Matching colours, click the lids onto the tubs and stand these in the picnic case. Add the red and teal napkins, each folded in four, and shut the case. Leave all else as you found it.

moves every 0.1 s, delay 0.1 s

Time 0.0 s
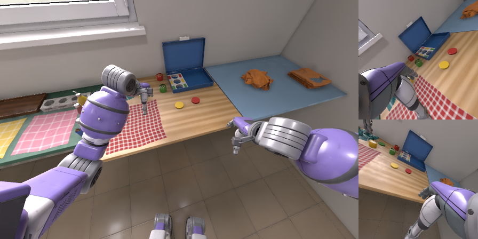C553 R552602307500600500508500600096t515488623i521606624m504606625r487607622e617558246 L463599351500600500492500400096t515512623i521394624m504394625r487393622e429590272

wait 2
Ri501500500r500489501
Ri502500500m501500500r500458494
Rm502500500r502436467
Rm502500500r503449447
Ri501500500r502477457
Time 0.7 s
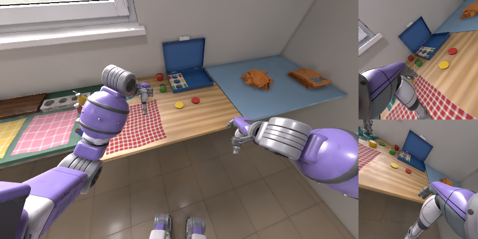C553 R552602307500600500508500600096t515488623i523605624m505606625r488563614e617558246 L463599351500600500492500400096t515512623i521394624m504394625r487393622e429590272

Rr501496478
Rr500499493
Rr500500495
hold
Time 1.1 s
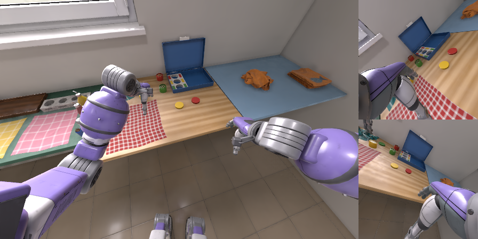C553 R552602307500600500508500600096t515488623i524605624m506606625r490539570e617558246 L463599351500600500492500400096t515512623i521394624m504394625r487393622e429590272

Li501500500r500511501
Li502500500m501500500r500542494
Lm502500500r502564467
Li502500500r503552448
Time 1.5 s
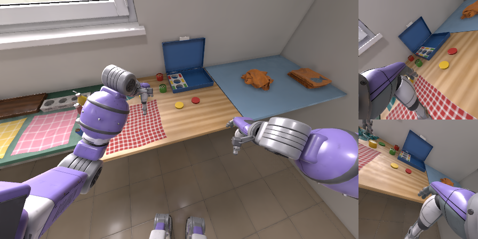C553 R552602307500600500508500600096t515488623i524605624m506606625r490540567e617558246 L463599351500600500492500400096t515512623i522395624m504394625r487422620e429590272

Lr503524455
Lr501503475
Lr500500492
Ri500498501 Li500502501r500500496
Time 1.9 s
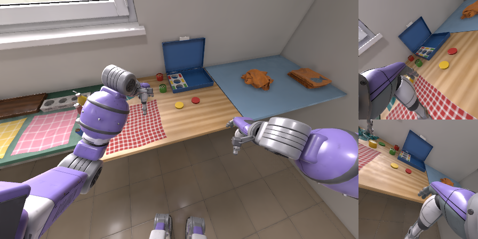C553 R552602307500600500508500600096t515488623i524605624m506606625r490540567e617558246 L463599351500600500492500400096t515512623i524395624m506394625r490460568e429590272

R499501504500498500500t500506501i500491501m500494500 L497498498500502500500t500494501i500509501m500506500
R497502511500496500500t500511501i500487501m500488500 L492495494500504500500t500489501i500513501m500512500
R495503522500492500500t500508501i500493500m500488500 L484490489500507500500t500492501i500507500m500512500
R492505534500488500500t500506500i500497500m500495500 L476485483500512500500t500494500i500503500m500505500
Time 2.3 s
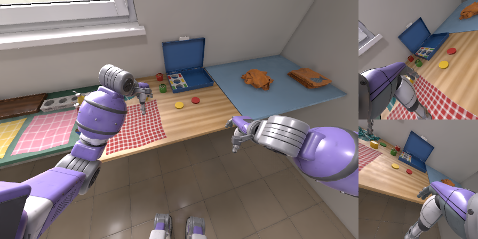C553 R552603310500600500505500600090t515493624i524596626m506600625r490540567e616559247 L461598350500600500490500401090t515507624i524404626m506400625r490460566e427590271

R490506541500485500500t500502500 L469481479500515500500t500498500
R489507546500482500500t500509501i500495500m500497500r500500498 L465478477499516500500t500491501i500505500m500503500r500499499
R489507548501482500500t500502500i500499500m500497500r500500499 L466478477499516500500t500498500i500501500m500502500r500499500
R489507548501482500500t500508501i500498500m500496500 L468479478500516500500t500492501i500502500m500504500
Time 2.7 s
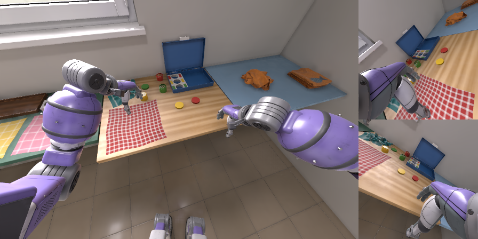C553 R547606329500600499479501598075t515502625i524591626m506593625r490540566e609562259 L447589340500600500467500406075t515498625i524409626m506407625r490460565e411585264

R489507548501482500500t500498500i500501500m501500500r500500501 L474483482499513500500t500502500i500499500m501500500r500500501
R489506548500482500500e479497532 L482488488499508500500
R490507547500482500500m500501500 L490495494499504500500m500499500
R490507547501482500500 L496498498
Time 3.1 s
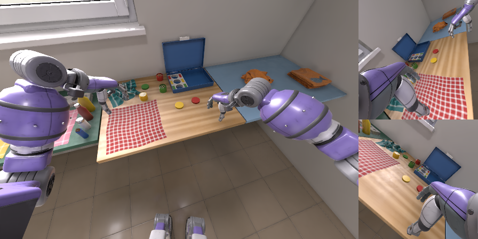C553 R542609350501600499454501589075t515502625i524592626m507592625r490540566e599562273 L437583334500600500452500412075t515498625i524408626m507408625r490459566e404582261

R489507547501483501500
R490506543501484500500 L500500500500500500500
R492505534501487500500
R495504523501491500500
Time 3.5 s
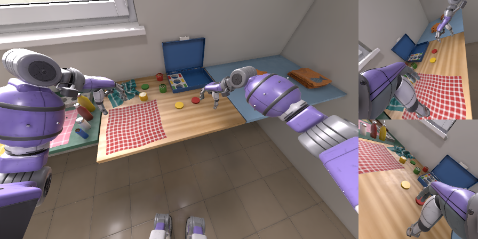C553 R538611367500600500435500576076t515501625i524592626m506592625r490540566e587560284 L437582333500600500451500413076t515499625i524408626m506408625r490460566e404582261

R497503514500495500500
hold
R500500501
hold
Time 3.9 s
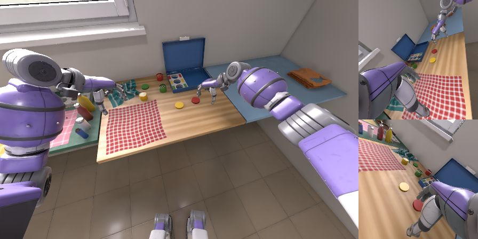C553 R536612374500600499428500570076t515501625i524592626m506592625r490540566e578559290 L437582333500600500451500413076t515499625i524408626m506408625r490460566e404582261

hold
B502499503
B507495511
B513490523
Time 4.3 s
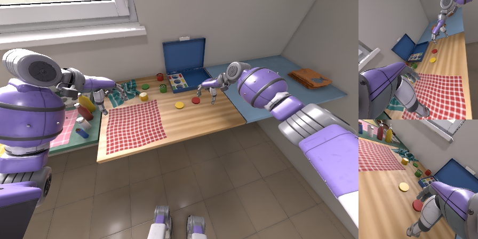C553 R536612374500600500429500570076t515501625i524592626m506592625r490540566e579559289 L437582333500600500451500413076t515499625i524408626m506408625r490460566e404582261

B520486534
B527482545
B533478554
B537475562
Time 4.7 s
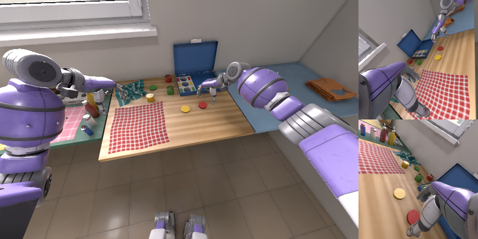C553 R536612374500600500429500570076t515501625i524592626m506592625r490540566e579559290 L437582333500600500451500413076t515499625i524408626m506408625r490460566e404582261

B541473568
B544472574
B546471575
B548470578
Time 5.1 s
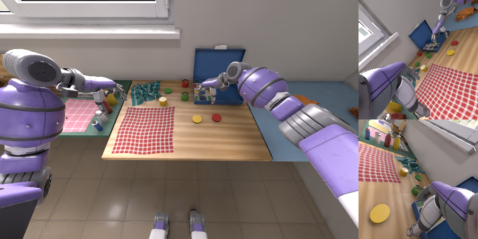C553 R536612374500600500429500570076t515501625i524592626m506592625r490540566e579559290 L437582333500600500451500413076t515499625i524408626m506408625r490460566e404582261

B547470578
B546471576
B543472572
B540474567
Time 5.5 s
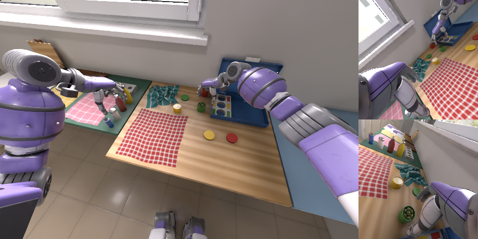C553 R536612374500600499429500570076t515501625i524592626m506592625r490540566e578559285 L437582333500600500451500413076t515499625i524408626m506408625r490460566e403582261

B535477559
B531480552
B525483542
B518487531
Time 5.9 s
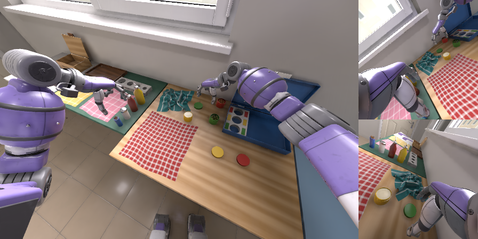C553 R536613374500600499429500570076t515501625i524592626m506592625r490540566e578559287 L437582333500600500451500413076t515499625i524408626m506408625r490460566e403582261

B512492521
B505497509
hold
hold
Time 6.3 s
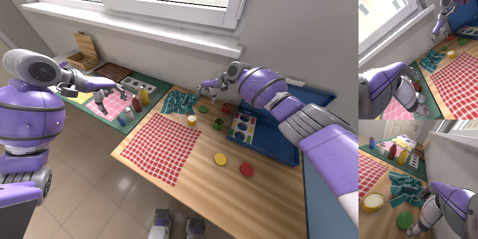C553 R536613374500600499429500570076t515501625i524592626m506592625r490540566e578559289 L437583333500600500451500413076t515499625i524408626m506408625r490460566e404582260

hold
hold
hold
hold
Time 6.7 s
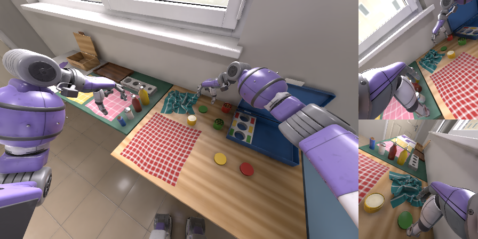C553 R536612374500600500429500570076t515501625i524592626m506592625r490540566e579559290 L437582333500600500451500413076t515499625i524408626m506408625r490460566e404582261

hold
R500506502500503500500
R500514504500506500500
R499523503500509500500
R499528502501512500500
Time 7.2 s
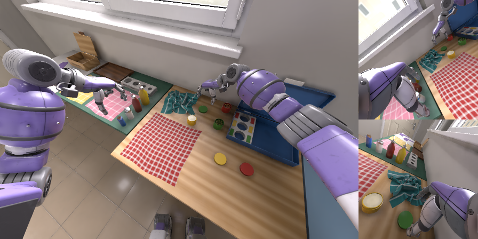C553 R536615375500600499432500573076t515501625i524592626m506592625r490540566e578560290 L437582333500600500451500413076t515499625i524408626m506408625r490460566e404582261

R500525501501511500500
R500517500500508500500
R500509500
hold
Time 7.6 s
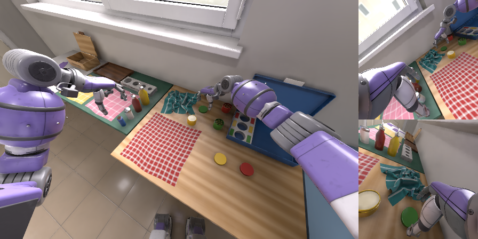C553 R536625375500600500444500583076t515501625i524592626m506592625r490540566e575564288 L437582333500600500451500413076t515499625i524408626m506408625r490460566e404582261

hold
hold
R502508501t500503500i500497500m500496500
R503515502
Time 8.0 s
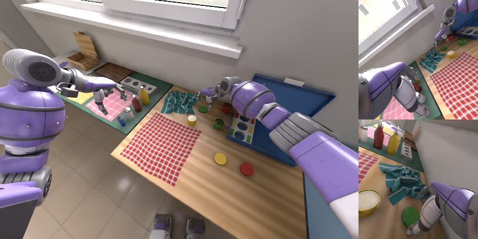C553 R536626376500600500444500583076t515501625i524592626m506592625r490540566e575565288 L437582333500600500451500413076t515499625i524408626m506408625r490460566e404582261

R502518501i500497500
R501517501501501499500t500499500i500501500m500499500
R500515500t500506500i500497500m500496500r500500499
R500512499t500500499i500499500m500499500r501500500
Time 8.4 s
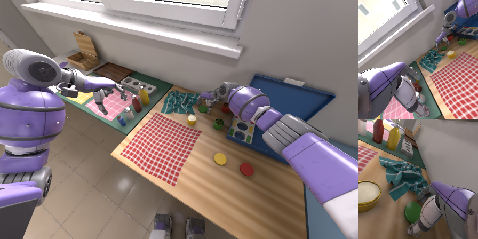C553 R537634376500600500445500583070t515503625i524589626m506589625r490540566e571567288 L437582333500600500451500413076t515499625i524408626m506408625r490460566e404582261

R500507500t500503500m500498500r500500499
Rt500500499m500502500r500500501
Rt500501500i500501500
Rm500503500
Rt500504501i500498500m500498501
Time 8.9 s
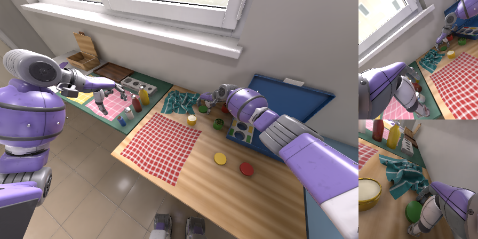C553 R537635376500600501445499583068t515504624i523587626m506587625r490540566e570567289 L437583333500600500451500413076t515499625i524408626m506408625r490460566e404582261

R500502499t500507500i500496499m500495500
R500500499t500506500i500496500
R501499499i500495500m500495500
Rt500505500i500495500m500495500
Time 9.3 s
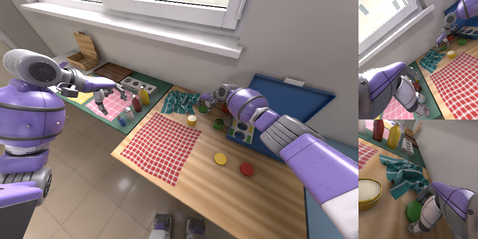C553 R537635376501600500445500583058t515509624i523583625m506583625r490540567e571567288 L437582333500600500451500413076t515499625i524408626m506408625r490460566e404582261

Rt500505500i500495500m500495500
Rt500505500i500495500m500495500
Rt500499500i501500500m500495500
Rt500499500i500501500m500495500
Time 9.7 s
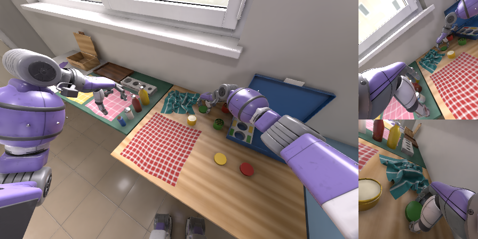C553 R537635376501600501445500583052t515512624i524579625m506578625r490540567e571567288 L437582333500600500451500413076t515499625i524408626m506408625r490460566e404582261

Rt501512499i499495499m500496499r500500498
Rt502526496i499488498m500492497r500500497
Rt503535493i499484498m500488496
Rt502532493m500486496r500500497
Rt502533492i498482497m500484496r500500497
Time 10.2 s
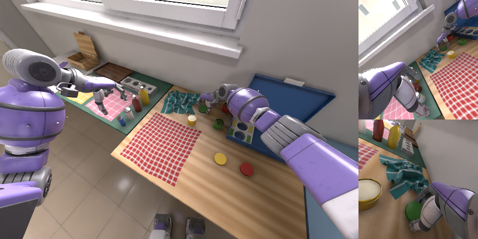C553 R537635376501600501445500583048t515514624i524579625m506577625r490540564e571567288 L437582333500600500451500413076t515499625i524408626m506408625r490460566e404582261

Rt502532492
R500499500r500500497
R500492500
R500483500t503532492r500501497
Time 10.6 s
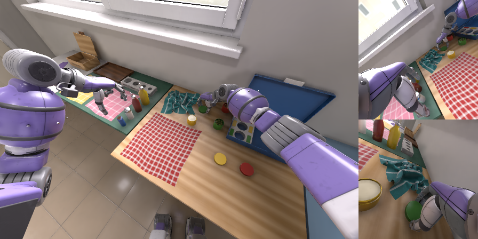C553 R537634376501600500445500583048t515515624i524578625m506577625r490540560e572567288 L437582333500600500451500413076t515499625i524408626m506408625r490460566e404582261

R501470499
R503461494e525486497
R511466480r500501498
R520478464
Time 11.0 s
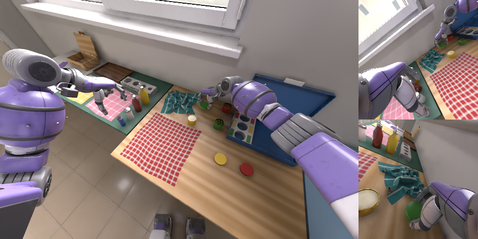C553 R538623375501600501445500583048t515515624i524578625m506577625r490541558e578564287 L437582333500600500451500413076t515499625i524408626m506408625r490460566e404582261

R525491455
R526495453r500501499
R525499454
R522501459
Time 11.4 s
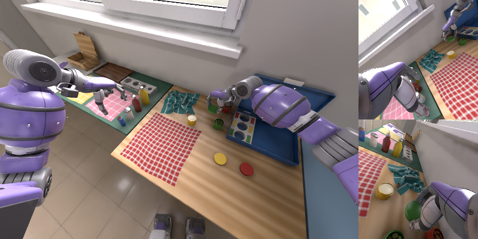C553 R547616358501600501445499584048t515515624i524578625m506577625r490542556e598563273 L437583333500600500451500413076t515499625i524408626m506408625r490460566e404582261

R515506473
R508511486
R503510495
hold
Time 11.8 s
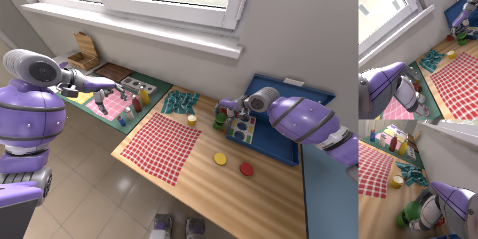C553 R554619346501600501445500584048t515515624i524578625m506577625r490543556e607562263 L437583333500600500451500413076t515499625i524408626m506408625r490460566e404582261

hold
hold
R499505500
R499510500499499501500
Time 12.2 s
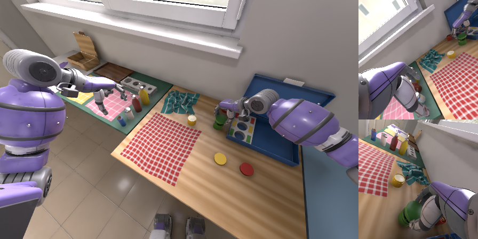C553 R554620345501600501445500583048t515515624i524578625m506577625r490543556e607563262 L437583333500600500451500413076t515499625i524408626m506408625r490460566e404582261

R499513500
R500513500
R500511500
R500508501
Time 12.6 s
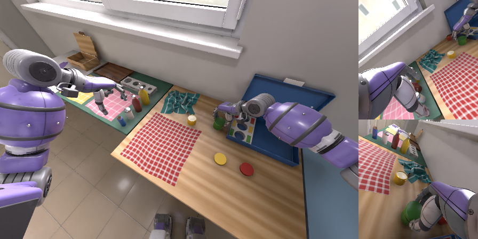C553 R554625345500600500444500583048t515515624i524578625m506577625r490543556e605565263 L437583333500600500451500413076t515499625i524408626m506408625r490460566e404582261

hold
R500502500
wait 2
Rt503525495i499487498m500488497
Rt501509499i500495499m500496499
Rt500499500i500501500m500501500
Rt500499500m500501500
Rt500499500i499502500m500502500
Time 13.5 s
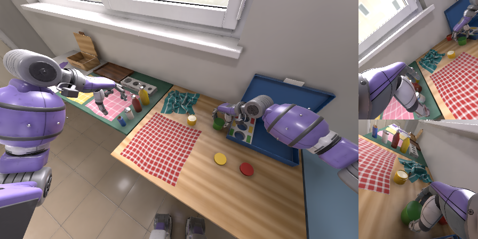C553 R554627345500600500444500583051t515512624i524579625m506578625r490543556e605565263 L437583333500600500451500413076t515499625i524408626m506408625r490460566e404582261

Rt500498500i500502500m500502500
Rt500495500i500506500m500506500r500499502
Rt500491500i500510500m500510500r500499505
Rt500491500i500510500m500511500r500499505
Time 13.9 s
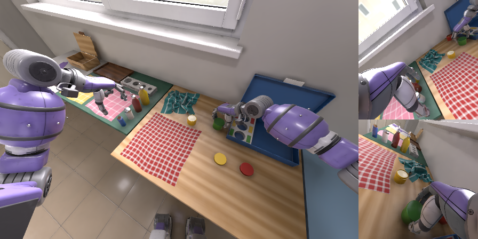C553 R554627345500600500444500583062t515507625i524586625m506584625r490542558e605566263 L437583333500600500451500413076t515499625i524408626m506408625r490460566e404582261

Rt500494500i500505500r500499506
Rt500498500r500499505
Rr500499504
Rr500499503
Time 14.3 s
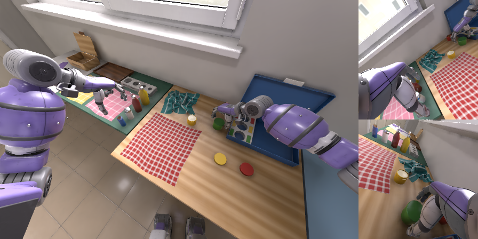C553 R554627345500600500444500583074t515502624i524591625m506591625r490541564e605565263 L437583333500600500451500413076t515499625i524408626m506408625r490460566e404582261

hold
R500499500
R500492500
R498485502e504492503
R491484512503500503500
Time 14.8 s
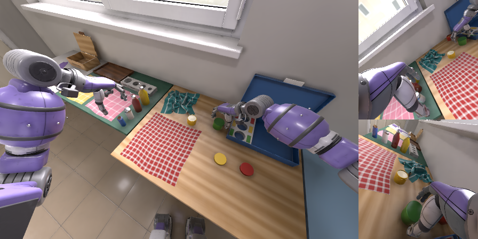C553 R554624345500600500444500583074t515502624i524591625m506591625r490540566e606564263 L437583333500600500451500413076t515499625i524408626m506408625r490460566e404582261

R485488522507500505500
R486498521506500504500
R491508514504500502500
R496514506502500501500
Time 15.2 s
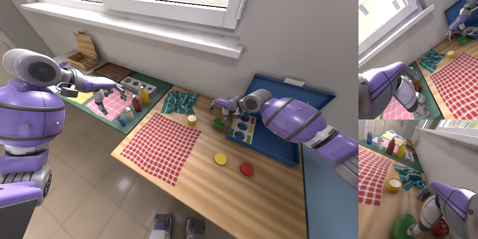C553 R548621353495600507444491583074t515502625i524591625m506591625r490540566e602566267 L437582333500600500451500413076t515499625i524408626m506408625r490460566e404582261

R499515501
R501518499
R501518498t501504500
R502510497t501506501
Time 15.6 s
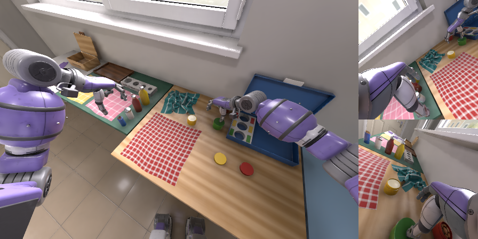C553 R548623355495600507445491583078t515498624i524591625m506591625r490540566e600567269 L437583333500600500451500413076t515499625i524408626m506408625r490460566e404582261

R503501495
R508496488499500500500t501505501
R513493479497500498500
R514494479496500497500t500499500
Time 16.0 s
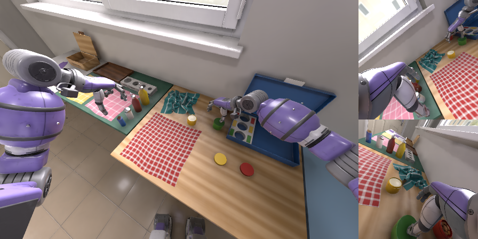C553 R550622350496600504444495583072t515504625i524591625m506591625r490540566e604564265 L437582333500600500451500413076t515499625i524408626m506408625r490460566e404582260

R511500484496500497500
R505502492t500498500
R502501497
hold
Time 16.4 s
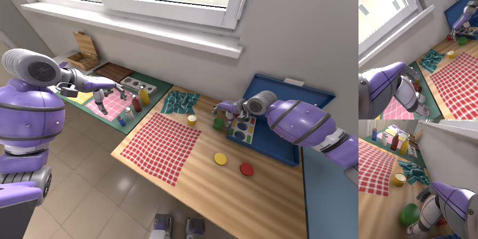C553 R554622345500600500444500583073t515503625i524591625m506591625r490540566e606563262 L437582333500600500451500413076t515499625i524408626m506408625r490460566e404582261

R500500500
R499501500t500501500i500497500m500497500
R499506500t500503500i500495500m500495500
R500511500i500495500m500495500
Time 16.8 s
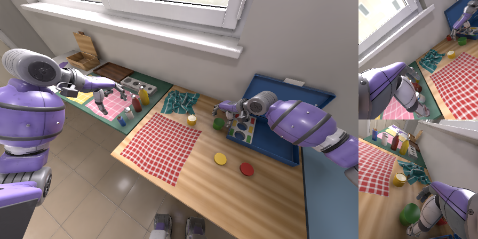C553 R554622345500600500444500583072t515503625i524589625m506590625r490540566e606563262 L437582333500600500451500413076t515499625i524408626m506408625r490460566e404582261

R500512500t500503500i500495500m500495500
R499511500t500503500i500495500m500495500
R499507500t500503500i500495500m500495500
Rt500503500i500495500m500495500
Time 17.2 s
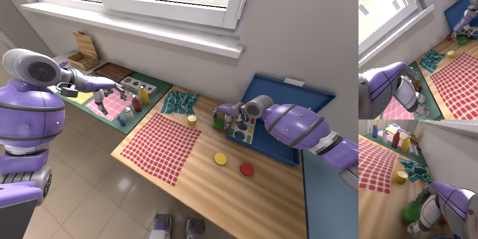C553 R554627345500600500444500583062t515507625i524583625m506583625r490540566e605565262 L437582333500600500451500413076t515499625i524408626m506408625r490460566e404582261

Rt500504500i500495500m500495500
Ri500495500m500495500
Rt500504500i500495500m500495500
Rt500499500i499500500m500495500
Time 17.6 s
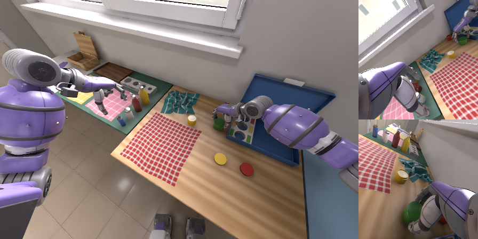C553 R554627345500600500444500583052t515510625i524577626m506577625r490540566e605565262 L437582333500600500451500413076t515499625i524408626m506408625r490460566e404582261

Ri500501500m500495500
Rt500511499i499494499m500496499r500500499
Rt501525496i499488498m500491497r500500497
Rt502535493i499484497m499487495
Rt502532493m499486495r500500497
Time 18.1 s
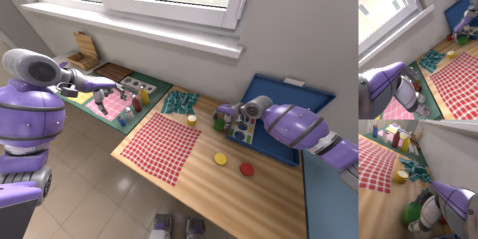C553 R554627345500600500444500583049t515511624i524576625m506575625r490540565e605565262 L437582333500600500451500413076t515499625i524408626m506408625r490460566e404582261

Rt503533493i498481496m499483495r500500497
R500496500
R500491500m500484495r500500497
R500488500
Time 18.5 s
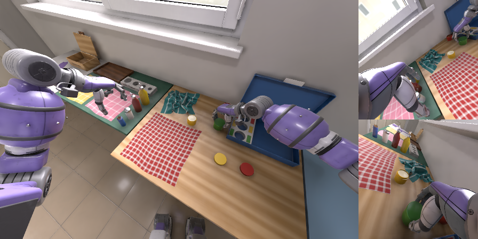C553 R554626345500600500444500583047t515512624i524575625m505573625r490540561e605565262 L437582333500600500451500413076t515499625i524408626m506408625r490460566e404582261

R500487500t503534492i499483496r500501497
R500490500
hold
Rr500501498
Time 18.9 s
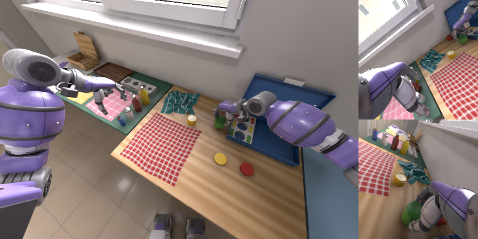C553 R553621345500600500444500583047t515512624i524575625m506574625r490541558e606563262 L437582333500600500451500413076t515499625i524408626m506408625r490460566e404582261

hold
hold
R500494500r500502499
R501485500
R509477495500501500500
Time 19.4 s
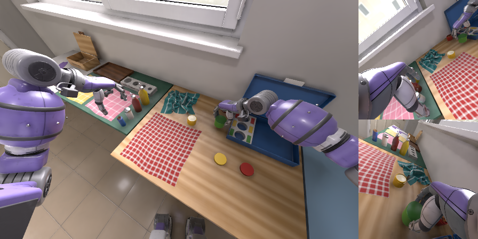C553 R554620345500600500444500583047t515512624i524575625m506574625r490543556e606563262 L437582333500600500451500413076t515499625i524408626m506408625r490460566e404582261

R520473486e519480485
R532480477e525476474
R540491471500500500500
R541503470
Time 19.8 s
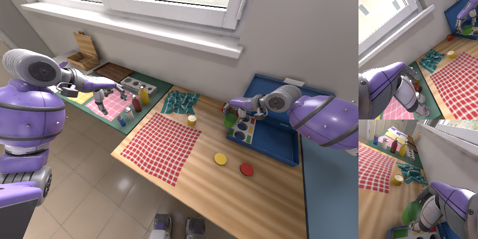C553 R566611336500600500445500584047t515512624i524575625m506574625r490544555e616553252 L437583333500600500451500413076t515499625i524408626m506408625r490460566e404582261

R538509475500501500500
R525518483
R510525493
R501525499
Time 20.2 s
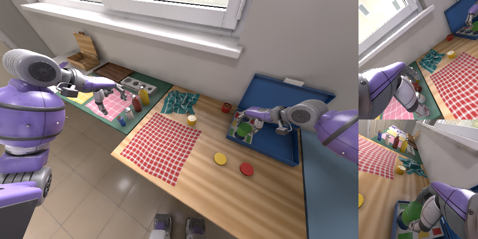C553 R577616328500600500446500584047t515512624i525575625m506574625r490544555e621549243 L437582333500600500451500413076t515499625i524408626m506408625r490460566e404582261

R499520501
R500516500
R500514500t504533492i497482496
R500510500
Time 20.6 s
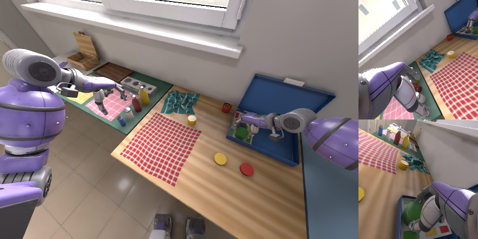C553 R577626328500600500446500584047t515512624i524575625m506574625r490544555e619554244 L437582333500600500451500413076t515499625i524408626m506408625r490460566e404582261

hold
hold
Rt503530494i498484497m500487496
R500500499t501514499i499493499m500494499
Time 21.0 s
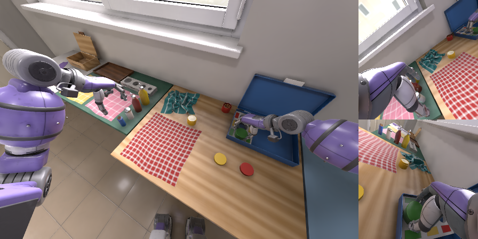C553 R577626328500600500446500584047t516512624i523575625m506573625r490544555e619554244 L437582333500600500451500413076t515499625i524408626m506408625r490460566e404582261

Rt499500500i501500500m500500501
Rt500499500i500501500m500501500
Rt500499500i500502500m500502500
Rt500499500i500502500m500502499
Rt500497500i500504500m500504500
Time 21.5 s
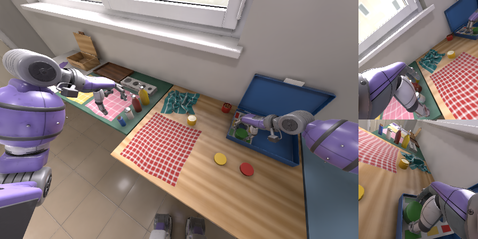C553 R578626328500600500446500584053t516509624i523578625m506576625r490544555e619554244 L437582333500600500451500413076t515499625i524408626m506408625r490460566e404582261

R500499500t500493500i500509500m500512500r500498504
R499494500t499490500i500513500m500516500r500497506
R498487499t499494500r500498507
R493480493500498500500m501506500r500499506
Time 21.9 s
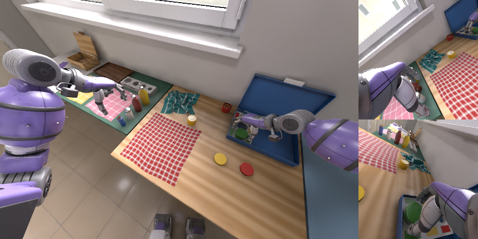C553 R577624328500600500446500584075t515500625i523590625m506591625r490541561e619553244 L437582333500600500451500413076t515499625i524408626m506408625r490460566e404582261

R485478485500496500500i500502500r500500504
R475485475500493500500t500501500r500500503
R469495468500492500500
R466499466500492500500
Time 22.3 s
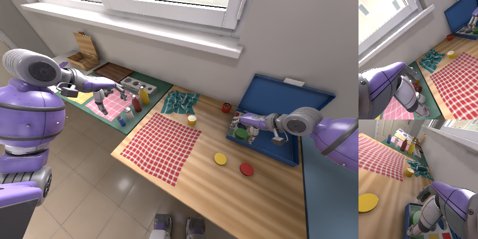C553 R569617320500600500440500580076t515501624i523592625m507593626r490541565e621549241 L437582333500600500451500413076t515499625i524408626m506408625r490460566e404582261

R465500466500491500500
R465501465499491500500
R467503467499491501500
R473513473500491501500
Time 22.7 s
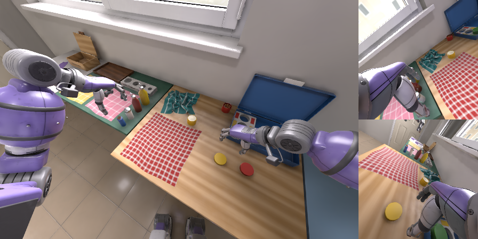C553 R553618303500600500429500570076t515501624i523592625m507593626r490541566e622550237 L437582333500600500451500413076t515499625i524408626m506408625r490460566e404582261

R481523481500492500500e496511503
R490522491499494500500
R497517498499496500500
R500510500500498500500
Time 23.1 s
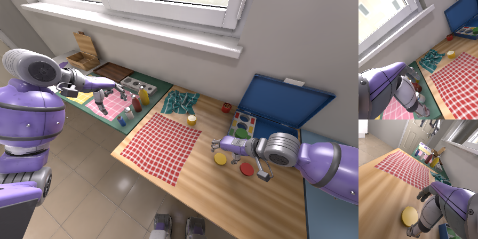C553 R547626298500600500422501563076t515501624i523592625m507593626r490541566e620554238 L437582333500600500451500413076t515499625i524408626m506408625r490460566e404582261

hold
hold
hold
R501508501t500505500i500495500m500495500
R501515501
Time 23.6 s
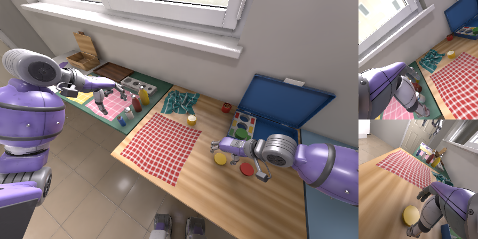C553 R547627298500600500422500563076t515501624i523592625m507593626r490541566e620554238 L437582333500600500451500413076t515499625i524408626m506408625r490460566e404582261

R501518500500500501500i500495500m500495500
R501516500t500504500i500495500m500495500
R500511500t500504500i500495500m500495500
Rt500504500i500495500m500495500
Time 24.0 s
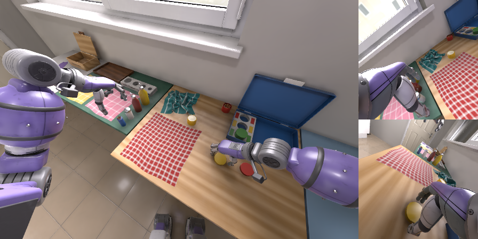C553 R548634298500600500422500563065t515506624i523586625m507587626r490541566e619557239 L437582333500600500451500413076t515499625i524408626m506408625r490460566e404582261

Rt500504500i500495500m500495500
Rt500504500i500495500m500495500
Rt500504500i500495500m500495500
Rt500504500i500495500m500495500
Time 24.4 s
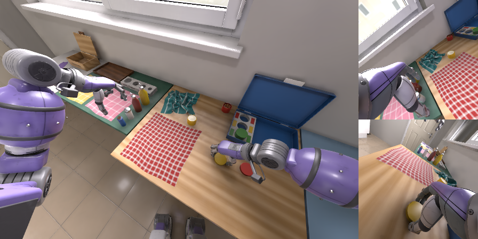C553 R548635298500600500422499563054t515511624i523579625m507581625r490541566e618558239 L437582333500600500451500413076t515499625i524408626m506408625r490460566e404582261

Rt500499500i501500500m500495500
Ri500501500m500495500
Rt500507499i500497499m500497499
Rt501521498i499490499m499493498r500500498
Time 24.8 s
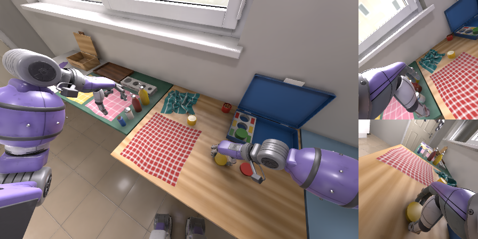C553 R548635298500600500422499563053t515510624i524579626m507577626r490541566e619558239 L437582333500600500451500413076t515499625i524408626m506408625r490460566e404582261

Rt502532494i499485497m499488496r500500497
Rt502533493i498484497m499485496
R499499500t503533492i498482496m500484495r500500497
R499491500i498482497r500500497
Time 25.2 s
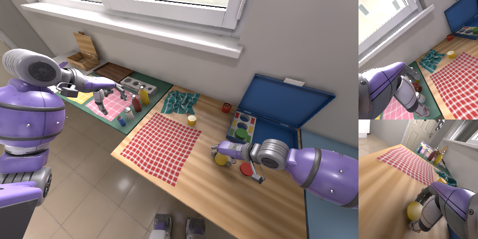C553 R548635298500600500422500563048t515513624i524577625m506576625r490541563e618558239 L437582333500600500451500413076t515499625i524408626m506408625r490460566e404582261

R500481501
R499468503r500500497
R495460507500501500500
R488467522500503500500
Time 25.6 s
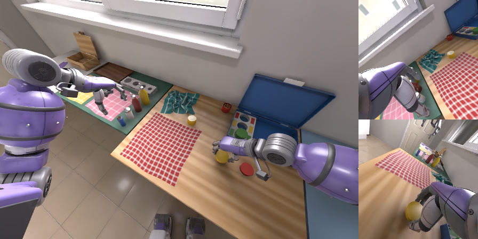C553 R547625299500600500422500563048t515514624i524577626m506576625r490541559e620554238 L437582333500600500451500413076t515499625i524408626m506408625r490460566e404582261

R479482537499504500500r500501498
R474492546499504500500
R473496549500505500500
R473498549501505500500r500501499
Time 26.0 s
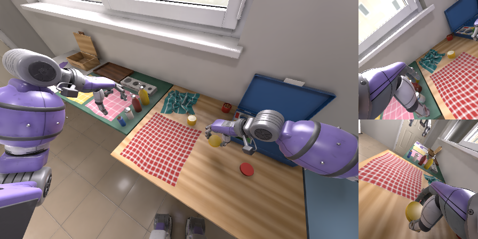C553 R536617318500600499427500568048t515514624i524577626m506576625r490542557e611563254 L437582333500600500451500413076t515499625i524408626m506408625r490460566e404582261

R474499548501505500500
R473499549501505500500e466510539
R473499549501505500500
R474499546501505500500
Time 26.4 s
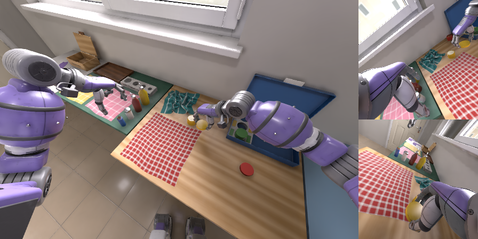C553 R525616339500600499432500573048t515514624i524577626m506576625r490543556e596568271 L437582333499600500451500413076t515499625i524408626m506408625r490460566e404582261

R477500542501505500500
R484506529501504500500
R493511514501503500500
R498509505
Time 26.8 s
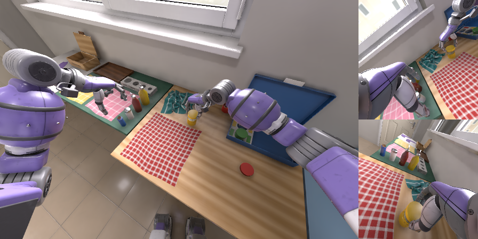C553 R518618352499600499436500577048t515514624i524577626m506576625r490543556e586569279 L437582333500600500451500413076t515499625i524408626m506408625r490460566e404582261

hold
hold
hold
R501506499
R501512499500500499500
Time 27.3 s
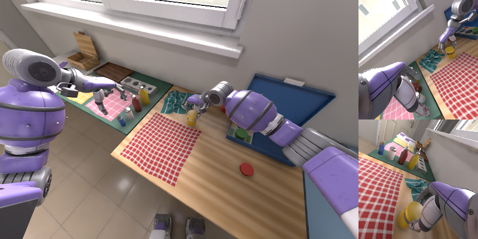C553 R517619353499600500437500577048t515514624i524577626m506576625r490543556e584570280 L437582333500600500451500413076t515499625i524408626m506408625r490460566e404582261

R500514499
R499512500
R500511500
R500508500
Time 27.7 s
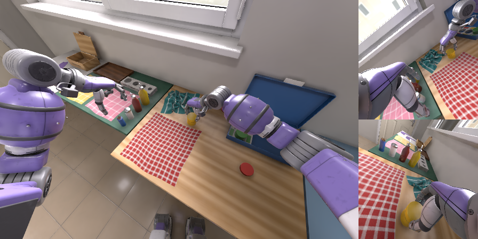C553 R517625352500600500437500577048t515514624i524577626m506576625r490543556e583572279 L437582333500600500451500413076t515499625i524408626m506408625r490460566e404582261

R500505500
hold
hold
Rt501525495i499486497m500488497
Rt500509499i500495499m500496499
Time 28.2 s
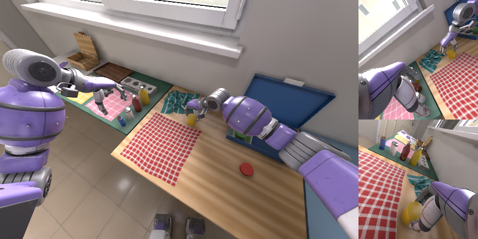C553 R517627352500600500437500577048t515513624i524577626m506576625r490543556e582573279 L437582333500600500451500413076t515499625i524408626m506408625r490460566e404582261

Rt500499500i500501500m500501500
Rt500499500i500502500
Rt500499500i499502500m500502500
Rt500499500i500502500m500502500
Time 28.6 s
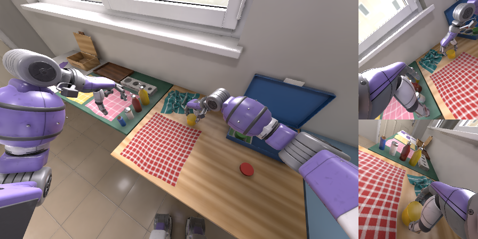C553 R517627352500600500437500577052t515511624i524578625m506578625r490543556e582573279 L437582333500600500451500413076t515499625i524408626m506408625r490460566e404582261

Rt500496500i500505500m500506500r500499501
Rt500492500i500510500m500511500r500499505
Rt500491500i500511500m500511500
Rt500494500r500499506
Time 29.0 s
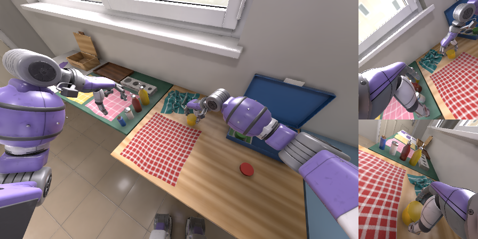C553 R517627352500600500437500577066t515505624i524586626m506586625r490541559e582573278 L437582333500600500451500413076t515499625i524408626m506408625r490460566e404582261

Rt500498500r500499505
Rr500499504
hold
hold
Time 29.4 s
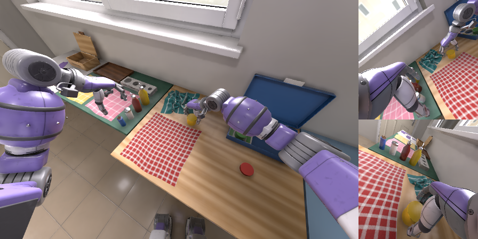C553 R517627352500600500437500577074t515502624i524591625m506591625r490540565e582573278 L437582333500600500451500413076t515499625i524408626m506408625r490460566e404582261

R500499500
R500492500
R499485502
R491484511503500503500
R483489520506500505500
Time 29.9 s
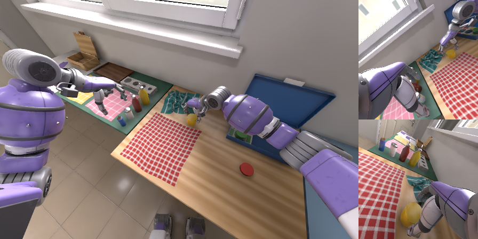C553 R517624353500600500437500577074t515502624i524591625m506591625r490540566e583572279 L437582333500600500451500413076t515499625i524408626m506408625r490460566e404582261

R484498519506500504500
R490508513504500503500
R496514506
R499514502
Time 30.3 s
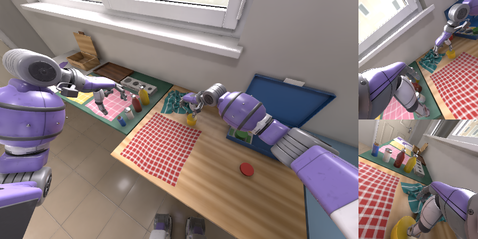C553 R511623360494600507437491577074t515502624i524591625m506591625r490540566e577572281 L437582333500600500451500413076t515499625i524408626m506408625r490460566e404582261

R501518499t500504500
R502519498t501505501
R502511498t501506501
R504502496t501507501e509500496
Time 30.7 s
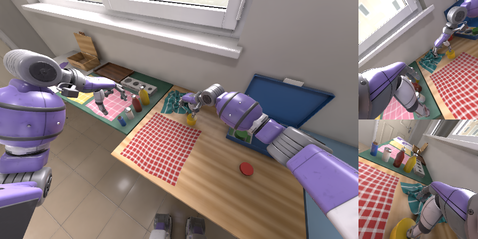C553 R510623362495600506437492577077t514499624i524591625m506591625r490540566e576572283 L437583333500600500451500413076t515499625i524408626m506408625r490460566e404582261

R510497489500500499500
R516494481497500497500t501504501
R516495480496500497500t500499500
R512499484496500498500t500498500
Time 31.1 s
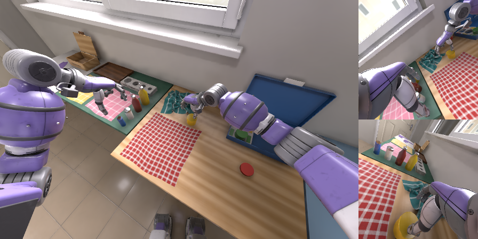C553 R514622356498600504437496577071t515505625i524591625m506591625r490540566e581571281 L437582333500600500451500413076t515499625i524408626m506408625r490460566e404582261

R506502492t500497499
R502501498499500499500
Rt500499500
hold
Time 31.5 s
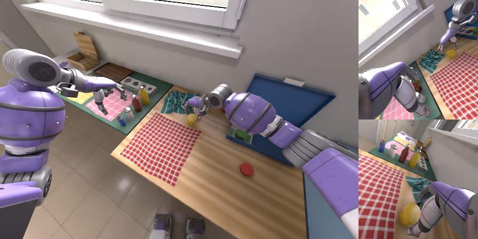C553 R518622352500600500437500578074t515503624i524591625m506591625r490540566e584571279 L437582333500600500451500413076t515499625i524408626m506408625r490460566e404582261

R500501500t500504500i500497500m500497500
R500505500t500505500i500495500m500495500
R499510500m500495500
R499511501500500501500t500505500i500495500m500495500
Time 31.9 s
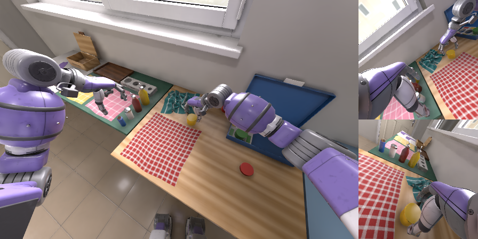C553 R518623352501600500437501577068t515505624i524589625m506589625r490540566e584571279 L437582333500600500451500413076t515499625i524408626m506408625r490460566e404582261

R500511500i500495500m500495500
R500507500t500504500i500495500m500495500
R500503500t500504500i500495500m500495500
Rt500504500i500495500m500495500
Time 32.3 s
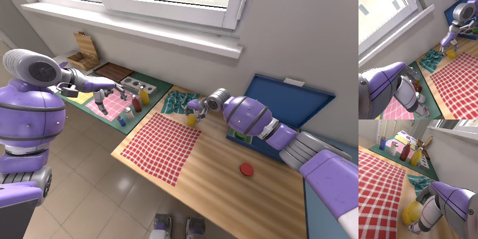C553 R517627352500600500437500577056t515510624i524582625m506582625r490540566e582572279 L437582333500600500451500413076t515499625i524408626m506408625r490460566e404582261

Rt500504500i500495500m500495500
Rt500499500i500499500m500495500
Rt500511499i499495499m500496499r500500499
Rt501524497i499490499m500492498r500500497
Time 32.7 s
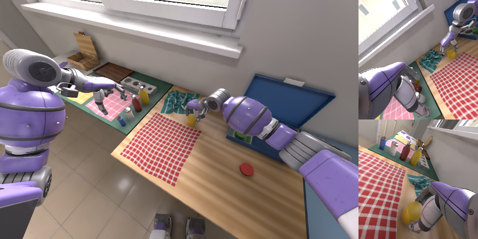C553 R517627352500600500437500577052t515511624i524579625m506577625r490540566e582572279 L437583333500600500451500413076t515499625i524408626m506408625r490460566e404582261

Rt502534492i498485497m500488496
Rm500487496r500500497
Rt503532492i498482497m499483496r500500497
hold
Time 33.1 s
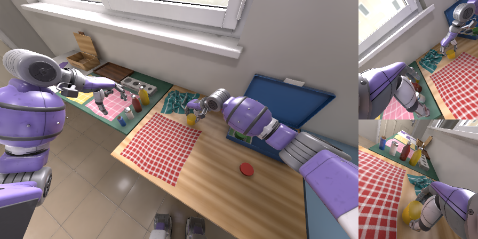C553 R517627352500600500437500577048t515515624i524578625m506578625r490540562e582572279 L437583333500600500451500413076t515499625i524408626m506408625r490460566e404582261

R500497500r500500497
R500492500
R500488500t502532492r500501497
R500487500
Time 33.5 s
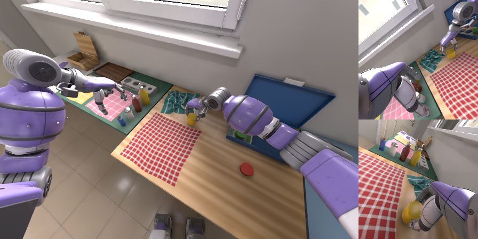C553 R517624352500600500437500577047t516515624i524578625m505577625r490541558e583571279 L437583333500600500451500413076t515499625i524408626m506408625r490460566e404582261

R500490500
Rr500501499
hold
hold
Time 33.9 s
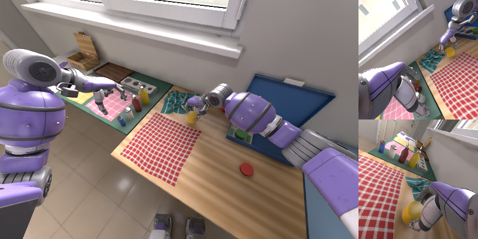C553 R518622352500600500437500577047t516515624i524578625m505577625r490542557e584571279 L437583333500600500451500413076t515499625i524408626m506408625r490460566e404582261

R500492500t501532492r500501499
R501483500
R511475498
R522474496
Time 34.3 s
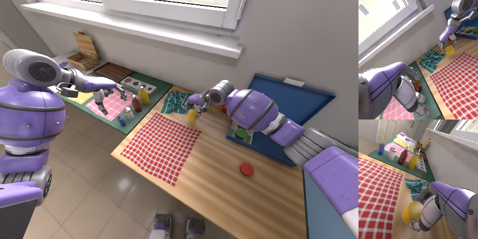C553 R519615352500600500437500577047t515515624i524578625m505577625r490543556e586568279 L437583333500600500451500413076t515499625i524408626m506408625r490460566e404582261

R536481494
R547492492500500500500
R552499492e533488477
R552500492
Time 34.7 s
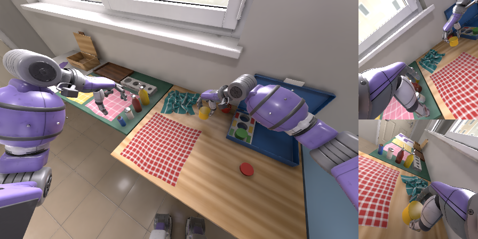C553 R535610349500600500437500577047t515515624i524578625m505577625r490543556e595565274 L437583333500600500451500413076t515499625i524408626m506408625r490460566e404582261

R551500492
R550500491
R552500491
R553500492
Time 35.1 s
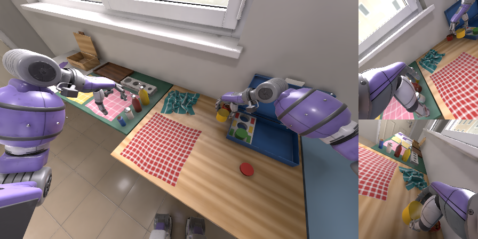C553 R557610346500600500437499577047t515515624i524578625m505577625r490543556e607560264 L437582333500600500451500413076t515499625i524408626m506408625r490460566e404582261

R551499492
R549501492
R541508494
R530517495
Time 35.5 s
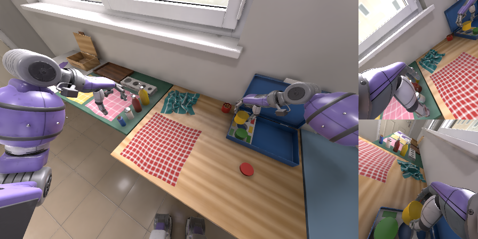C553 R579611342500600500437499577047t515515624i524578625m505577625r490543556e614555255 L437582333500600500451500413076t515499625i524408626m506408625r490460566e404582261

R516522497
R505524499500500499500
R500521500
R499517500e497504502
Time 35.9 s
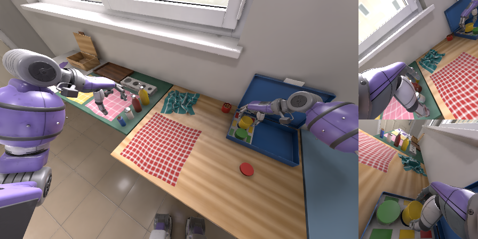C553 R586620341500600500437500577047t515515624i524578625m505577625r490543556e614557253 L437582333500600500451500413076t515499625i524408626m506408625r490460566e404582261

R500514500
R500512500
R500507500
R500502500
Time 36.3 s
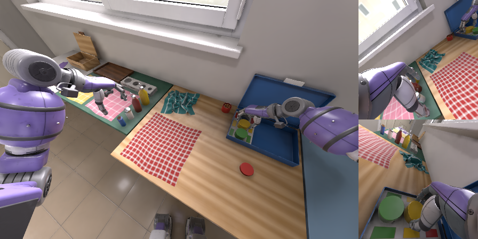C553 R585626341500600500437500577047t515515624i524578625m505577625r490543556e613560254 L437582333500600500451500413076t515499625i524408626m506408625r490460566e404582261

hold
hold
Rt500517498i499491499m500491498
R500499500t499500500i500499500m500499500
Rt500499500i500501500m500501500
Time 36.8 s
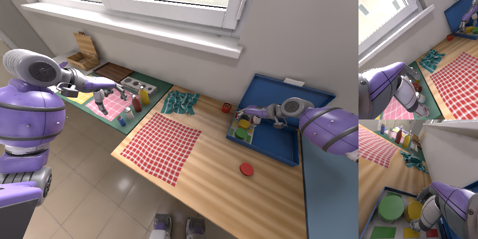C553 R585626341500600500437500577048t515514625i524578625m505577625r490543556e613560254 L437583333500600500451500413076t515499625i524408626m506408625r490460566e404582261

Rt500499500i500502500m500502500
Rt501499500i500502500m500502500
Rt500499500i500503500m500503500
Rt500493500i500508500m500508500r500499504
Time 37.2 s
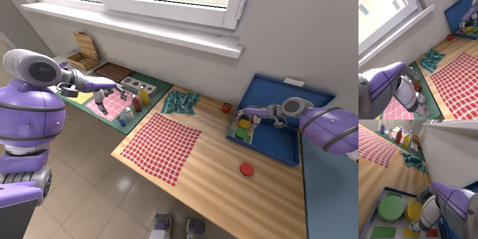C553 R585626341500600500437500577053t515511625i524580626m505579626r490543556e613560254 L437583333500600500451500413076t515499625i524408626m506408625r490460566e404582261

R500499500t500489500i500513500m500513500r500497506
R500494500i500509500m501510500r500498508
R499487498t500495500
R497481488500498500500i500501500r500500504
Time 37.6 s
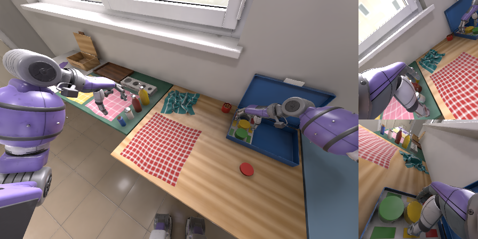C553 R585625341500600500437500577074t515502625i524591626m506591626r490540562e613559254 L437583333500600500451500413076t515499625i524408626m506408625r490460566e404582261

R495479476500496500500
R493486463500494501500
R492495455500492501500r500500501
R491500451499491500500t501501500
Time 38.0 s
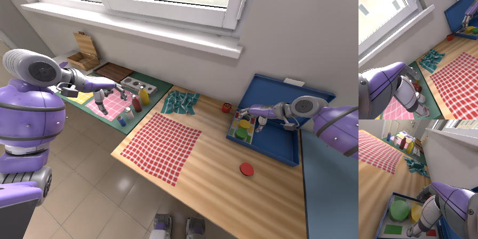C553 R583617332500600501433500574077t514501625i524592626m506592626r490540565e619553246 L437583333500600500451500413076t515499625i524408626m506408625r490460566e404582261

R490501451499491500500
R489500451499492501500
R490500451499492501500
R491501451499491500500
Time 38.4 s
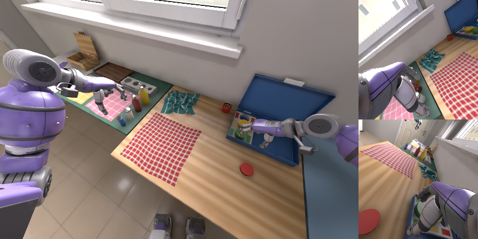C553 R579617311500600500424500565076t515502625i524592626m506592626r490540566e624543232 L437583333500600500451500413076t515499625i524408626m506408625r490460566e404582261

R491503454500491500500
R492513461500491501500
R494522473499492501500
R497523486499494500500
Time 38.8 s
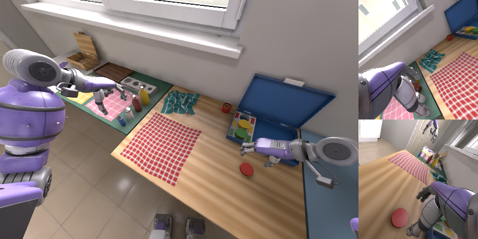C553 R575621289500600500415500553076t515502625i524592626m506592626r490540566e626532225 L437583333500600500451500413076t515499625i524408626m506408625r490460566e404582261

R499518496499496500500
R500511499
hold
hold
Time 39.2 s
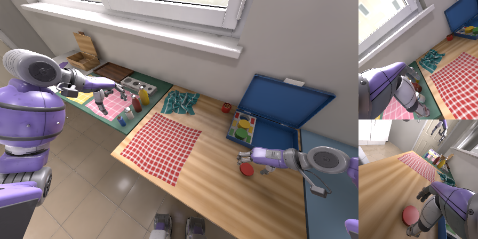C553 R575627287500600499412500548076t515502625i524592626m506592626r490540566e626536226 L437583333500600500451500413076t515499625i524408626m506408625r490460566e404582261

hold
R501507501501500500500t500503500i500496500m500495500
R501515501
R500519501m500495500
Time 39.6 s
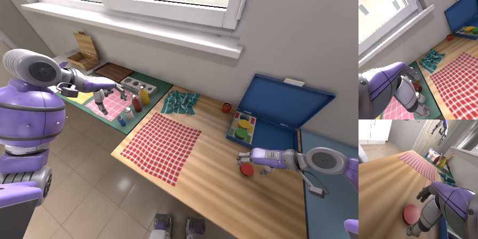C553 R575630287500600500412500548070t515504625i524589626m506589626r490540566e625538226 L437583333500600500451500413076t515499625i524408626m506408625r490460566e404582261

R500517500t500503500i500496500m500495500
R500510500i500496500m500495500
R500503500t500503500i500496500m500495500
Rt500503500i500496500m500495500
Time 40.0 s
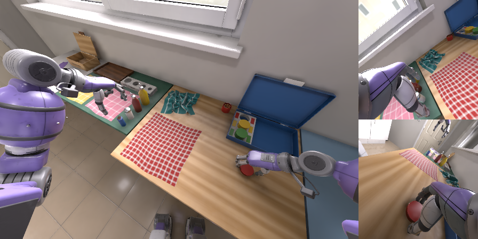C553 R575635287500600500412500548063t515506625i524585626m506583626r490540566e625542227 L437582333500600500451500413076t515499625i524408626m506408625r490460566e404582261

Rt500503500i500496500m500495500
Rt500503500i500496500m500494500
Rt500503500i500495500m500494500
Rt500503500i500495500m500494500
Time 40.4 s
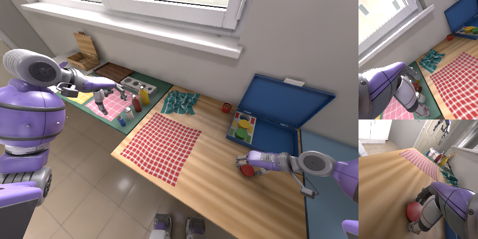C553 R575635287500600500412500548054t515509625i524580626m506577626r490540566e625542227 L437583333500600500451500413076t515499625i524408626m506408625r490460566e404582261

Rt500499500i500495500m500499500
Ri500494500
Ri500494500
R500499500t500508499i499497499m500495498
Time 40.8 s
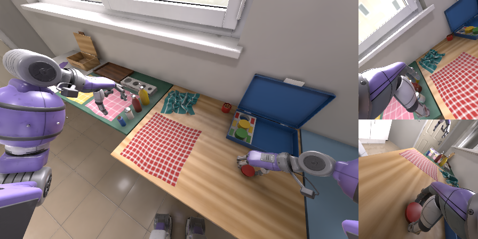C553 R575635287500600500412500548053t515508625i524575626m506576626r490540566e625542227 L437583333500600500451500413076t515499625i524408626m506408625r490460566e404582261

R500493500t501522498i499493498m500489497r500500497
R500484501t502533494i498487497m499485495
R500471501t502533494i499485497m499485496r500500497
R500463505500501500500t502534493i498483497m500483495r500500497
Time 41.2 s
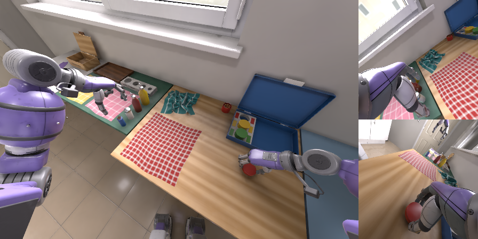C553 R575628287500600500412500548048t515511624i524575625m505574625r490540563e626536226 L437583333500600500451500413076t515499625i524408626m506408625r490460566e404582261

R499467520500505500500t502533493i498483496r500500497
R499477536500509500500r500500497
R499489547500512500500r500500497
R499497551500513500500e494530523
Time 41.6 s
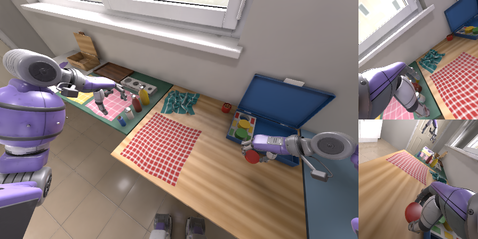C553 R575618298500600500418500557048t515510625i524574625m507573625r490540560e626535227 L437583333500600500451500413076t515499625i524408626m506408625r490460566e404582261

R499499551500513500500r500501497
R498498552501514500500
R498499552501514500500
R499499552501514500500r500501499
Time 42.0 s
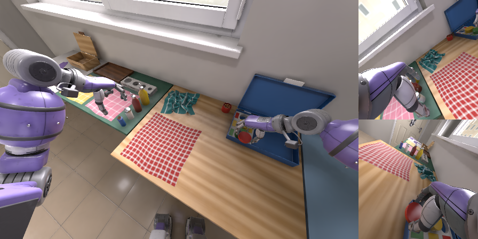C553 R574617324500600500433500574048t515510625i524574625m507573625r490541557e620552242 L437583333500600500451500413076t515499625i524408626m506408625r490460566e404582261

R499500551500513500500
R499500552500513499500
R498499552501514499500
R498499552501514499500
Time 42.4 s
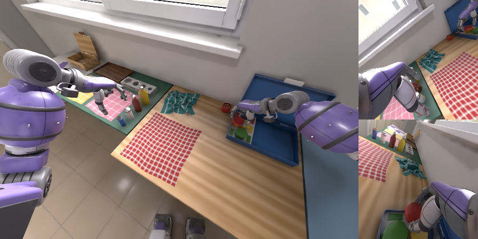C553 R573617344500600500447500585048t515510625i524574625m507573625r490542556e614559253 L437583333500600500451500413076t515499625i524408626m506408625r490460566e404582261

R499500551501513500500e473506539
R499500550501513500500e472501538
R499500548501513499500
R499501543501512499500
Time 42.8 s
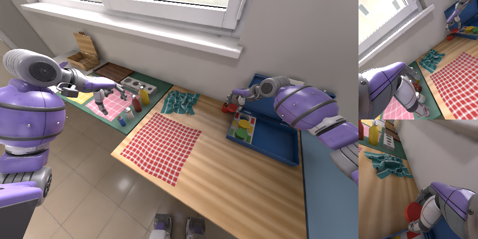C553 R572616366499600500465500594048t515510625i524574625m507573625r490542556e602562270 L437583333499600500451500413076t515499625i524408626m506408625r490460566e404582261

R500507529501509499500
R500512514501506499500
R501509504
R501504500500501500500
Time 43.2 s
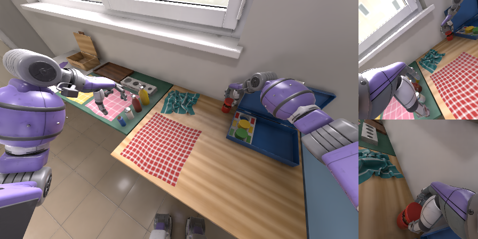C553 R572619377500600500477500597048t515510625i524574625m507573625r490542556e591561281 L437583333500600500451500413076t515499625i524408626m506408625r490460566e404582261

hold
hold
R500506500
R499511500
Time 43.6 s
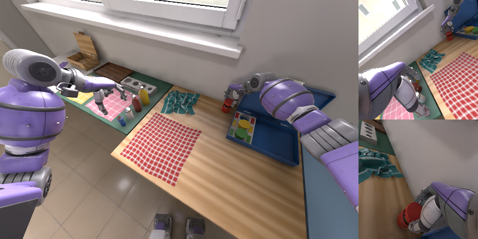C553 R572619377500600500477500597048t515510625i524574625m507573625r490542556e590562281 L437583333500600500451500413076t515499625i524408626m506408625r490460566e404582261

R499514500
R500513500
R500511500
R499509499
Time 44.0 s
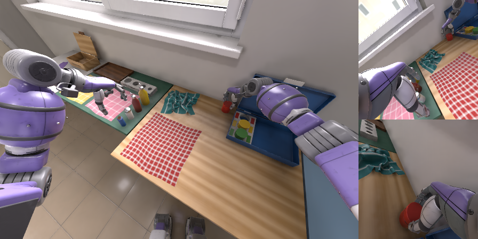C553 R572625377500600500477500597048t515510625i524574625m507573625r490542556e588564281 L437582333500600500451500413076t515499625i524408626m506408625r490460566e404582261

R500507499
hold
Rt504534493i498485497r500501500
R500506499
R500505499
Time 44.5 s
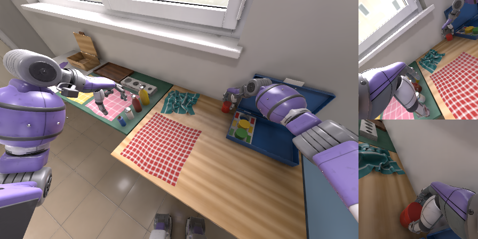C553 R572625377500600500477500597048t515510624i524574625m507573625r490543556e588564282 L437583333500600500451500413076t515499625i524408626m506408625r490460566e404582261

R500499499
R500492499
R500486500
R500484500
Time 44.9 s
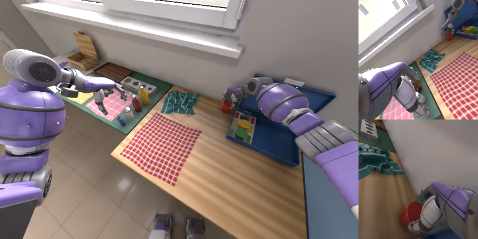C553 R572622377500600500477500597048t516511624i524574625m507573625r490543556e589563281 L437582333500600500451500413076t515499625i524408626m506408625r490460566e404582261

R500490499
hold
hold
hold
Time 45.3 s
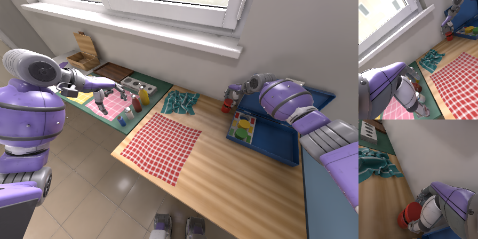C553 R572620376500600500477500597048t516511624i524574625m507573625r490543556e590562281 L437582333500600500451500413076t515499625i524408626m506408625r490460566e404582261

R499505500
R499510500
R499513500
R499513500
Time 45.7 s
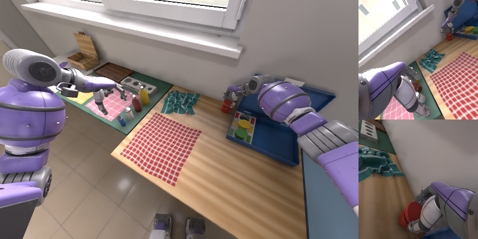C553 R572623377500600500477500597048t516511624i524574625m507573625r490543556e589564281 L437582333500600500451500413076t515499625i524408626m506408625r490460566e404582261

R499511500
R500508500
R501507500
hold
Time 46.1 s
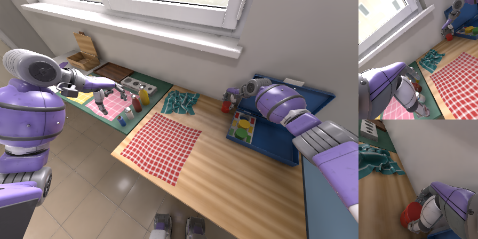C553 R571625377500600500477500597048t516511624i524574625m507573625r490543556e588564282 L437582333500600500451500413076t515499625i524408626m506408625r490460566e404582261

hold
R500499499
R500492499
R501486500
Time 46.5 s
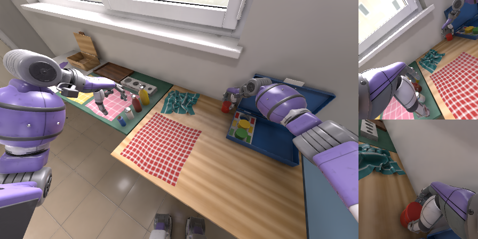C553 R571624376500600500477500597048t517511624i524574625m507573625r490543556e588564281 L437583333500600500451500413076t515499625i524408626m506408625r490460566e404582261

R501484500
R500490500t500534493m499484495
hold
hold
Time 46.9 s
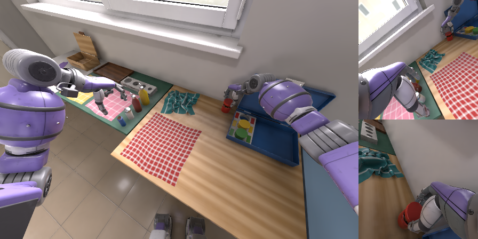C553 R572620377500600500477500597048t516511624i524574625m506573625r490543556e590563281 L437582333500600500451500413076t515499625i524408626m506408625r490460566e404582261

hold
R499505499
R498510498500501500500
R499513498
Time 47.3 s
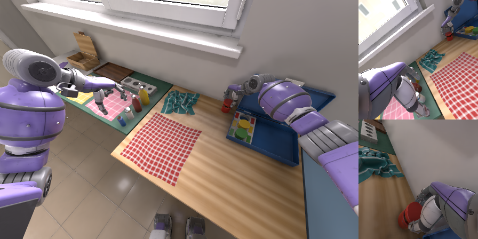C553 R571622376500600500478500597048t515511624i524574625m506573625r490543556e589564280 L437582333500600500451500413076t515499625i524408626m506408625r490460566e404582261

R499513499
R499512500
R500508500
hold
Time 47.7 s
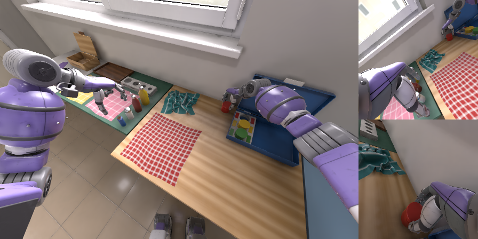C553 R571626376500600500478500597048t515511624i524574625m506573625r490543556e588565281 L437582333500600500451500413076t515499625i524408626m506408625r490460566e404582261

R500502500
hold
R500501500
Rt501526496i499488498m500487496
Rt500509499i500496499m500496499
Rt500499500i500501500m500501500
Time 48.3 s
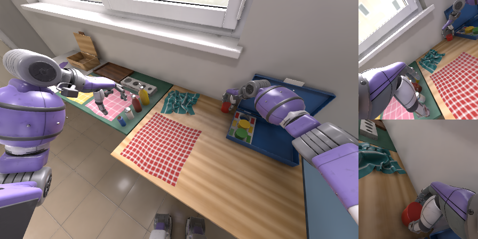C553 R571627376500600500478500597048t515511624i524574626m506573625r490543556e588565281 L437583333500600500451500413076t515499625i524408626m506408625r490460566e404582261

Rt500499500m500501500
Rt500499500i499502500m500502500
Rt500498500i500502500m500502500
Rt500496500i500507500m500507500r500499501
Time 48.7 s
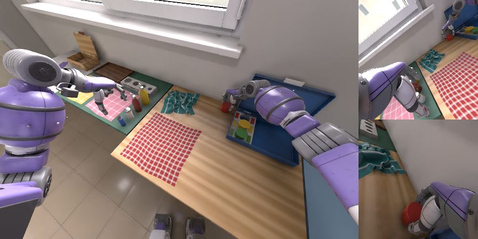C553 R571627376500600500478500597053t515508624i524577626m506576625r490543556e588565281 L437583333500600500451500413076t515499625i524408626m506408625r490460566e404582261

Rt500492500i500512500m500512500r500499505
Ri500513500m500514500r500497506
Rt500497500r500498507
Rr500499505
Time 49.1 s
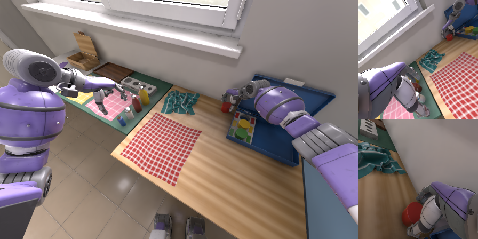C553 R571627376500600500478500597073t515501624i524589626m506589626r490541561e588565281 L437582333500600500451500413076t515499625i524408626m506408625r490460566e404582261

Rt500501500
Rt500501500r500500502
hold
R500499500
R500492500
R501485497499500500500e510492498
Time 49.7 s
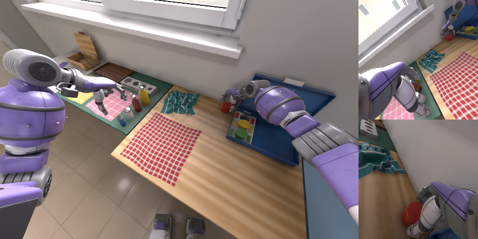C553 R571627376500600500478500597074t515502624i524591626m506591625r490540566e588565280 L437582333500600500451500413076t515499625i524408626m506408625r490460566e404582261

R504483485496500499500
R507487473493500498500
R507499474493500499500
R505508482494500499500
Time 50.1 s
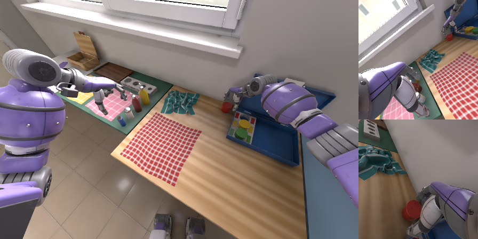C553 R573620368502600494478506597074t515502624i524591626m506592625r490540566e596562276 L437582333500600500451500413076t515499625i524408626m506408625r490460566e404582261

R502513491
R501515497
R501517498
R501519498
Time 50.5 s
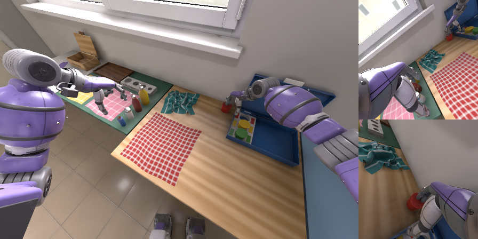C553 R574623366502600492478509597073t515502624i524590626m506590625r490540566e597563275 L437582333500600500451500413076t515499625i524408626m506408625r490460566e404582261

R501510497i500502500
R501501499496500499500m501503501
R498496511499500500500
R495493522504500501500i499501500
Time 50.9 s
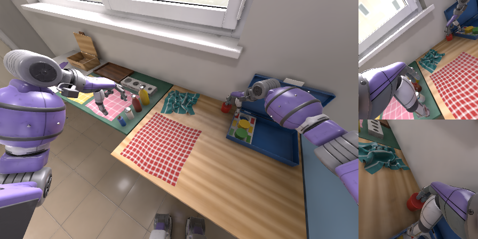C553 R574623366502600492478508597074t515502624i524591625m507591625r490540566e596563275 L437583333500600500451500413076t515499625i524408626m506408625r490460566e404582261

R493494524506500501500
R495499519505500501500m500499500
R498501511i500499500
hold
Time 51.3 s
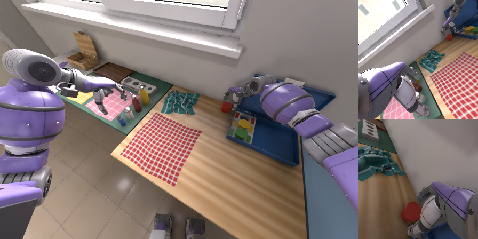C553 R572621374500600499478501597075t515502624i523592625m507592626r490540566e591563279 L437582333500600500451500413076t515499625i524408626m506408625r490460566e404582261

hold
hold
R500506500t500506500i500495500m499495500
R499511501
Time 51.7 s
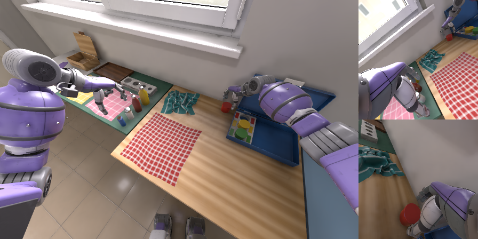C553 R572622375500600500478500598072t515503624i523590625m507590626r490540566e590564280 L437582333500600500451500413076t515499625i524408626m506408625r490460566e404582261

R499513501501499500500i500495500m500495500
R500512500t500505500i500495500m500495500
R499507500t500505500i500495500m500495500
Ri500495500m500495500
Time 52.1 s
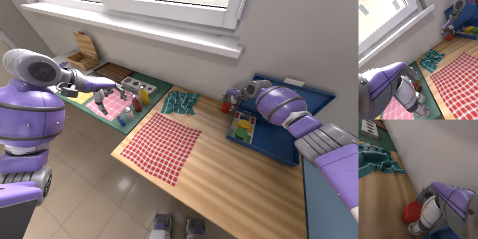C553 R571627376500600500477500597058t515510624i523583625m506583626r490540566e588565280 L437582333500600500451500413076t515499625i524408626m506408625r490460566e404582261

R500500500t500504500i500495500m500495500
Rt500504500i500495500m500495500
Rt500504500i500495500m500494500
Rt500499500i500501500m500494500
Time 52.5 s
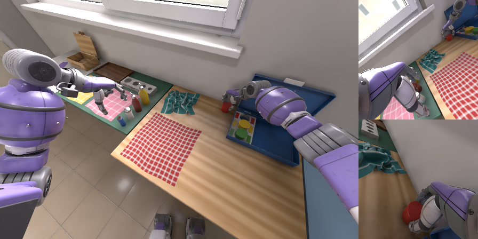C553 R571627376500600501477499597051t515512624i523579626m506578626r490540566e588565280 L437582333500600500451500413076t515499625i524408626m506408625r490460566e404582261

Rt501511499i500495499m500495498r500500499
Rt502524496i499490498m500491497r500500497
Rt502535492i499485497m500487495
Rt502533493r500500497
Rt502533492i499483497m500484495r500500497
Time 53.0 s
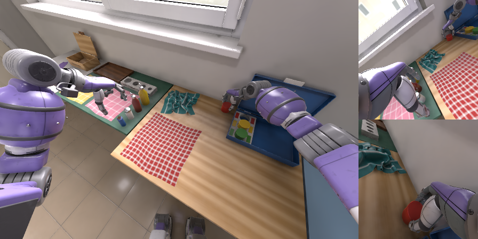C553 R571627376500600500477500597048t515514624i524578625m506577625r490540563e588565280 L437582333500600500451500413076t515499625i524408626m506408625r490460566e404582261

hold
R500496500r500500497
R500491500
R500487500r500501497
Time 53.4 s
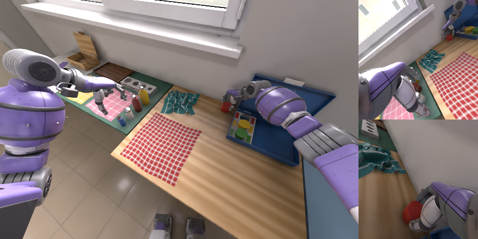C553 R571626375500600501477499597048t515514624i525577625m507577625r490540560e589565280 L437582333500600500451500413076t515499625i524408626m506408625r490460566e404582261

R500487500
R500491501
Rr500501498
R500499500
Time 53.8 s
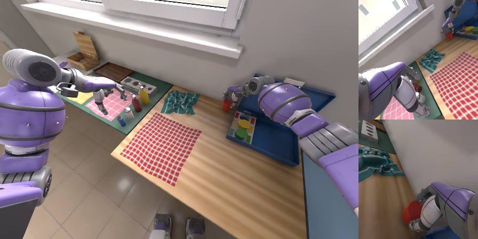C553 R571622376500600501477499597047t515514624i525577625m507577625r490541557e590564280 L437582333500600500451500413076t515499625i524408626m506408625r490460566e404582261

hold
hold
hold
R500492500500498500500
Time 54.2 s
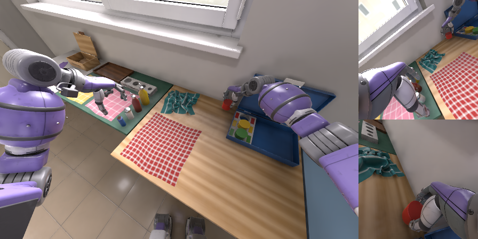C553 R571621376500600501477499597047t515514624i525577625m507577625r490542556e590564280 L437582333500600500451500413076t515499625i524408626m506408625r490460566e404582261

R500483498500495500500
R502475489500490500500e518488493
R504475476500486500500
R507483463500484500500
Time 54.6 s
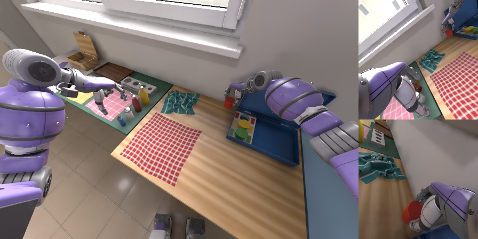C553 R572612371500600501464499593047t515514624i525577625m507577625r490542556e598560276 L437582333500600500451500413076t515499625i524408626m506408625r490460566e404582261

R509494452499484500500
R512499449499483500500t504533492i497484497m499484496r499501500
R516499455499482500500
R526500479499482500500
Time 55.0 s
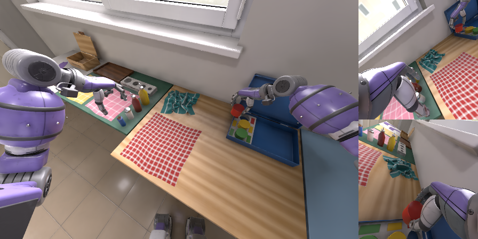C553 R577610353501600501445500583048t516514624i524577625m506577625r490543556e608559264 L437582333500600500451500413076t515499625i524408626m506408625r490460566e404582261

R536501501499483500500
R536508515499485501500
R528515517499489501500
R515521511500494500500
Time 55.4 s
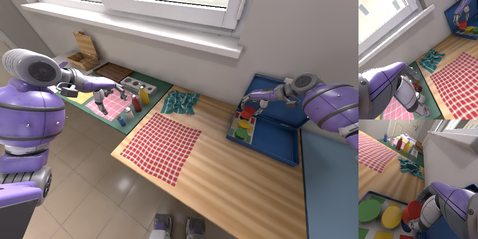C553 R590613353500600500427500568048t517514625i523577625m506576625r489543556e608558265 L437582333500600500451500413076t515499625i524408626m506408625r490460566e404582261

R506525504t501533491
R501523500
R500518500
R500515500
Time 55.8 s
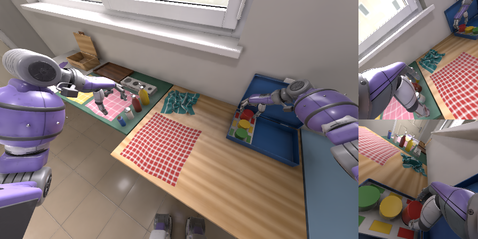C553 R593622356500600500424500565047t516515624i523578625m506577625r489543556e601560271 L437582333500600500451500413076t515499625i524408626m506408625r490460566e404582261

R500513500
hold
R500502499
Rt500532492
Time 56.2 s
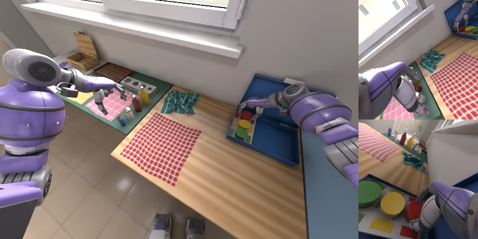C553 R593626356500600500424500565047t516515624i523578625m506577625r489543556e600562272 L437582333500600500451500413076t515499625i524408626m506408625r490460566e404582261

hold
Rt500525495i499487498m500488497 L501501500i500502500m500503500
R501501500t500509499i500496500m500496499 L503506501t500497500i500504500m500505500
R501500500t501500500i500501500m500501500 L506513502500501500500m500504500
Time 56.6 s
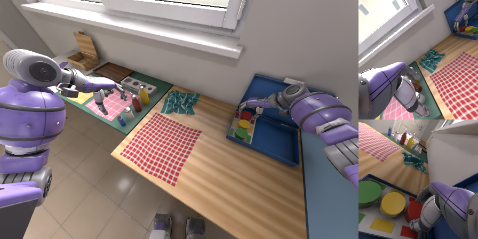C553 R593626356500600500424500566048t516514624i524578625m506577625r489543556e600562272 L437583333500600500451500413073t515498625i524410626m506410625r490460566e404582260

Rt501499500i500501500m500501500 L511524502500502500500
Rt500498500i500502500m500501500 L515533503500503500500t500498500
Rt500498500i500502500m500502500 L518540504500503500500t500496500i500502500m500503500r500500499
Rt500494500i499505500m500505500r500499502 L519543505500503500500t500500499i500500499m500501500r500501500
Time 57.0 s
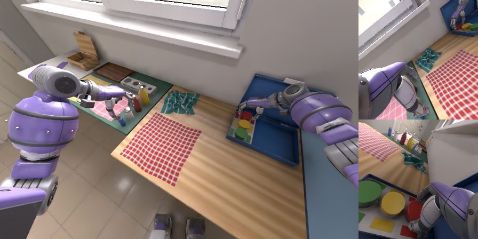C553 R593626355500600500424500565053t516512624i524581625m506580625r489543556e600562272 L443597335500600499448499415067t515495625i524412626m506412625r490459566e408587256

Rt499492500i500509500m500510500r500499505 L520544504500504500500t500498500i500501500m500502500
R500499500t499494500i500507500m500507500r501497506 L519545504501504500500t500501500i500499500m500499500
R499492500t499498500i500503500r501498506 L513543503501503500500e515512488
R497484499500501500500r501499505 L508539501500503499500r500499500
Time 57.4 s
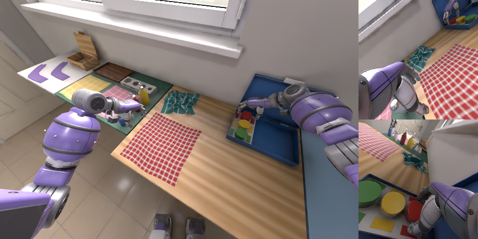C553 R593625355500600500424500565068t515505624i524589625m506588625r490540562e600562272 L450616336499600500443499418066t515494625i524412625m506413625r490460566e414593252

R486479492500505500500i500499500r500500504 L504529500
R472480484499510500500e526494470 L501521500500501500500
R460486478500514500500 L500509500
R454496475500516500500
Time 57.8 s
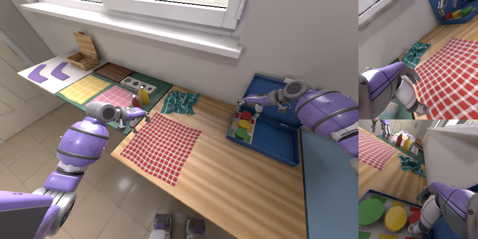C553 R583617350501600500434501575067t515505624i524588625m506588625r490540566e609559261 L452626337500600499442499419067t515495625i524412625m506413625r490459566e416594250

R450499473500517501500
R450499473500518502500
R450499473499518501500
R451499474499517501500
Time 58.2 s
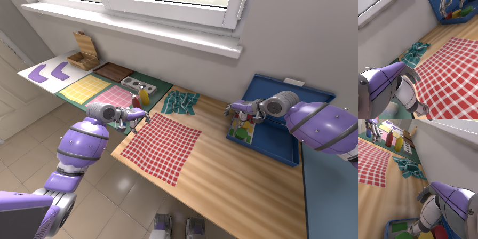C553 R564617339501600500453501588067t515505624i524588625m506588625r490540566e612560255 L452626337500600500442500419067t515495625i524412625m506413625r490459566e416594250

R449499474500518501500
R450499474500518501500
R451499474500518500500
R452500475500518500500
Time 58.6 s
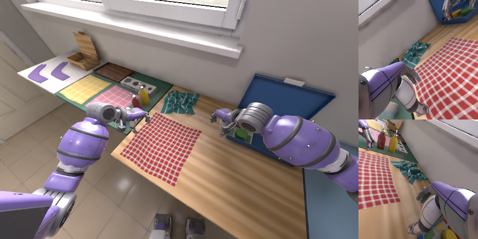C553 R539617326500600499481501598067t515505624i524588625m506588625r490540566e604573255 L452626337500600500442500419067t515495625i524412625m506413625r490459566e416594250

R452500475500518500500
R451499474500518500500
R452499474500517500500e449529513
R453501475499517500500e446525511
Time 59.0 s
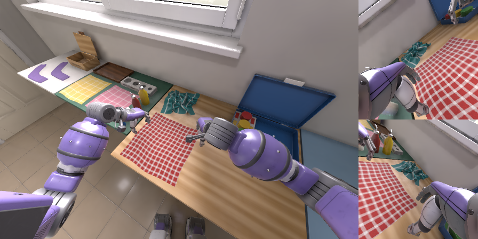C553 R521616316499600500505500600067t515505624i524588625m506588625r490540566e590584259 L452626336500600500442500419067t515495625i524412625m506413625r490459566e416594250

R462511479499517500500e450522504
R472520485500516499500e460518496
R485523492500513499500e476512493 L500501500
R495520497500508500500
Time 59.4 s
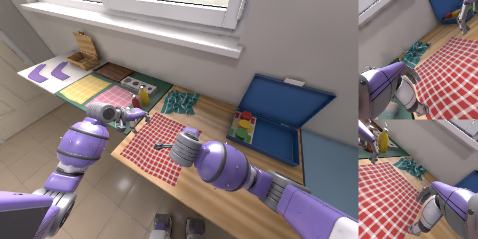C553 R506622308500600500529500596067t515505624i524588625m506588625r490540566e569593260 L452625336500600500442500419067t515495625i524412625m506413625r490459566e416594250

R500512500
R501504500500501500500
hold
hold
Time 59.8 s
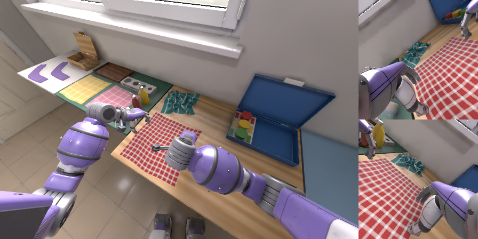C553 R506626308500600500534500594067t515505624i524588625m506588625r490540566e567595258 L452626337500600500442500419067t515495625i524412625m506413625r490459566e416594250

R500504500t500503500i500497500m500497500 L500504500t500498500i500503500m500503500
R500510500t500505500i500495500m500495500 L501510500500501500500t500496500i500505500m500505500
R500516501499500500500t500505500i500495500 L501516500
R500519501t500505500i500495500m501495500 L500520500t500496500i500505500m500505500
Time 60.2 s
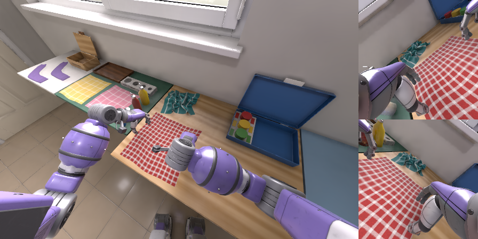C553 R506630308500600499534501594059t515509624i524583625m506584625r490540566e567596257 L452630337500600499441500419060t515492625i524417625m506417625r490459566e417595249

R500517500t500505500i500495500m501495500 L500518499500500501500t500497500i500505500m500505500
R500512499i500495500m500495500 L500512499t500496500i500505500m500505500
R500506500t500504500i500495500m500495500 L500506500t500496500i500505500m500505500
R500503500t500504500i500495500m500495500 L500503500t500496500i500505500m500505500
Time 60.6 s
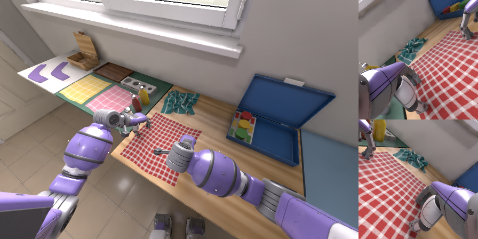C553 R506635308500600499534501594049t515514624i524578625m506578625r490540566e567597255 L452635337499600500441500419050t515488625i524422625m506422625r490459566e418595248

Rt500504500i500495500m500495500 Lt500496500i500505500m500505500
Rt500504500i500495500m500495500 Lt500496500i500505500m500505500
Rt500504500i500495500m500495500 Lt500495500i500505500m500505500
Rt500504500i500495500m500495500 Lt500495500i500505500m500505500
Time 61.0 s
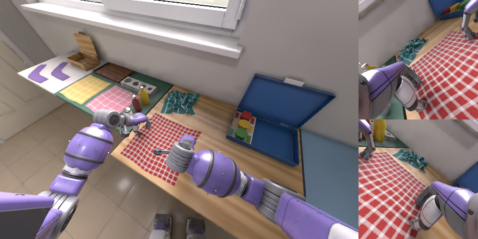C553 R506635308500600500534500594039t515518624i524573625m507573625r490540566e567597255 L452635337500600500441500419041t515484625i524426625m506428625r490459566e418596248

Rt500504500i500495500m500495500 Lt500495500i500505500m500505500
Rt500505500i500495500m500495500 Lt500495500i500505500m500505500
Rt500505500i500495500m500495500 Lt500494500i500506500m500505500
Rt500505500i500495500m500495500 Lt500494500i500506500m500505500
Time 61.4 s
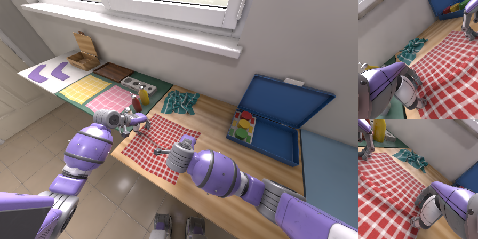C553 R506635308500600500534500594031t515522625i524568625m507567625r490540566e567597255 L452635337500600500441500419032t515479625i524430626m506434625r490459566e418595248

Rt500505500i500495500m500495500 Lt500494500i499506500m500505500
Rt500505500i500495500m500495500 Lt500494500i499506500m500505500
Rt500505500i500494500m500495500 Lt500493500i499506500m500505500
Rt500505500i500494500m500495500 Lt500493500i500507500m500505500
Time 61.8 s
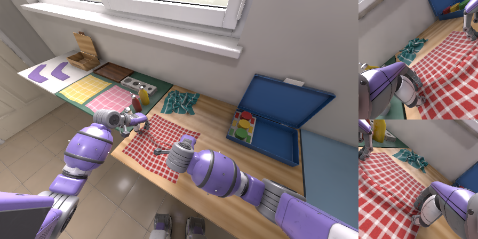C553 R506635308499600500534501594019t515528625i524563626m507561625r490540566e567597255 L452635337500600500441500419018t515472625i524437626m506440625r490459566e418595248

Rt500505500i500494500m500495500 Lt500493500i500507500m500505500
Rt500505500i500493500m500495500 Lt500493499i500507499m500505500
R500502499t500505500i499493500m500495500 Lt500493499i500508499m500505500
Rt500506500i499493499m500495500 Lt500494500i500507500m500505500
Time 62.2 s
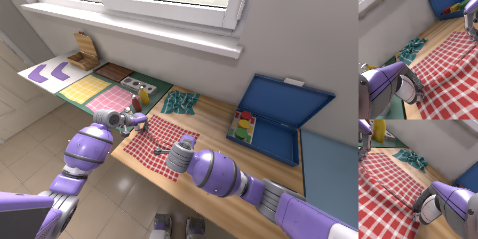C553 R506635308499600500534500594008t515533625i525557626m507555625r490540566e567597255 L452635337500600500441500419005t515465625i524443626m506446626r490459566e418595248

R500502500t499506500i499492499m500495500 L499502500t500495500i499506500m500505500
Rt499506500i500493499m500495500 Lt500495500i499507499m500506500
R501501500499500500500t500507500i500494499m500495500 Lt500492499
Rt500509497i499496498m499496498 Lt501489497i499507498m500505497
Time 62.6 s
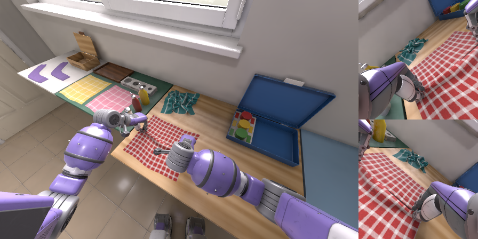C553 R506635308499600499534501594000t515537626i524550626m507551626r490540566e566597255 L452634337500600500441500419000t515463626i524449626m506449627r490459566e418595248

Rt502523491i496490496m498489494r500500498 L499503499t502475490i496512495m499511493r500500497
Rt504535483i494484493m497483490r500500497 Lt504464483i494518492m498516489
Rt505537481i494482491m498482489 Lt504461480i493519491m497518488r500500497
Rr500500497 L499502499m496518489r500500497
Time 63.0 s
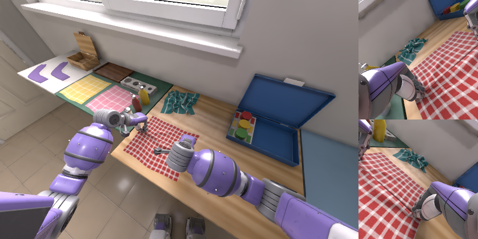C553 R506635308499600499534501594000t515540625i523548625m506548625r490540563e567597255 L452634337500600500441500419000t515462626i523450626m507450626r490459563e418595248

R500497499r500500497 L498498500
R501491499 L498493500r500500497
R501485500t504535482r500500497e501496507 L499485500t504462481r500500497
R501481500 L499480500
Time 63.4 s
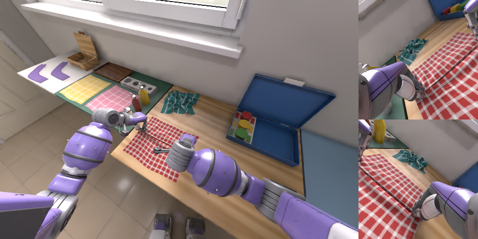C553 R506631308499600499534501594000t515541625i523549625m506548625r490540560e567596257 L452631336499600499441499419000t516462625i524450626m506452625r490459560e417595248

R500483500r500501497 L499482501r500499497
R500488500 L499488501
Rr500501498 L499493500
R500498500r500501499 Lr499499499
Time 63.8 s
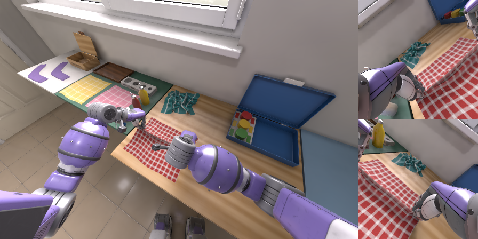C553 R506626308499600499534501594000t515541625i523549625m506548625r490541557e566595258 L452626336499600500441499419000t516462625i525450626m506452625r490458557e416594250

Rr500501499
Rr500501499 Lr500499499
Rr500501499
Re508490515
Re514480529
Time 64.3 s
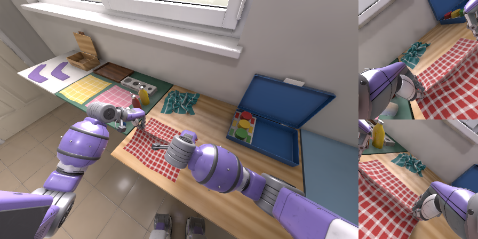C553 R505626308499600499534502594000t515541625i523549625m506548625r490543556e567594261 L452626336499600499441499419000t516462625i525450626m506452625r490457556e416594250

Re515474533 L500500501
Re512472532
Re509470532
Re506469531
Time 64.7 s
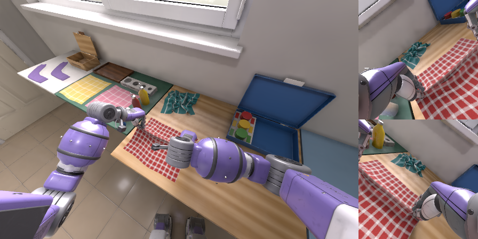C553 R506626308499600499534501594000t515541625i523549625m506548625r490543556e571585271 L452626337499600500441499419000t516462625i525450626m506452625r490457556e416594250

Re503467530
Re500465529
Re497465528
Re494464526
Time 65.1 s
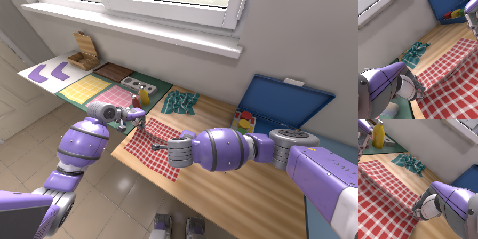C553 R506626308499600499534501594000t515541625i523549625m506548625r490543556e573571284 L452626337499600499441499419000t516462625i525450626m506452625r490457556e416594250

R500500499e491463524
R500499499e488462522 L499499500
R501493496498500500500e494473513 L500494497499500501500
R501485492497500501500e502484505 L501485492497500501500
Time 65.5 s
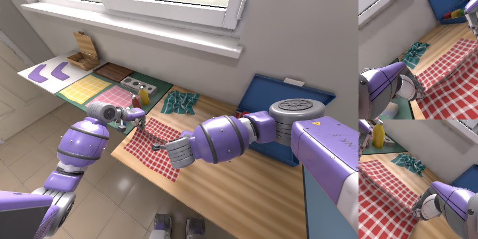C553 R506626308499600499534501594000t515541625i523549625m506548625r490543556e569555295 L452625336499600499441499419000t516462625i525450626m506452625r490457556e416594250

R500473485494500503500e508487502 L502472486495501503500
R500462480492500504500e511484502 L502461480493501504500
R501456477492501504500e511482502 L502456477491501504500
R501455478491501505500e513487499 L504454478490501505500
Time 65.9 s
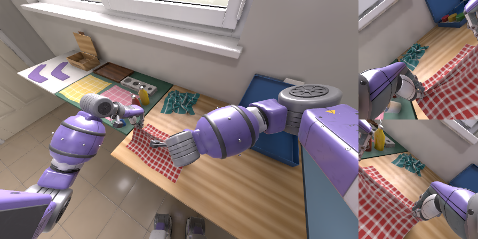C553 R506615302495600492534509593000t515541625i523549625m506548625r490543555e571548297 L452615331496600493441492420000t516462625i525450626m506452625r490457556e413592252

R508476496490500505500e523495492 L511475496490501505500
R516500517491500505500e532498487 L518499517490501505500e514490538
R520518529492500504500 L520516528491501505500t504470483e514489535
R518526532493500504500 L518525531494500504500e517492528
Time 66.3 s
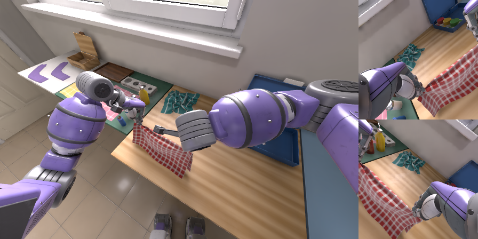C553 R509604299488597479534524591000t515541625i523549625m506548625r490543555e581545294 L457604329489597479441477423000t516454624i524452625m505456623r490457556e415587266

R516530531494500503500 L517530530495500503500
R517532530495500503500 L517533529495500503500
R518532530495500503500 L517532529495500503500
R517532529495500503500 L517531529495500502500
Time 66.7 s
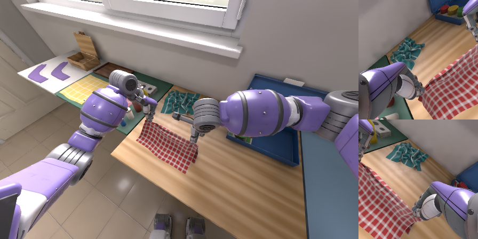C553 R516616312484594469533535588000t515541625i523549625m506548625r490543555e589547289 L464616341483594470442466426000t516454623i524451625m505456623r490457556e424584277

R517532530496500503500 L517532530496500502500
R515530527497500502500e497508499 L516530527498500502500
R512524521e496506501 L512524521
R508516514e497505500 L508517514
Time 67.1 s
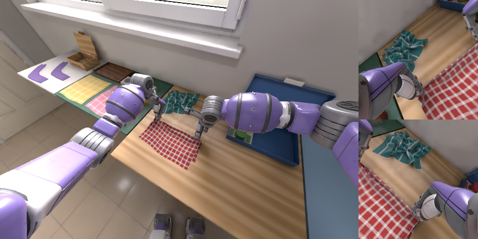C553 R523629325480590462531542585000t515541625i523549625m506548625r490543555e589552287 L471629353480591463444458429000t516454623i524451625m505456623r490457556e437580288

R504508507e498503500 L504509507
R501502503 L502503503
L500502500500500500500
hold
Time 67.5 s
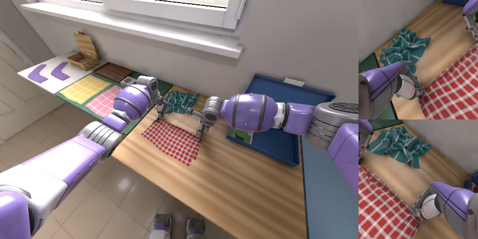C553 R525634329480590462531542585000t515541625i523549625m506548625r490543555e588553287 L473634358479591463444459429000t516454623i524452625m505456623r490457556e442578291

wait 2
Rt504530485i496486494m498487492r500500501 L500500500t503475487i495513494m499508495r500500501
R500499500t501508496i500504501m500506499r500499504 Lt500498497i500496500m501489501r500501504
Rt500477501i502528502m500526501r500500507 L500500500t499526502i501474502m501469503r500502508
Rt500464500i502537501m500539501r500498509 Lt498541502i500463500m501457503r500501507
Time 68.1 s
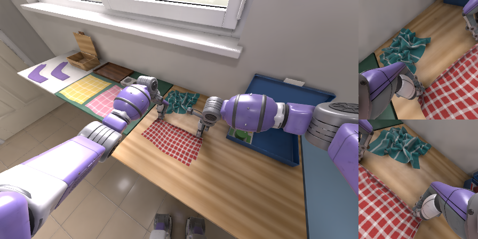C553 R525634328480591462531542585000t515541624i522550626m507549625r490543557e588553287 L473634357479591463444458429000t516453623i525450626m506455623r490458557e442578291

Rt500463500i500533498m499533500r500498507 Lt499539503i499468500m500466502r500501506
Rt500480499i501526497m499522499 Lt500522499i499475499m499478500
Rt500494499i500523496m500518499 Lt500507499i499478498m499482500r500501502
Ri501521497m500516500 Li499478497m500483500
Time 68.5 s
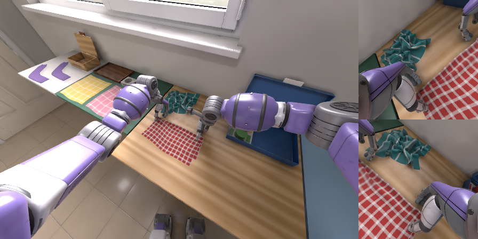C552 R525632329480591463531542586059t515506624i523579625m506581624r490540566e588553288 L473632358480591464444459428056t515493625i523424625m506420624r490459565e441578291

Ri500520498m500516500 Li499478498m500483501
R502505501i501517499m500515501 L500506501i500480498m500484501
R502499502m501515501 L500499501i500481499m500485501
R502492503499500501500i502515500m501513502 L501491500499501500500i501482499m501485502
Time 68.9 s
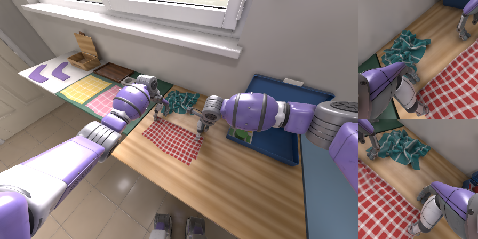C552 R525632329480591464531541586066t515506624i523587623m506587623r490540566e588552288 L473632358480591465443460428064t515494625i522415624m506415624r490460566e441578292

R498483503501496501500 L503483495500505499500m501489501
R492476503503491501500i500495502m500503501 L505477488501510497500i501503501m501496501
R488482503505487500500i499488502m500492500 L505484482502515495500i501512502m500508500
R486494504506484500500i499488502m500489500 L506495480502518494500i501513502m500511500
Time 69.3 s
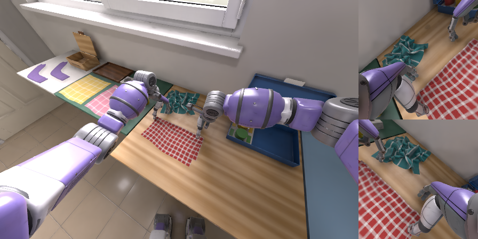C553 R524625329481592464525540588079t515506624i524600623m507599625r490540566e589549287 L474625355479592467437461432080t515494625i523398623m507400625r490460566e438579289

R485501505506483501500i500493501e494498504 L507501480502518494500i500509501m500510500
R485502506506483501500 L507501480502518494500m500505500
R485501506507483501500 L507502479502518494500
R486501504507483501500 L506502480502517494500
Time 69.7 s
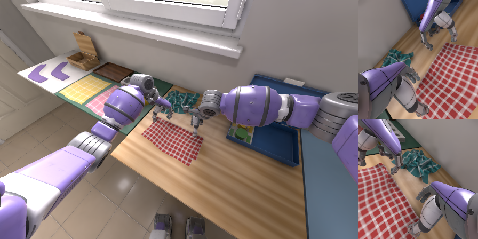C553 R518624332489595469502531595068t515506624i524588625m506589625r490540566e587548289 L477624346480595476418470451068t515494625i524412625m507411625r490460566e433583284

R486501505507483501500 L506501479502518494500
R486502505507483501500 L506501479502518494500
R486502505507483501500 L506502480502518494500
R486502505507484501500e494498504 L506502480502518493500
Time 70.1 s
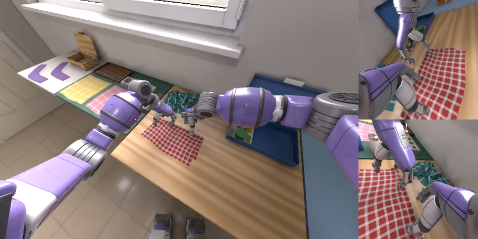C553 R512624334495597478476521595067t515506624i524588625m506588625r490540566e585549290 L480625338483597485406480474067t515494625i523412625m507412625r490460566e430586279

R486501505507484501500 L506502480502518493500
R485501505507483501500 L506502479502518494500
R486502505507483501500 L506501479502517494500
R486501505507483501500 L506501480502517494500
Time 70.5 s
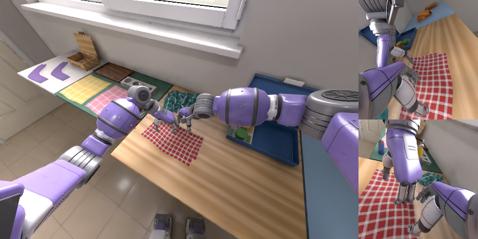C553 R505625337499599488450510586067t515506624i524588625m506588625r490540566e582549292 L483625328490599494401490503067t515494625i523412625m507412625r490460566e426588274

R487501504507484500500 L506502481503517494500
R489502504506486500500 L505502482502516494500
R491501503504489501500 L504501486501512496500
R494500502503492501500 L503501491501508497500
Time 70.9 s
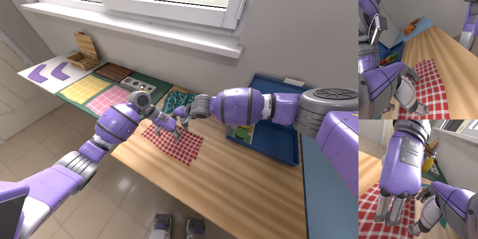C553 R499626339500600498432502573067t515506624i524588625m506588625r490540566e579548294 L486626321498600499404498527067t515494625i523412625m507412625r490460566e425589271

R497500501 L502500496500504498500
L500500499500502500500
L500500500
hold
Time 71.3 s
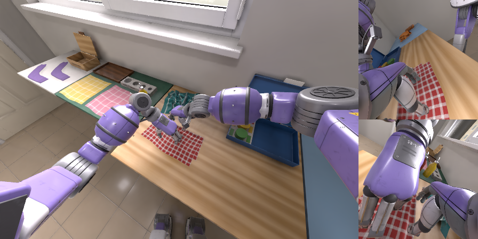C553 R498626340499600499428500570067t515506624i524588625m506588625r490540566e579548294 L487626319500600500406500533067t515494625i523412625m507412625r490460566e425589271

R500501500t500503500i500498500m500497500 L500501500t500498500i500503500m500503500
R500505500t500506500i500495500m500495500 L500505500t500496500i500506500m500505500
R500510500m500495500 L499510500m500505500
R500517500500500499500t500505500i500495500m500495500 L499515500500499500500t500496500i500505500m500505500
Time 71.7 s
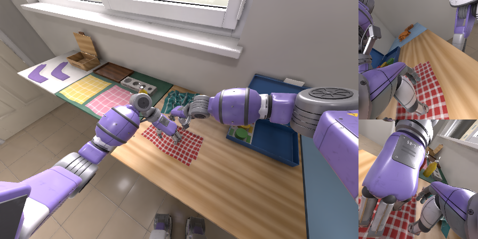C553 R498627340499600499428500570060t515509624i524585625m506585625r490540566e578549294 L487627319500600500406500533061t515492625i523416625m506415625r490460566e425589271

R499521499t500504500i500495500m500495500e492509501 L499519500t500496500i500505500m500505500
R499517500500500499500t500504500i500495500m500495500e493507501 L500517500t500496500i500505500m500505500
R500512500t500504500i500495500m500495500e496506499 L500513500t500496500i500505500m500505500
R500507500t500504500i500495500m500495500 L500507500t500496500i500505500m500505500
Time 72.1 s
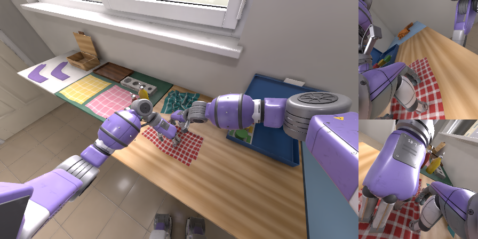C553 R498635340501600499428501570048t515515624i524579625m506578625r490540566e575553294 L487635319500600500405500532050t515487625i523423625m507422625r490460566e426591269

Rt500504500i500495500m500495500 Lt500496500i500505500m500505500
Rt500504500i500495500m500496500 Lt500496500i500505500m500505500
Rt500504500i500495500m500496500 Lt500495500i500504500m500505500
Rt500504500i500495500m500496500 Li500504500m500505500
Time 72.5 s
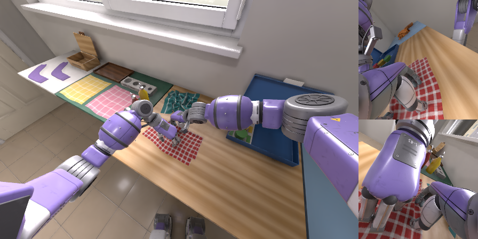C553 R498635340500600500428500570041t515518624i524575625m506573625r490540566e575553294 L487635319500600500405500532043t515485625i523427625m506427625r490460566e426591269

Rt499504500i500495500m500496500 Lt500494500i500504500m500505500
Rt499504500i500495500m500496500 Li500504500m500505500
Rt499504500i500495500m500496500 Lt501494500i500504500m500505500
Rt500504500i500495500m500496500 Lt501494500i500504500m500505500
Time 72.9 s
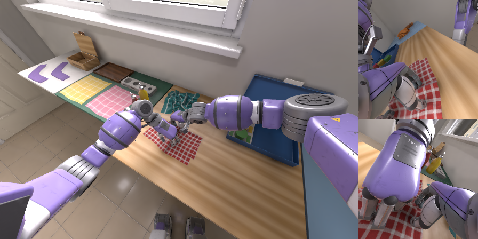C553 R498635340500600500428500570031t516523624i524570626m506568625r490540566e575553294 L487635319500600500405500532034t514481625i523432625m506433625r490460566e426591269

Rt499504500i500494500m500496500 Lt501494500i500504500m500505500
R502503500t499505500i500494500m500496500 Lt500493500i500504500m500505500
Rt499505500i500494500m500496500 Lt500493499i500504500m500505500
Rt499505500i500494500m500496500 Lt500493499i500504500m500505500
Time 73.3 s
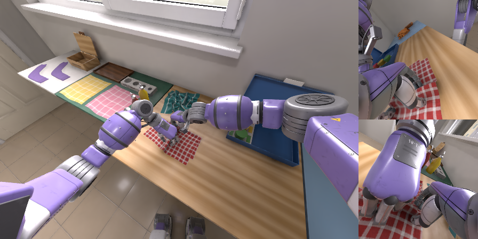C553 R498635340500600500428500570023t516526625i524565626m506563625r490540566e575553294 L487635319500600501405500532025t514477625i523436625m506438625r490460566e426591269

Rt499505500i500494500m500496501 Lt501493500i501504500m500505500
Rt499506500i500494500m500496501 Li501504500m500505500
Rt498506500i500494500m500495500 Lt500496500i500504500m500505500
Rt498507499i500493499m500494499 Lt500494500i500504500m500505500
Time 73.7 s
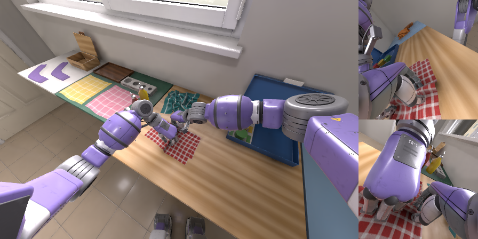C553 R498635340500600499428501570011t517532625i524557626m506558626r490540566e575553294 L487635319500600501405500532012t515470625i524441625m506444625r490460566e426591269

R502503500t498507499i499493499m500494499 L499503499t500494500i500504500m500505500
Rt498507500i499494500m500495500 Lt501494500i500504500m500505500
R501502501t498501500i500495500m500495500 L499502500t501493500i500505500m500505500
Rt498501499i500494499m500494500 Lt501493500i500505500m500505500
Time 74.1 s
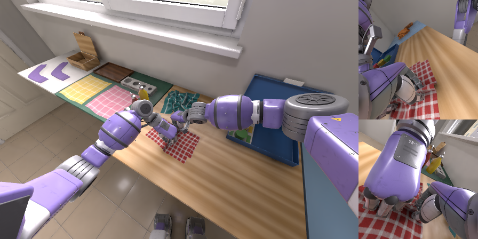C553 R498635340501600499428501570003t517534626i524552626m506553626r490540566e575553294 L487635319500600501405500532003t515465625i524446625m506449626r490460566e426591269

Rt498506499i499497499m500497499 Lt500493499i500505500m500501499
Rt499519494i497493497m499493495r500500499 Lt500496499i500506499
Rt501531488i496488495m498489492r500500497 Lt501488496i499504498m499506497
Rt503538482i495482492m498484490 L499503499t503476491i497509496m498513494r500500498
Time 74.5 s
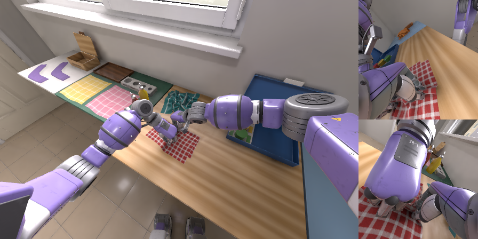C553 R498635340501600499428501570000t517536625i524551626m505550625r490540565e575553294 L487635319500600501405500532000t514464626i525450626m507448626r490460566e426591269

R501501501r500500497 L499502499t504464484i495513493m498518491r500500497
R501497501r500500497 L499498499t505461481i495515492m499518489
R502493501t503535482i495481491 L499493500r500500497
R502486501r500500497 L499486500r500500497
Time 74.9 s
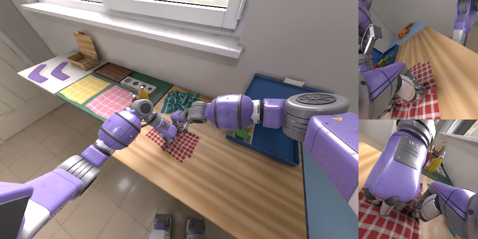C553 R498634339501600499428501570000t517538625i522552626m506548624r490540562e575553294 L487634319500600500405500532000t514463625i523450626m506451626r490460563e426591269

R501480501r500501497 L499481499
R501482501 L499483499r500500497
R501488501r500501497 L499488500
R501493501 L499494500r500499497
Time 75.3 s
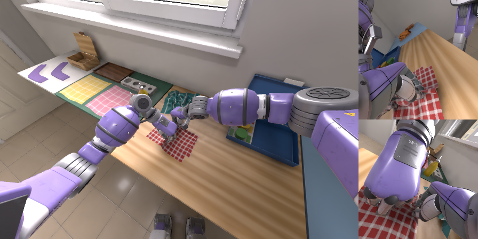C553 R498627340501600499428501570000t519539625i526552626m506547624r490541558e578548294 L486626319500600500405500532000t514463625i523449625m507450626r490460559e425589271

Rr500501498 L500498499
Lr500499498
Rr500502499 Lr500499499
R501500501
R501498501 L500498500r500499499
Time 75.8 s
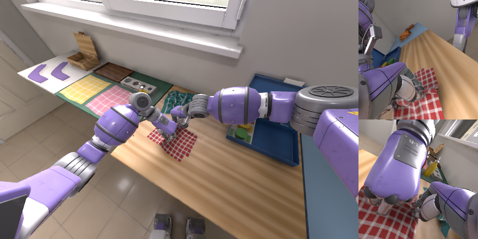C553 R498626340501600499428501570000t519539625i526552626m506547624r490543556e578548294 L486626319500600500405500532000t514463625i523449625m507450626r490459557e424589271

R501491501 L500492500500499500500r500499499
R501482502500499500500 L500483500500498500500
R501471504500498500500e504478504 L500472502500496500500
R501464511e502472505 L501465509499495500500
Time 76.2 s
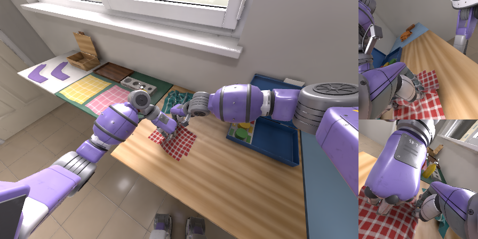C553 R498622340501600499428501569000t519539625i526552626m506547624r490544555e579546295 L487622319500600500405500531000t514463625i523449625m507450626r490457556e424589271

R502464523500498500500 L503465521499495500500
R502468533500498500500 L505470530500495500500
R502475537500498500500 L507476533500495500500
R501481534 L506482531500496500500
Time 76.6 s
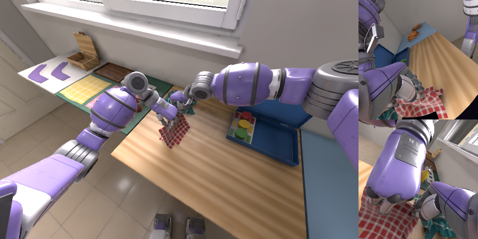C553 R498606350500600499426501567000t519539625i526552626m506547624r490544555e576534298 L488606329500600500403500523000t514463625i523449625m507450626r490457556e428582283

R501488525501499500500 L504489522500497500500
R500492516501499500500 L503494513
R500497507 L502498506
R501499502
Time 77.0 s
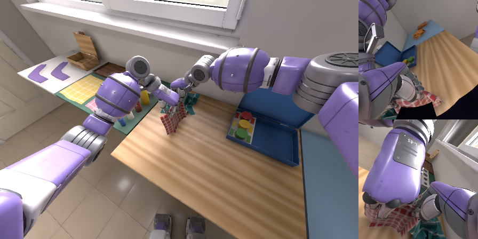C553 R498601360500600499425501566000t519539625i526552626m506547624r490544555e572534299 L490601338500600500402500519000t514463625i523449625m507450626r490457556e432578288

hold
hold
hold
B500499499
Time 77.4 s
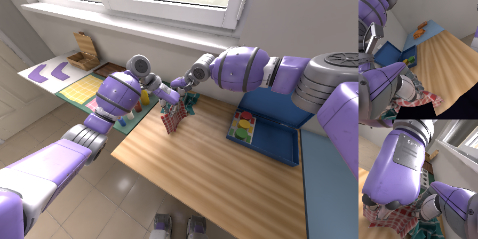C553 R498601360500600500425501566000t519539625i526552626m506547624r490544555e573534299 L490601338500600500402500519000t514463625i523449625m507450626r490457556e432578288

B500495497
L500500499 B499490494
B499484491
B499479489
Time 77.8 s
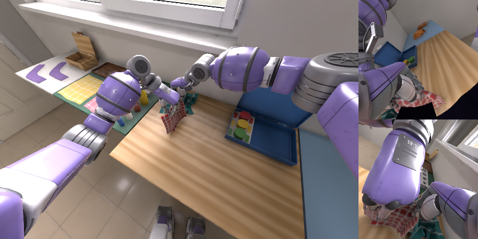C553 R499601360501600500425501566000t519539625i526552626m506547624r490544555e573534299 L490601338500600500402500519000t514463625i523449625m507450626r490457556e432578288

B499476487
B499472484
B499469482
B499466481
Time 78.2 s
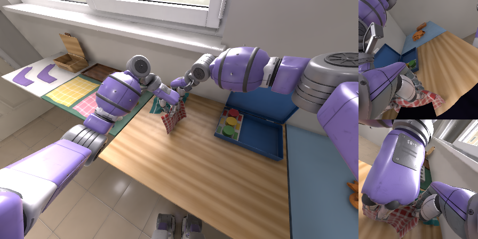C553 R499601360501600500425501566000t519539625i526552626m506547624r490544555e576534298 L490601338500600500402500519000t514463625i523449625m507450626r490457556e434578288

B499465481
B498464480
B498463479
B498464480
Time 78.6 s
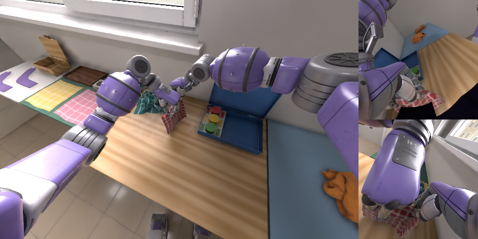C553 R498601360500600500425500566000t519539625i526552626m506547624r490544555e575534298 L490601338500600500402500519000t514463625i523449625m507450626r490457556e434578288

B499465480
B499467481
B499469482
B499473485
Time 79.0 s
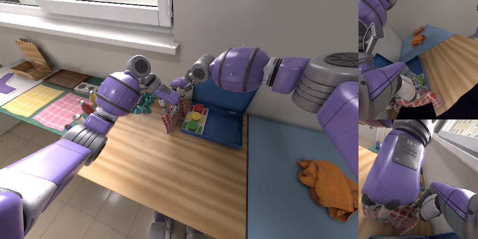C553 R498601360500600500425500566000t519539625i526552626m506547624r490544555e575534298 L490601338500600500402500519000t514463625i523449625m507450626r490457556e433578288

B499476487
B499481489
B499486492
B500490495
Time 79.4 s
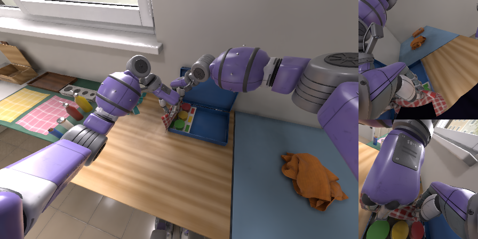C553 R498601360500600500425500566000t519539625i526552626m506547624r490544555e573534299 L490601338500600500402500519000t514463625i523449625m507450626r490457556e432578288

B500495498
hold
hold
hold
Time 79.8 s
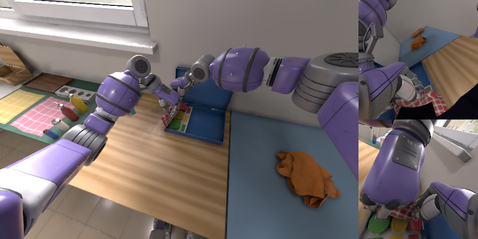C553 R498601360500600500425500566000t519539625i526552626m506547624r490544555e573534299 L490601338500600500402500519000t514463625i523449625m507450626r490457556e431578288

hold
hold
R501500500 L501500500
R507501501 L508501501
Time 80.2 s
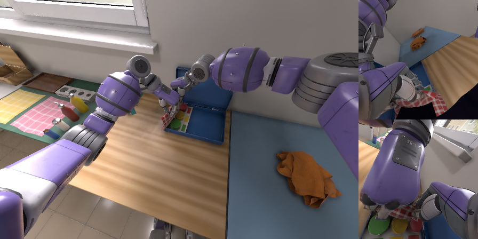C553 R498601360500600500425500566000t519539625i526552626m506547624r490544555e573534299 L490601338500600500402500519000t514463625i523449625m507450626r490457556e431578288

R516503504500500501500 L517503503500499501500
R528506506501500502500 L530505505501497502500
R538507508501500502500 L540507506501496502500
R543508509501500503500 L546508506501496502500e528494510
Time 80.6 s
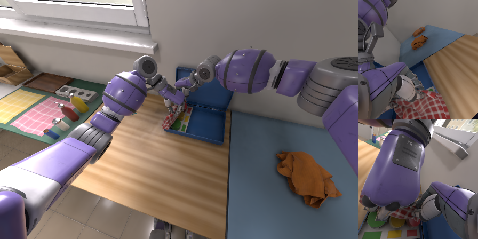C553 R507603362499600501425499566000t519539625i526552626m506547624r490544555e580537296 L499603339498600500401498517000t514463625i523449625m507450626r490457556e440578290

R544509509501500503500 L547509506501496502500e527491511
R544514505501500503500 L546514503501497503500e529494508
R542520500501500503500 L544520498502498503500
R538523496501500504500 L540523494502499503500
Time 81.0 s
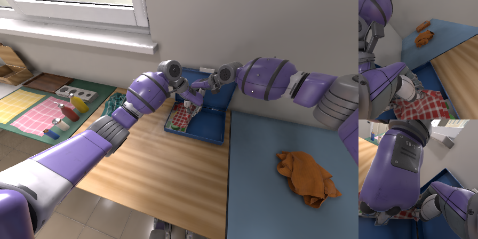C553 R526608364494600501425495566000t519539625i526552626m506547624r490544555e590543289 L519608341494600501401494512000t514463625i523449625m507450626r490457556e452575294

R536526493501500504500 L537526491502499503500
R534528491501500503500e515518482 L534528490501499503500
R533528491502500503500e512517483 L533528489501500503500e523496499
R530528492501500503500 L530528490501500502500e518491502
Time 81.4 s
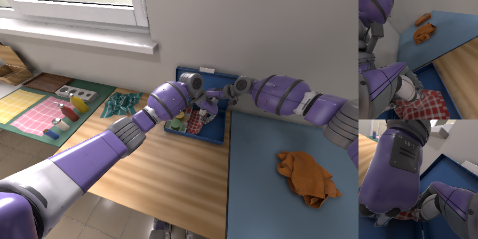C553 R541620361489599503425490565000t519539625i526552626m506547624r490544555e596551282 L534620338489599503401489511000t514463625i523449625m507450626r490457556e464575293

R527528493 L526528492501500502500e517491502
R520524495500500501500 L520524493e514494502
R513516497 L513516496e509495501
R506508499 L506509498e505497500
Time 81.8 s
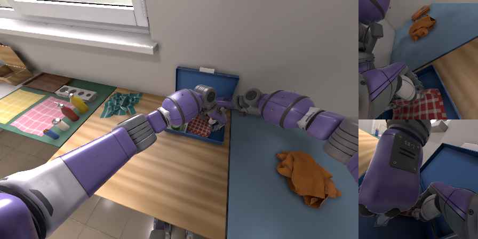C553 R550630358486599503425488565000t519539625i526552626m506547624r490544555e597557278 L543629335486599504402486511000t514463625i523449625m507450626r490457556e469572294

hold
hold
R500500501 L500501499
Rt501534483i493482492 Lt505463482i496516492
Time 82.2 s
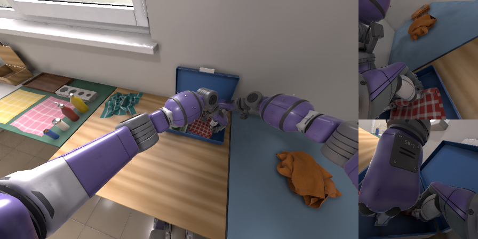C553 R552632358486599503425488565000t519539625i526552626m506547624r490544555e597558278 L545632335486599504402486511000t514463625i523449625m507450626r490457556e471571294

Rt499523489i495489495m500496496r500499502 L500500499t504474488i498508495m499509493r500501502
R499499501t497502497i499505499m500511500r500499505 L500499499t502496497i501490501m500493498r500502506e497498502
Rt497487500i500514500m500516501r500497507 Lt500512499i500486501m499485499r500501507e497497502
Rt496483500i500516499m500522502r500499506 Lt500516500i500483500m499482500r500500507
Rt497483501i499515499m500517502r500499505 Lt499516501m499485501r500501505
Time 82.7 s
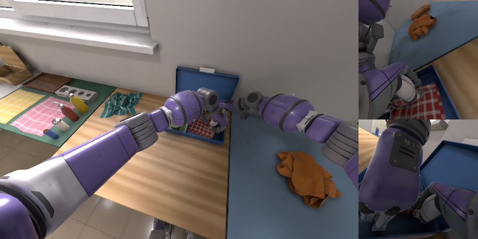C553 R552632358487599504425488566002t517539623i525557626m506555623r490542560e597558278 L545632335486599504402486511004t516461623i524441626m507443624r490459561e471571294

Rt499493501i499506500m500508501r500499504 Lt500507500i500494499m500494500
Rm500501500 Lt500501500i500499500
Rt500501500 Lm500501500
Rm500499500
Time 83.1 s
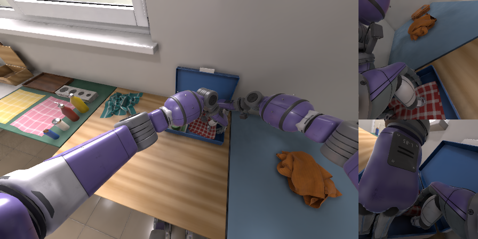C553 R552632358486599503425488565032t515523625i524570626m506571625r490540566e597558278 L545632335486599504402486511031t515476624i524430625m507430625r490460566e470571295

R500499500 L500499500
R500494500 L500492500e496495504
R500488500 L499482501e491489510
R501478500 L496470503500497500500e484485514
R500471499 L490464504500494500500e479487513
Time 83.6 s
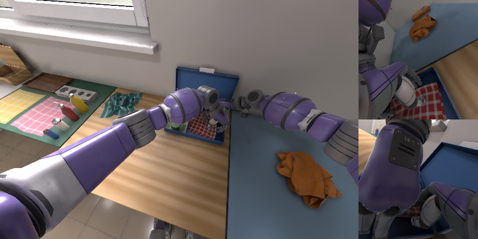C553 R552629358486599504425487565030t515524624i524569626m506570625r490540566e598556278 L545628335487599504402486511030t515476624i524431626m506431625r490460566e469568297

R500466499 L481473506500489500500
R500467499 L472488508499483500500
R501475500 L468497509499481499500
R500483500 L468499510500481499500
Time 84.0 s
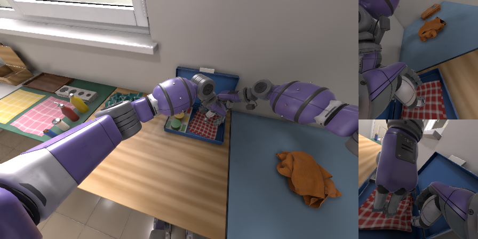C553 R552614358487599504425487565030t515524624i524569626m506570625r490540566e604548276 L536616338486599501401486490030t515476624i524431626m506431625r490460566e453567300

L469500510500481500500
R500498500 L468499510500481500500
L469499509500481500500
L469498509500481500500
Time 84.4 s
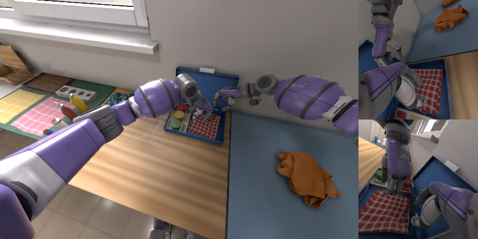C553 R552611358487599504425488565030t515524624i524569626m506570625r490540566e604547276 L523616341487599498407487466030t515476624i524431626m506431625r490460566e443568298

R500500500 L468498509499481500500
L468499510499481500500
L468499510500481500500
L468499509500481500500
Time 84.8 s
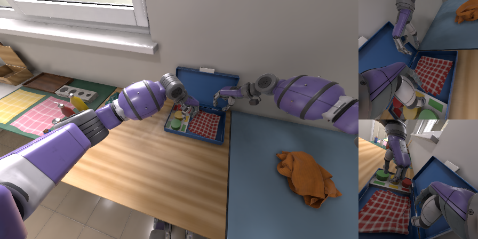C553 R552611358486599503425487565030t515524624i524569626m506570625r490540566e604547276 L510615345489599494420487441030t515476624i524431626m506431625r490460566e433570295

L468499509500481500500
L468499509500481500500
L468499510500481500500
L468498510500481500500
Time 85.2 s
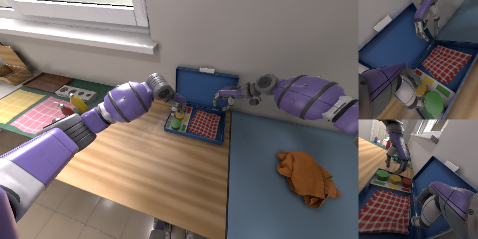C553 R552611358486599503425487565030t515524624i524569626m506570625r490540566e604547276 L496615349492599491441488420030t515476624i524431626m506431625r490460566e424570291

L468499509500481500500
L469499509500481500500
L469498509500481500500
L468499509500482500500
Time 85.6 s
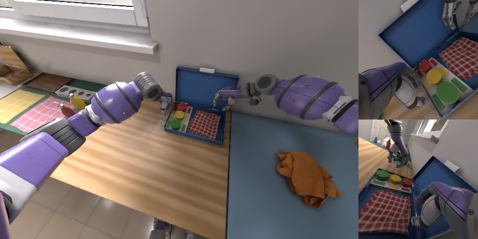C553 R552611358486599503425487565030t515524624i524569626m506570625r490540566e604547276 L482614353495599489466488407030t515476624i524431626m506431625r490460566e418570288

L469499509500482500500
L471499508500483500500
L479499506500488500500
L486499504500491500500
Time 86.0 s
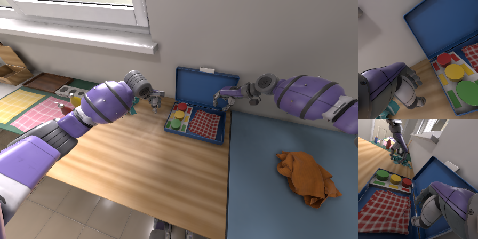C553 R552611358486599503425487565030t515524624i524569626m506570625r490540566e604547276 L468613357499599488494488401030t515476624i524431626m506431625r490460566e413570285

L493500502
hold
hold
hold
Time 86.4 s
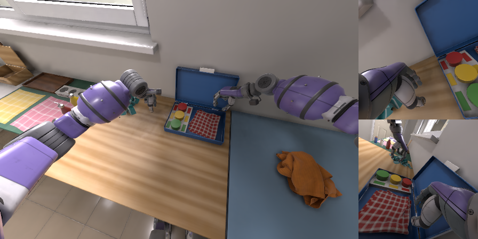C553 R552611358486599503425487565030t515524624i524569626m506570625r490540566e604547276 L465613358500599488500488401030t515476624i524431626m506431625r490460566e413570284

B500501500
B500504500
B499508500
B499512500
B498516500
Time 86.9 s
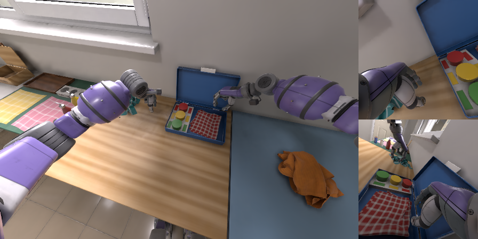C553 R552611358486599503425487565030t515524624i524569626m506570625r490540566e604547276 L465613358500599488500488401030t515476624i524431626m506431625r490460566e413570284

B498519500
B498523500
B498526500
L499500500 B497528500
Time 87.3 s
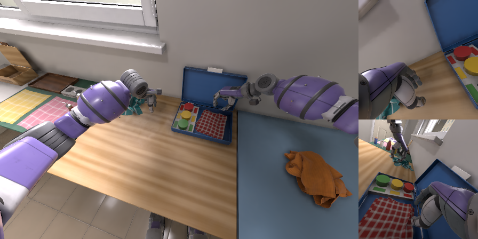C553 R552611358486599503425487565030t515524624i524569626m506570625r490540566e605547276 L465613358500599488500488401030t515476624i524431626m506431625r490460566e414570285

B497531500
B497534500
B497535500
B497537500
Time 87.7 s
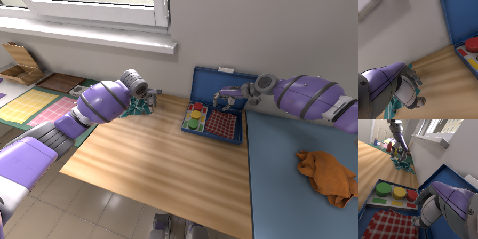C553 R552611358486599503425487565030t515524624i524569626m506570625r490540566e604547276 L465613358500599488500488401030t515476624i524431626m506431625r490460566e413570284

B497538500
B496538500
B496538500
B497537500
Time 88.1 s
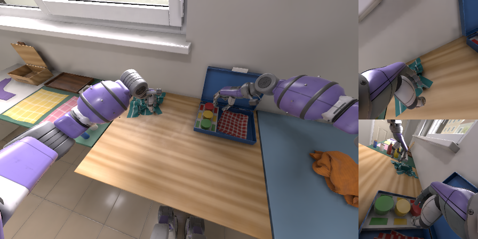C553 R552611358486599503425488565030t515524624i524569626m506570625r490540566e606547276 L465613358500599488500488401030t515476624i524431626m506431625r490460566e415570284

B497537500
B497537500
B497535500
B497532500
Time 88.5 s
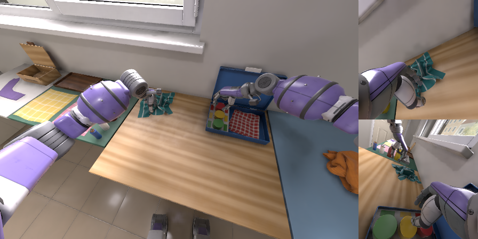C553 R552611358486599503425488565030t515524624i524569626m506570625r490540566e606547276 L465613358500599488500488401030t515476624i524431626m506431625r490460566e415570284

B497530500
B497527500
B497525500
B498522500
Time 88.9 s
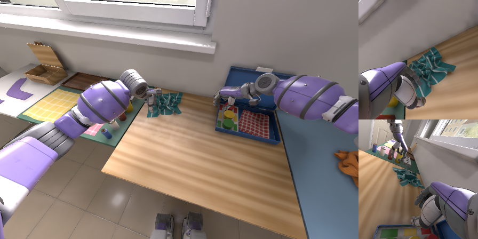C553 R552611358486599503425488565030t515524624i524569626m506570625r490540566e604547276 L465613358500599488500488401030t515476624i524431626m506431625r490460566e413570284

B499518500
B499513500
B499509500
B499506500
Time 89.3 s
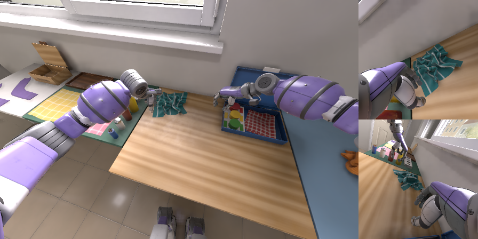C553 R552611357487599503425488565030t515524624i524569626m506570625r490540566e605547276 L465613358500599488500488401030t515476624i524431626m506431625r490460566e413570284

hold
hold
hold
R494501502499502499500t500496500i500503499m500503500 L501506500t500504500i500496500m500496500
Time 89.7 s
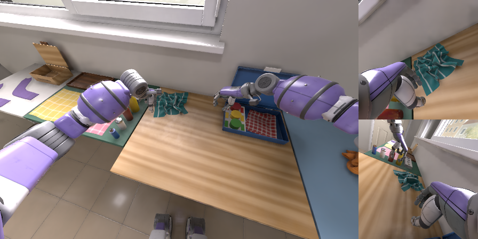C553 R552611358486599503425487565030t515524624i524569626m506570625r490540566e604547276 L465613358500599488500488401030t515476624i524431626m506431625r490460566e413570284

R485501505499504499500t500491500i500509499m500509500 L500513500t500509500i500491500m500490500
R473502508498507498500t500491500i500509500m500509500 L499521500t500510500i500491500
R465504511497511496500i500507500 L499526500
R458504514496513496500 L500522500t500503500
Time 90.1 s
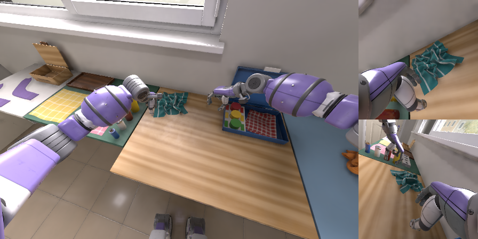C553 R544612360489599502431491572046t515516624i524578625m506578625r490540566e601546279 L465620358500599488500488401047t515484624i524422626m506422625r490460566e413572284

R454504515496514496500i500501500m500501500e466489529 L500515500
R452505515496514495500e460490530 L500509500
R453505515496514495500e455495527 L500503500
R454506514496515496500e451501523
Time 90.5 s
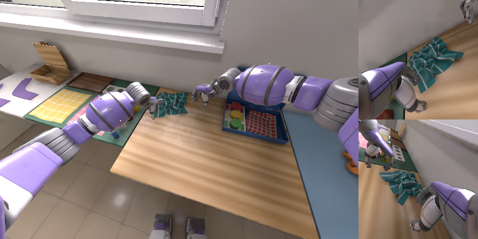C553 R522614367497600496449502586050t515515624i524579625m506579625r490540566e582541294 L465626358500599488500488401050t515486624i524421626m506421625r490460566e415574282

R456507514496515496500e448503519
R467517511496514496500
R478524507496513496500
R490523503497510497500
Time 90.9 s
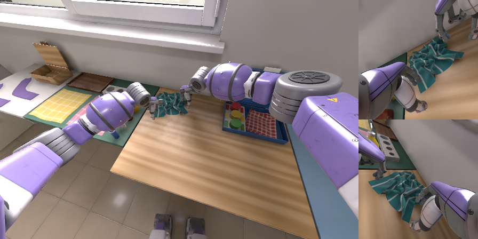C553 R507621371502599490468510594050t515515624i524579625m506579625r490540566e561545300 L465626358500599488500488401050t515486624i524421626m506421625r490460566e415574282

R497518501499506498500
R500510500500503499500
hold
hold
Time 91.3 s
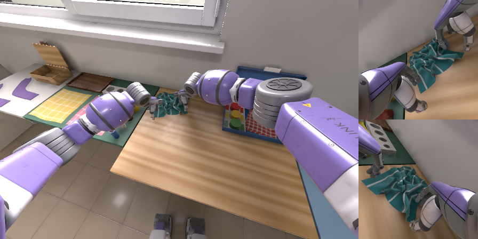C553 R506626372503599488474512596050t515515624i524579625m506579625r490540566e556548300 L465626358500599488500488401050t515486624i524421626m506421625r490460566e415574282

R503503496500497500500 L500503500
R506507491500494500500 L500506499
R510511485500490500500 L500510499500501500500
R511513482500488500500 L500513499
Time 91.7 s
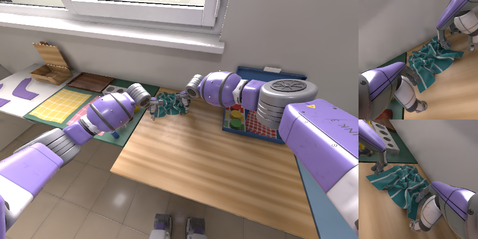C553 R509628368504599489466512593050t515515624i524579625m506579625r490540566e562549299 L465628358500599488499488401050t515486624i524421626m506421625r490460566e415575282

R508516487500491500500 L500517498500501500500
R503517493 L500518498500501500500
R502513492499501500500e502503499 L498512496500501500500
R503505488500505500500 L498504492500502500500
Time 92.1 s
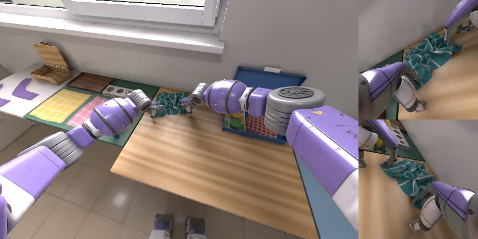C553 R511634364505599489459512591050t515515624i524579625m506579625r490540566e565551298 L465634357500599488498488401050t515486624i524421625m506421625r490460566e416577280

R507503477499509499500 L496504485499503500500
R509503469499511499500 L495504481499504501500
R510504466499513500500 L494503478499505501500
R510503464499514500500 L494503477498505500500
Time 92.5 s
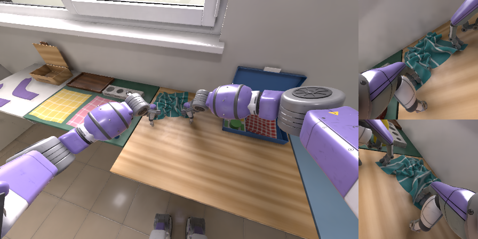C553 R513634354504599489471511595050t515515624i524580625m506579625r490540566e572550296 L463634351499599489493489401050t515486624i524420625m506421625r490460566e412577277

R511503464498514499500e520503490 L494503478498505500500e483495489
R510503465498513499500i500498500e517503491 L494503478498505501500i500502500
R510503465499513500500e515505490 L494503477498505501500
R510503464499514500500 L494504477499505500500
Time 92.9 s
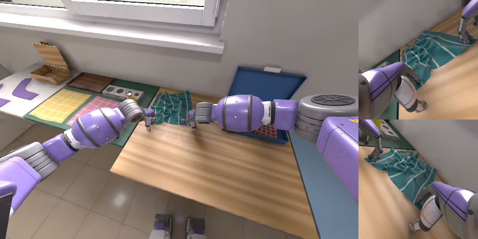C553 R517634340501599489490511599050t515514624i524580625m506579625r490540566e581551292 L461634342498599489486489402050t515486624i524420625m506421625r490460566e405575272

R510503463498514499500 L493503477499505500500
R508503464498513499500m500500501 L493503476498504501500i500502500
R505503463499511500500i500499501e507508492 L493503475498504501500
R502503461499510500500 L492503474498504500500
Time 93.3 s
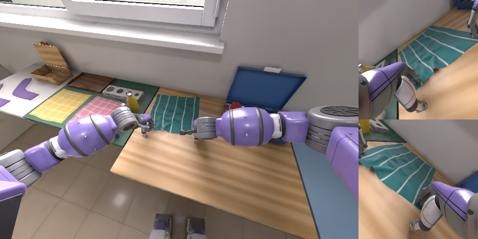C553 R521634325499599489509511599050t515514624i524579625m506579625r490540566e587555287 L459634333498599489479489403050t515486624i524421625m506421625r490460566e399573266

R498503460498509500500 L491503473498503500500
R495504460498507499500i500499500 L491503472499502501500
R492504461498506499500e493513497 L491503472499502501500
R490504461498505500500e491514498 L490503471
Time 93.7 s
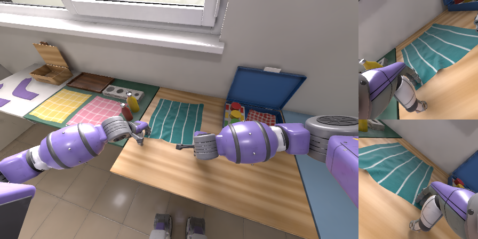C553 R519634307497599490522511597050t515514624i524579626m506579626r490540566e587561284 L455634321497599490475489404050t515486624i524421625m506421625r490460566e390569257

R489504462498504500500e489516497 L490503472498502500500
R489504463498503500500e488517497 L491503473
R491504469498503500500i500499499 L492503477i499501501m500499501
R494504478 L494503483
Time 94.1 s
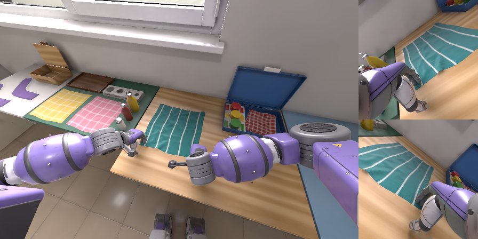C553 R515634292497599490527511596049t515514624i524579626m506579625r490540566e583567282 L451634310497599489473489404050t515486624i524421625m506421625r490460566e385563251

R496503487 L496503490498501501500
Rm500501500 Lm499500500
R500503498499501500500i500501500 Li500502500
hold
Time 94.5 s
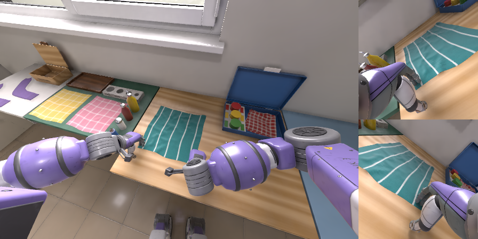C553 R514634289497599489527511596049t515514624i524578625m506579625r490540566e582569282 L451634308497599489472489405050t515486624i523420626m506420626r490460566e384562250

Ri500501501m500501501 Li500502499
R500501500t500497500i500504501m500504501 L499502498t500503500i500499499m500498500
R500495500t500491500i500511500m500511501 L499496498t500508500i501491500m500491500
R501488502i500512500m500512501 L500487501i501489500m501489500
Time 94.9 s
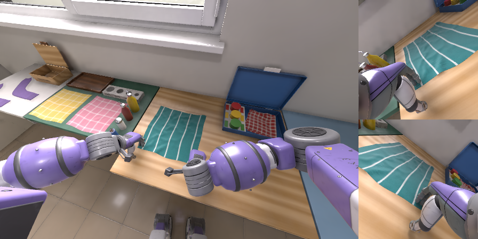C553 R514634289497599489528512595052t515513624i524580626m506581625r490540566e582569282 L451634307497599488472488405052t515487624i523421625m506419625r490460566e384562250

R502478510500499500500i500507500m500507500e504485507 L503478512501501500500i500493500m501493500
R504474520501499499500i500501500m500500499e506479510 L508476523502503500500m500499500
R507484534502498499500i500498500e509479507 L512485535502505499500
R509497545503497499500m500498500e510482504 L514497545503506498500
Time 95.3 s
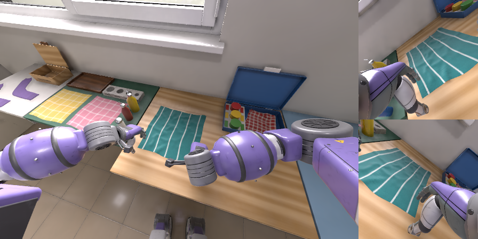C553 R516625298498600490526510596068t514506624i524589625m506589625r490540566e585562285 L453625317497600491468490406067t515494624i523412625m506411625r490460566e386562256

R509502549504497499500e508485503 L516503548504506498500m500501500
R510503548504497499500e506487503 L516503548504506499500
R509503545504497500500e504489503 L514503545504506499500
R509502542504497500500e503492503 L514503542504505499500
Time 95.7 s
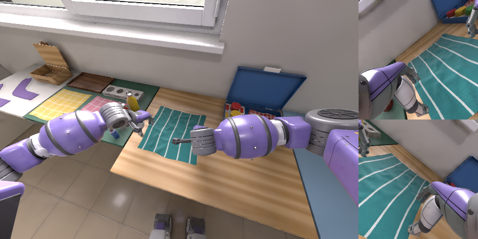C553 R520626319499600496521504598068t514505624i524588625m506588625r490540566e587556287 L460626338498600496459496409067t515494624i523412625m506412626r490460566e396569267

R506501531503498499500e501495502 L510502531503504499500
R504501520502499500500e499497501 L506501520502503499500
R501501510502499500500 L502500510
hold
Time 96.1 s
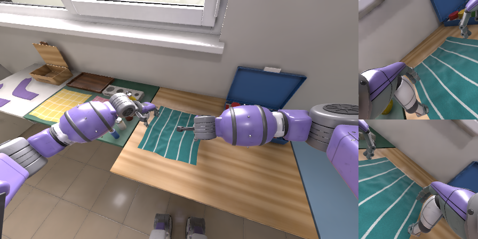C553 R522626329500600499519501598068t514505624i524588625m506588625r490540566e587554287 L463627348499600499455499411067t515494624i523412625m506412626r490460566e401570273

R500501499500500500500 L500501500
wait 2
R500500500
R501502501t501506500i500495500m500495500 L500502500t500494500i500505500m500505500
R502506503500499500500 L500506500500499500500
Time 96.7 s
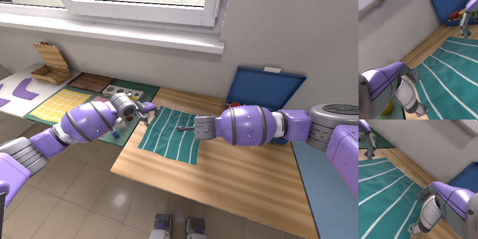C553 R522627329500600499519501598067t514505624i524588625m506588625r490540566e587554287 L463627348499600499455499411067t515494624i523412625m506412626r490460566e401571273

R502513504500498500500t500506500i500495500m500495500 L500512500i500505500m500505500
R502518505500498500500t500505500i500495500m500495500 L501517500501498500500t500495500i500505500m500505500
R501518504501498500500t500504500i500495500m500495500 L501518500t500496500i500505500m500505500
R500515501501498500500t500504500i500495500m500495500 L500514500500499500500t500496500i500505500m500505500
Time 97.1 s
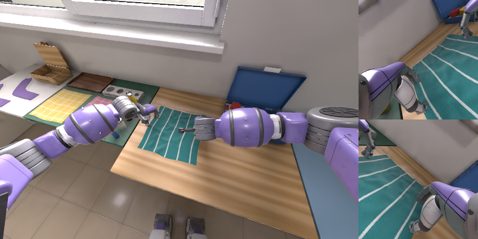C553 R523632330500600499517501599055t515512624i524582625m506582626r490540566e587556286 L463632348500600499457499410055t515488624i523418625m506418626r490460566e402573272

R499510500t500504500i500495500m500495500 L500509500500499500500t500496500i500505500m500505500
Rt500504500i500495500m500494500 Lt500496500i500505500m500505500
Rt500504500i500495500m500495500 Lt500496500i500505500m500505500
R500503498t500504500i500495500m500495500 Lt500496500i500505500m500505500
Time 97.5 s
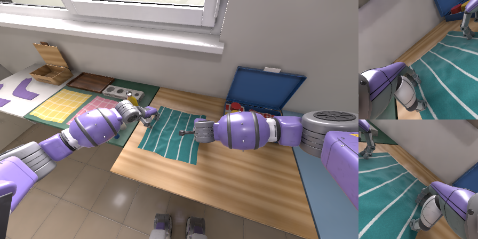C553 R522635331500600500515500599043t515517624i524576625m506575625r490540566e586558286 L464635349500600500458500409042t515482624i523425625m506425625r490460566e404574272

Rt500504500i500495500m500495500 L499503499t500496500i500505500m500505500
Rt500504500i500495500m500495500 Lt500496500i500505500m500505500
Rt500504500i500495500m500495500 Lt500496500i500505500m500505500
Rt500504500i500495500m500495500 Lt500496500i500505500m500505500
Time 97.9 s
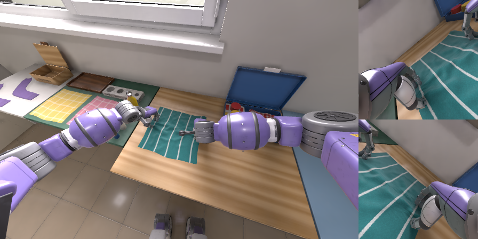C553 R522635331500600500515500599035t515520624i524571625m506570625r490540566e586558286 L464635349500600500458500409034t515479624i523429625m506430625r490460566e404574272

Rt500504500i500495500m500495500 Lt500496500i500505500m500505500
R500503499499500500500t500504500i500495500m500495500 Lt500496500i500505500m500505500
Rt500505500i500495500m500495500 Lt500496500i500505500m500505500
Rt500505500i500495500m500495500 Lt500495500i500505500m500505500
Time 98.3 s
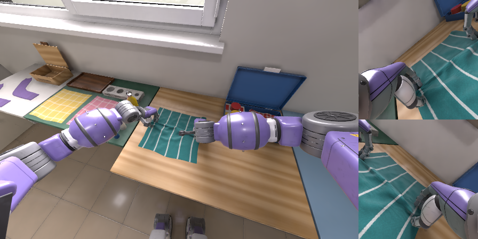C553 R522635331500600500515500599025t515524624i524565625m506563625r490540566e586558286 L464635349500600500458500409023t515475624i523435625m506437625r490460566e404574272

Rt500505500i500495500m500495500 Lt500495500i500505500m500505500
Rt500505500i500495500m500495500 Lt500495500i500505500m500505500
Rt500505500i500495500m500495500 Lt500495500i500505500m500505500
R501503500t500506500i500495500m500495500 Lt500495500i500505500m500505500
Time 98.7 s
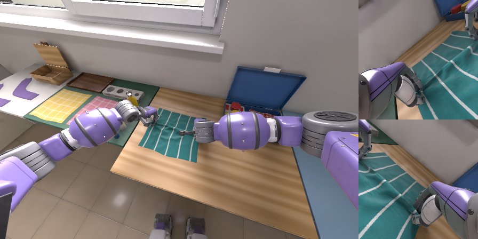C553 R522635331500600500515500599014t515528625i524558625m506557625r490540566e586558286 L464635349500600500458500409013t515470625i523442625m506443625r490460566e404574272

Rt500506500i500495500m500495500 Lt500494500i500505500m500505500
R501502500t500507500i500495500m500495500 L500502500t500494500i500505500m500505500
Rt500507500i500495500m500495500 Lt500493500i500505500m500505500
Rt500507500i500495500m500494500 Lt500493500i500505500m500505500
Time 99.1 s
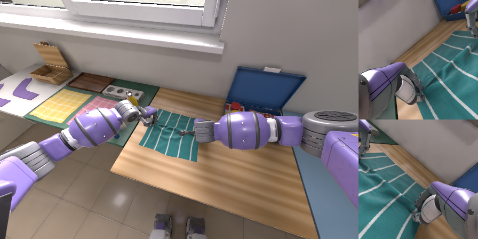C553 R522635331500600499515501599005t515533625i524553626m506552626r490540566e586558286 L464635349500600500458500409004t515466625i523447626m506448626r490460566e404574272

Rt500508499i500495499 Lt500492500i500505499m500505500
Rt500507499i499497499m500498499 Lt500491499m500504499
Rt501519494i497492497m499492496r500500499 Lt501482494i498507498m499508496r500500499
Rt503531487i495487494m498486492r500500497 Lt503469486i496513494m498514491r500500497
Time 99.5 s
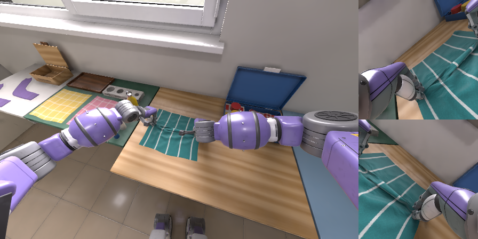C553 R522635331500600500515500599000t515535626i524549625m507550626r490540566e586558286 L464635349500600500458500409000t515464626i524451625m506450627r490460566e404574272

R501501500t505540480i494482491m497481488 L500501499t505460480i494517492m497519488
R501496500r500500497e501495502 L499496499r500500497
R501489500t505538481r500500497e503491503 L499489500i493514494r500500497
R500481500 L499482501t504463481i494514493
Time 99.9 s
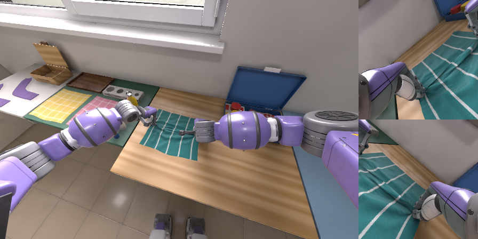C553 R522634330500600499515501599000t515537625i523549625m506549626r490540563e586557286 L464634348500600500458499409000t516461625i524454624m507450627r490460563e403574272

R500481500r500500497 L500481500r500500497
R500485500i494483492r500500497 L500485500i495515492r500499497
R501491500 L500491500
R500496500r500501498 Lr500499498
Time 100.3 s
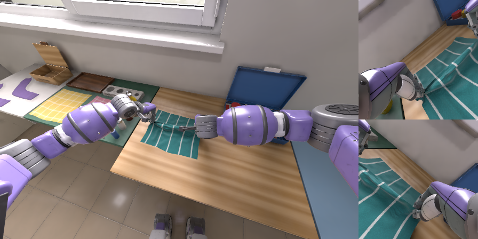C553 R522626331500600500515500599000t515537625i524549625m506549626r490540559e588553287 L464626348500600500458500409000t515460625i523453625m507450626r490459558e401571272

R500499500r500501498 Lr500499498
Rt505539481
Rr500501499 L500500500r500499499
R499498497499500500500 L499497497499500500500r499498499e497495501
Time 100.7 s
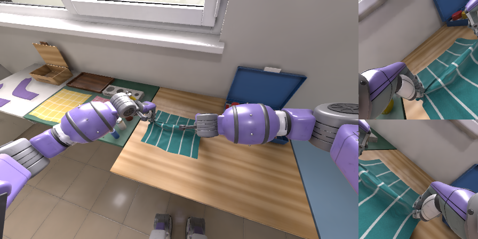C553 R522626331500600499515501599000t515537626i524548625m506549626r490541557e588553287 L464626348500600500458500409000t515460625i524453625m507450627r490458556e401571272

R498492491498500501500r500502499 L498492491498500501500
R496484483497500501500 L495484483497500501500
R493476474495500501500e505489502 L494476473495500501500
R491469467494500502500e505486503 L492469466494499502500
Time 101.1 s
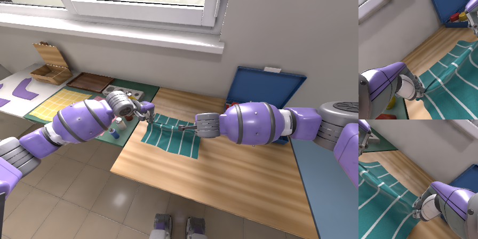C553 R521621325499600496515504599000t515537626i524548625m506549626r490543556e589552287 L462621342499600496458496409000t515460625i524453625m507450627r489456555e398568271

R490466463493499502500e504486502 L491466463493499502500
R490465462492499502500e501487503 L491465462492500502500
R490465463491500502500e498487505 L491464462491500503500
R494477478491500502500e501490503 L495477477491500503500
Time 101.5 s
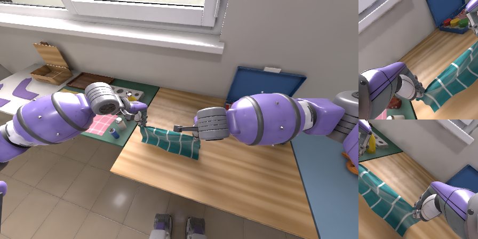C553 R517606309496599486514515598000t515537626i524548625m506549626r490543556e591546288 L458606326496599486459486410000t515460625i524453625m507450627r489456555e390560267

R502499507491500503500e506496497 L503499506491500502500
R508519528491500503500e507503494 L509519527491500502500
R511527535492500502500e504506495 L511527535492500502500
R510530534494500502500e500508498 L510529534493500502500
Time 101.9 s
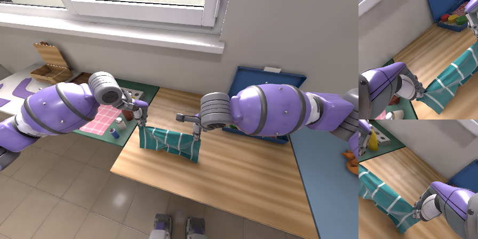C553 R518607312492596473513528595000t515537626i524548625m506549626r490543556e592544287 L460607329492596474460473412000t515460625i524453625m507450627r489456555e393560272

R509531532494500502500 L510530531494500502500
R509531531494500502500 L510531531495500502500
R510531533495500502500 L510532533495500502500
R510532532496500502500 L509532532496500502500
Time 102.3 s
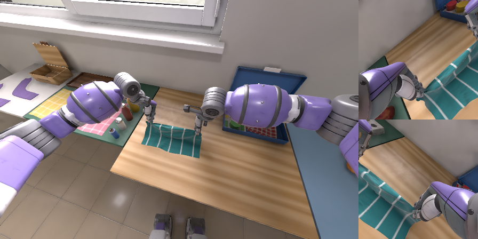C553 R522622328490592463512538592000t515537626i524548625m506549626r490543556e590549288 L464622345490592463461462416000t515460625i524453625m507450627r489456555e411567286

R509530530497500502500 L509530530497500502500
R508526526498500501500 L507526526498500501500
R506519519 L505519519
R503512510 L503512511
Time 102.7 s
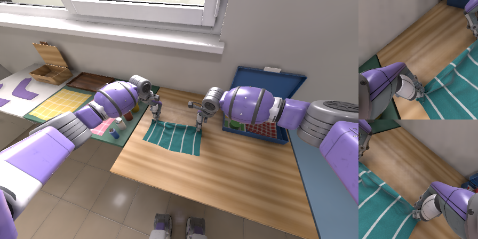C553 R526633339488590459511542590000t515537626i524548625m506549626r490543556e583554289 L467633355488590459462457418000t515460625i524453625m507450627r489456555e425569293

R501505504
L500501501
hold
hold
hold
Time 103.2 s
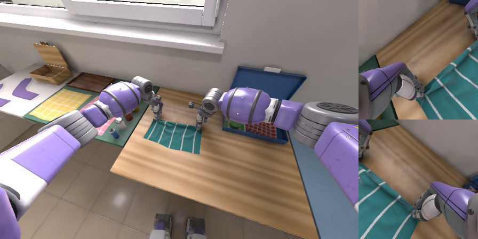C553 R526634340488591460512542590000t515537626i524548625m506549626r490543556e583555289 L468634357488591459462458418000t515460625i524453625m507450627r489456555e426569293

Rt505538481m497482489 Lt504464482i494515493
R500499500t503523490i498496498m499495495r500499502 L500500500t502479490i498503498m499506494r501501503
Rt500493499i501519502m500520501r500499505 Lt500510500i501480503m500480501r501501505
Rt500471499i501536501m500536499r500497507 Lt500529500i501465502m500465499r501503507
Rt500464500i499533500m500534500r500498508 Lt499539500i502462500m499468499r500501506
Rt500473500i500524499m500524499 Lt499528499i500470498m499474499r500501505
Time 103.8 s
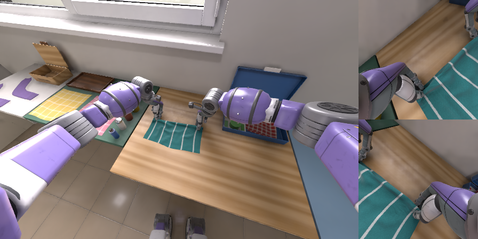C553 R526633340488591460512542590017t515532625i525562627m506564626r490542560e583555289 L468633357488591460462458418013t516467625i524440626m507437626r490458560e426569293

Rt500490499i499522497m499518499 Lt499512499i499477498m499478499r500501504
Ri499521498m500517500 Li498478498m499480499
Ri499521498m500517501 Li498479498m499481500
R502505501i500519498m500515501e499498502 L499506500i499479498m500483500
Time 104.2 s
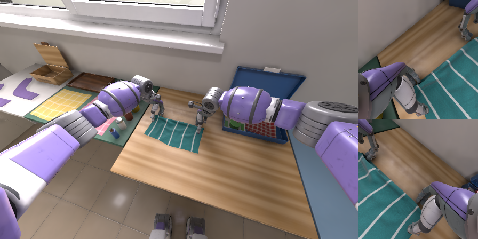C552 R526632340488591461511541591062t515506624i523582624m506584623r490540566e583554290 L468632358489591461461460417063t515494624i523418624m505414623r490460566e426569294

R502499502i500518498m500515501 L499501500i500481498m500485501
R501492502i501516499m500514501 L499494500499501501500i501483499m501487502
R497482502500496500500m500510501 L502484497499504500500m501491502
R491475501503491501500i501495502m500502501 L505476492501508498500i502498501m501496502
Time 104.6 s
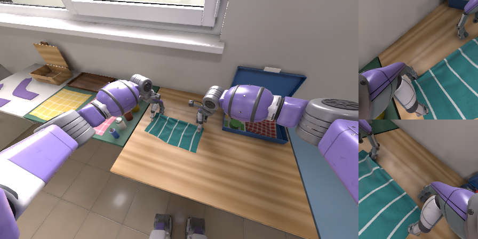C553 R526629340488591460511541590079t515506624i523601623m506598624r490540566e584551290 L468630356488591461460459418079t515494625i522399623m506401624r490460566e423568293

R486482500505486502500i501488502m500491501 L508481486502512496500i501511502m500508501
R484494501506484502500i500488502m500489500 L509494483503515495500i501514503m500512501e487499493
R484501502506483502500i500493501 L510501483503517495500m500511500
R484502502506483502500 L510502483503517495500i500505501
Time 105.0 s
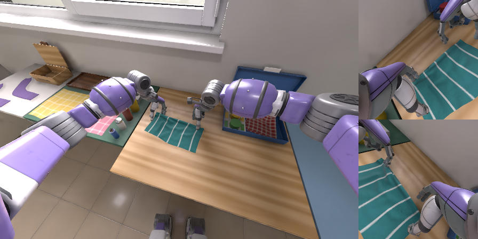C553 R520624341494594466491534594069t515506624i524590625m506590625r490540566e584550291 L471624351486594467443466425071t515494625i524409625m506408626r490460566e418567290

R484502501506483502500 L510502482503517495500i500502500
R484501501507483502500i500499500 L510500482504516495500
R484501501507483502500e496500502 L510501482504516495500
R484502501506483502500e496499503 L509502483503516495500
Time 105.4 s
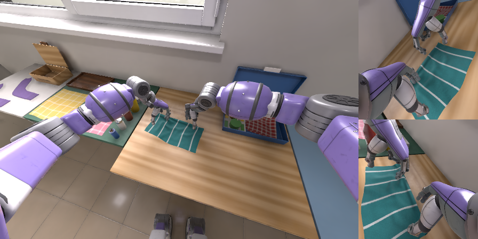C553 R513624342499597474466524591067t515506624i523588625m506589625r490540566e582551291 L476624343486596477424474441067t515494625i524412626m506412625r490460566e414569286

R484502502506483503500e496501502 L509502483503517495500
R485501501507483503500e496502501 L509501483503517495500
R485501501507483502500 L510501482504517494500
R485502501506484502500 L510502482503516495500
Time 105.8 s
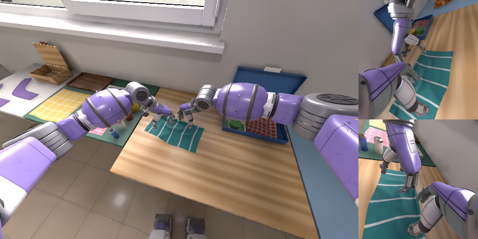C553 R507625343502599484442514580067t515506624i523588625m506589625r490540566e580551292 L480625336488598486409483461067t515494625i524412626m506412625r490460566e411571283

R484502501506484502500 L509502482503516495500
R485501502507484502500 L509501483503516495500
R486502502506484502500 L509501483504516495500
R487501501505485502500 L510501483504517495500
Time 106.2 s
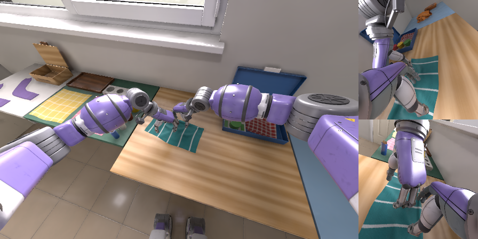C553 R501625344502600493426506567067t515506624i523588625m506589625r490540566e578552293 L484625330492599492402491481067t515494625i524412626m506412625r490460566e410572281

R490501501504489502500 L509502484503516495500
R494501500503493501500 L508502486502514496500
R497501500 L506501489502511497500
L503500493501507498500
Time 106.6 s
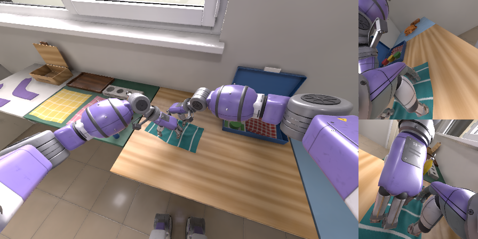C553 R496626344500600500415500553067t515506624i523588625m506589625r490540566e575553294 L488626323498600499400498505067t515494625i524412626m506412625r490460566e410573279

R500500500500500500500 L501501496
L501501499500501499500
R500500500
hold
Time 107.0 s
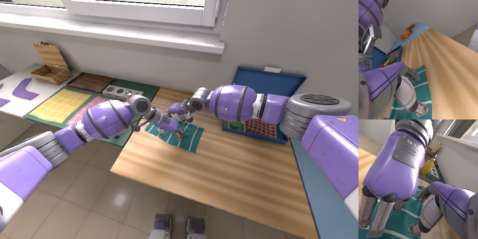C553 R496626344500600500415500552067t515506624i523588625m506589625r490540566e575553294 L489626321501600500401501511067t515494625i524412626m506412625r490460566e410574279

hold
R500500501500502500500 L498499502500502500500
R501500503500504500500 L497499505500504500500
R502501506500507500500 L496499508500507500500
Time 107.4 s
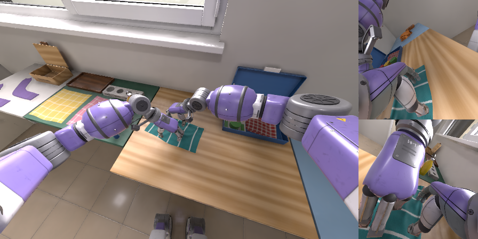C553 R496626345500600500416500554067t515506624i523588625m506589625r490540566e575553294 L489626322501600500401501513067t515494625i524412626m506412625r490460566e410574279

R502501507500509501500 L495500510500509501500
R501500506500508501500 L495500509500508501500
R501500504500506500500e499498501 L496500506500506500500
R501500502
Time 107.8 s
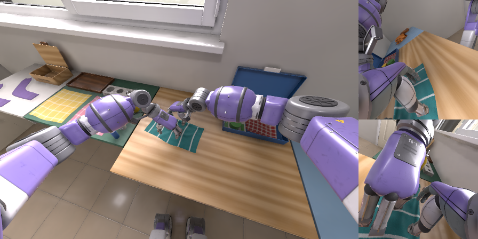C553 R497626347499600500423500564067t515506624i523588625m506589625r490540566e575554293 L487626325500600500403500525067t515494625i524412626m506412625r490460566e413572282

R500499501500501500500 L499499501500501500500
R500500500
hold
R500501500t500504500i500497500m500497500 L500501500t500498500i500502500m500503500
R501505501t500506500i500495500m500495500 L501505502t500496500i500504500m500505500
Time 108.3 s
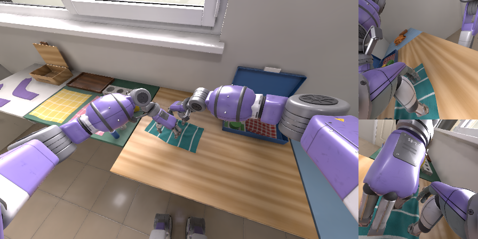C553 R497626348499600500424500565067t515506624i523588625m506589625r490540566e575553294 L486626326500600500404500527067t515494625i524412626m506412625r490460566e413572283

R502510503t500506500i500495500 L502511504500500501500i500504500m500505500
R502516504500500499500t500505500i500495500m500495500 L502517504t500496500i500504500m500505500
R502520504t500504500i500495500m500495500 L502520504t500496500i500505500m500505500
R501519502500500499500t500504500i500495500 L501518502t500496500i500505500m500505500
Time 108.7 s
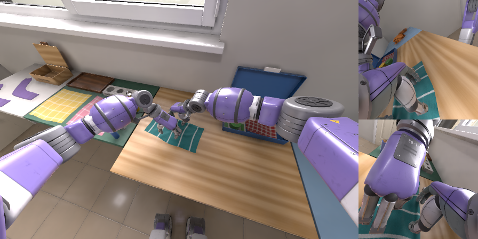C553 R497630349500600500424500565056t515512624i523582625m506583625r490540566e573555294 L487630327499600500404499527059t515491625i524416626m506417625r490460566e416574284

R500514501t500504500i500495500m500496500 L501513501t500496500i500505500m500505500
Rt500504500i500495500m501496500 L500507500500501501500t500496500i500505500m500505500
Rt500504500i500496500m501496500 Lt500496500i500505500m500505500
R501504500t500504500i500495500m500496500 L498504500500500501500t500496500i500505500m500505500
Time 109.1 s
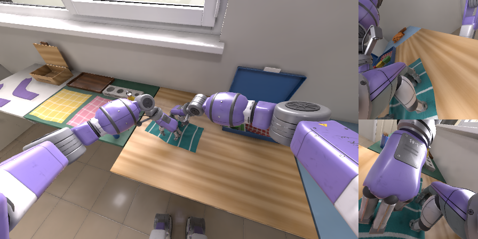C553 R497635350500600500424500565045t515517624i523576625m506577625r490540566e571558293 L488635328499600500404500527047t515485625i524422625m506424625r490460566e418575284

Rt500504500m500496500 Lt500496500i500505500m500505500
Ri500496500m500496500 Lt500495500i500506500m500505500
Rt500504500i500496500m500496500 L498504500t500495500m500505500
Rt500504500i500496500m500496500 Lt500495500i500505500m500505500
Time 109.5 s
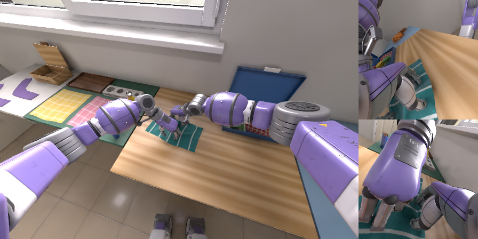C553 R497635350500600500424500565039t515519624i524572625m506573625r490540566e571558293 L488635328500600500404500527038t515481625i524427625m506429625r490460566e418575284

Rt499504500i500496500m500496500 Lt500495500i500506500m500505500
Rt499505500i500496500m500496500 Lt500495500m500505500
Ri500496500m500496500 Lt500495500i500506500m500505500
Rt499505500i500496500m500496500 Lt500494500i500506500m500505500
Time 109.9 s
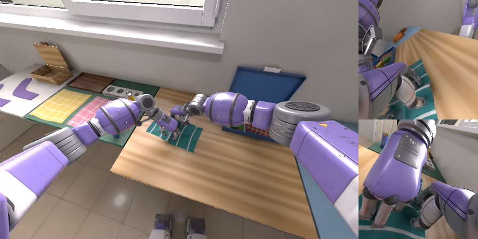C553 R497635350500600500424500565033t516520625i524569625m506568625r490540566e571558293 L488635328500600500404500527028t515476625i524431626m506434625r490460566e418575284

Rt499506500i500496500m500496500 Lt500494500i500506500m500505500
Ri500496500m500496500 Lt500494500i500506500m500505500
Rt499507499i500496500m500496500 Lt500494500i500506500m500505500
Rt499507499i500495500m500496500 Lt500494500i500506500m500505500
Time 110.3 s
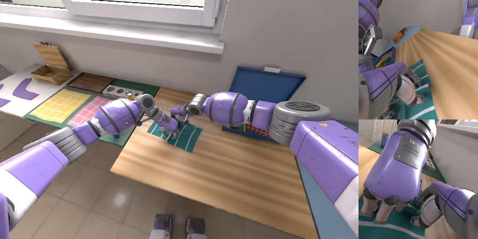C553 R497635350501600500424501565025t516523625i524564625m506564625r490540566e571558294 L488635328500600500404500527016t515470625i524437626m506440626r490460566e418575284

R501504500i500495500m500496500 Lt500494500i500506500m500506500
Rt498505500i500495500m500496500 Lt500494500i500506500m500506500
R501503500t498504500i500495500m500496500 Lt500494500i500506500m500506500
Rt498504500i500495500m500496500 L498504499t500493499i500507499m500506499
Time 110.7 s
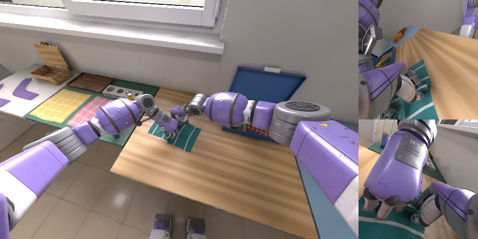C553 R497635350500600500424500565015t517529624i524558625m506559625r490540566e571558293 L488635328500600500404500527004t515464625i524444626m506446626r490460566e418575284

Rt498505500i500495500m500496500 Lt500491499i500507499m500504499
Rt498506500i500495500m500496500 L497504499t500495499i500507498m500501499
Rt498506500i500495500m500496501 Lt502482494i498508497m499508496r500500499
R501503500t498507499i500495499m500495500 Lt504470487i495513494m498515492r500500497
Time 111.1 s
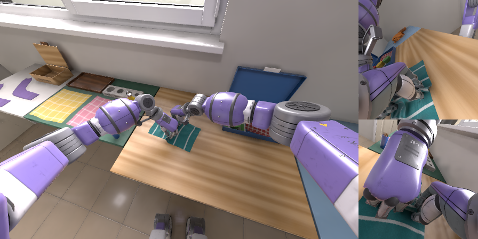C553 R497635350501600500424501565006t517532625i524553626m506554625r490540566e571558294 L488635328499600501404499527000t514463626i525448626m507447627r490460566e418575284

Rt497508499i500495499m500495500 Lt506461480i494517492m498520489
Rt498504499i500498499m500499499 Lr500500497
R501502501t499516494i497493497m499494496r500500499 L498503499r500500497
R501499501t501529488i495487494m498488493r500500497 L498499500r500500497
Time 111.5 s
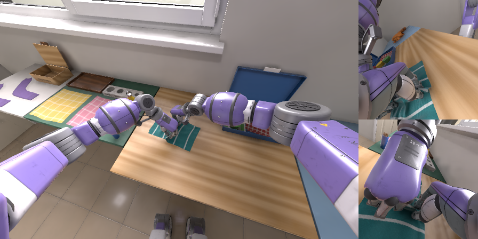C553 R497635349501600500424501565000t517535626i525550625m507550626r490540566e571558294 L488635328499600501404499527000t513462625i523448626m507448626r490460563e418575284

R501493501t502536482i494482492m498483490 L499494500t506462481r500500497
R501484501r500500497 L499486500r500500497
R501480500m496485491r500500497 L499480499
R501482500 L500483499r500499498
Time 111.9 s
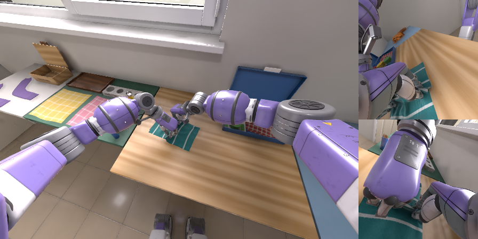C553 R498630349501600500424501565000t517536625i523549625m506547624r490540562e573555294 L487630328499600500404499527000t513462625i522448626m506448626r490460559e416573284

R500488500r500500497 L500489500r500499498
R500494501m498487492r500501497 L500494500
Lr499499499
R501500500r500501498
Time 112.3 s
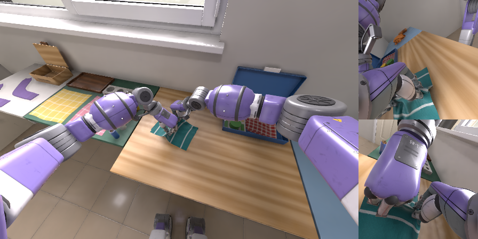C553 R497626349501600500424501565000t517536625i523549625m506547624r490541559e574554294 L487626328499600500404499527000t513462625i522448626m506448626r490459557e416572285

Rr500501498 Lr500498499
R501499500e500496502 L500499500
R500492500r500501499 L500492500500499500500e495495502
R500483501 L500483500500498500500e493491503
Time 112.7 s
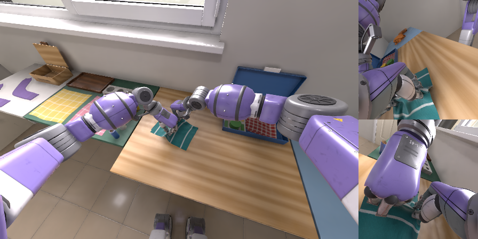C553 R498626349501600500424501565000t517536625i523549625m506547624r490542556e574553294 L487626328499600500404499527000t513462625i522448626m506448626r490457556e416572285

R500471506 L501471505500496500500
R501462513500499500500 L502462512500495500500
R502464527 L504464525500494500500
R502470540500499500500 L508471537500493499500
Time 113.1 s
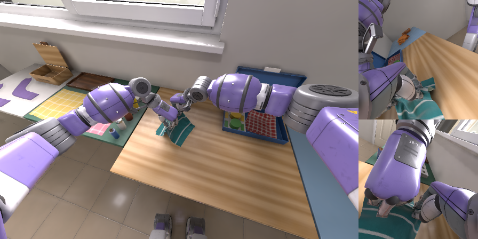C553 R498614352501600500424501565000t517536625i523549625m506547624r490543556e576547296 L488614331499600500402499522000t513462625i522448626m506448626r490457556e414568287

R502478545 L509479542499494499500
R503482545500499500500 L509483541500495500500
R502488533 L507488531500496500500
R501492522501499500500 L505492521500497500500
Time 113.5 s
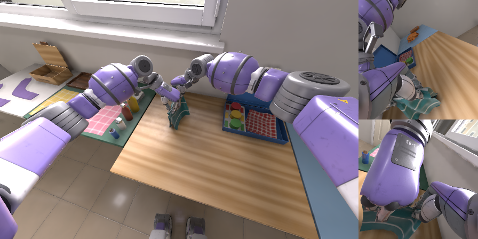C553 R499603371501600499423501563000t517536625i523549625m506547624r490543556e562543300 L492603349500600500401500513000t513462625i522448626m506448627r490457556e425561298

R501496511 L502497510
R501499504 L501499503
hold
hold
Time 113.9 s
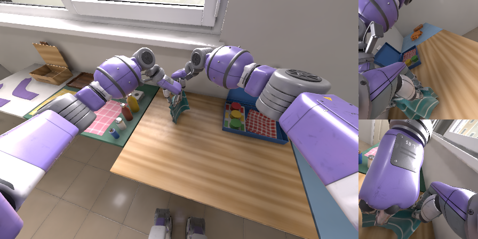C553 R499601376501600500422501563000t517536625i523549625m506547624r490543556e559543301 L492601353500600499401500511000t513462625i522448626m506448626r490457556e428560299

L500501500
hold
B500497500
B500493500
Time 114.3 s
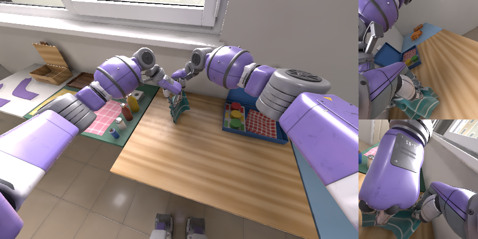C553 R499601376501600500422501563000t517536625i523549625m506547624r490543556e559543301 L493601353500600500401500511000t513462625i522448626m506448626r490457556e428560299

B500488500
B501484500
B501481500
B501477500
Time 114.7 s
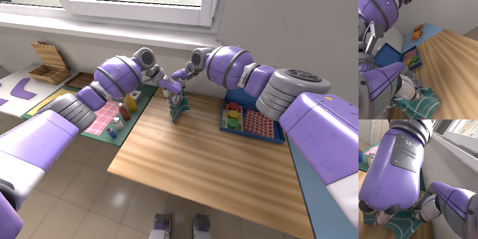C553 R499601376501600500422501563000t517536625i523549625m506547624r490543556e560543301 L493601353500600500401500511000t513462625i522448626m506448626r490457556e429560299

B501474500
B501471500
B501469500
B501467500
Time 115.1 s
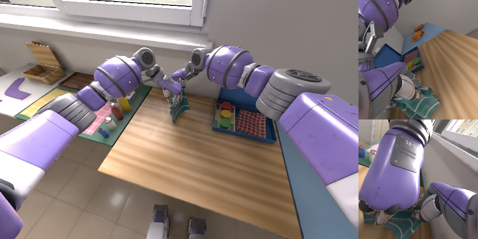C553 R499601376501600500422501563000t517536625i523549625m506547624r490543556e559543301 L493601353500600500401500511000t513462625i522448626m506448626r490457556e428560299

B501466500
B501464500
B502463500
B502462500
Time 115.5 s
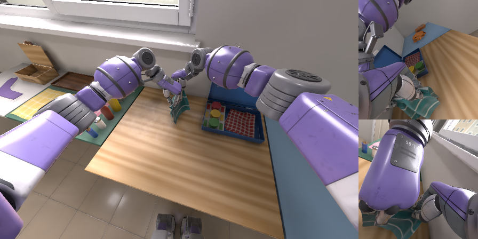C553 R499601376501600500422501563000t517536625i523549625m506547624r490543556e559543301 L493601353500600500401500511000t513462625i522448626m506448626r490457556e428560299

B501462500
B501461500
B501463500
B502465500
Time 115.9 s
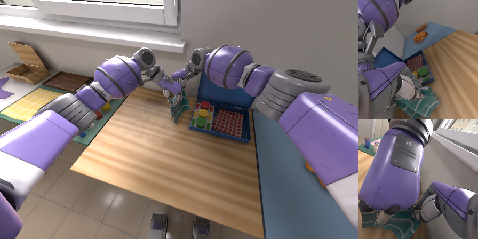C553 R499601376501600500422501563000t517536625i523549625m506547624r490543556e559543301 L493601353500600500401500511000t513462625i522448626m506448626r490457556e428560299

B502466500
B501468500
B501470500
B501473500
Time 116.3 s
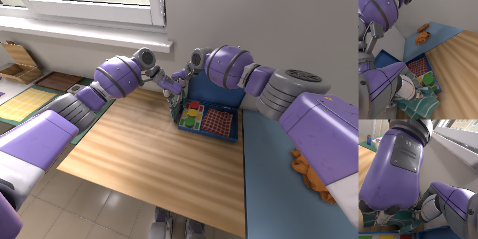C553 R499601376501600500422501563000t517536625i523549625m506547624r490543556e559543301 L493602353500600500401500511000t513462625i522448626m506448626r490457556e427560299

B501476500
B501480500
B501483500
B500487500
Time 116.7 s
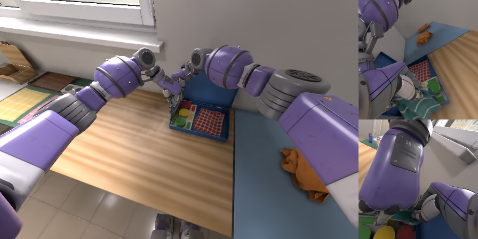C553 R499601376501600500422500563000t517536625i523549625m506547624r490543556e560543301 L492601353500600500401500511000t513462625i522448626m506448626r490457556e428560299

B500491500
B500495500
hold
hold
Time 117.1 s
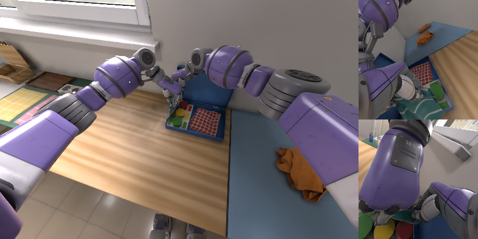C553 R499601376501600500422500563000t517536625i523549625m506547624r490543556e559543301 L492601353500600500401500511000t513462625i522448626m506448626r490457556e427560299

hold
hold
hold
R507501497 L507501497
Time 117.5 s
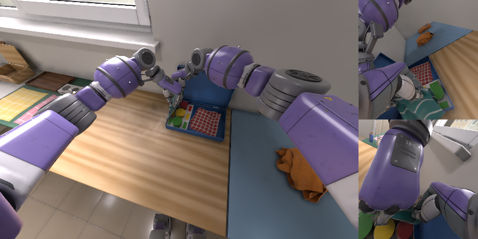C553 R499601376501600500422501563000t517536625i523549625m506547624r490543556e559543301 L493601353500600500401500511000t513462625i522448626m506448626r490457556e428560299

R516502494500501501500 L516502494500500501500
R529504491500501502500 L528503490501500502500
R537504488501501503500 L537504487501500502500
R542505485501502503500 L542505484501500502500
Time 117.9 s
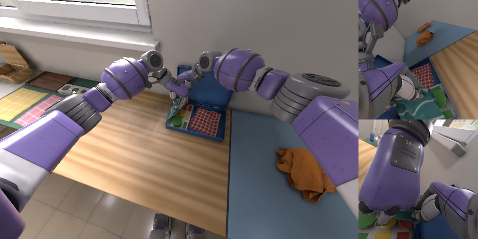C553 R510603372498600501423498564000t517536625i523549625m506547624r490543556e572545297 L503603349497600501401497511000t513462625i522448626m506448626r490457556e433561300

R544506484500502503500e543503481 L544506484501500502500
R544511485500501503500e539505479 L544511484501500503500
R543517487501501504500e533510478 L542517486501500503500
R538522488501500504500 L537521488501500503500
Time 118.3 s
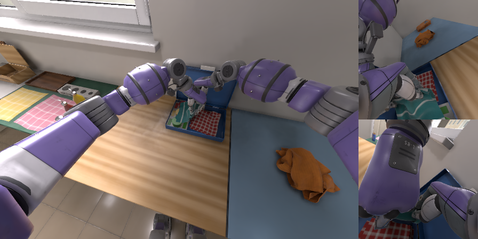C553 R528608365494600502425494566000t517536625i523549625m506547624r490543556e589547288 L522608342493600502401493511000t513462625i522448626m506448626r490457556e445563301

R535523490501500504500 L534524490501500503500
R534526490501500504500 L533526490501500504500
R533526491501500503500 L533526490502500503500
R530527492501500502500 L530527491501500502500
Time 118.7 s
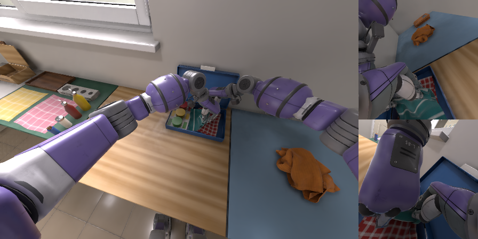C553 R543619361488599504425489566000t517536625i523549625m506547624r490543556e596555280 L537618338488599503401488511000t513462625i522448626m506448626r490457556e459566300

R525525493500500502500 L524526493501499502500e525500496
R519521495500500501500 L518522494e518496499
R512515497 L511515497500500500500e511495500
R505508499 L505508499e506497500
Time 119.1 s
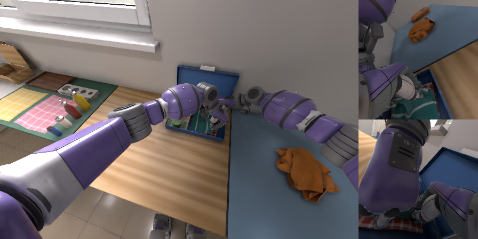C553 R551627359486599504425487565000t517536625i523549625m506547624r490543556e597559277 L545627336486599504402486510000t513462625i522449626m506448627r490457556e467566299

L501503500
R500499501
hold
Rt502535483 Lm498519489
Rt501524490i499494498m499497497r500500502 Lt505475489i499508496m499509494r500501502
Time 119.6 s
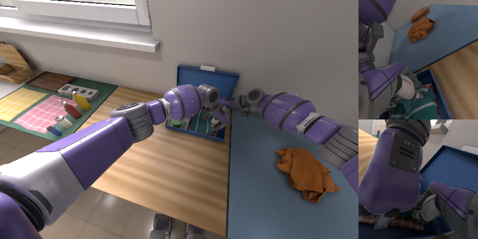C553 R552628359486599504425487565000t517536625i523549625m506547624r490543556e597560276 L546628336486599504402486511000t513462625i522449626m506448627r490457556e469565299

R500499500t498499498i501514502m500516501r500499505 L499499500t503502497i502489500m500489498r500501505
Rt498482499i501526500m500529501r500499505 Lt502521500i502474501m500476499r500503507e498496502
Rt497476500i502527499m500527501r500497507 L500499500t502526500i500478500m500477499r500502508
Rt499480501i499518498m500518500r500499505 Lt500522500i500483499m500483500
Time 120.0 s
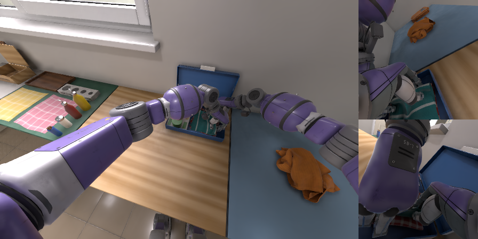C553 R552628359487599504425487565022t516529624i524565628m506567625r490542561e597560276 L545628336486599504402486511023t515471625i524432627m506432625r490459562e468564299

Ri499509498m500507500r500499504 Lt500508499m500494500
Rt500498500m500502500
Li500499500
hold
R500499500 L500499500
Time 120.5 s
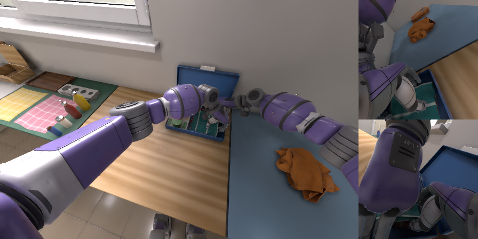C553 R552628359487599504425487565048t515515624i524578625m506578625r490540566e597560276 L545628336486599504402486510048t515485624i524422625m506422625r490460566e468564299

R500492500 L500493500
R500483499 L499485500
R501470495502502500500 L492475501500497499500
R503460490503505501500e527475485 L483468503500494499500
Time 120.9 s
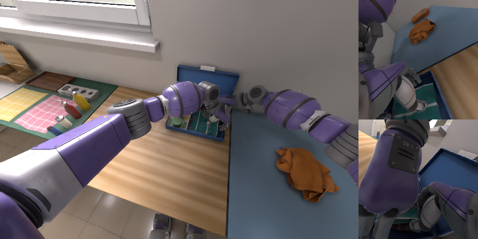C553 R552621358487599505426487566048t515515624i524578625m506578625r490540566e601556274 L544622336487599504401487509048t515485624i524422625m506422625r490460566e464562301

R506455481506510501500 L469471505500490499500
R508456473509513502500 L458479507501486498500
R508455468510515503500 L451483507501483498500
R507456467510515504500 L451485507500483498500e447495495
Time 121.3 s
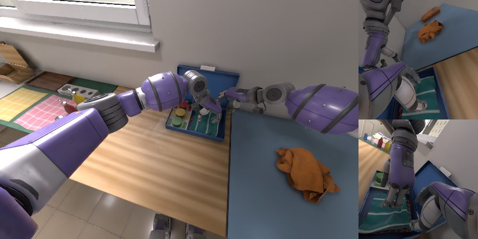C553 R555603350487598518437478575048t515515624i524578625m506578625r490540566e613546265 L530612338489599503401489492048t515485624i524422625m506422625r490460566e450561303

R506457469510514503500 L452485507500484498500
R506458471510515503500 L452485508500484498500
R504463478510515503500 L452486507500484498500
R501466486510515503500 L451485507500483498500
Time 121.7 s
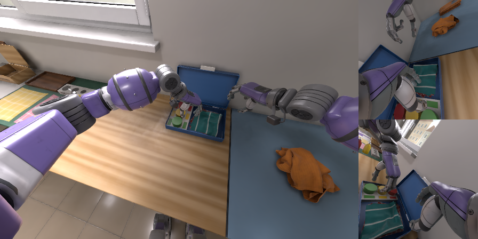C553 R559583337490592538459461583048t515515624i524578625m506578625r490540566e623539243 L506605341492600501407493465048t515485624i524422625m506422625r490460566e423559298

R497473497510515502500 L452485507500483498500
R493478508511515502500 L452485508500483498500
R487485521511515502500 L451485508500484498500
R484491531511515502500 L452485508500484498500e467486480
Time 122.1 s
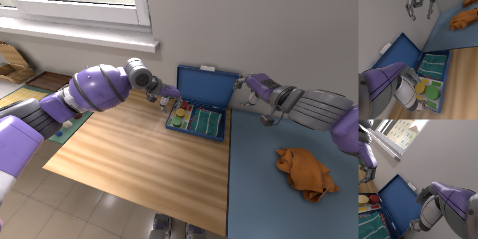C553 R557573339496585552477449583048t515515624i524578625m506578625r490540566e623540243 L488599344495600500417496445048t515485624i524422625m506422625r490460566e410556292

R480496540511516503500 L452485508500484498500e469484480
R477500546511516503500e463536550 L452485507501484499500
R476502548510515502500e457533549 L455486507501485499500
R476501547510515501500e452529544 L460487506500486498500
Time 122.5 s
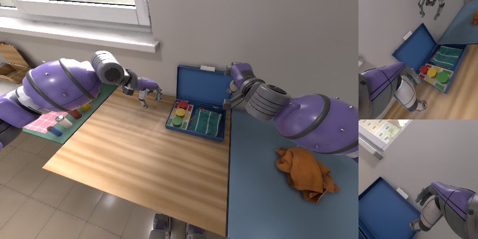C553 R547571359507575566501434575048t515515624i524578625m506578625r490540566e607558266 L465591347498600500434499425048t515485624i524422625m506422625r490460566e394549280

R477503545510515501500e449525540 L470491504500489498500
R478502542510513501500e451517534 L480494503500493499500
R483503533507510501500 L490498502
R489501522505507500500 L497498501
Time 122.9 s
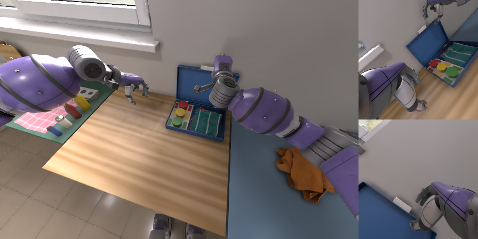C553 R539571376519566572516425564048t515515624i524578625m506578625r490540566e587566280 L455588349500600500444500417048t515485624i524422625m506422625r490460566e389546275

R495501511
hold
hold
R500500500500500500500
R500501501
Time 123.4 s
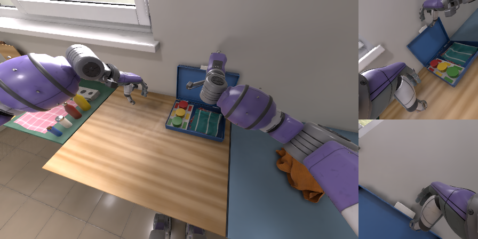C553 R538571379521565573518424562048t515515624i524578625m506578625r490540566e583567282 L455588349500600500444500417048t515485624i524422625m506422625r490460566e389546275

R502505506
R503511512
R504515514501500500500
R503517512
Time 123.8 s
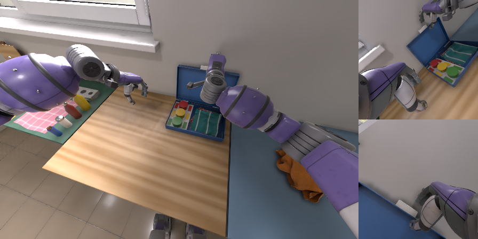C553 R539574383521565573518424562048t515515624i524578625m506578625r490540566e582567283 L455588349500600500444500417048t515485624i524422625m506422625r490460566e389546275

R501514506499500501500
R499510499498500501500
R498505492496500501500
R497500488494500502500e506496499
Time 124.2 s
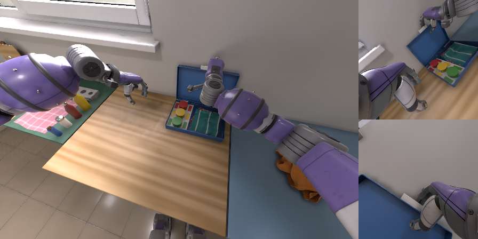C553 R539580384521566572519425564049t515515624i524579625m506579625r490540566e581569282 L455588349500600500444500417048t515485624i524422625m506422625r490460566e389546275

R496499485492500502500i500498500
R495497484491500502500
R495498485492500502500
R497498488494500502500i500499500
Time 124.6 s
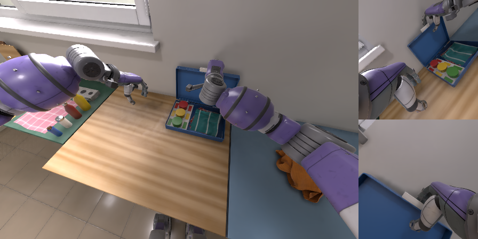C553 R537579377518575563521434572048t515515624i524578625m506578625r490540566e583568282 L455588349500600500444500417048t515485624i524422625m506422625r490460566e389546275

R498499493496500501500i500499501
hold
hold
R500500500
R500500499
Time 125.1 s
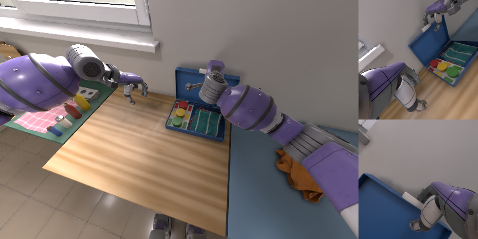C553 R536579375518578561522437574048t515515624i524578626m506578625r490540566e583568282 L455588349500600500444500417048t515485624i524422625m506422625r490460566e389546275

R499499493497500501500
R496498486494500502500
R494498477491500503500
R491500468489500503500e504498499
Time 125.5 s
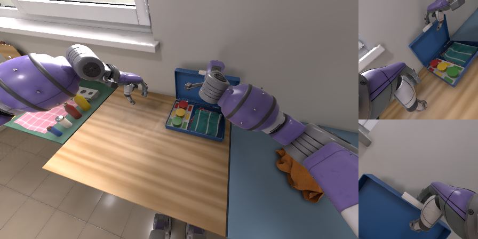C553 R535579369515583554523443579048t515515624i524577626m506578625r490540566e584568281 L455588349500600500444500417048t515485624i524422625m506422625r490460566e389546275

R489505462
R488511461499500500500
R489523465503500499500
R491532470507500498500
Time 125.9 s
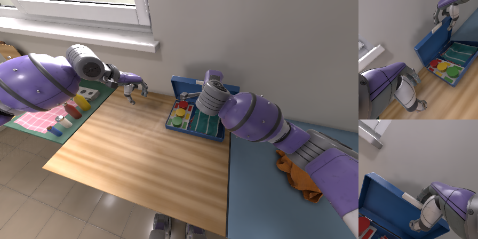C553 R530582354514585551524447582048t515515624i524578626m506578625r490540566e585570279 L455588349500600500444500417048t515485624i524422625m506422625r490460566e389546275

R492538470509500497500e501521479
R492544469509500496500i500498500m500498501e499521478
R493547474507500496500e496521479
R494550479504501497500i500497500m501497501e494520480
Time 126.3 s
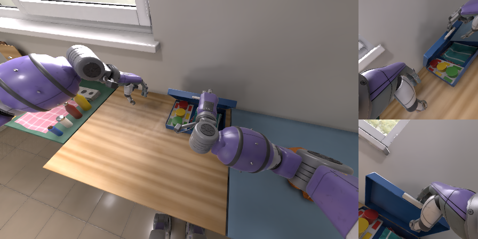C552 R526593340517573566521432570049t515515624i523579625m506579625r490540566e586579271 L455588349500600500444500417048t515485624i524422625m506422625r490460566e390546276

R496550486500501498500i501498500e493516484
R497541493 L500500503
R498536494i502504501m500502501
R498534496i501506501m500503501
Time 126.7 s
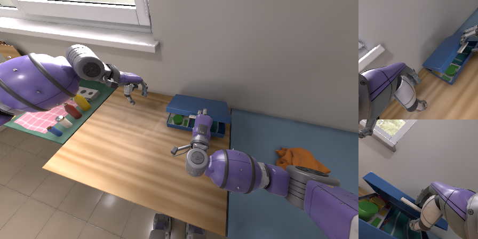C553 R524610332519570569520429567043t515515624i523572624m507574625r490540566e583586262 L455588349500600500444500417048t515485624i524422625m506422625r490460566e389546276

R498532496i501508501m500505501
R498527495497500501500i501509501e496504496
R498515493493499502500i501509501m500506501
R497504492489499503500i501508501m500506501
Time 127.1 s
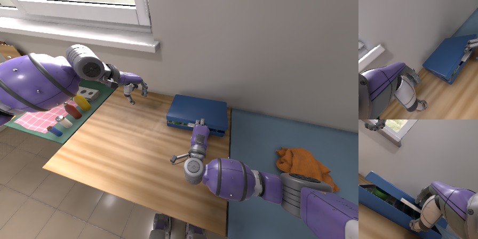C553 R523622328519572567521431569046t515515624i524576625m506576625r490540566e580590259 L455588349500600500444500417048t515485624i524422625m506422625r490460566e389546275

R498497495485500504500m500502501
R500493499482500505500i500500501m500499500
R501492502482500505500i499497500
R500494502484500504500i499496499m500498499
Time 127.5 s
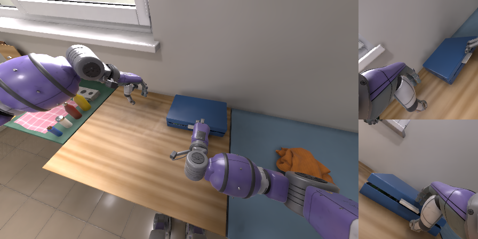C553 R522621326513587548524450583050t515515624i524582626m506579626r490540566e582589259 L455588349500600500444500417048t515485624i524422625m506422625r490460566e389546275

R500501501489500503500
R500509501493500502500i500499500e501498503
R500515500496500501500e500500501
R500515500498500501500
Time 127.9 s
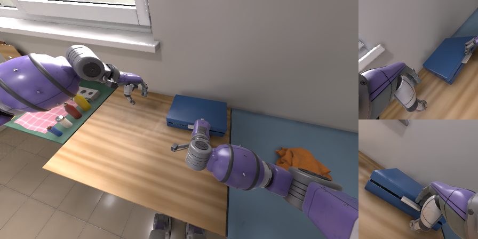C553 R522624326509593534526465590047t515515624i524578625m506576625r490540566e583587261 L455588349500600500444500417048t515485624i524422625m506422625r490460566e389546275

R501510500
R501506501499500500500m500503501
R501504502
hold
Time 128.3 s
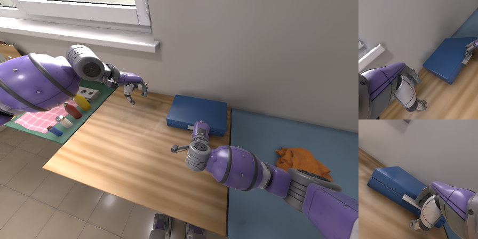C553 R522626325509594534526465590047t515515624i524578626m506576624r490540566e583588261 L455588349500600500443500417048t515485624i524422625m506422625r490460566e389546276

R501501502t500498501i500503500m500507502
R501495501t500494500i500506499m500512501
R503486501i500506500m500514501
R511474501498496500500m500513501
R521466500497493500500m500509500e530478502
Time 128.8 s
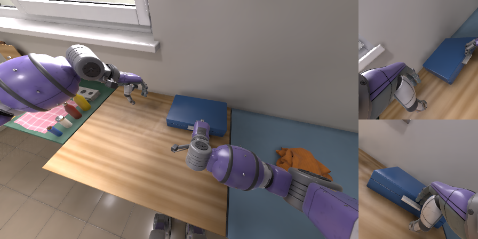C553 R523621325509594533525466591060t515510624i524583625m506586626r490540566e585585261 L455588349500600500444500417048t515485624i524422625m506422625r490460566e389546275

R531464499495490500500m500498500e542468499
R538466498493488500500m500494499e548461492
R541466498492487500500e549455486
R540466499492487500500e545451482
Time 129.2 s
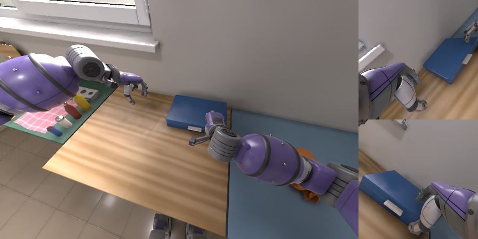C553 R537606324504596526510474596061t515509624i524584626m506586625r490540566e605569258 L455588349500600500443500417048t515485624i524422625m506422625r490460566e389546275

R537469499493488500500e538452480
R534471499493489500500
R526479499495491500500
R518485499497494500500
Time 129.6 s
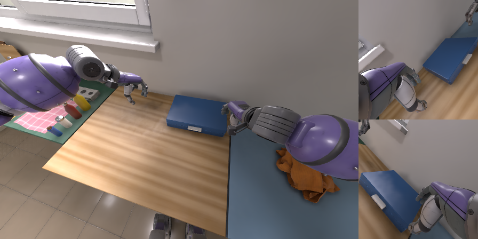C553 R551595324501598518495483598060t515509624i524584626m506585625r490540566e616554251 L455588349500600500443500417048t515485624i524422625m506422625r490460566e389546275

R509493499
hold
R500501501499500500500
hold
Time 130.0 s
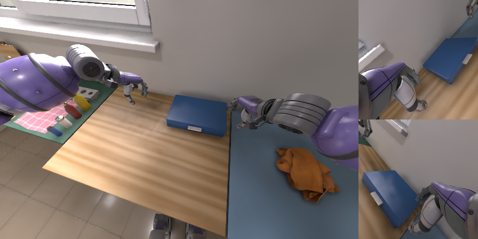C553 R555590323500599515489485598060t515509624i524584626m506585625r490540566e620548248 L455588349500600500444500417048t515485624i524422625m506422625r490460566e389546275

hold
hold
hold
hold
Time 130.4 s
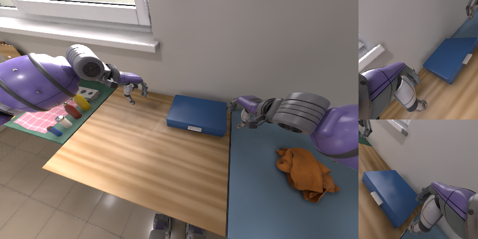C553 R555591323501599514489486598060t515509624i524585626m506585625r490540566e620548248 L455588349500600500444500417048t515485624i524422625m506422625r490460566e389546275

hold
hold
hold
hold
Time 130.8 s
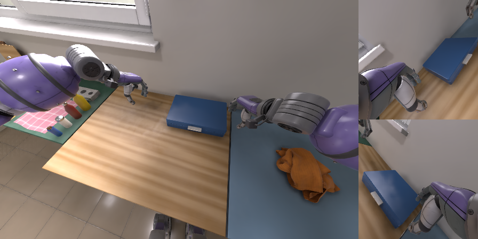C553 R555591323501599514489486598060t515509624i524584626m506585625r490540566e620548248 L455588349500600500444500417048t515485624i524422625m506422625r490460566e389546275

hold
hold
hold
hold
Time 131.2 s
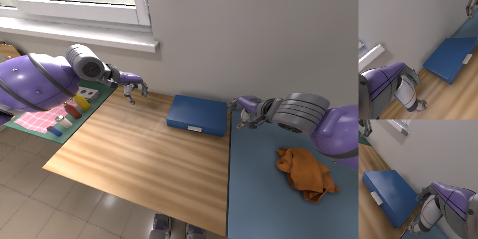C553 R555591323501599514489486598060t515509624i524584626m506585625r490540566e620548248 L455588349500600500444500417048t515485624i524422625m506422625r490460566e389546275

done
